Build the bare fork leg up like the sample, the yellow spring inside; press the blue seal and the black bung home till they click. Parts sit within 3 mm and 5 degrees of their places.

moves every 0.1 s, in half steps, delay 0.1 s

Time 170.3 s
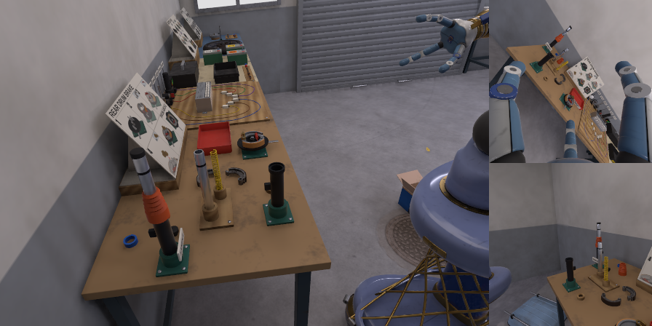C533 R615557458406521472466462586142t500418647i571541647m429541647e674512402

hold
R498500500
R488500498502496496500
R470500495504492490500e492496504
R450502491504488484500e488494504
R432502486507484480500e480490507
R415504478511480474500e474488507
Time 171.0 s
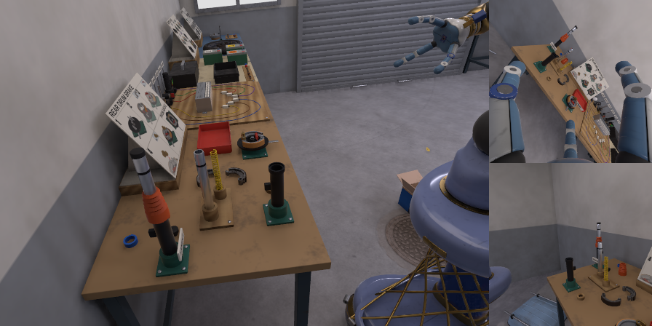C533 R607558457411530466456464582142t500418647i571541647m429541647e671510403

R401504471515478470500e468486507
R389504461521476469500e464484505
R378504450529474469500e460482503
R372504436533474469500e458482499
R368504420539474473500e456482495
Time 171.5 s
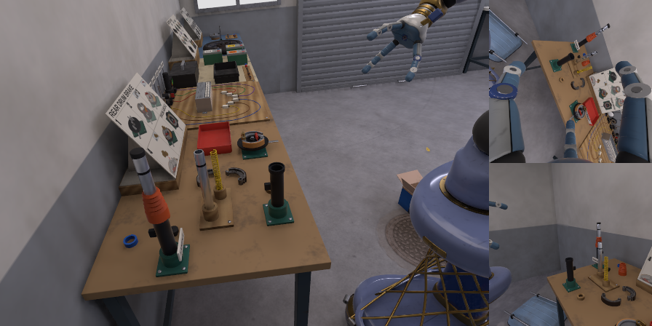C533 R579560446433560457429466562142t500418647i571541647m429541647e660506405

R367502402543472481500e456484491
R371498384546472489500e458486487
R378494368544472497500e462488485
R387492349542470505500e464490485
R401492335538468513500
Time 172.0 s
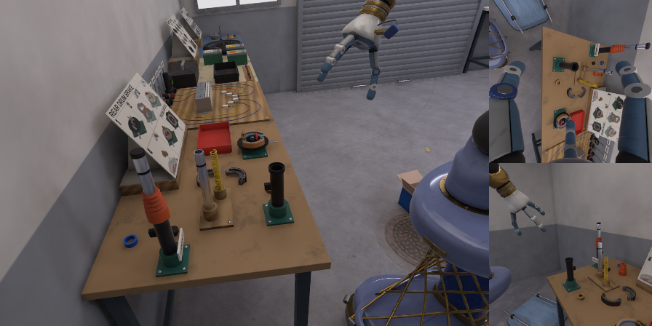C533 R545561416453584472412459524142t500418647i571541647m429541647e648502401

R419490320535466517500
R443490318527464521500
R465490319519464523500
R483492328513468522500
R497494342509470520500
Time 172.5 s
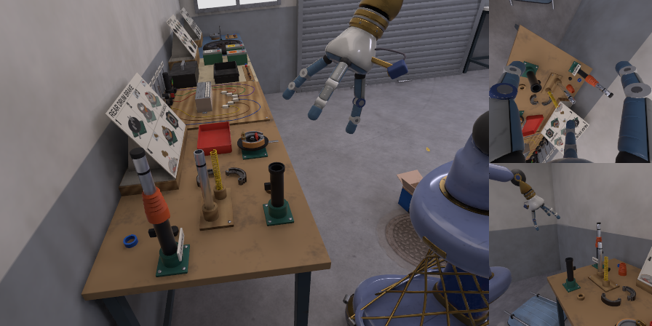C533 R529559374448583480417446487142t500418647i571541647m429541647e642500397

R508496364505472518500
R515496392502476514500
R516496422500482510500
R511498454
R506500484498496502500
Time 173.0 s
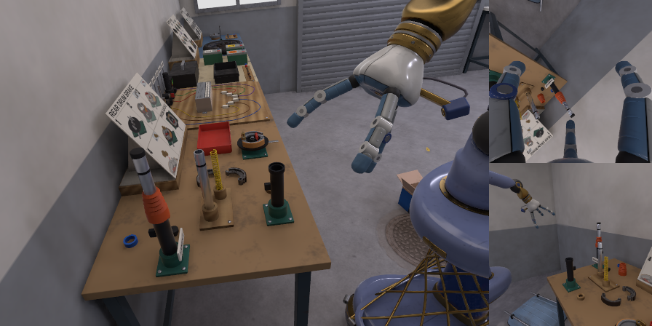C533 R530558340443577472431436466142t500418647i571541647m429541647e639500394

R500500498
hold
hold
B501498500
B504493499
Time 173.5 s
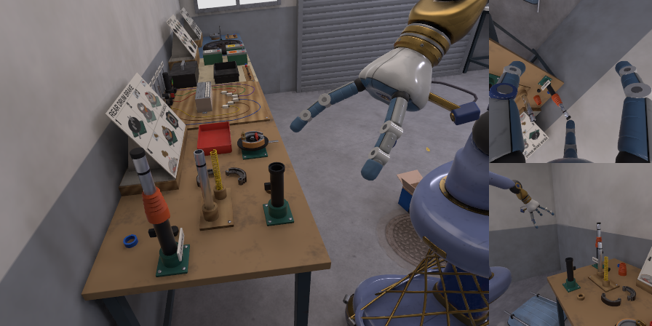C533 R531558338443576471432435465142t500418647i571541647m429541647e639500394

B508485499
B512477498
B516469497
B520461497
B524455497
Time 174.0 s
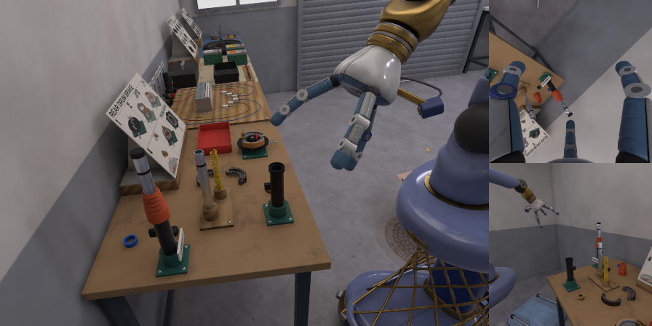C533 R522558345442576471432435466142t500418647i571541647m429541647e630500401

B526449496
B528444495
B530441495
B532440495
B532439495
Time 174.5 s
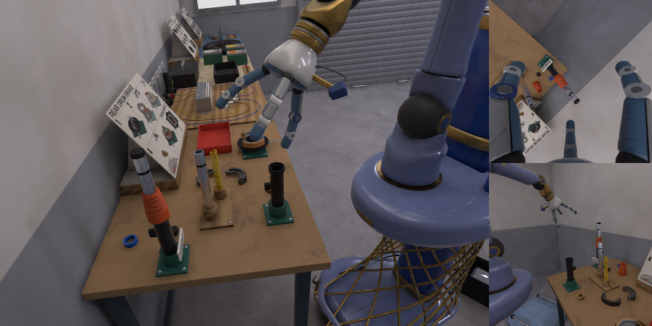C533 R494558370442576472431435467142t500418647i571541647m429541647e600500426

B531439495
B531440495
B530444495
B527448496
B525452496
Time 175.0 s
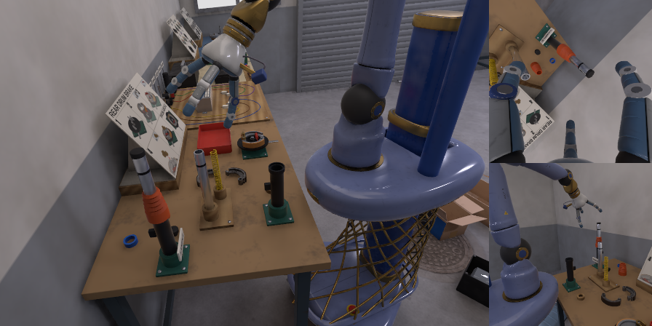C533 R466558396441576473430436468142t500418647i571541647m429541647e573500449

B521459496
B518465497
B514473498
B510481499
B505490499
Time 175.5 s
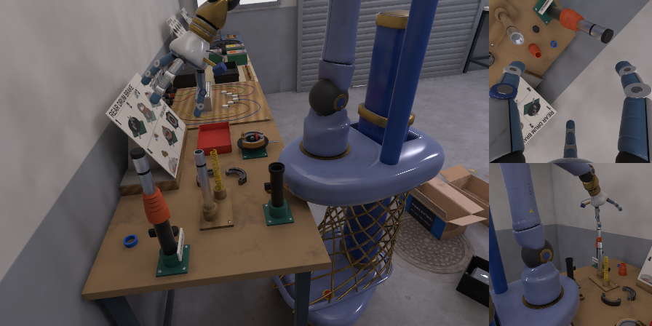C533 R450558411441576474430436469142t500418647i571541647m429541647e560500461

hold
hold
hold
hold
hold
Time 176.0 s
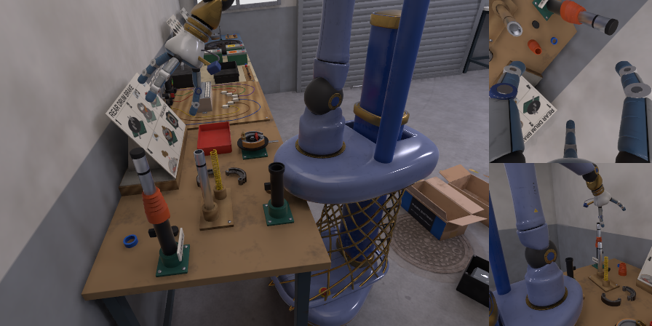C533 R448558413441576474430436469142t500418647i571541647m429541647e558500463

hold
R496504498502500496500t500506500i495497500m505497500
R490510496504500490500t500511500i491495500m510495500
R474528489507500482500t500511500i490494500m510494500
R457546483511500476500t500509500i491495500m509495500
R441562478513500474500t500507500i491495500m509494500
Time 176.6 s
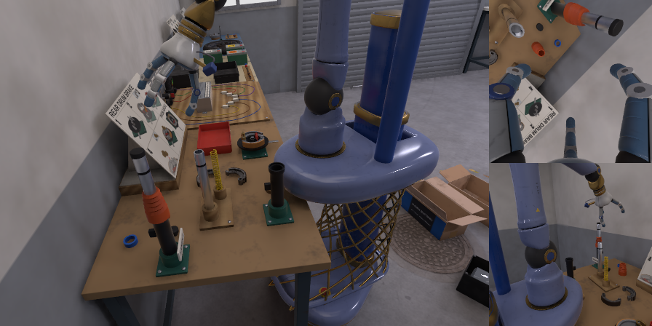C533 R444563412449583477424444467125t500429647i561535647m439535647e547499457

R433572478511500476500t500506500i491495500m509495500
R431578478509500478500t500505500i491495500m509495500
R431578478509500480500t500506500i491495500m509495500
R433578480509498482500t500507500i491494500m509495500
R433578480507498482500t500508500i490494500m509494500
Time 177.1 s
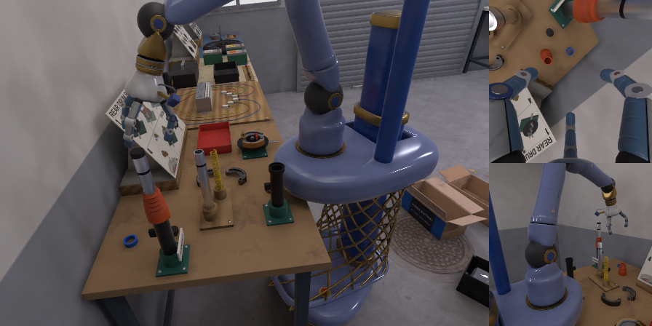C533 R429581406468594486414465462102t500438647i550529647m451529647e523505446

R435578482508500484500t500508500i490494500m510494500
R437580482508500486500t500508500i490494500m510494500
R441582480506500486500t500508500i489494500m511494500
R445586480506500486500t500508500i495497500m505497500
R451590475508500486500t500510500i495497500m505497500
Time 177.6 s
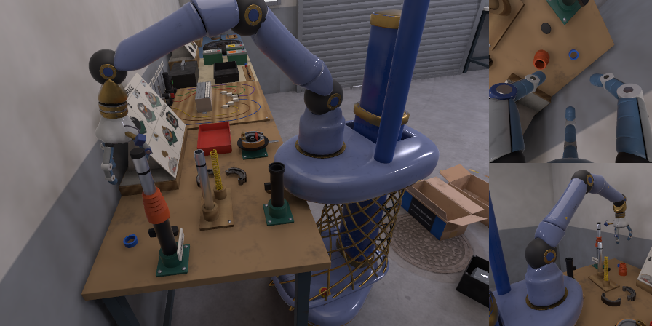C533 R411605401486599494410485460069t500451647i534519647m466520647e491529433

R459590471506500488500t500512500
R471586467506500490500t500504499i493496498m507496498
R485580464506500490500t500514496i480489492m520489492
R495558470504500492500t500504500i500500499m500500499
R499536480t500510498i492496498m508496498
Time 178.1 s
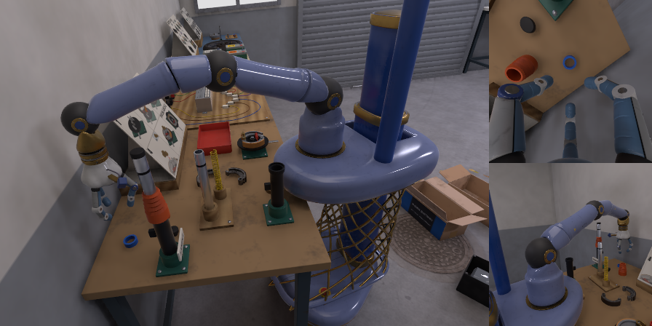C533 R403628393499600500409499459040t500466645i521512643m479512643e478558425

R500516492500500500500t500497502i510506504m490506504
hold
R500500500
hold
hold
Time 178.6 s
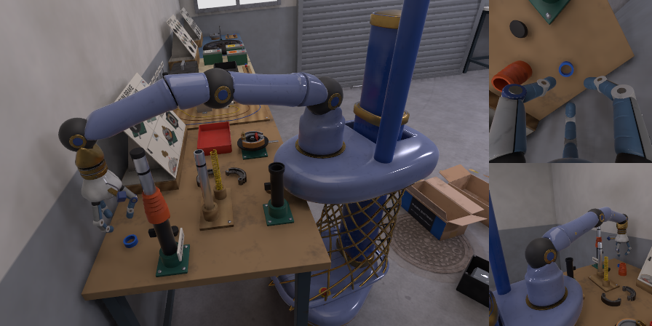C533 R403632391500600500409500459051t500465647i529517647m471517647e477560424

hold
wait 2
R502512500
R506530502
R510554504
R512568506
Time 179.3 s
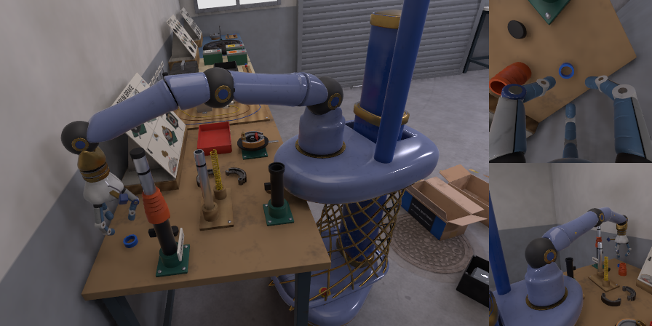C533 R404636392500600500409500459053t500465647i530517647m470517647e477559424

R510566506
R508556504
R504544502
R502530500
R500514500
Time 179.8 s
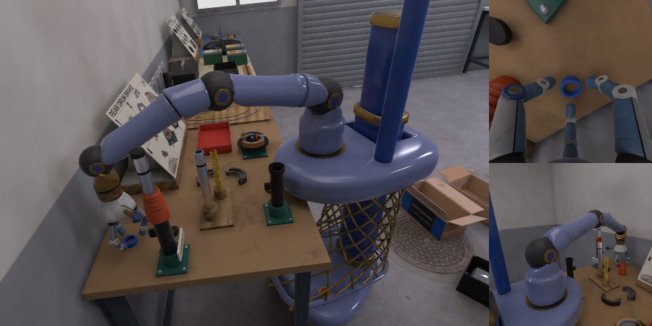C533 R406652392500600500409500459053t500465647i530517647m470517647e477562424

hold
R500500500
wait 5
Rt500506500i495497500m505497500
Rt500512500i490494500m510494500
Rt500512500i490494500m510494500
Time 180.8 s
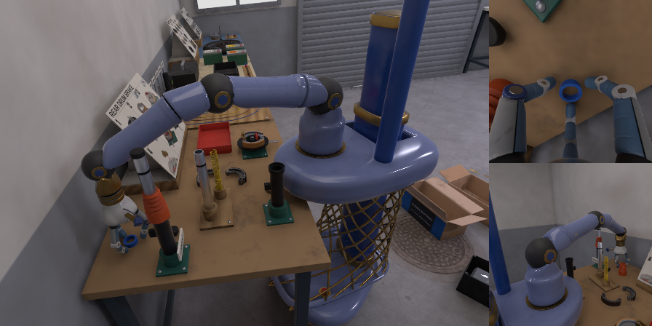C533 R406653392500600500409500459049t500468647i528516647m472516647e477563424

Rt500504498i494497498m506496498
Rt500501500i499499500m501499500
Rt500506498i493496497m508496497
Rt500513496i486492494m514493494
Rt500516494i481489491m519489491
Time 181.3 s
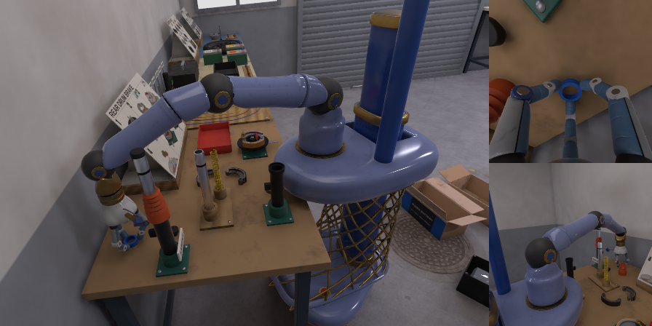C533 R406653392500600500409500459033t500476646i521512647m479512647e477563424

R500494500
R500482500
R500460500m518490491
R500436502
R500416500
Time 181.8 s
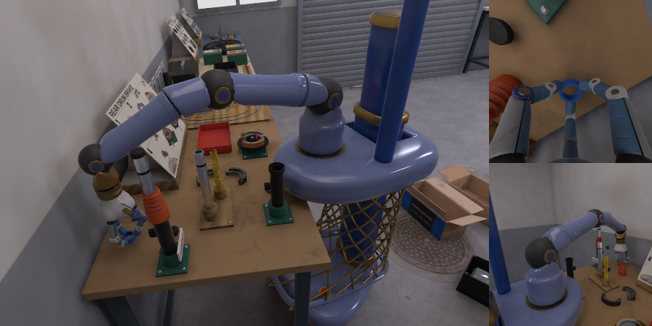C533 R406645392499600500409500459031t500477646i521512646m479512646e478558424

R502406500
R502406500500500498500
R502412502
R500430500
R500452500
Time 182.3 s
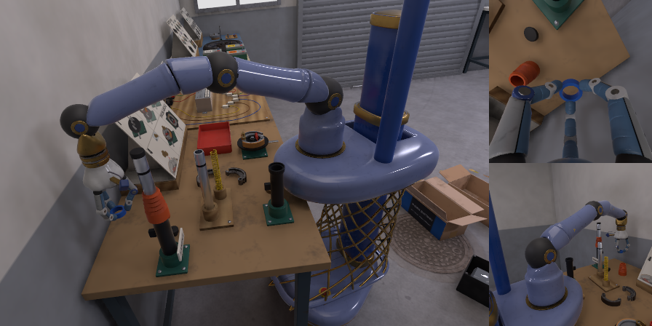C533 R406623393500600500409500459031t500477646i521512646m479512646e480551426

R500474500
hold
hold
hold
hold
B498498500
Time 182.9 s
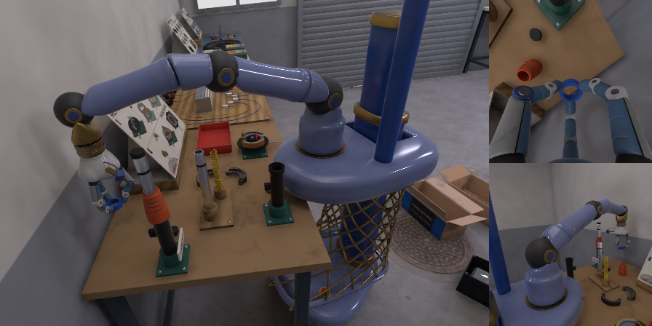C533 R406618392500600500409500459031t500477646i521512646m479512646e480550426

B490492500
R502498502 B479485500
B469480499
B463475499
B460473499
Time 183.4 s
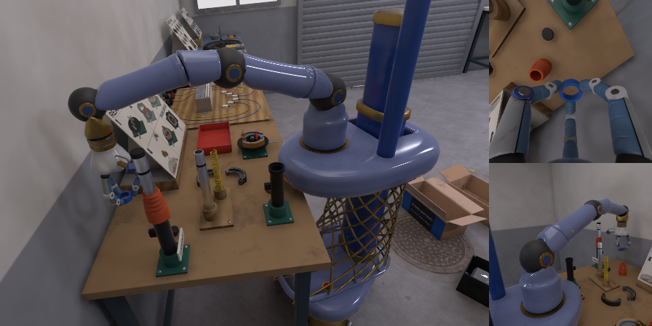C533 R413618403500600500409500459031t500477646i521512646m479512646e489550438

B460473499
B464476499
B472481500
B483488500
hold
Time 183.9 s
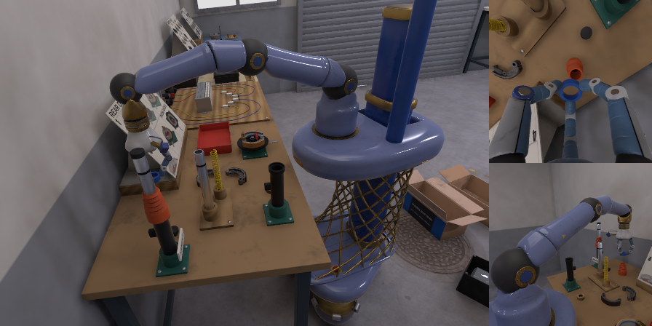C533 R426618420500600500409500460031t500477646i521512646m479512646e499550453

hold
hold
hold
Ri482491491m518491491
hold
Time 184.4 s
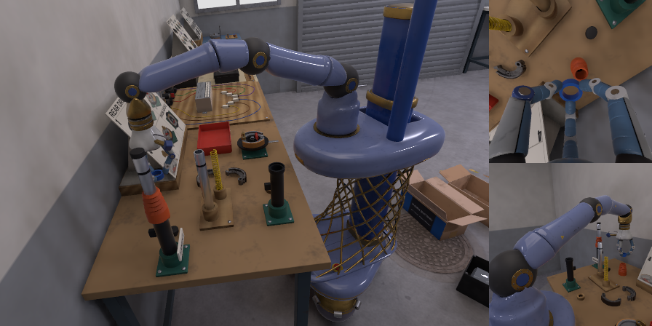C533 R426618422500600500409500460031t500477646i521512646m479512646e501550455

hold
R508486502
R518470503500498500500
R536446507500494500500
R552428508500490500500
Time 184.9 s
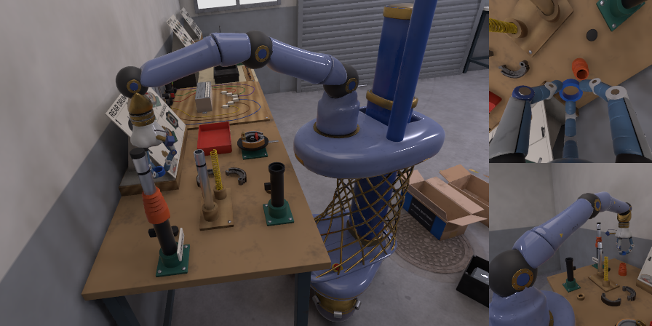C533 R429614422500600500409500459031t500477646i521512646m479512646e502546455

R566418508500486500500
R574418508500484498500
R582424504502482498500
R590434499502480498500
R600450493500478498500
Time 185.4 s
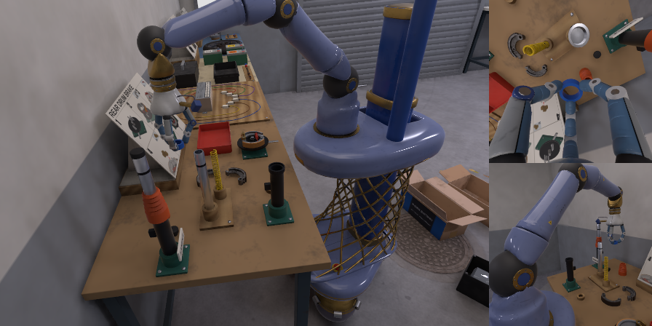C533 R451592423499600500417499444031t500477646i521512646m479512646e523519462

R604464489500476498500
R608482483502474498500
R609498479502474498500
R607514477500474498500
R605524477500472498500
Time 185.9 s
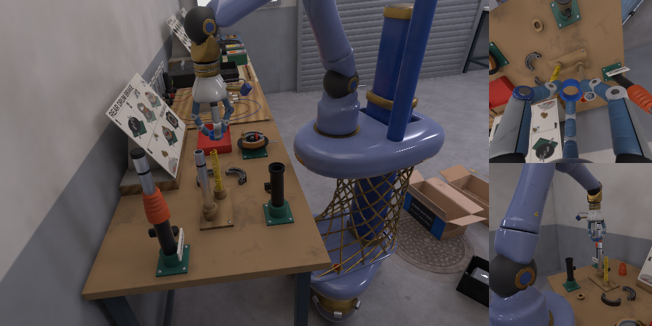C533 R477588420499600500431499428031t500477646i521512646m479512646e539508467

R603530477502472498500
R603534477502470498500
R599534479500470498500
R592530483500472498500
R568518490500480498500
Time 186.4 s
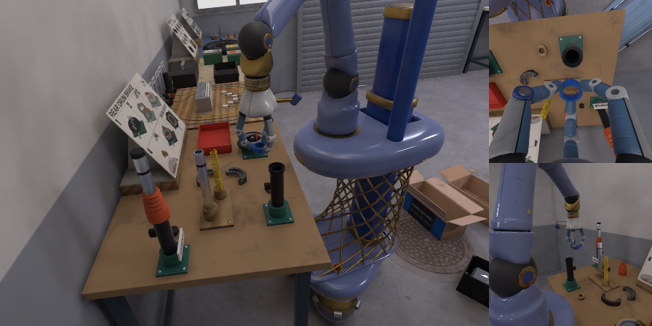C533 R507597414499600500455500411031t500477646i521512646m479512646e555502472

R544510495500488498500
R520504497500494498500
hold
R500500500
hold
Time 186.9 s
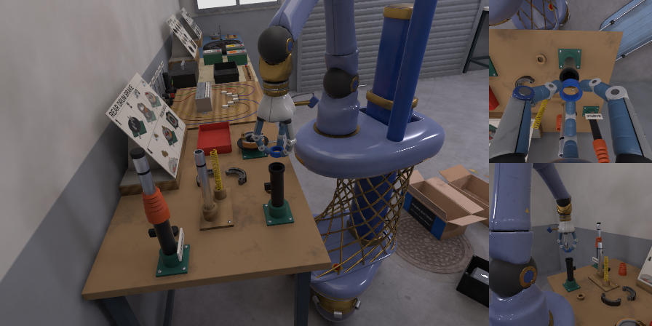C533 R513599413500600500460500408031t500477646i521512646m479512646e557502472

hold
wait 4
R500506500498500504500
R502516502498500510500
R502530504499500518500
R502540502499500524500
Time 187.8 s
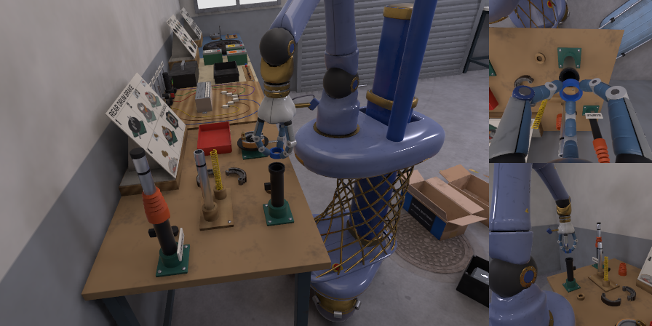C533 R513600413497600500460498408031t500477646i521512646m479512646e557502473

R502536502497500524500
R502528502497500518500
R502518502
R502512502
R504506502500500502500
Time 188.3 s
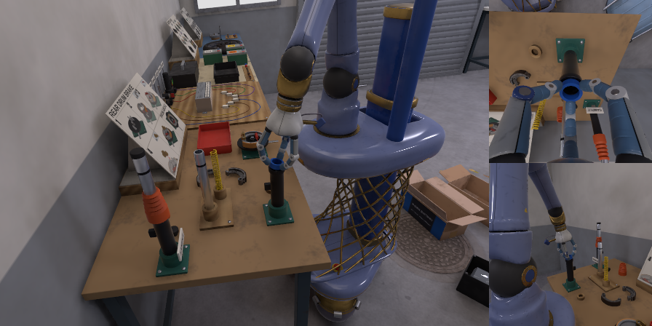C533 R513609413480598498461490408031t500477646i521512646m479512646e559501473

R506502502
R508502502500500498500
R508502500502500494500
R504504500502500486500t500512495m520491491
R500506500501500480500
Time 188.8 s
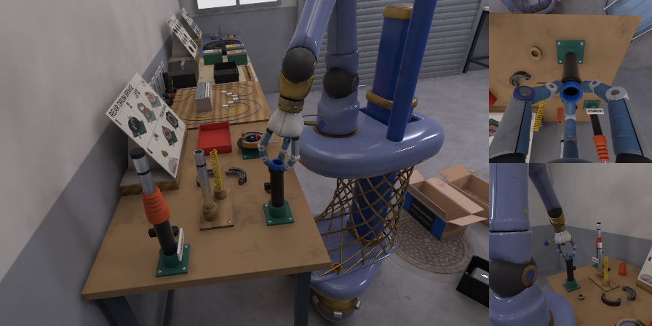C533 R514610414481598498461490408031t500479646i519514646m477513647e560501473

R498504498503500476500
R498504498503500478500i485488492m522491490
R496506498502500484500
R496506500502500490500
R498506500
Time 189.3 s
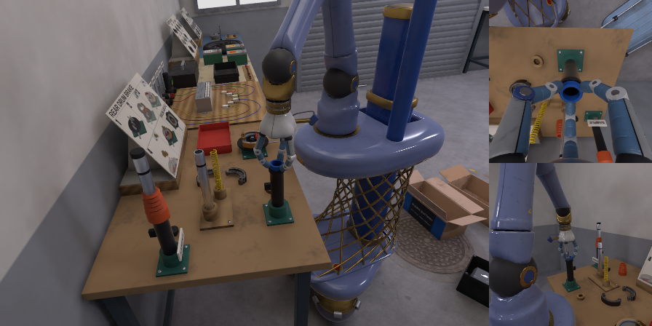C533 R513610414498600500460499408031t500478646i520513646m478513646e554503470

hold
R500506500t500513494m520493492
hold
Rt500510496i487492494m515495495
Rt500503499i495497499m505498499
Rt500499500i500501500m499500500
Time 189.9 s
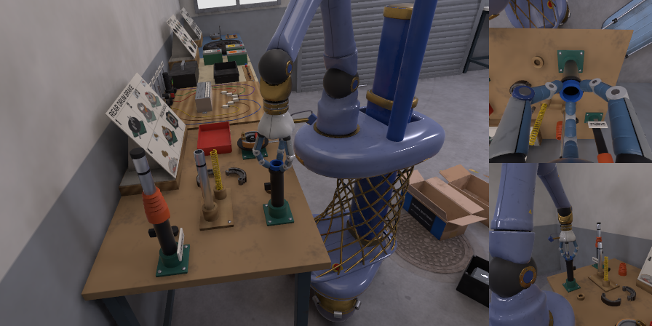C533 R512610414499600500460500408032t500477646i521513646m479513645e553503469

R500504498t500499500i501501500m499501500
Rt500498500i501501500m498501501
R500502500t500498500i502501500m498501500
Rt500493500i505503500m495503500
Rt500492500i505503500m494504500
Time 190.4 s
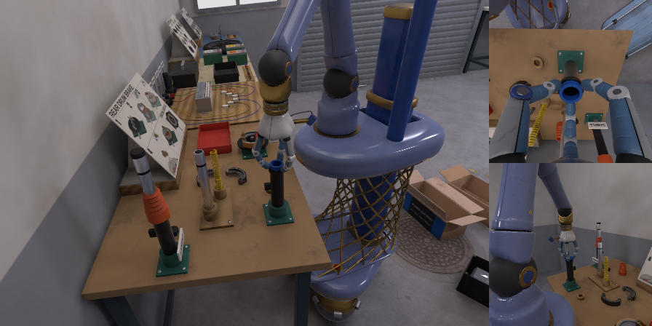C533 R513611413500600501460500408039t500473647i524515647m476514646e552503469

R500494500t500495500i504501500
R500486500m499501501
R500482500m501499501
R500482500
R500488500m501499500
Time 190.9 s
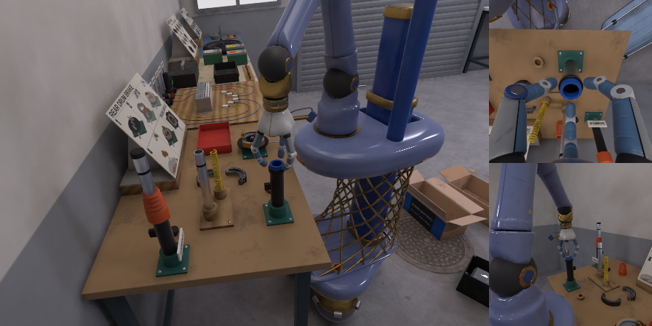C533 R513608413500600501460501408048t500468647i528516647m472517647e553503470

hold
R500498500
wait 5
R500506500
R500514500
R500516498
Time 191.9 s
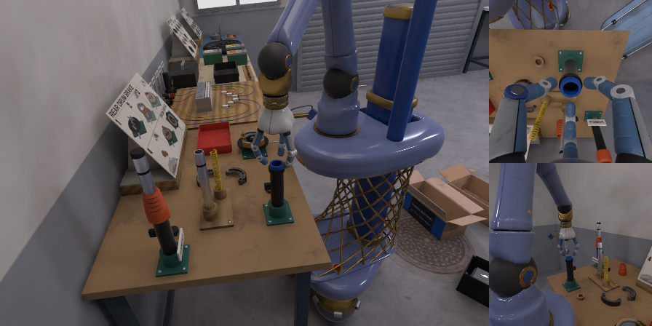C533 R513608413500600501460501408047t500468647i528516647m473516647e553503470

R500514498
R500508500
hold
hold
Rt500506500i495498500m504497500
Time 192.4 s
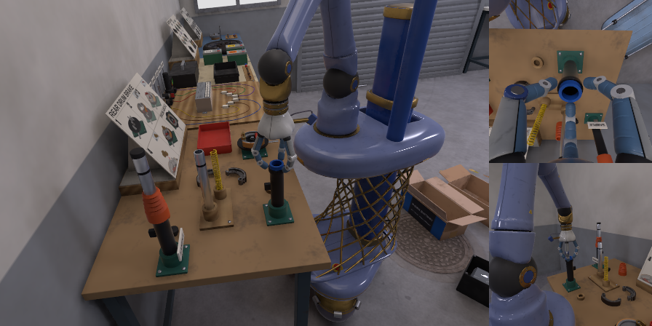C533 R513610413500600501460501408047t500468647i528516647m473516647e552503469

Rt500510500
Rt500505500i495498500m504497500
Rt500505500i496497500m505498500
Rt500500499i496497500m505498500
Rt500503499i497498499m503498499
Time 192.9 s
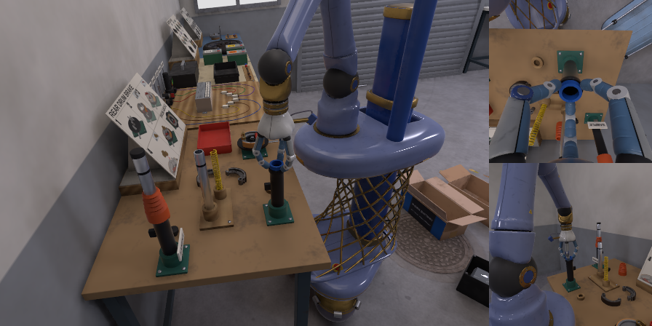C533 R513610413500600501460501408035t500475647i522513647m477513647e552503469

Rt500507497i493496496m507495496
Rt500511496i489494494m512493494
R500494500i489494495m512493494
R500486500
R500472500
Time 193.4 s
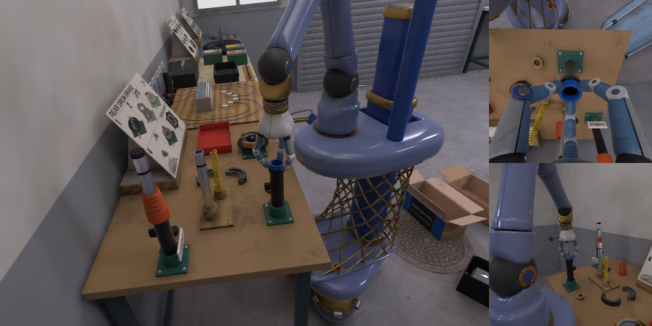C533 R513609413500600500460500408032t500477646i520512646m478512646e553503469

R500458500
R500456502
R502466502t500510496i489494495m512493495
R500480500m511493495
R500492500i490494496
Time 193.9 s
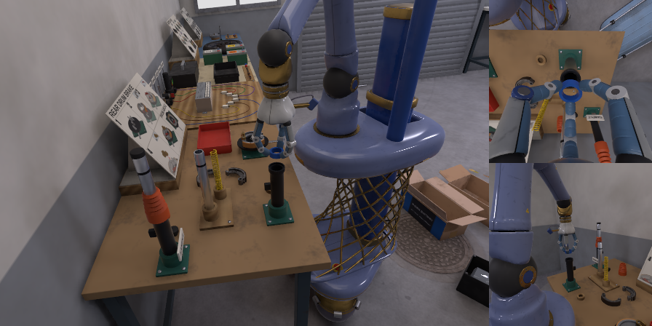C533 R513600413500600500460500408032t500477646i521512646m478512646e556502472

Rt500509497
hold
hold
hold
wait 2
R500508500498500504500
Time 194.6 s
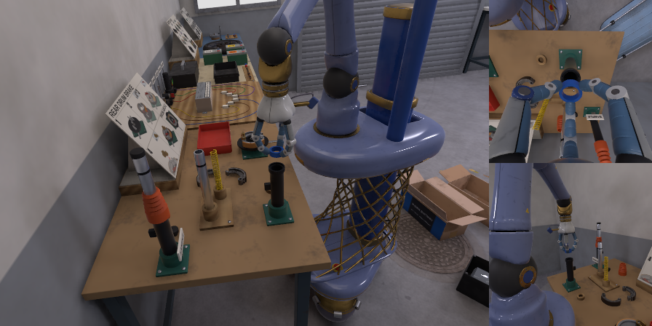C533 R513599413500600501460501408032t500477646i521512646m478512646e556502472

R500518500498500510500
R502532500499500518500
R502540500499500524500
R504538500499500524500t500511495i488494494m513491494
R504528500499500518500t500512495i486493494m515490493
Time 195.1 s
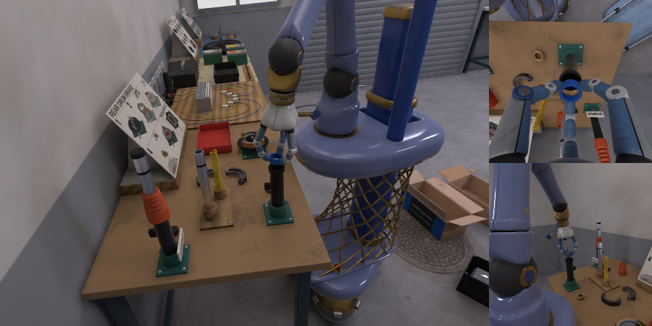C533 R512607413486599499460494408032t500477646i521512646m478512646e558502472

R502518500t500514494i484491493m516489492
R500512502i485491493
R502510502i487491494m517491492
R506510502m518491492
R508510502
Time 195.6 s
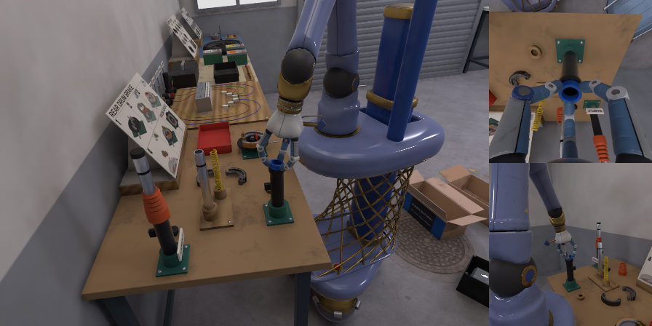C533 R513610413480598498461490408031t500477646i519512644m477511646e559501472

R508508502502500496500i490489496m519492492
R504510502502500488500
R500510502503500480500i493487497m522493491
R496512500505500476500
R496512500505498476500
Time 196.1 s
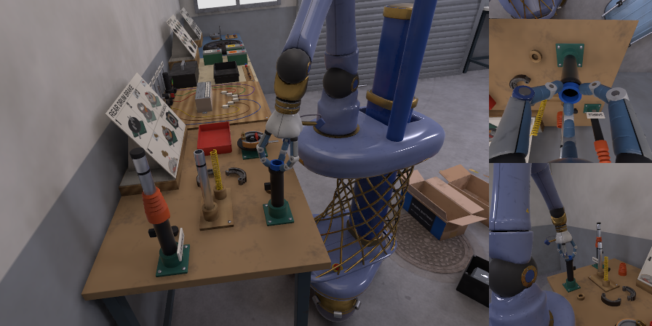C533 R514610413487599499460494409031t500478646i516514644m475511647e557502471

R494512500504498484500
R494514500504500490500t500512495i488489494m520491491
hold
hold
hold
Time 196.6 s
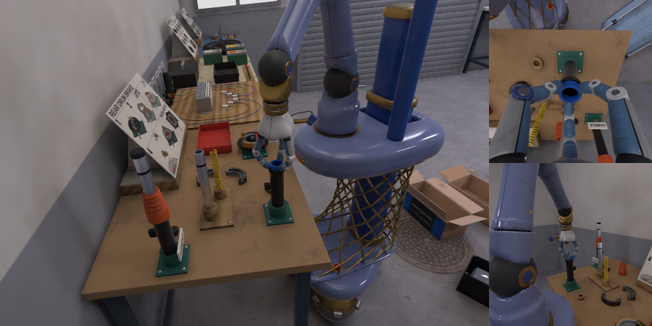C533 R513610413500600501460501408031t500477646i518513644m476511646e552504469

R500512502t500507498i493495498m510496497
Rt500499500i499500500m501500500
Ri501500500m499500500
R500510500t500498500i501501501m499501500
Rt500498500i502501501m499501500
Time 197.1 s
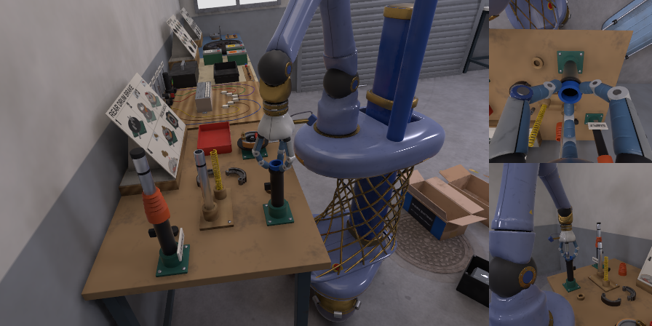C533 R513611413500600501460501408034t500475646i518513643m474511646e552504469

Rt500497500i503502502m498502500
Rt500496500i506503502m497502500
Rm497502500
Ri507504503
Ri508504504m501500500
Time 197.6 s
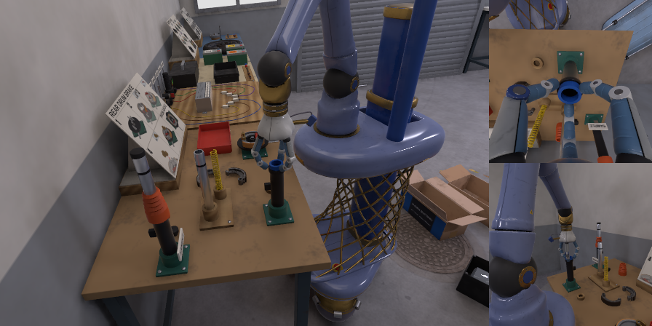C533 R513611413501600501460501408040t500471646i519513642m471514646e552504468

Rt500501500i508505504
Ri509505505
Ri510505505
Ri511506505
R500500500500500500500i511506505
R502492500i512507506
R502482500t500498500i503501501
R500480500498500502500t500497500i497497499m500501500
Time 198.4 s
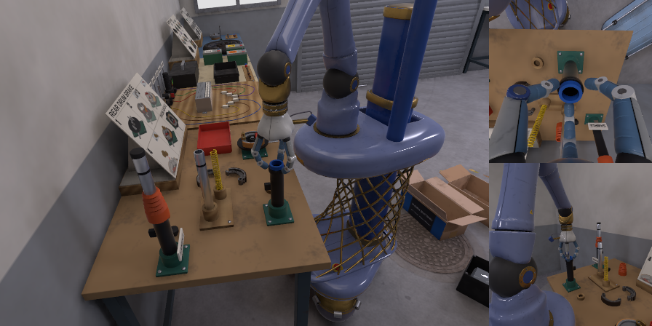C533 R513610413501600501460501408047t500472646i530519648m473513646e553503469

R500488500m500502500
Ri498497499
R500498500i500499500
hold
hold
hold
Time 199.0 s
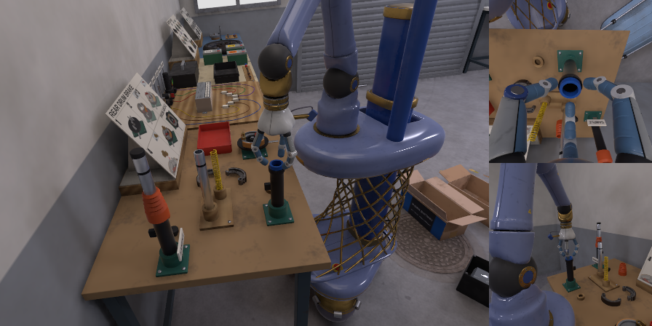C533 R513607413500600500460500408047t500469646i527516646m473515646e554503470

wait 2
R500504500
R498510500
R498512500
R500510500
R500506500
hold
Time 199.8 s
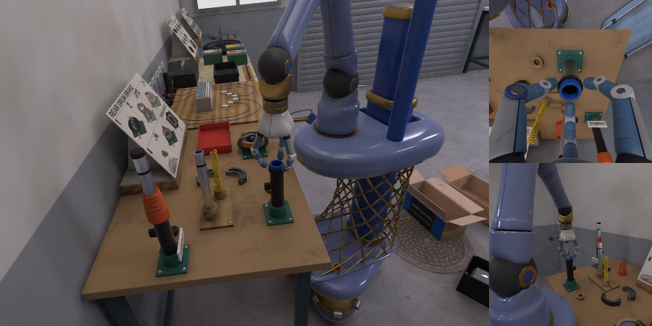C533 R512610413500600500460500408047t500469646i527516646m473515646e552503469

hold
hold
Rt500505500i496497500m504498500
Rt500510500i492495500m509496500
Rt500503499i495497499m505498499
Rt500500501i499500500m501500500
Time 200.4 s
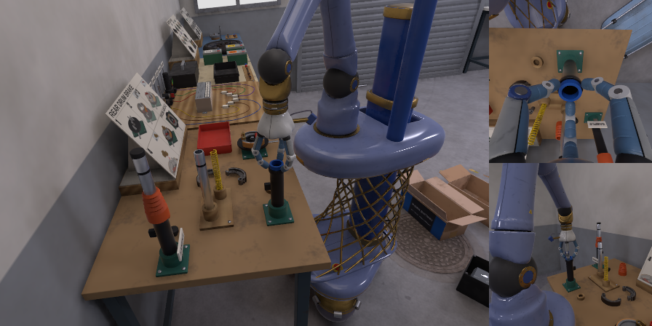C533 R512610413500600500460500408035t500475646i522513646m478513646e552503469

Rt500501500i498499500m502499500
Rt500508498i491495497m509495497
Rt500514495i484491493m515491493
Rt500515494i482490491m518490491
R500496500
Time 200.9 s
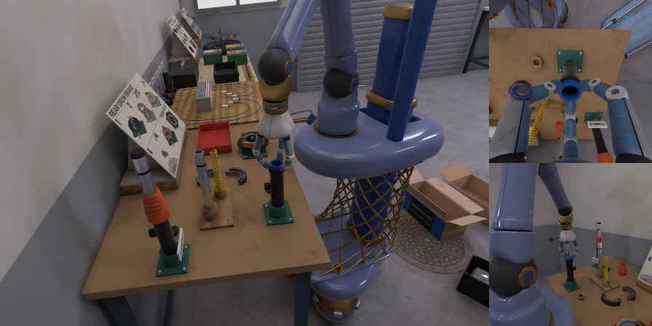C533 R512610413500600500460500408032t500476646i520512646m479512646e552503469

R500486500i484491492
R502474500m516490492
R502460502
R500458500
R500470500
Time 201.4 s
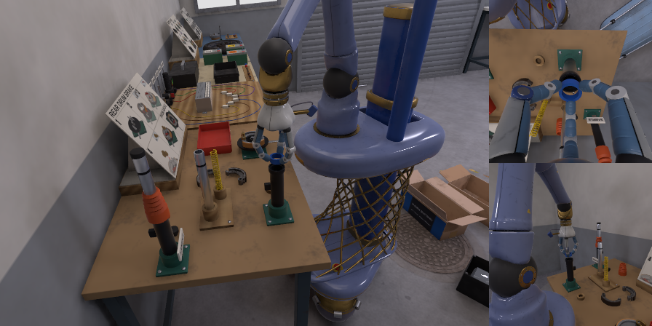C533 R513603413500600500460500408032t500476646i520512646m479512646e555502471

R500482500
hold
hold
R500500500
hold
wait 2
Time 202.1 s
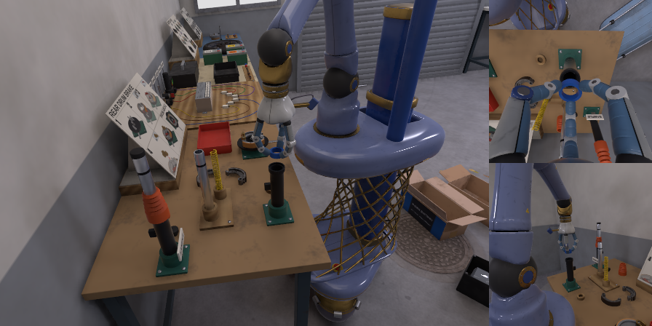C533 R513600413500600500460500408032t500476646i520512646m479512646e556502472

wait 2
R500508500500500504500
R500516500500500510500
R500530502499500518500
R502538502497500524500
R502536500499500522500
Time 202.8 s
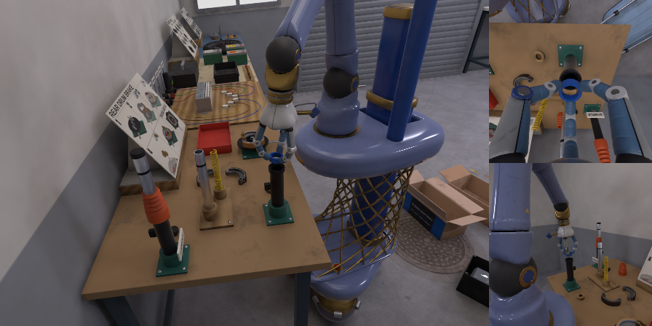C533 R512606413488599499460494408032t500476646i520512646m479512646e558502472

R502526500498500516500
R500518500498500510500
R502510502
R504510502i486490493m517490492
R506510502
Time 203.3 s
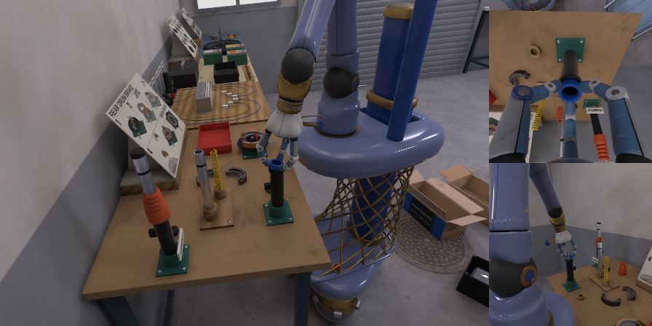C533 R513610413480598498461490408031t500476646i518512644m478512646e559501472

R508510502502500498500
R506510502502500494500i490489495m519491491
R504510502502500486500
R500510502503500480500i492487497m521492491
R496512500505500476500
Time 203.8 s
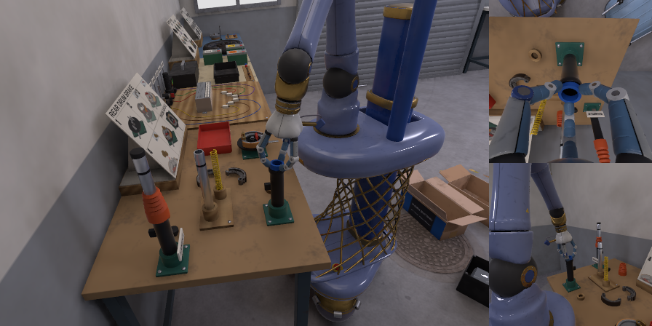C533 R513610413486599498460493408031t500477646i516514644m476512647e558502472

R496512500503500476500
R494514500504498484500i493486496m522491490
R494514500504498492500i488489494m519491491
R496514502502500496500
R498514502
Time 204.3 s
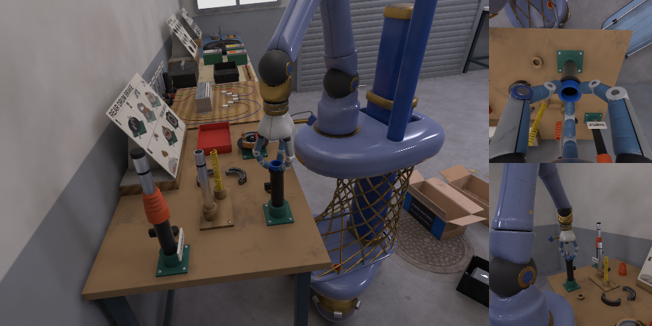C533 R512610413500600500460500408031t500476646i518513644m478511646e552503469

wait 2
Rt500507498i493495498m509495497
R498512502t500501500i499500500m501500500
Rt500499500i501500500m499500500
Rt500498500i501501500m499501500
Rt500498500i502501501m498501500
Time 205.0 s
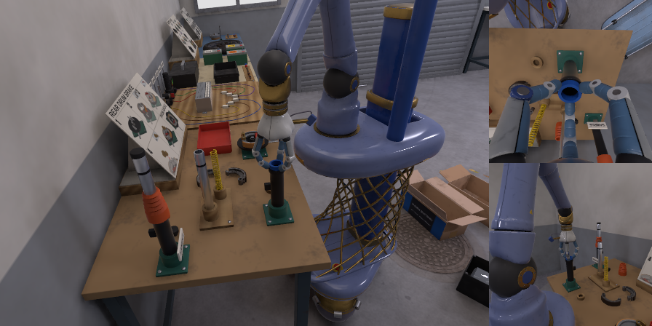C533 R512611413500600500460500408033t500475646i518513643m477512646e552504469

Rt500497500i503502502
Rt500496500i504503502m497502500
Ri505503503m497502500
Ri506504503
Ri506504504m501500500
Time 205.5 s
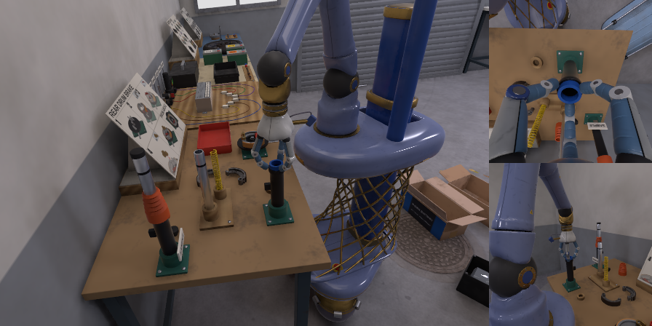C533 R512611413500600500460500408039t500470646i519513642m473514646e551504469

Rt500501500i507504505m501499500
Ri507505505
Ri508505505
R500506500
R500500500i509506506
R502494500i509506506
R502486500t500499500i504503502m500501500
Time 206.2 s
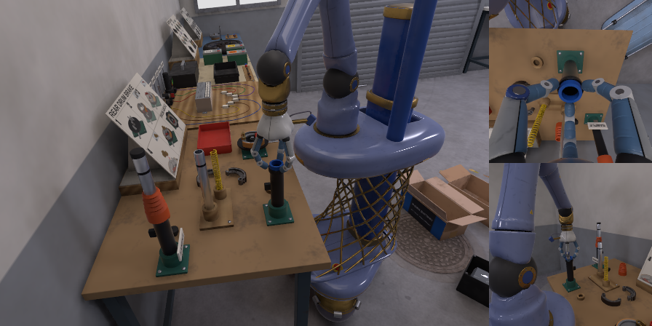C533 R512610413501600501460501408045t500471646i527518647m474513646e552504469

R502480500t500498500i499498499
R502486500m499502500
R500496500i500498499m499502501
R500500500498500500500
hold
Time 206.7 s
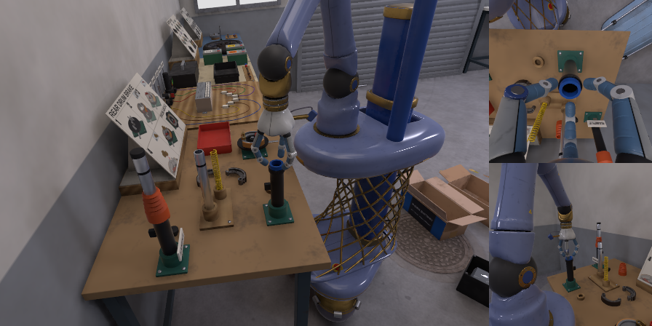C533 R513608413500600501460501408046t500469646i526516646m473515646e553503470

hold
hold
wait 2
R498504500
R498508500
R498510502
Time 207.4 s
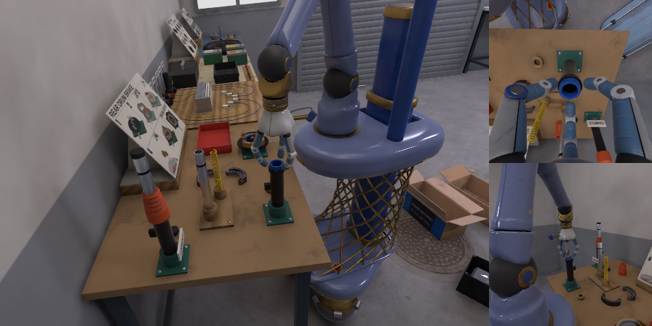C533 R512608413500600500460500408046t500469646i527516646m473516647e553503470

R498510502
hold
R500502500
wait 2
Rt500502500i498498500m502498500
Rt500507500i493496500m504497500
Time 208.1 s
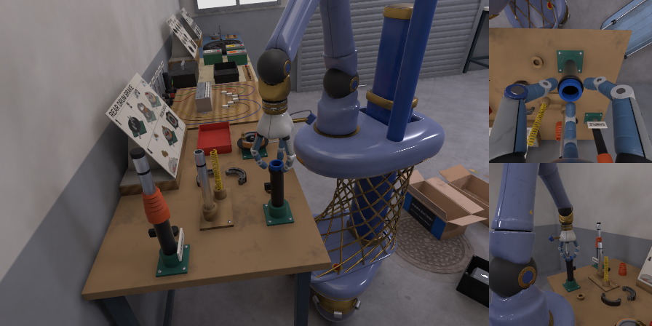C533 R512610413500600500460500408046t500469646i527516646m473516647e552503469

Rt500509500i492495500
Rt500504500i496498500m504498500
Rt500499500i501500500m505498500
Ri501500500
Rt500504499i495497498m503498498
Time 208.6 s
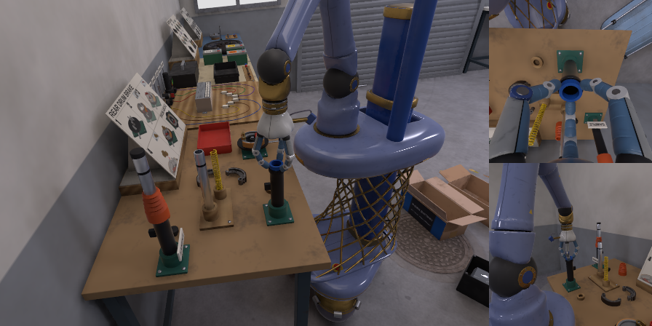C533 R512610413500600500460500408036t500474646i523513647m478513647e552503469

Rt500510497i488493495m509495495
hold
R500492500t500509497i488493495m511494495
R500480500t500510496i487492494m511494495
R502466500m512493495
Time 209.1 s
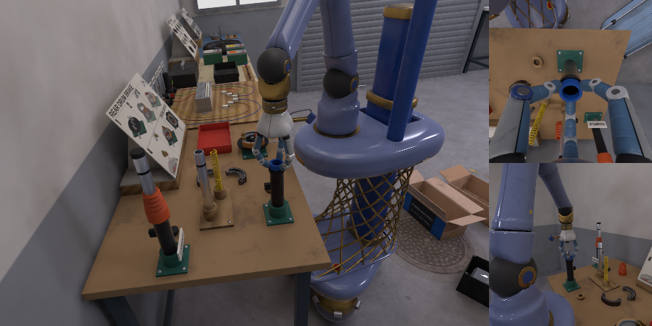C533 R512608413500600500460500408032t500476646i521512646m479512646e553503470

R502460500i487492494
R502464500t500511496i486492494
R502476500i486491494
R500488498m513493495
Ri486491493m514493494
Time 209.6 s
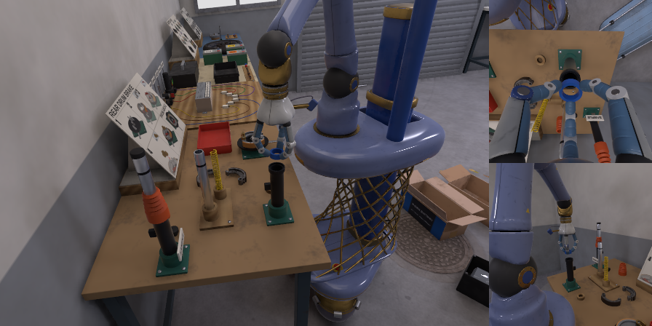C533 R513600413500600500460500408032t500476646i521513646m479512646e556502472

R500500500t500512495i485490493
Rm514492494
Ri484490492
Rt500513495m515492493
Ri483490492
hold
Rm516491492
Rt500514494i482489491
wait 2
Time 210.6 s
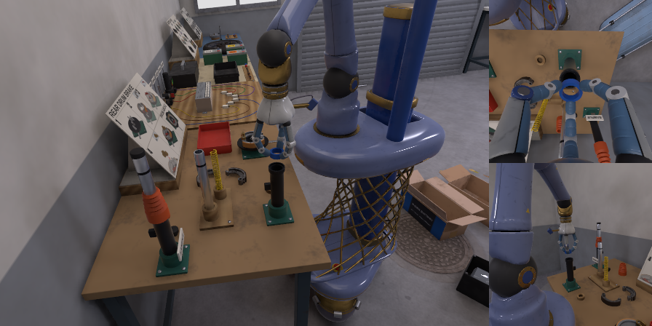C533 R513600413500600500460500408032t500477646i521513646m480512646e556502472

R500504500500500504500
R500512500500500510500
R500522502499500518500
R500530502499500522500
R502528502499500520500
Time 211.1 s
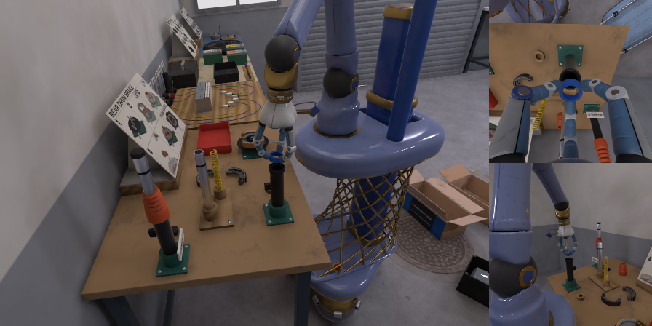C533 R512604413491600499460496408032t500477646i521513646m480512646e557502473

R502520502498500516500
R500514500498500510500
R500510500
R504506500
R508502502
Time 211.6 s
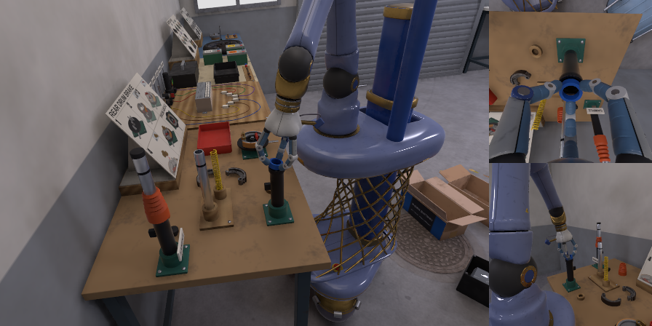C533 R512609413481598499461491408032t500477646i521513646m480512646e559501472

R508500502500500498500
R506500500500500494500
R502502500502500488500
R500502500501500480500i483489491m516491493
R496504500503500476500
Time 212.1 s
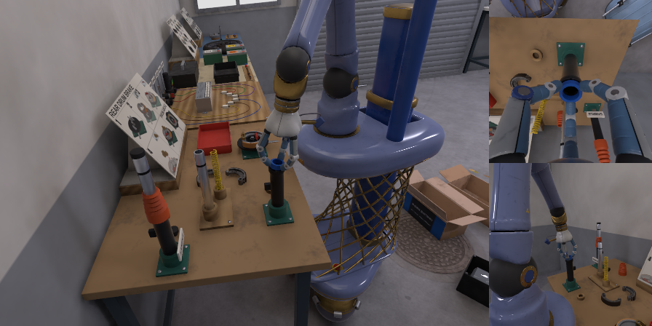C533 R513609414487599499461494408032t500477646i520513646m479513646e558502472

R496504500503500478500
R494504500502500484500m518491492
R494502500502500490500
R496502500m516492493
hold
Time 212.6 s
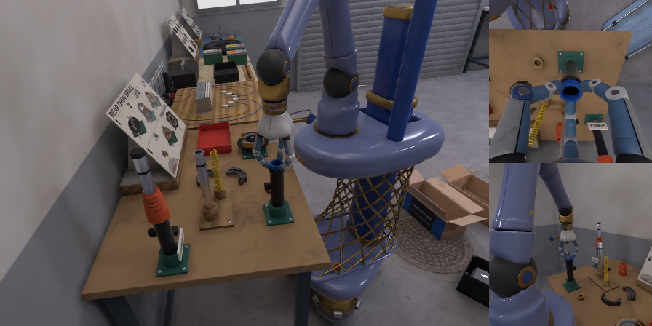C533 R512610413502600501460502408031t500477646i520513646m480512646e551504469

R498502500
hold
Rt500510496i487491494m511494496
Rt500503499i495497498m504498499
R498500500t500499500i500501500m499500500
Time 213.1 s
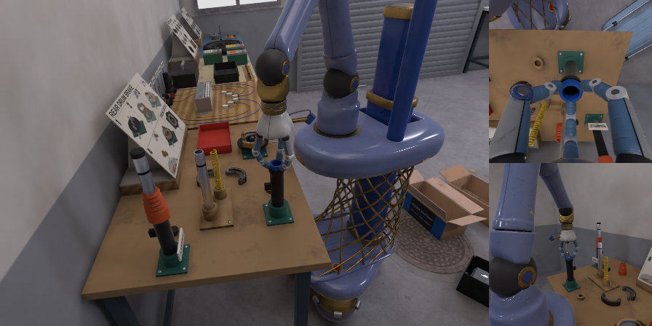C533 R512610413502600501460502408032t500476646i521512646m480513646e551504469

Rt500499500i501501500m499501500
Rt500499500i501501500m498501500
R500500500t500498500i501501500m498501500
Rt500495500i504502500m496502500
Rt500494500i504502500
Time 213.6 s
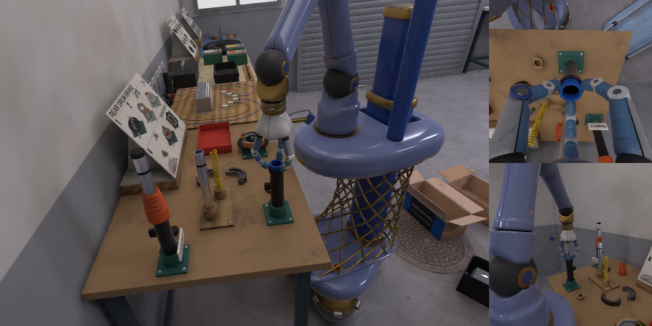C533 R512610413502600501460502408039t500473646i523514647m476514646e551504469

R500492500t500496500m497501500
R502484500498500502500
R502480500i501500500
R502482500498500502500m499500501
R500488500500500502500
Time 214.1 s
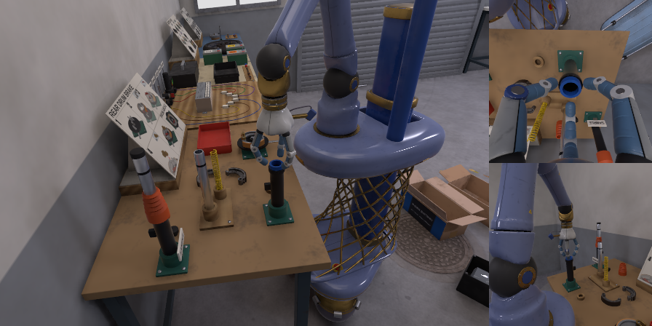C533 R512606413501600500460500408046t500469646i527516647m474515646e553503471

hold
hold
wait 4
Rt500505500i495497500m506497500
Rt500511500i490494500m511494500
Rt500512500i489494500m511494500
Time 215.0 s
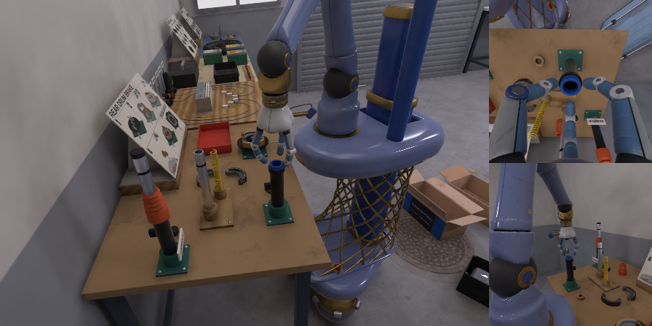C533 R512606413500600500460500408038t500473647i523514647m477513647e554503471

Rt500506500i495497499m502499499
Rt500509496i488493494m513492493
Rt500502500i498499500m503498500
Rt500505498i494496497m507496497
Rt500515493i482490489m517490489
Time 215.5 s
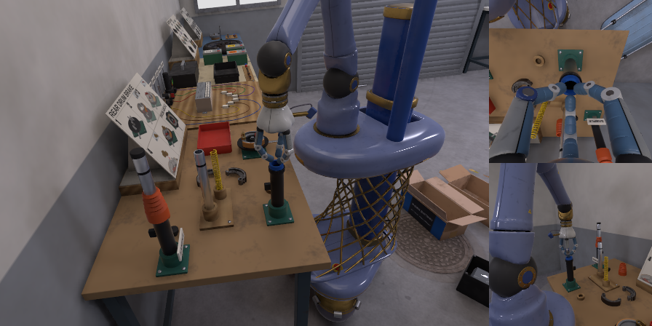C533 R512606413500600500460500408015t500484645i513508645m487507645e554503471

Rt500499501i501501501m498501501
Rt500502500i497498499m504498499
Rt500503499i495497498m506497498
Rt500499501i501500501m499501501
R502502500t500495503i507504504m493505504
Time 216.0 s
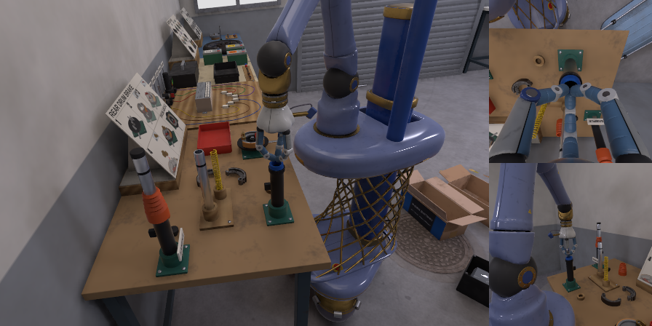C533 R512606413500600500460500408000t500490643i507503642m494503642e554503471

R502508500
R500510500t500496502
R500510500
R500512500i501501501
R500516498
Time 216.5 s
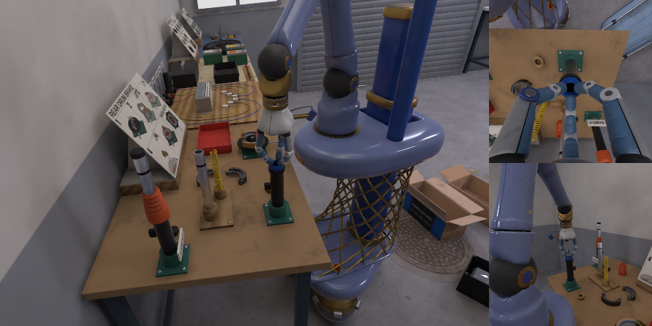C533 R513607413500600500460500408015t500485646i513508646m487508646e553503470

R498518498m499500501
R498520498t500498501m498501501
R498520498i502501502
Rt500498502
Rt500498501i501501501m499500500
Rt500502500i496498499m504497498
Rt500505498i492495496m509495496
R498514498t500503499i494497497m506496497
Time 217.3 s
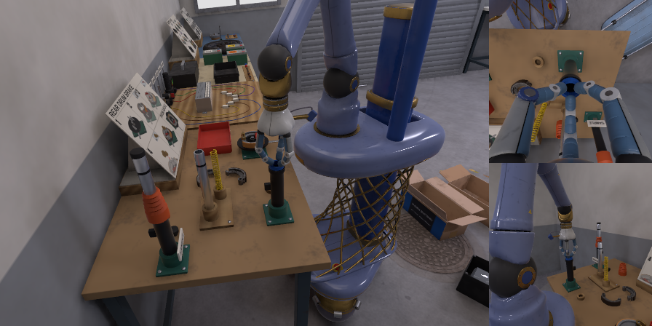C533 R513608413500600500460501408013t500485645i513508645m488507645e552503470

R498500498t500494501i504502500m495503501
R498478496t500483502i518510503m481511503
R498454500t500480502i521512503m478513503
R486446510494500502500t500486501i515509502
R465456521488502504500i508505501
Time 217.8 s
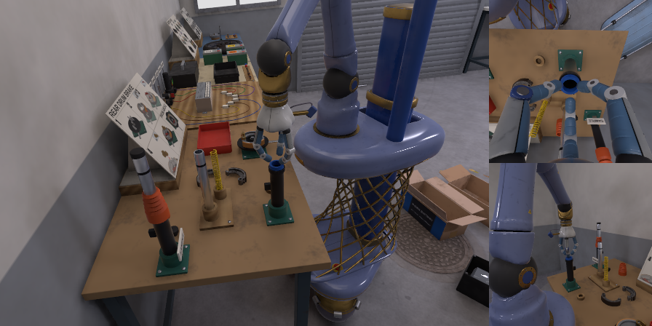C533 R512603413500600500460500408035t500472646i522512646m479512646e554502471

R443470534482504507500
R423480544476504509500
R413488551470504511500
R412496553468506513500
R416500553468506515500
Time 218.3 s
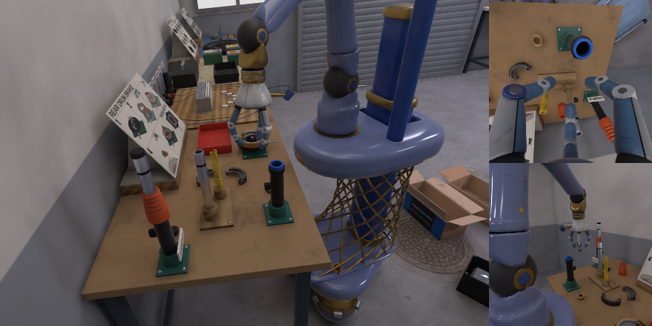C533 R496596422494598481458480411052t500466647i529517647m470517646e559501479

R419502550468506513500
R425504548468506513500
R429508546470506513500
R443506538474504511500
R463504525482502509500
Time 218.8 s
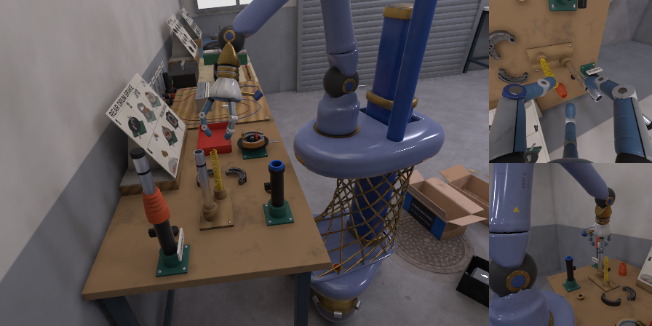C533 R473596435481586453457449425052t500466647i529517647m470517646e552501483

R480502513
R492500504496502502500
hold
R502500500500500500500
R502500500
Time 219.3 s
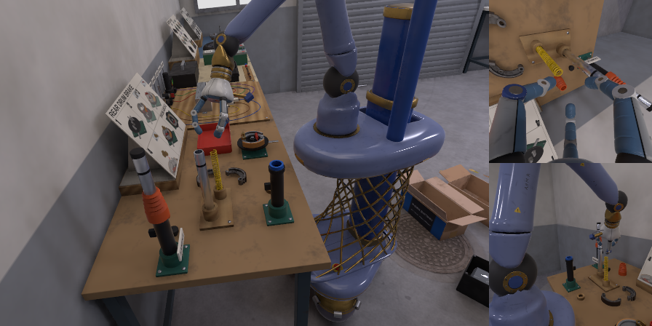C533 R469597437478582447458443429052t500466647i529517647m470517646e551502484

hold
hold
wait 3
R500512500
R502524500
R504542500
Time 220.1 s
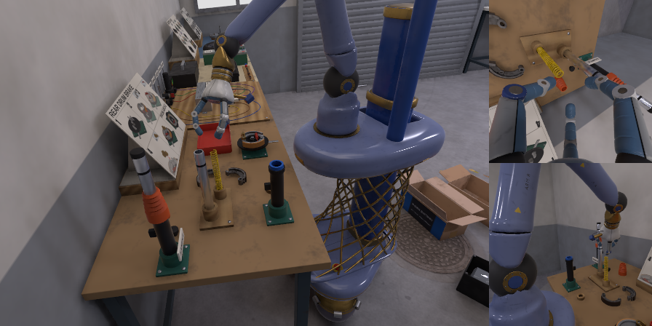C533 R469598437478582448458443429052t500466647i529517647m470517646e550502484

R506554500
R504552502
R502542502
R500534502
R500526500
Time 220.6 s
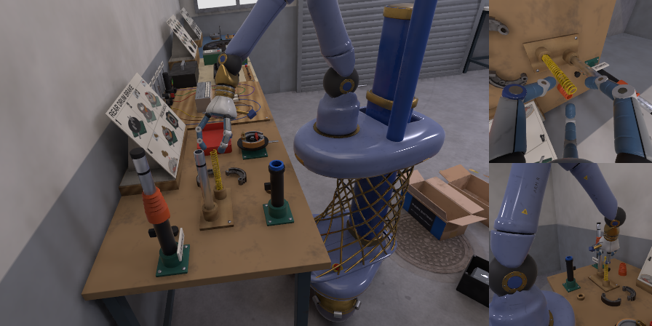C533 R470612438478582447458443429052t500466647i529517647m470517646e542504483

R500514500
hold
hold
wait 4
R498502498
R496502498
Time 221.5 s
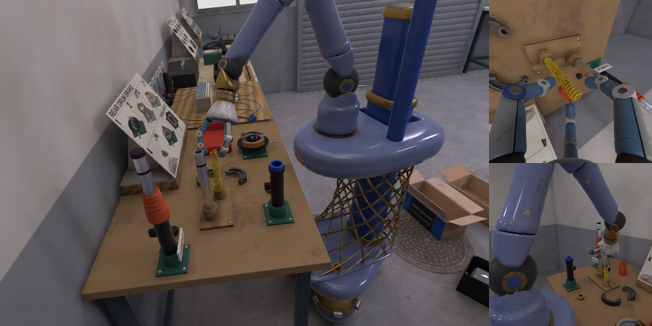C533 R470613437478582448458443429052t500466647i529517647m470517646e541505483

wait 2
R500500500
hold
Rt500491500i492495500m509495500
Ri491494502m509495502
Ri490494502m509495502
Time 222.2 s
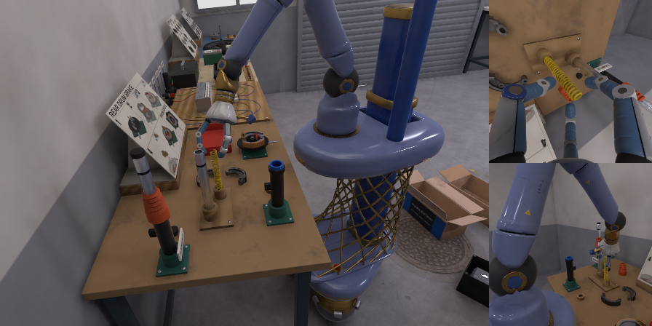C533 R469614437478582448458443429050t500462647i527515647m473515647e540505483

Ri489494500m511494501
Ri486492497m513493498
Ri485492496m514492497
Ri485492495m515491495
Ri484493494m516492494
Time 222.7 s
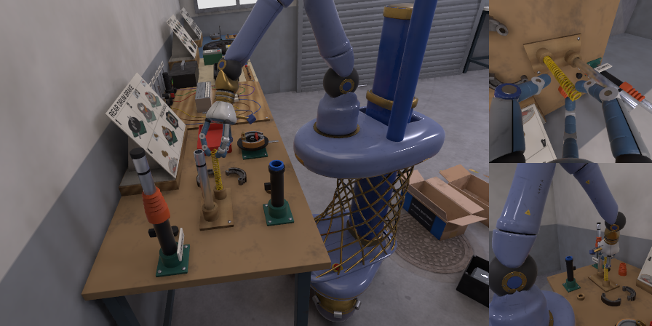C533 R469613437478582447458443429036t500457647i515507648m484508649e540505483

Ri483495494m516494494
Rm516496494
hold
hold
R500496500
R500486500
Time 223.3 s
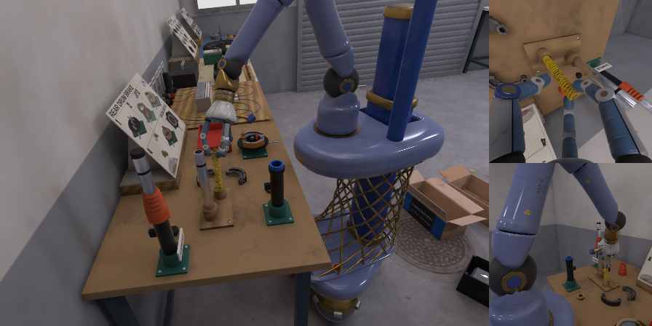C533 R469613437478582447458443429034t500457647i514504649m484505649e540505483

R500466498
R502446500
R504434498500492500500
R508426496500484500500
R520420489500476500500
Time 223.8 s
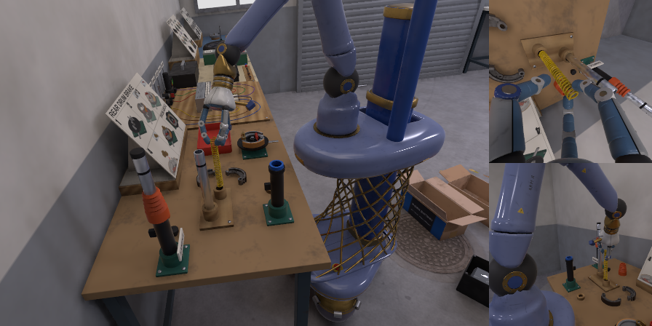C533 R470599437480582446462443427033t500457647i514503649m484504649e549502484

R535414481500468500500
R549416475500466500500
R557422470500466500500
R563426466500468498500
R567430464498468498500
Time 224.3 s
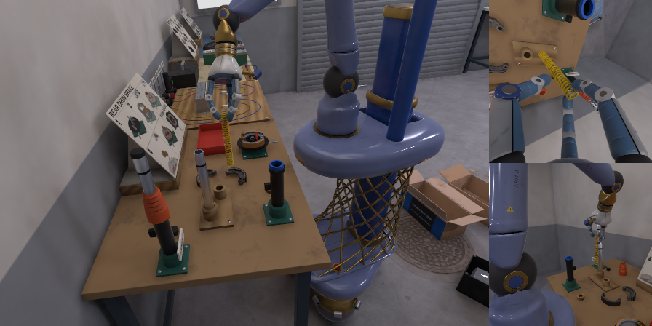C533 R484577430496583444485444419033t500457647i514503649m484504649e561500485

R571438462498468498500
R575446460500470498500
R577458460500472500500
R577470460498472500500
R567486464498476498500
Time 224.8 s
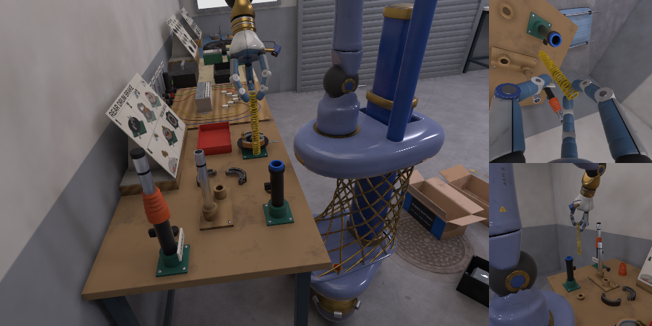C533 R504564420511583445507444418033t500457647i514503649m484504649e571499486

R553498470500482498500
R535504481500488498500
R522506487498492498500
R510504494
hold
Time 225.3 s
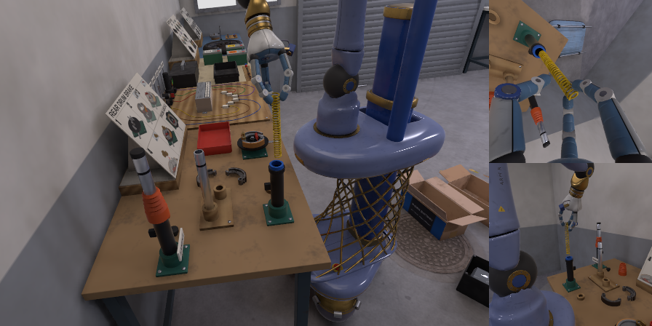C533 R513565415517582446514443419033t500457647i514503649m484504649e573499486

hold
hold
hold
hold
hold
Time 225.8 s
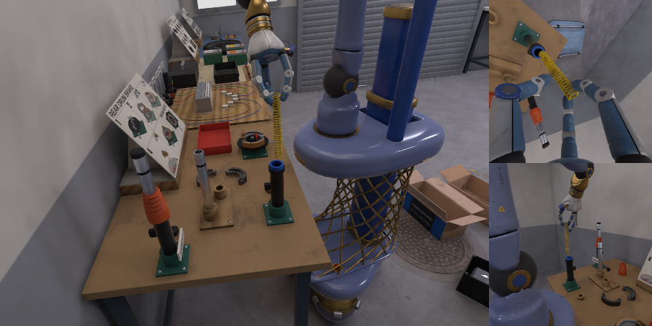C533 R513565415517582445514443419033t500457647i514503649m484504649e573499486

hold
hold
hold
R498500500500500502500
R498502500
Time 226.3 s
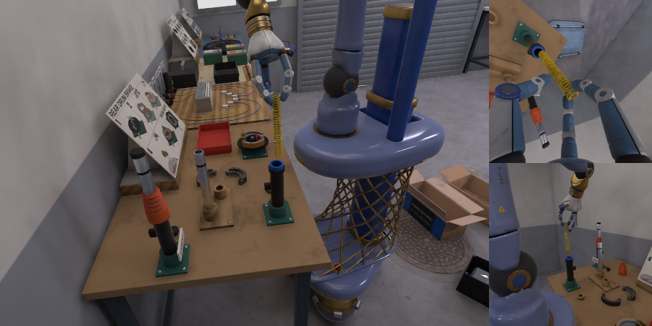C533 R513565415517582445514443419033t500457647i514503649m484504649e573499486

R500504500500500502500
R498508500500500502500
R498512500500500502500
R500514500500500502500
R500514500
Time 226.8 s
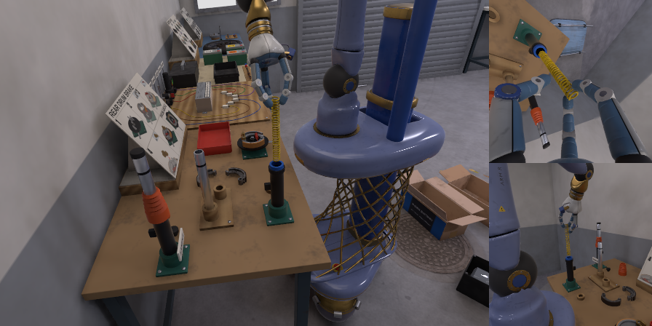C533 R513568415516582446516443419033t500457647i514503649m484504649e573499486

R500512502
hold
hold
R500500500
hold
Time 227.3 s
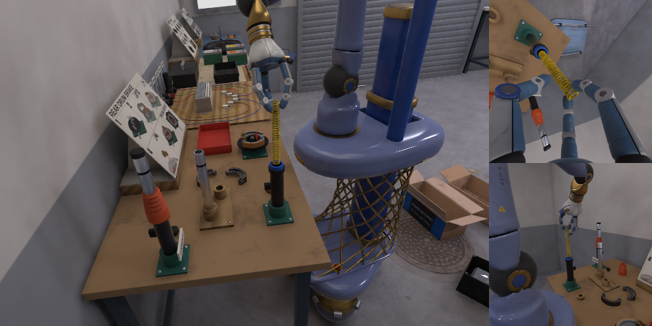C533 R513569415515582446516444419033t500457647i514503649m484504649e573499486

hold
R500510500
R500524500
R500546500
R500568500
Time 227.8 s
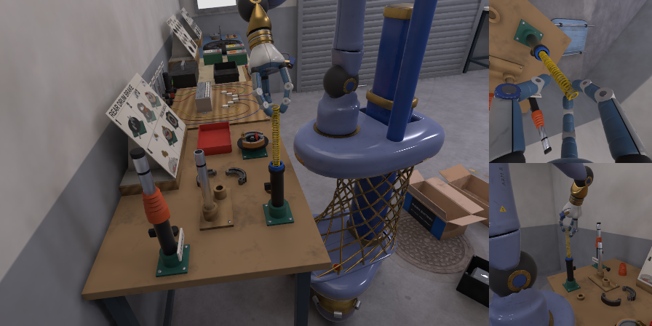C533 R513575415515582446516444419033t500457647i514503649m484504649e572499486

R498580500
R498580502
R500570502
R500554502
R500536502
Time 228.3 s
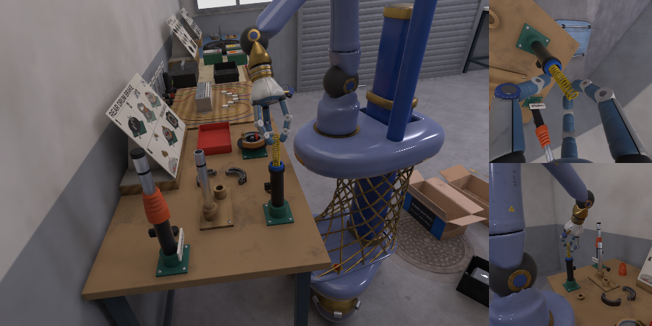C533 R512595415516582445516443419033t500457647i514503649m484504649e563500483

R500524500
R502512500
hold
hold
hold
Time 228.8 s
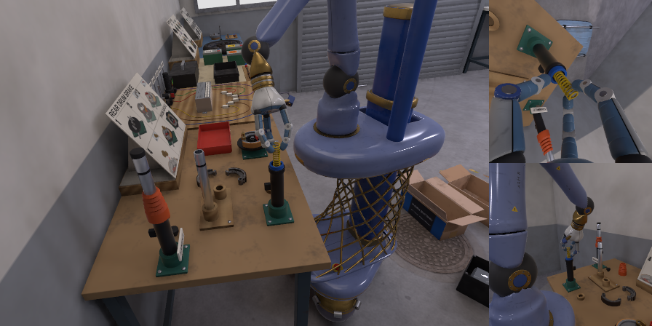C533 R513598415516582445516443419033t500457647i514503649m484504649e561500482

R498506500
R498516500
R500530500
R500538500
R500534500
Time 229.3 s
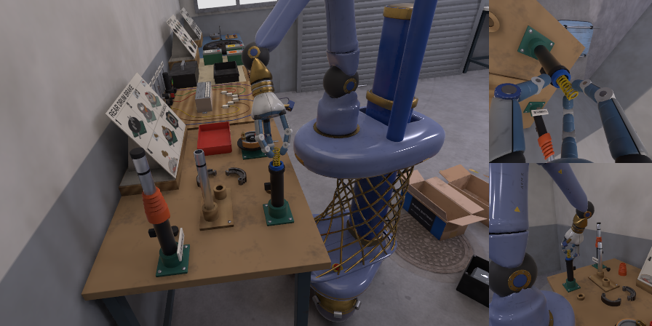C533 R513604415516582445516443419033t500457647i514503649m484504649e557501481

R500522502
R500510502
hold
R500500500
hold
Ri488497495m512497495
R500498500i496499499m504499499
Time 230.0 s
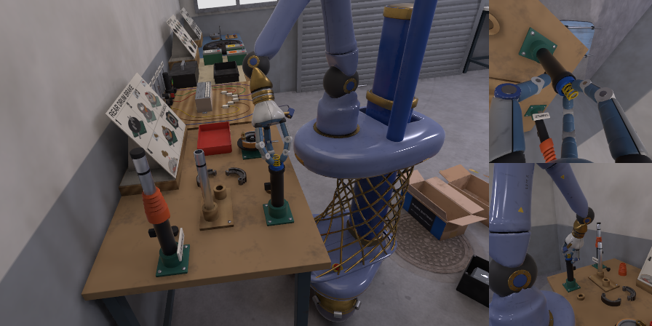C533 R513607415516582445516443419033t500457647i514503649m484504649e555501480

Ri500501500m500501500
Rt500498500i501502500m499502500
R500498500t500497500i501502500m499502500
Rt500496500i502502499m498502499
Rt500494500i505504499m495504499
Rt500490500i512509498m489509498
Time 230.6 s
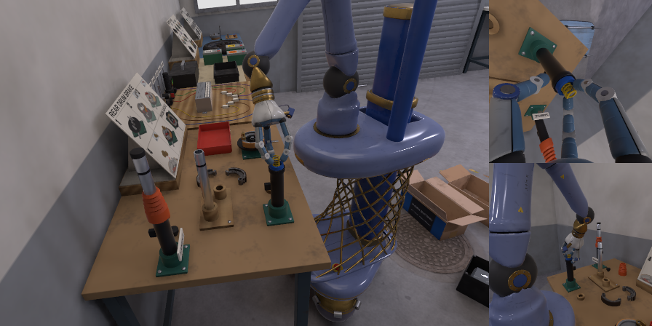C533 R513607415515582445516443419038t500454647i516504649m482506649e555501480

Rt500492500i514512498m487511498
Rt500497500i515512499m487511499
R500496500t500502500m492507499
R500484500t500504500
R500468500t500504500i502502500
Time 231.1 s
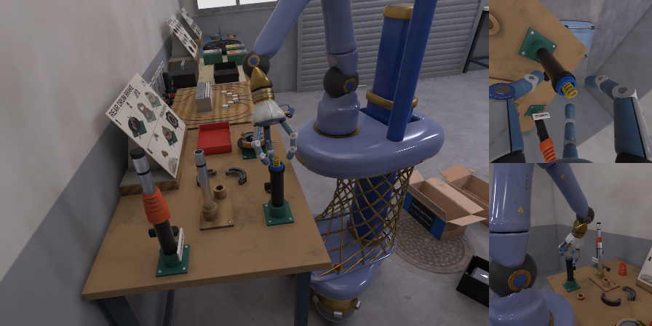C533 R513606415516582445516443419070t500447647i533518647m467518647e556501480

R496452500504498502500t500504500
R486440498510498504500t500504500
R456442493518496505500t500505500
R426450490526494509500t500505500
R404462489532492511500t500505500
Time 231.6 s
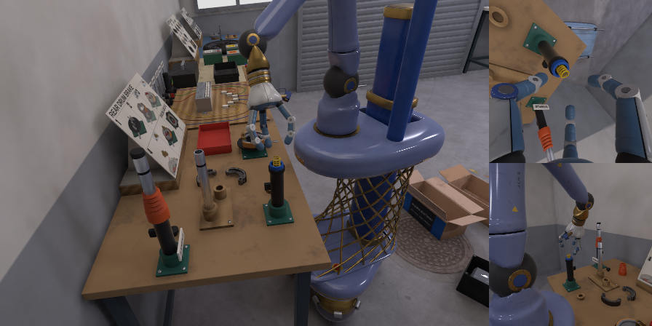C533 R508594415514587452519450415068t500453647i534519647m466519647e560500482

R396472489534492511500t500505500
R392480489534492513500t500505500
R390488489534492513500
R396496489532494513500
R404502489530494513500
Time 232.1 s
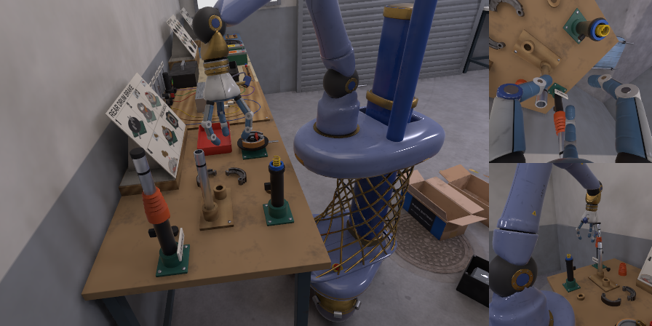C533 R480587413507598482530481406063t500460647i534519647m466519647e540507471

R426506492522494511500
R454506495514496508500
R480504497
R494502498
hold
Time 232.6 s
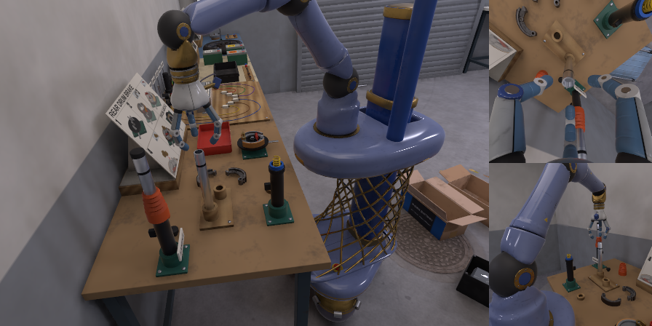C533 R463587411500600500534500406062t500461647i534519647m466519647e527517461

hold
hold
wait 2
R500514502t500505500i495497500m505498500
R498530504
R498548504t500505500
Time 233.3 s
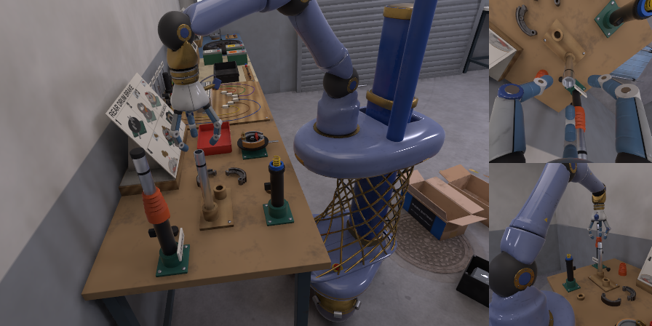C533 R463590412500600500534500406058t500463647i532518647m468518647e527517461

R498560502t500505500i496498500m504498500
R498564500t500508498i490494497m510494497
R500564500t500502500i498499500m502499500
R500552500t500506498i492496497m507496498
R500538500t500498501i503502501m497501501
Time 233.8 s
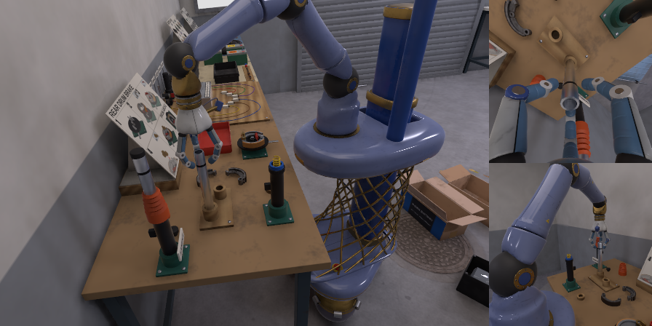C533 R462604412500600500534500406040t500471646i524514645m476514645e525519460

R500518502m498501501
hold
R500500500
hold
hold
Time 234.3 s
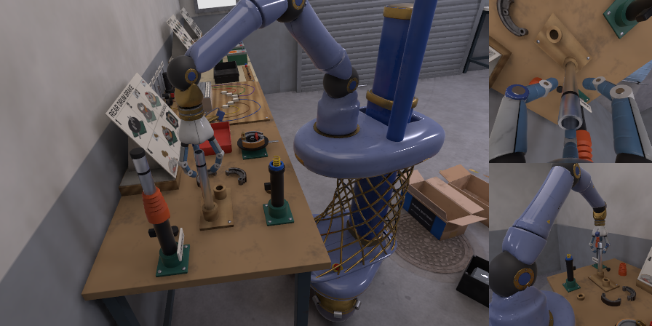C533 R462609412500600500534500406045t500469647i526515646m474515646e523520459

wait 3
Rt500506500i496497500m505497500
Rt500511500i491495500m510495500
Rt500512500i490494500m510494500
Rt500505500m507496500
Rt500508497i490494496m510494496
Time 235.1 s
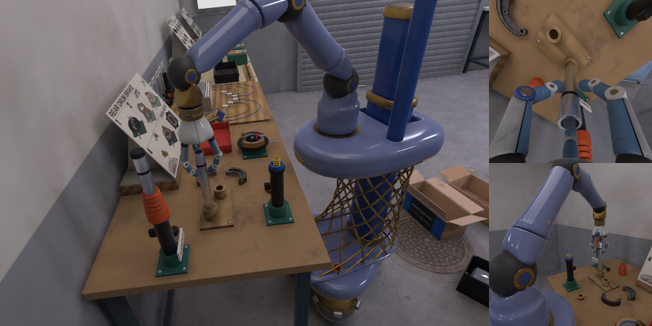C533 R462609412500600500534500406026t500480647i519511647m482511647e523520459

Rt500516492i482490489m519489488
Rt500521489i477487484m525486483
Rm524486484
R502492500i478488486
R502484500
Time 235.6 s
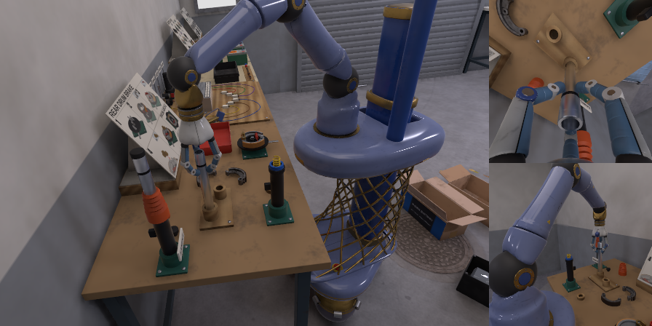C533 R462610412500600500534500406020t500482646i515509645m484510646e523520459

R500470500
R500452500
R504434500t500521488i476486483m526483481
R510424502500498500500t500524486i473484480m529482478
R522418501500496500500t500526484i470483477m531480475
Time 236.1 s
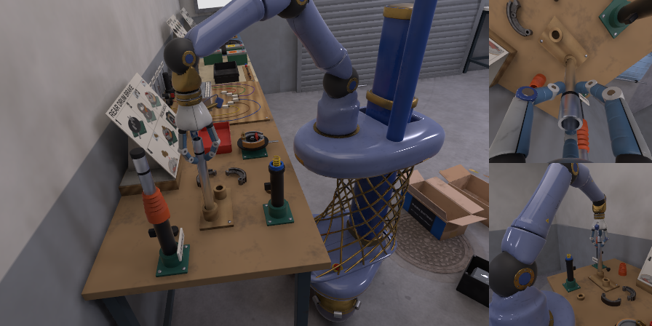C533 R463596412500600500535500406020t500482646i515509645m484510646e527517461

R538414501500494500500
R554412500500492498500
R564416502502490498500m531480474
R570420502502488500500
R574424500500486500500
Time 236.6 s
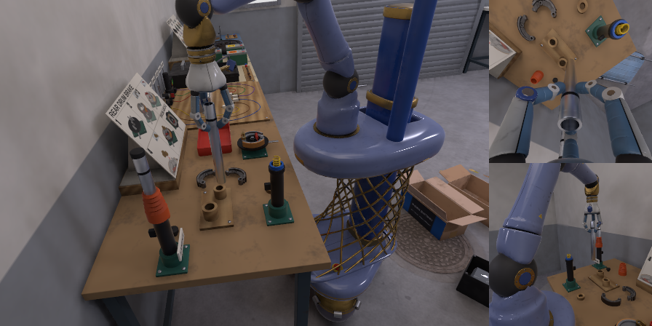C533 R478574412499600500542500409020t500482645i515509645m484510645e539508466

R578428502500486498500
R582434502500486498500
R586442501500486498500
R590456503502486498500
R582470502502486498500
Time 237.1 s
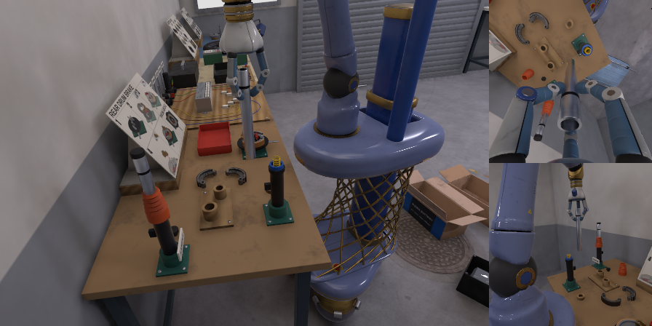C533 R500558413499600500554500416020t500482645i515509645m484510645e554502473

R570486502500488498500
R552496500500492498500
R534502501500494498500
R516502500
R506500500
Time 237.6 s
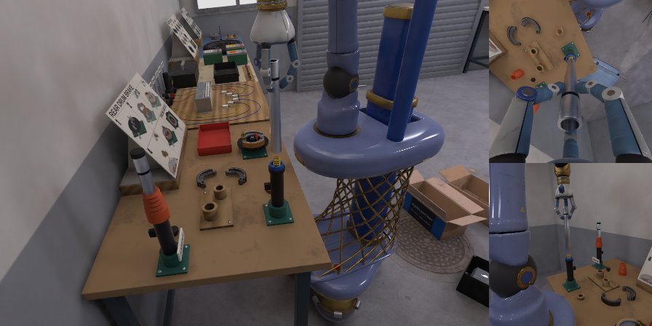C533 R512557413500600500560500420020t500482645i515509645m484510645e561500477

hold
hold
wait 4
R500500502500500502500
R500502502i471482478m531479474
R502506502500500502500
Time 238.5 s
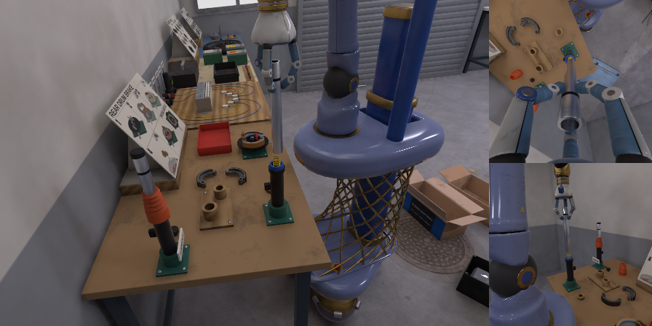C533 R512557413500600500560500420020t500482645i515509645m484510645e562500478

R500512504498500502500
R500522504498500502500
R500528502500500502500
R500526500
R500518500
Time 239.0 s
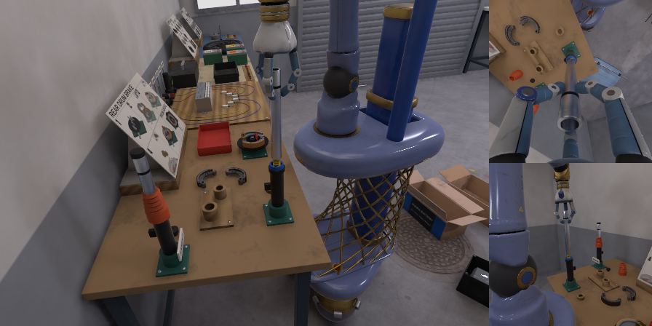C533 R512562414498600500560501420020t500482645i515509645m484509645e563500479

hold
hold
hold
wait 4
R502500500
R502502500
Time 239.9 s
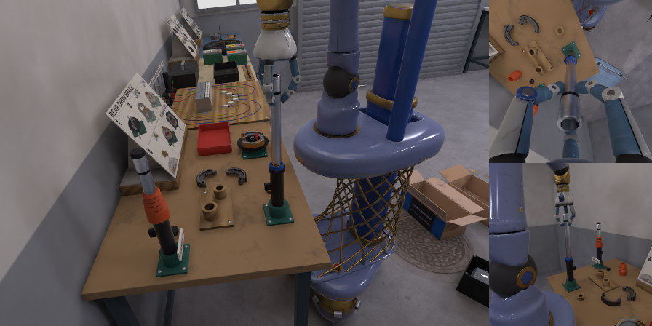C533 R512565414498600500560501420020t500482645i515509645m484509645e563500479

R502506500
R500510502
hold
R500500500
hold
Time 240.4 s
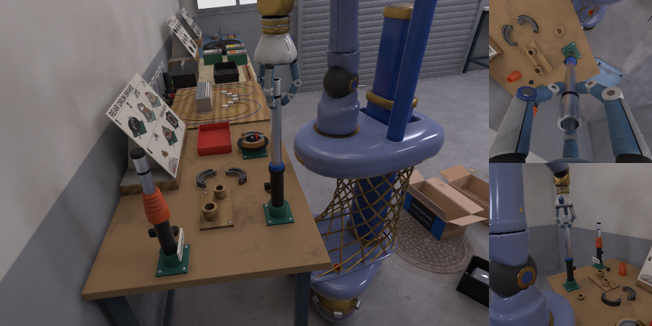C533 R513567414498600500560501420020t500482645i515509645m484509645e563500479

Rt500526484m531478474
R500500500
R500512502
R500528502
R500546500
R500560500
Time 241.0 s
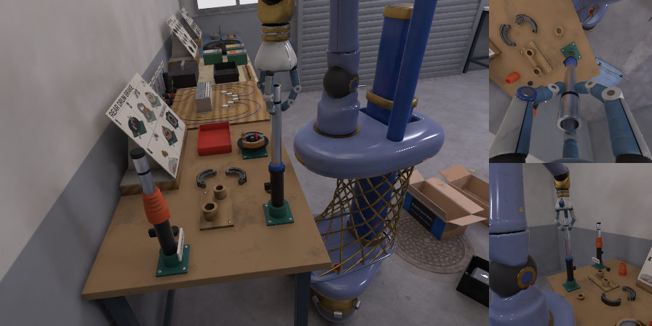C533 R513574414498600500560501420020t500482645i515509645m484509645e563500478

R500560500
R500552502
R500536502
R500524500i472483479
R500510500
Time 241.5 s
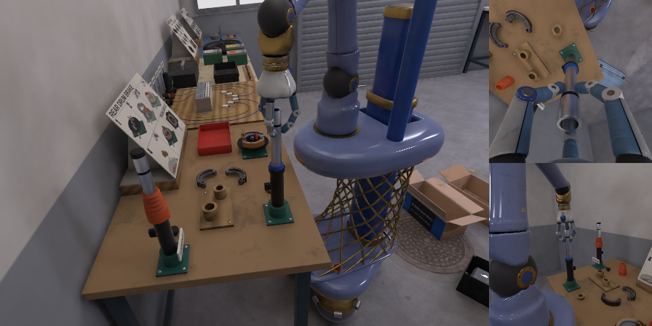C533 R512587414498600500560501420020t500482645i515509645m484509645e561501476

hold
hold
R502500500t500520489i478486486m525483482
Rt500507497i492495496m509493495
R500500500t500499500i501500500m499500500
Rt500499500i501501500m499501500
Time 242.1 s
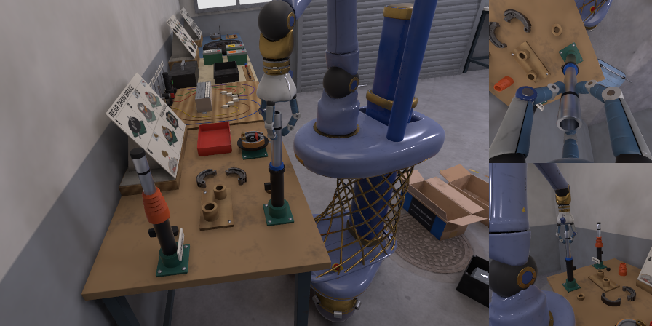C533 R513587414498600500560501420023t500480646i516509645m482510646e561501476

Rt500499500i501501500m499501500
Rt500498500i502501500m499501500
Rt500494500i505503500m495503500
Rt500493500i506504501m494503500
Ri506503501
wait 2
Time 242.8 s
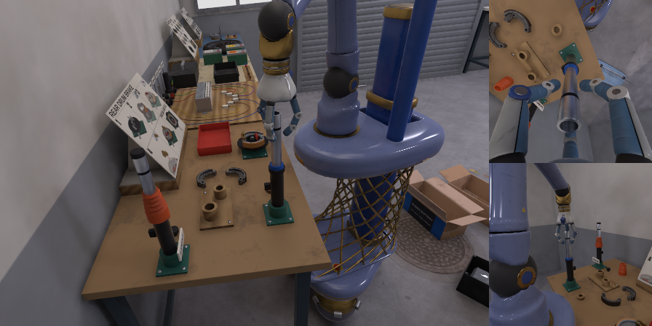C533 R513587414498600500560501420038t500473646i523513646m476513646e560501476

R500486502t500496500i505503500m496502500
R500468502t500490500i509505500m492505500
R500446500t500485500i513508500m487508500
R500430500i511507500
R498424502498502500500
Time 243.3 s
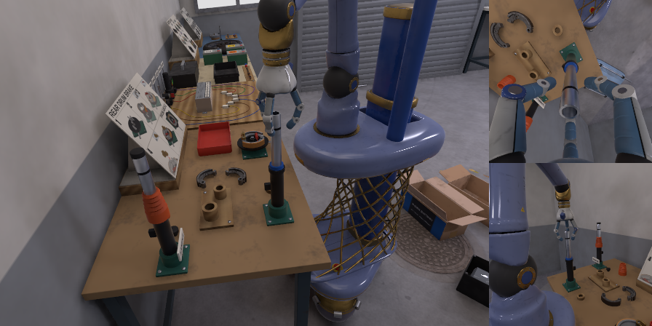C533 R513581414498600499560501420056t500463646i531518646m469518646e562500477

R492430502496506498500
R470448507490512498500
R444468510486520498500
R420490514482524497500
R404510517478526497500
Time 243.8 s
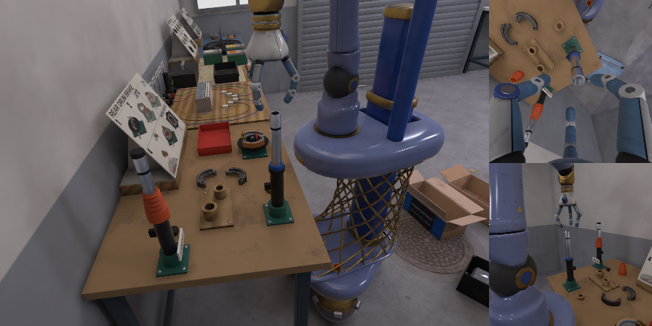C533 R504565415499600491550493414071t500457646i538522646m462522646e561500479

R399526519476528499500
R403534519478528499500
R404542517478528499500
R404550513478528499500
R410556513478528499500
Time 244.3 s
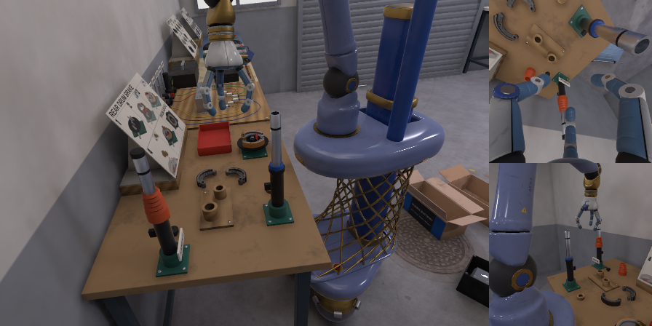C533 R478573419497596471526473407071t500457646i538522646m462522646e548503477

R412560513478528499500
R416564510478526501500
R418568508478526501500
R422572508480526499500e442528494
R422574506480526499500
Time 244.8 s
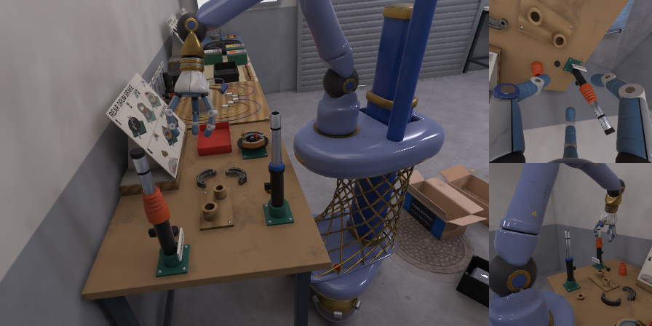C533 R457588421491589456505457410071t500457646i538522646m462522646e535508476

R426576504478526501500
R430580504478526501500
R434582504480526499500
R436584502480526499500
R440582502480526499500
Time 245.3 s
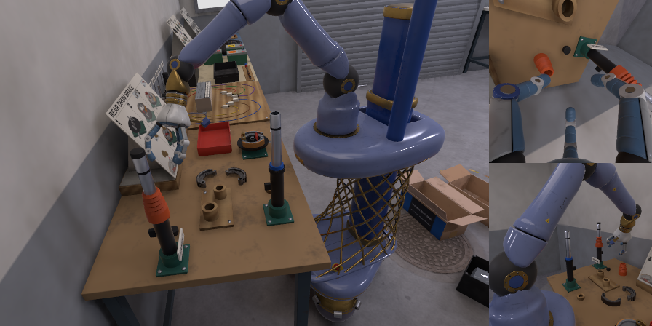C533 R435611422480579443482440423071t500457646i538522646m462522646e514522478

R448576500482522501500
R464556497486516500500
R478536499490512500500
R490516500
hold
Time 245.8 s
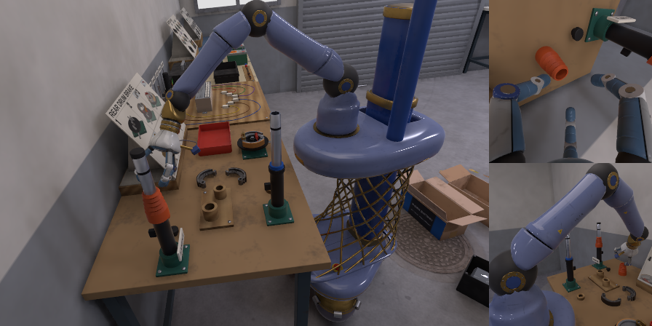C533 R424626422471572437470431435071t500457646i538522646m462522646e504532482

hold
hold
hold
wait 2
R502514498
R502532496
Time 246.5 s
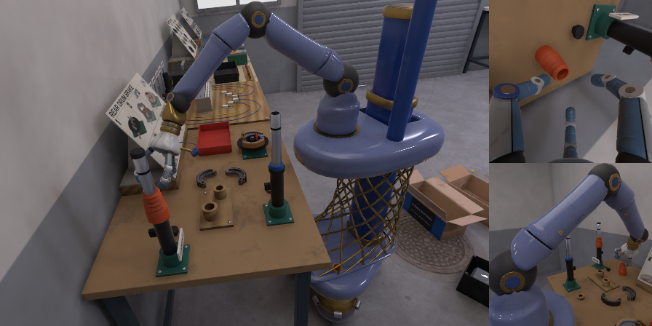C533 R424626421471572437470431435071t500457646i538522646m462522646e504532482

R502548494
R502556492
R500554496
R500546498e484528500
R500538502
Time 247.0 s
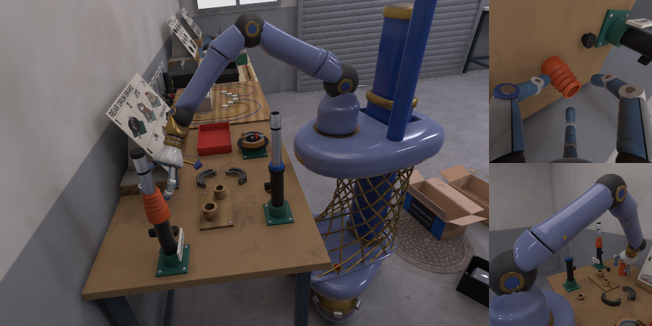C533 R424640420471572437470431435071t500457646i538522646m462522646e498541483

R502532500
hold
R500504500
R500500500
hold
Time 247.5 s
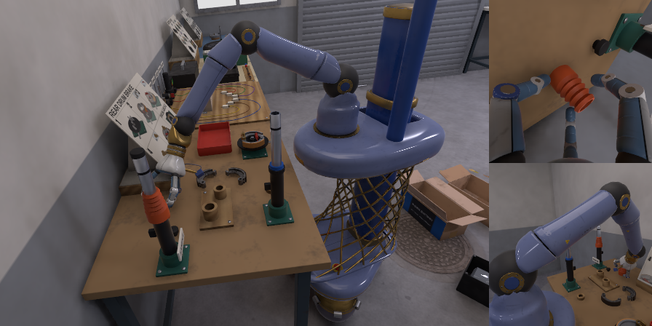C533 R424645420471572437470430435071t500457646i538522646m462522646e497544484

hold
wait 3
Rt500497500i488492501m513493501
Ri490494503m510494503
Rt500497501i490494503m510494503
Ri488493500m512493500
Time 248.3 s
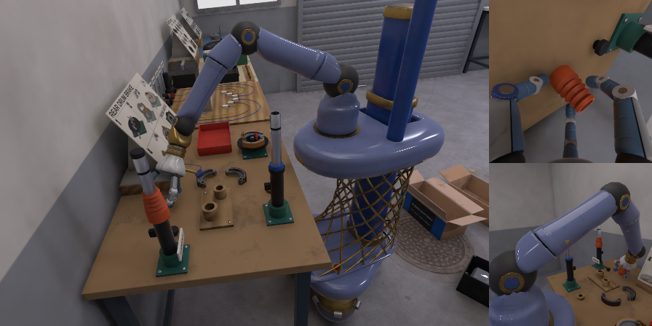C533 R424645420471572437470430435059t500454646i529517649m471517649e497544484

Ri486492498m515492498
Ri484491497m516491497
hold
Ri484494496m516494496
hold
hold
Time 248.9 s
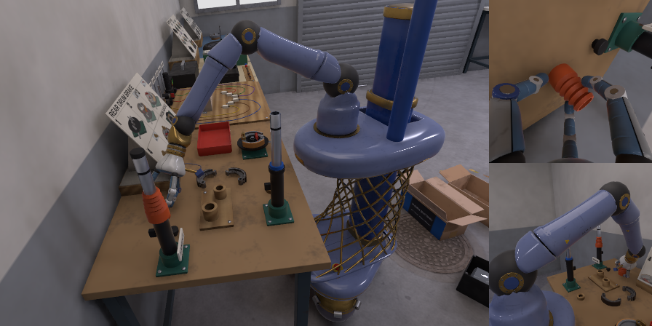C533 R424644420471572437470430435055t500453647i527513650m473513650e497544484

R502490502
R504474500
R512446498500494500500
R524422499500490500500
R540410501500486500500
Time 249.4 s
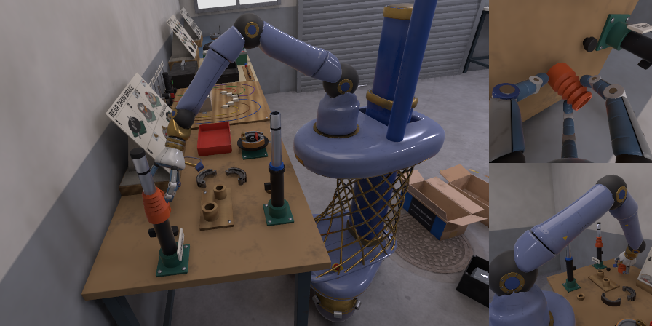C533 R427634420473572436472430434054t500453647i527510650m473511650e502536483

R550408499500484500500
R554412498500482498500
R558412498500482498500
R562414498500482498500
R564414496500480500500
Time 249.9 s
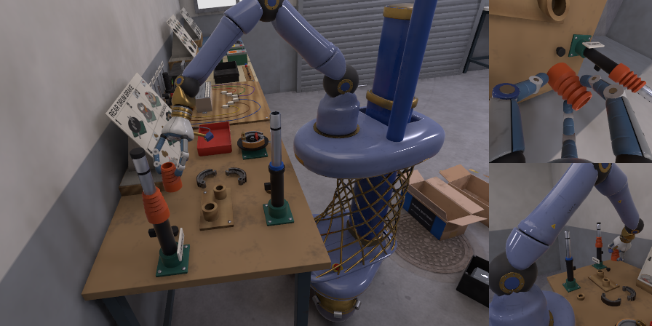C533 R441612420481572433481430431053t500453647i527510650m473510650e513522484

R566416496500480500500
R566418496500480498500
R568418496500480498500
R570420498500480498500
R572422498500480498500
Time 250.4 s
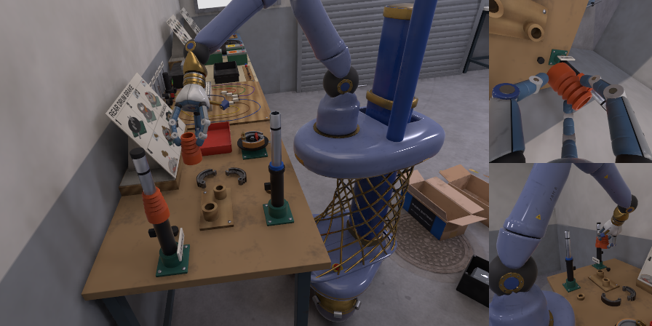C533 R461588419494572431495430428053t500453647i527510650m473510650e534508485

R574426496500480498500
R576428496500480498500
R578428496500480500500
R580432496500480500500
R584436496500478498500
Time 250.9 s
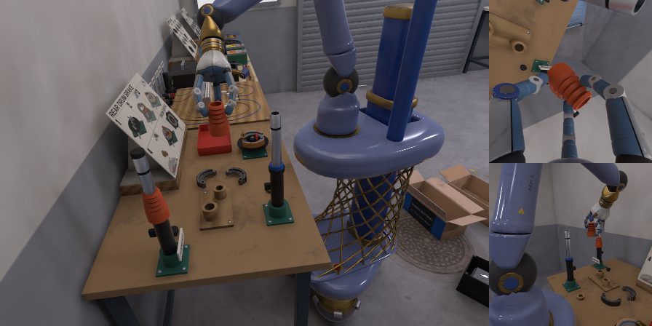C533 R482569418505572431507431428053t500453647i527510650m473510650e553501485

R588442497500478498500
R592450497500480498500
R592464497500480498500
R586480495500480498500
R564494496498486498500
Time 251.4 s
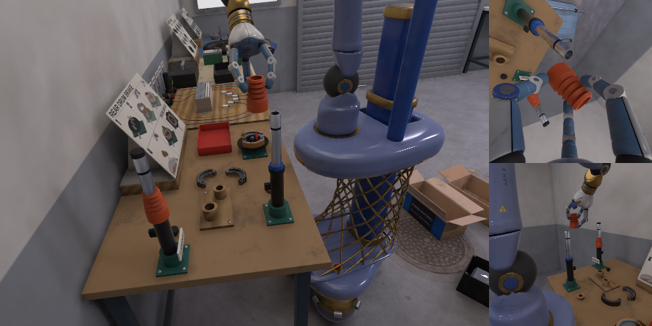C533 R506558417518572433519431430053t500453647i527510650m473510650e571499484

R542502499498490498500
R520504499500494498500
hold
R500500500
hold
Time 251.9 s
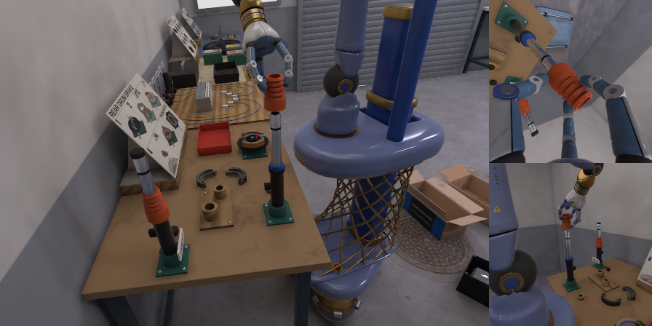C533 R511558417521572434522430431053t500453647i527510650m473510650e574499484

hold
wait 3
R500508498498500500500
R500520498496500500500
R500540496494500502500
R498558496494500502500
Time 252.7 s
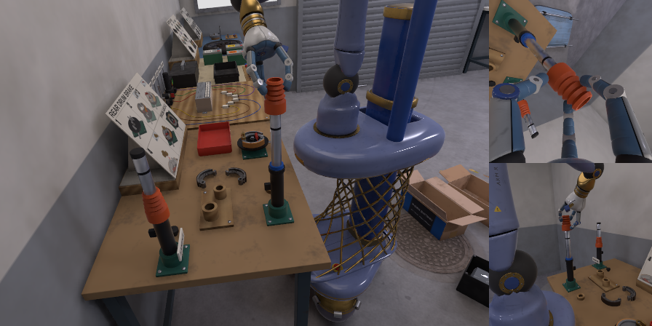C533 R511563416521570432522429433053t500453647i527510650m473510650e573499484

R498568498
R498572502
R500568502
R500564500
R500572500
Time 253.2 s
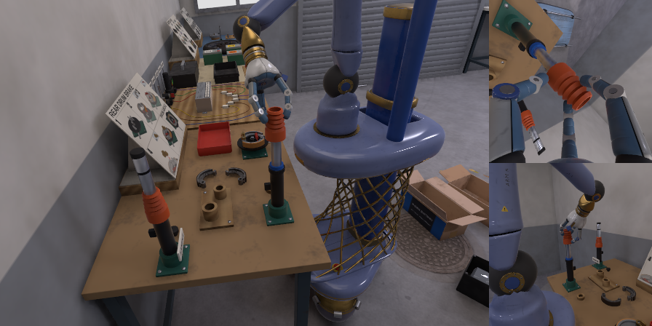C533 R511580416521569431522428435053t500453647i527510650m473510650e567499484

R500580500
R500574502
R500556502
R500538502
R500526500
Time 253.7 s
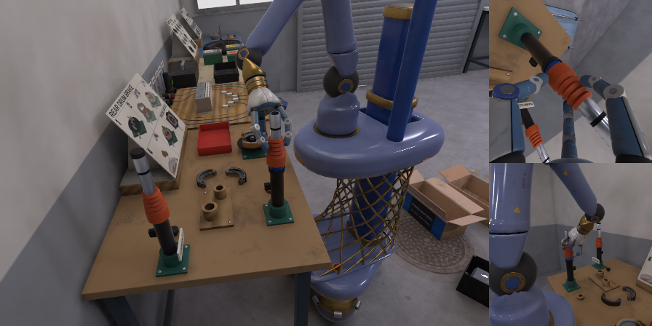C533 R511598416521569431522427435053t500453647i527510650m473510650e556501484

R500516500
R500514500
R500514500
R500516500
R500512500
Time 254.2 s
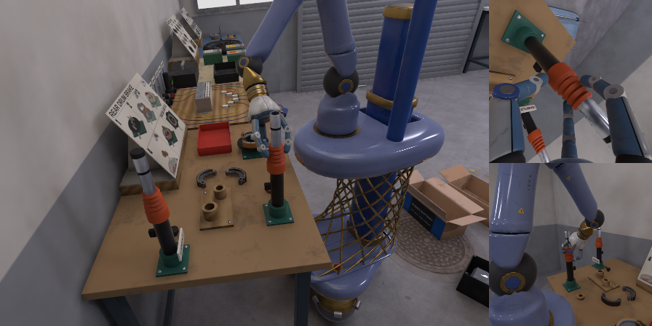C533 R511603416521569431522428435053t500453647i527510650m473510650e551502483

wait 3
R500500500i492498498m508499498
Ri499500500m500499500
R500500500t500499500i501501500m499501500
Rt500498500i501501500m499501500
Rt500497500i502501500m499502500
Rt500496500i502501499m498502499
Rt500492500i507506498m494506498
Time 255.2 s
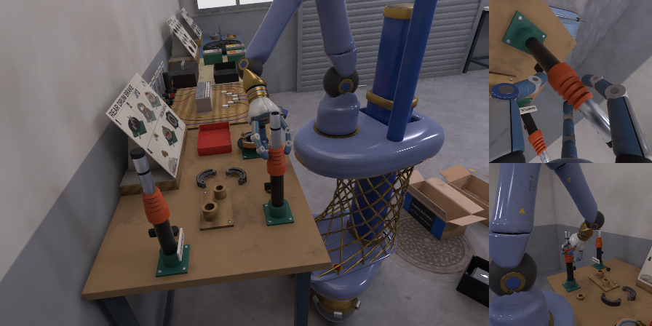C533 R511603416521569431522428435059t500451647i529512650m471512650e550502483

Rt500489500i511509497m490509497
Rt500493500i512510497m488510497
Rt500498500i507507498m492507498
R496498508t500503500m497504499
R493496522t500504499
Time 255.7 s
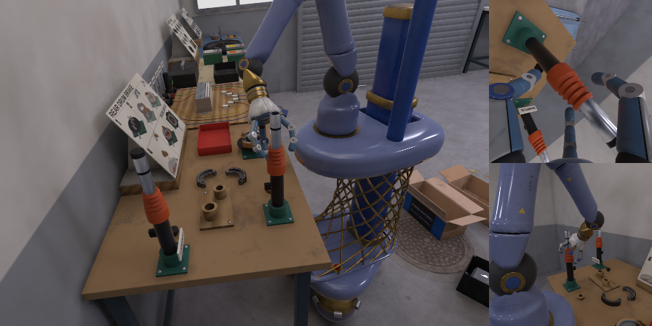C533 R511603417521569431522428435084t500443647i541523647m459522647e551502483

R487492544t500504500
R482490565t500504500i499500500
R474492565506498502500t500504500
R464498553514496506500t500505500
R443508532522492509500t500505500
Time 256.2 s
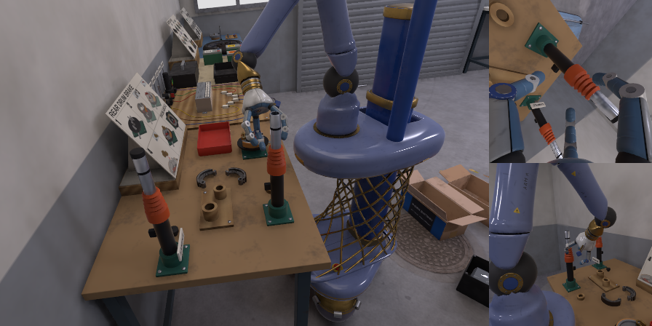C533 R506602430520571433524430433080t500448647i540523647m460523647e552502486

R420518508526490511500t500505500
R404528489528490513500
R401532475528492513500
R403536463528492513500
R407538457526492513500
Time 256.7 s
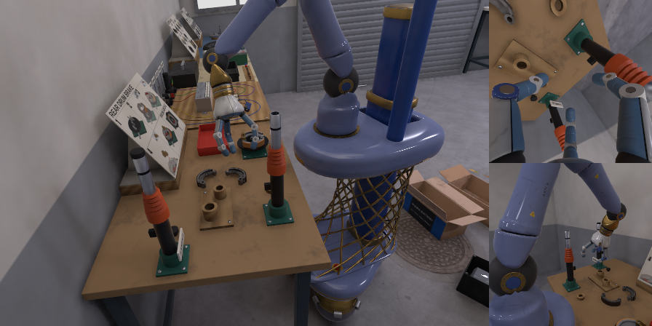C533 R481610429517588456538453420076t500454647i540523647m460523647e533509481

R409538451524494513500
R412540449524494513500
R416542444524494513500
R418544442524492513500
R420546440522492515500
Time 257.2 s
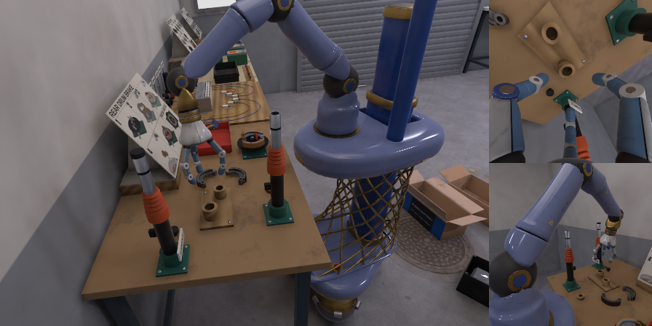C533 R459620417511597476547474415076t500454647i540523647m460523647e518521469

R424550436522494515500
R430550436520494513500
R434548436520494511500
R448540448516494510500
R467530463510496508500
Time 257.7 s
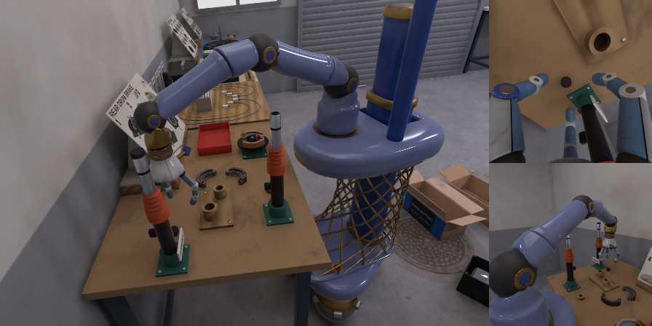C533 R440633402503600497554496416076t500454647i540523647m460523647e505547449

R483516480504498506500
R494506490
hold
hold
hold
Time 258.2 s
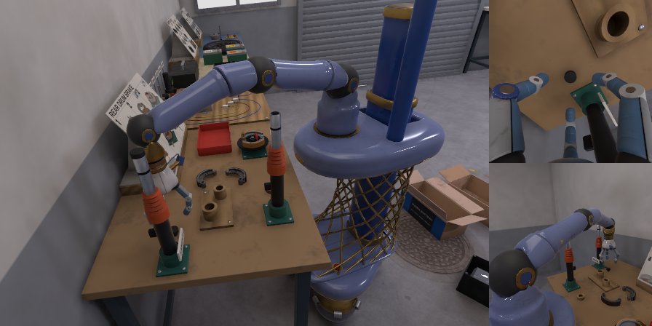C533 R437636399500600500555500417076t500454647i540523647m460523647e503559443

hold
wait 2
R500510500t500506500i495497500m505497500
R500522500t500511500i490494500m510494500
R500538500t500512500i489494500m511494500
R502550498t500511500i490494500m510494500
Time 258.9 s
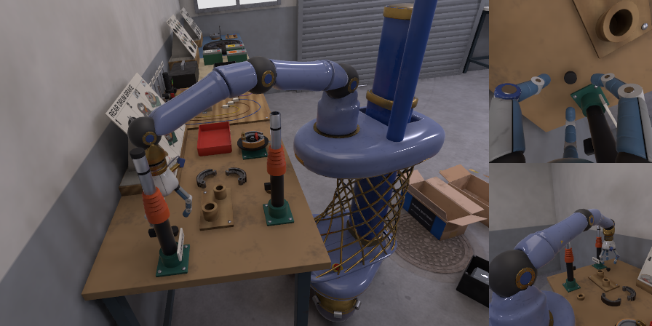C533 R436639399500600500555500417063t500461647i534520647m466520647e503561443

R502548498t500510497i488493496m512493496
R500540500t500502500i498499500m502499500
R500530500t500506499i492496498m508496498
R500522500t500514496i483490493m517490493
R500514500t500502500i497498500m503498500
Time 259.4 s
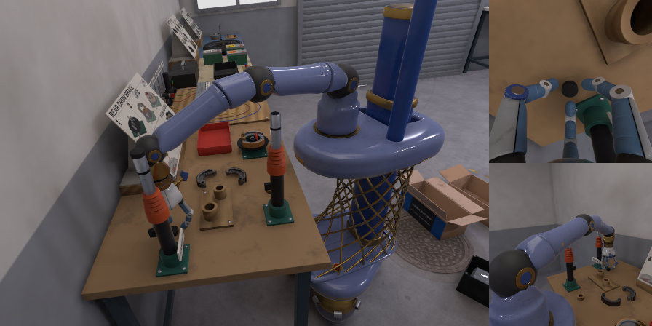C533 R437649398500600500555500417042t500470646i525514646m475514646e502565442

Rt500495501i506503502m494503502
Rt500491503i512506504m489506504
Ri508504502
Rt500498501i503502501m497502501
hold
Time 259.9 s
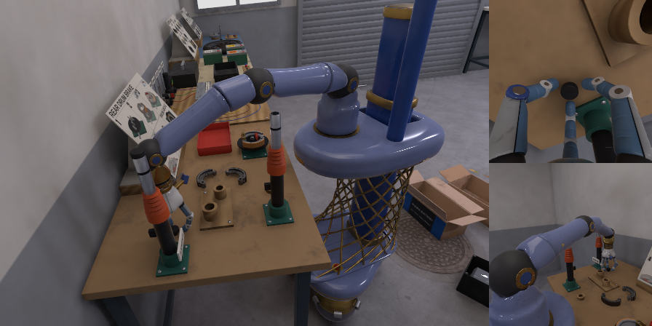C533 R437651398500600500555500417045t500469647i527515647m473515647e502566442

hold
Rt500501500
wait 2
Rt500506500i495497500m506497500
Rt500511500i490494500m511494500
Rt500512500i489494500m511494500
Rt500507497i491495496m509495496
Rt500502499i498499499m502498499
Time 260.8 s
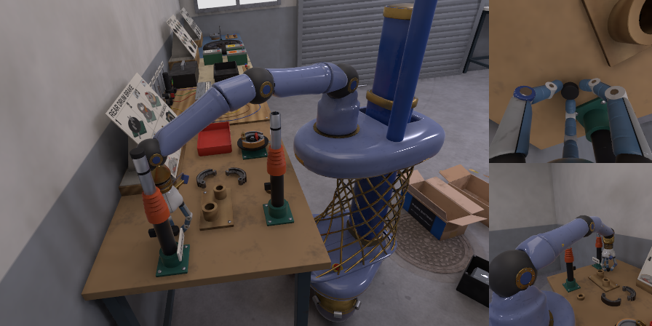C533 R437651398500600500555500417027t500479647i519511647m481511647e502566442

Rt500507497i491495496m509494496
Rt500515494i482490491m518490491
Rt500523488i472484482m528484482
R500490500t500525486i470482479m531483478
R500476500t500524487i471483480m529483479
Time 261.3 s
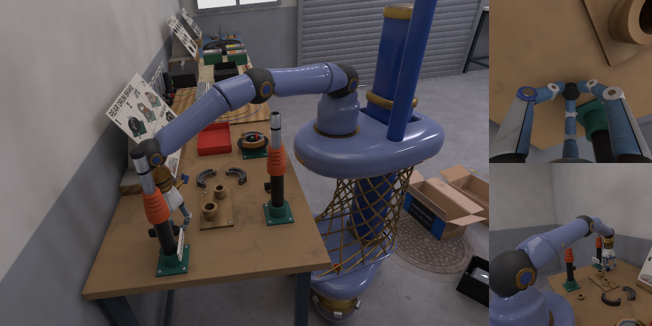C533 R437651398500600500555500417022t500482646i517510646m484509646e502566442

R504454504t500522488m528484481
R510428512500498500500i472484481
R520408515500496500500t500521489i473484482m527485482e526418509
R532400515500494500500
R542400515500494500500i474484483m526485482
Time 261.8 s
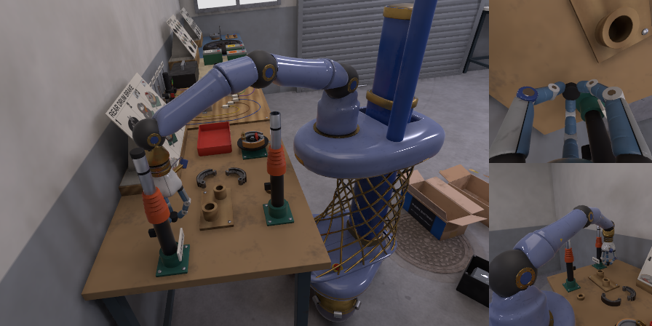C533 R439636400500600500556500417021t500482646i517510646m484509646e505554444

R551400517502494498500t500520489i474485483m526485483
R558404514502492498500
R562408512502492498500
R564410514500492498500
R566412514500492498500
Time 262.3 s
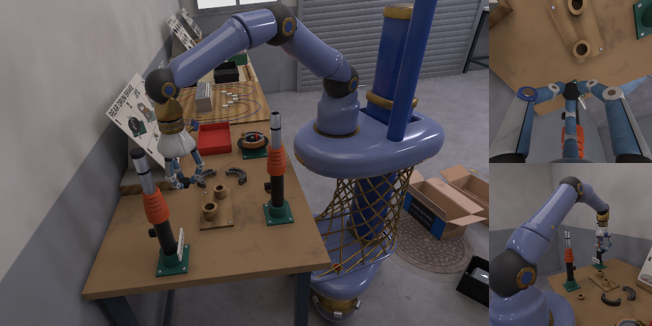C533 R453610404499600500562500421021t500482646i517510646m484509646e518529450

R570416512502492498500
R574418512502492498500
R576418512502490498500
R578420514502490498500
R580424512500490498500
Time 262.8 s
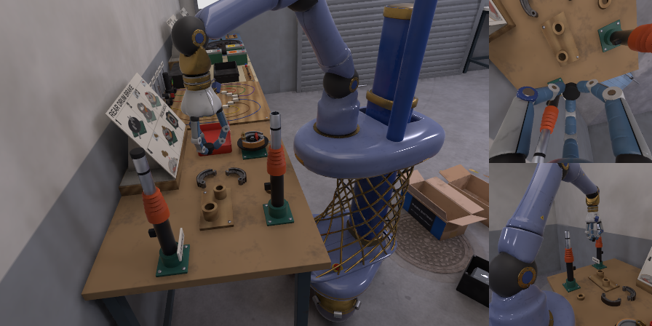C533 R474585408499600500568501427021t500482646i517510646m484509646e538510461

R584428512500490498500
R586432511502490498500
R590436511502490498500
R592446511500490496500
R592456511500490496500
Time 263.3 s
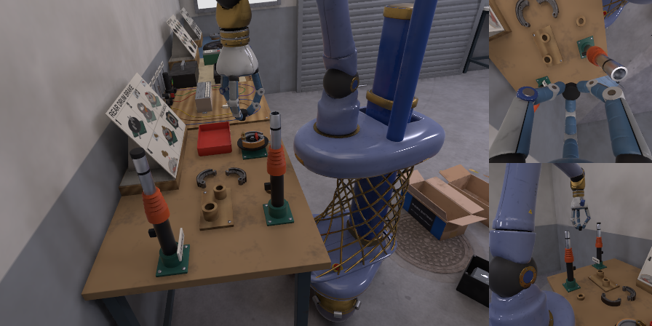C533 R494569411499600500574501433021t500482646i517510646m484509646e552503470

R578472508502492498500
R556486504502494498500
R532496503
hold
hold
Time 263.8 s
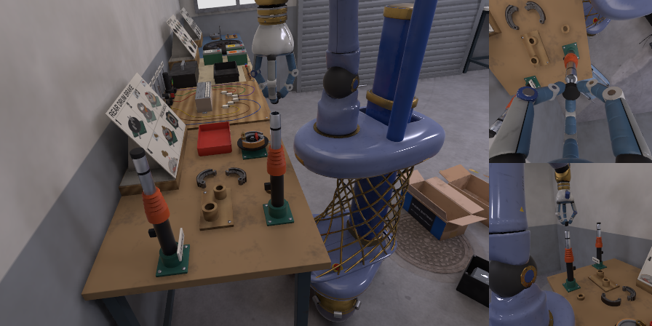C533 R512562413500600500578500438021t500482646i517510646m484509646e563500478

R500500500
hold
hold
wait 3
R498512500
R496524498
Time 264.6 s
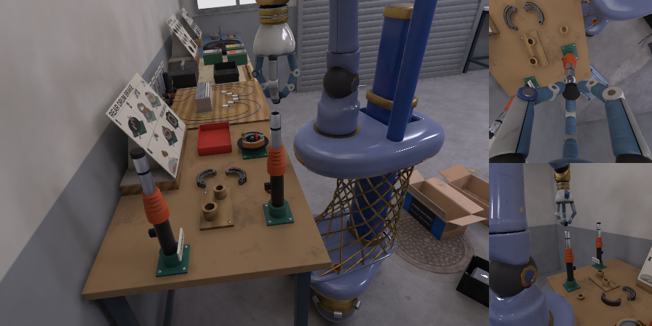C533 R512563413500600500578500438021t500482646i517510646m484509646e562500477

R496526498
R498522500
R498518500
R500516502
R500508500
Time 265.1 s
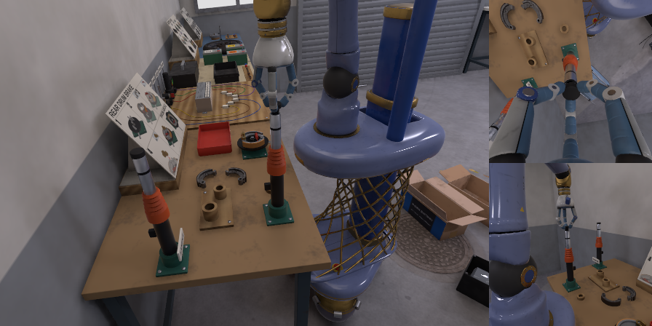C533 R512569413501600500578500438021t500482646i517510646m484509646e562500477

hold
R500500500
hold
hold
R500504500
R500510500
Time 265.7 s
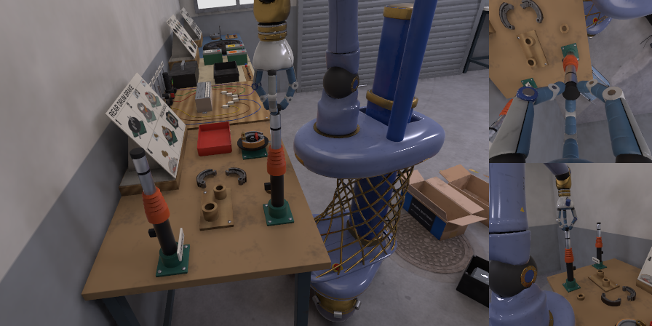C533 R512570413500600500578500438021t500482646i517510646m484509646e562500477

R500512500
R500510500
R500508500
R500510500m527486482
Ri473484482
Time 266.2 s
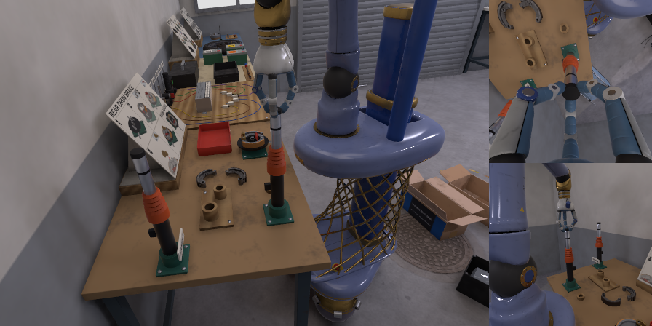C533 R512572413500600500578500438021t500483646i517510646m484510646e562500477

hold
Rt500521489m528485482
hold
Rt500516492i478487487m522488487
R500504500t500506498i492495497m508496497
R500502500t500499500i500500501m499500500
Rt500499500i501501500m499501500
Rt500498500i501501500m499501500
Rt500498499i502501499m499501499
Rt500494500i504502500m495503500
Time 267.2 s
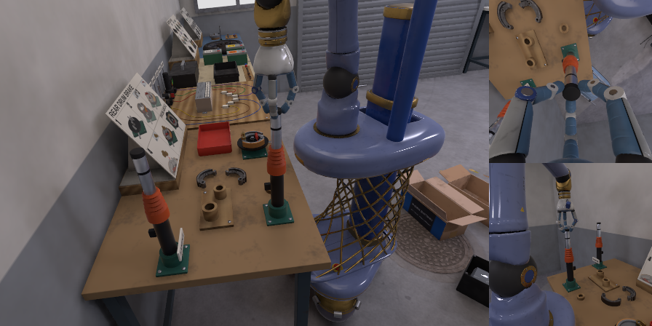C533 R512572413500600500578500438027t500479646i520511647m482511646e562500477

Rt500490500i508505500m491505500
Rt500492501i506503500m492504500
Rm496502500
hold
hold
hold
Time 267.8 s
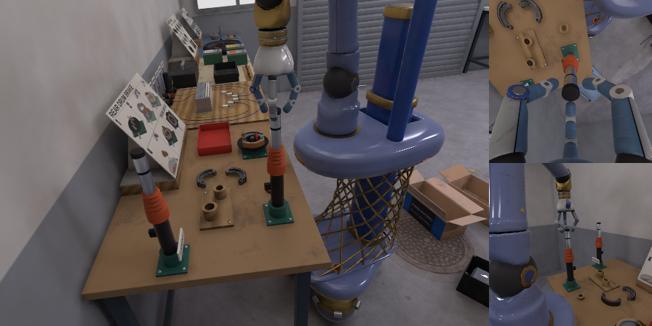C533 R512572413500600500578500438044t500470647i526515646m474515646e562500477

R500488500t500494500i505503500m495503500
R500474502t500488500i509506500m490505500
R500466500t500487500i510506500m489506500
R500464500498500502500
R500474500492500508500
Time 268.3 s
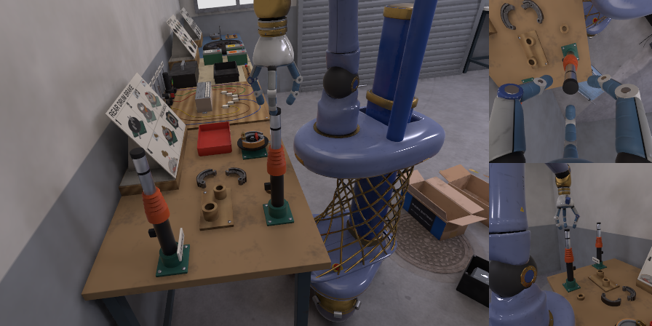C533 R512566413500600500578500438067t500458647i535520647m464521646e563500477

R502484504484500512500t500499500i502501500
R502482504478500517500
R502476504475500521500
R502470504473500521500
R502464504473500521500
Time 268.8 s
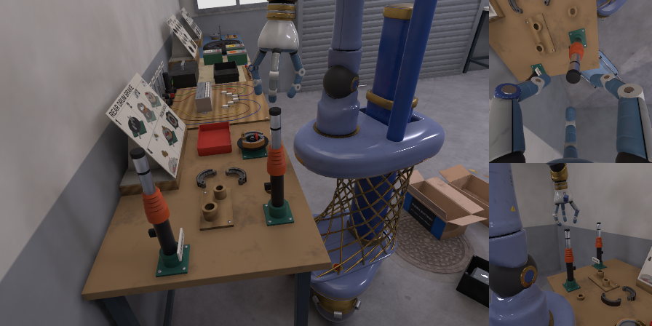C533 R512560413484597480578500438070t500457647i537521647m463521646e574499489

R502458502473500523500
R502454504475500523500
R502452504477500521500
R502456502478500517500
R502466502482500513500
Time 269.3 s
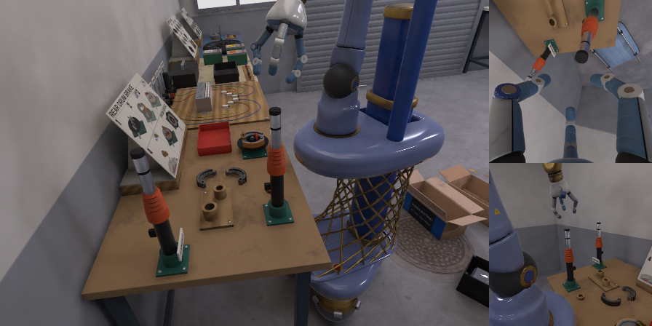C533 R512549413467586460578501438070t500457647i537521647m463521646e585501498

R500478502488500508500
R500490500
hold
hold
hold
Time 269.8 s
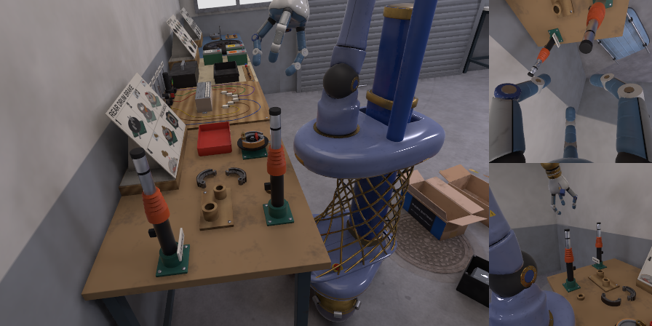C533 R512545413463581454578500438070t500457647i537521647m463521646e589502502

hold
hold
hold
hold
hold
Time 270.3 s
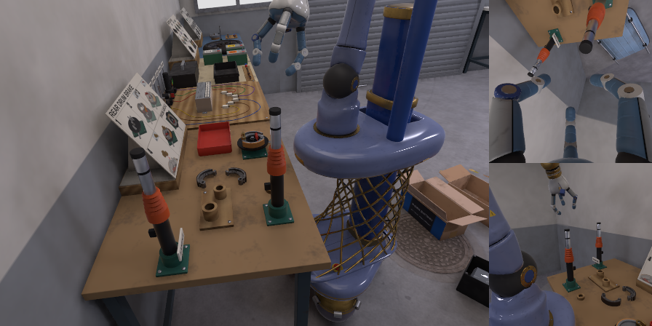C533 R512545413463581454578500438070t500457647i537521647m463521646e589502502

hold
hold
hold
hold
hold
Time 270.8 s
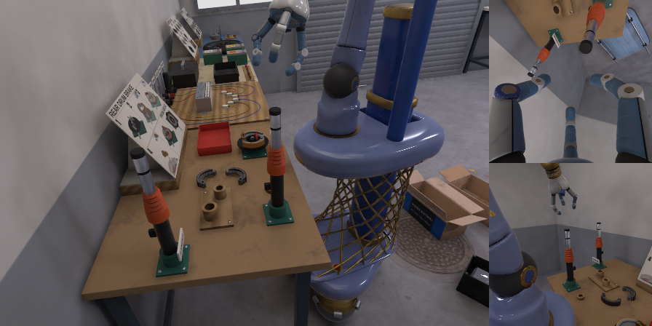C533 R512545413463581454578500438070t500457647i537521647m463521646e589502502

done
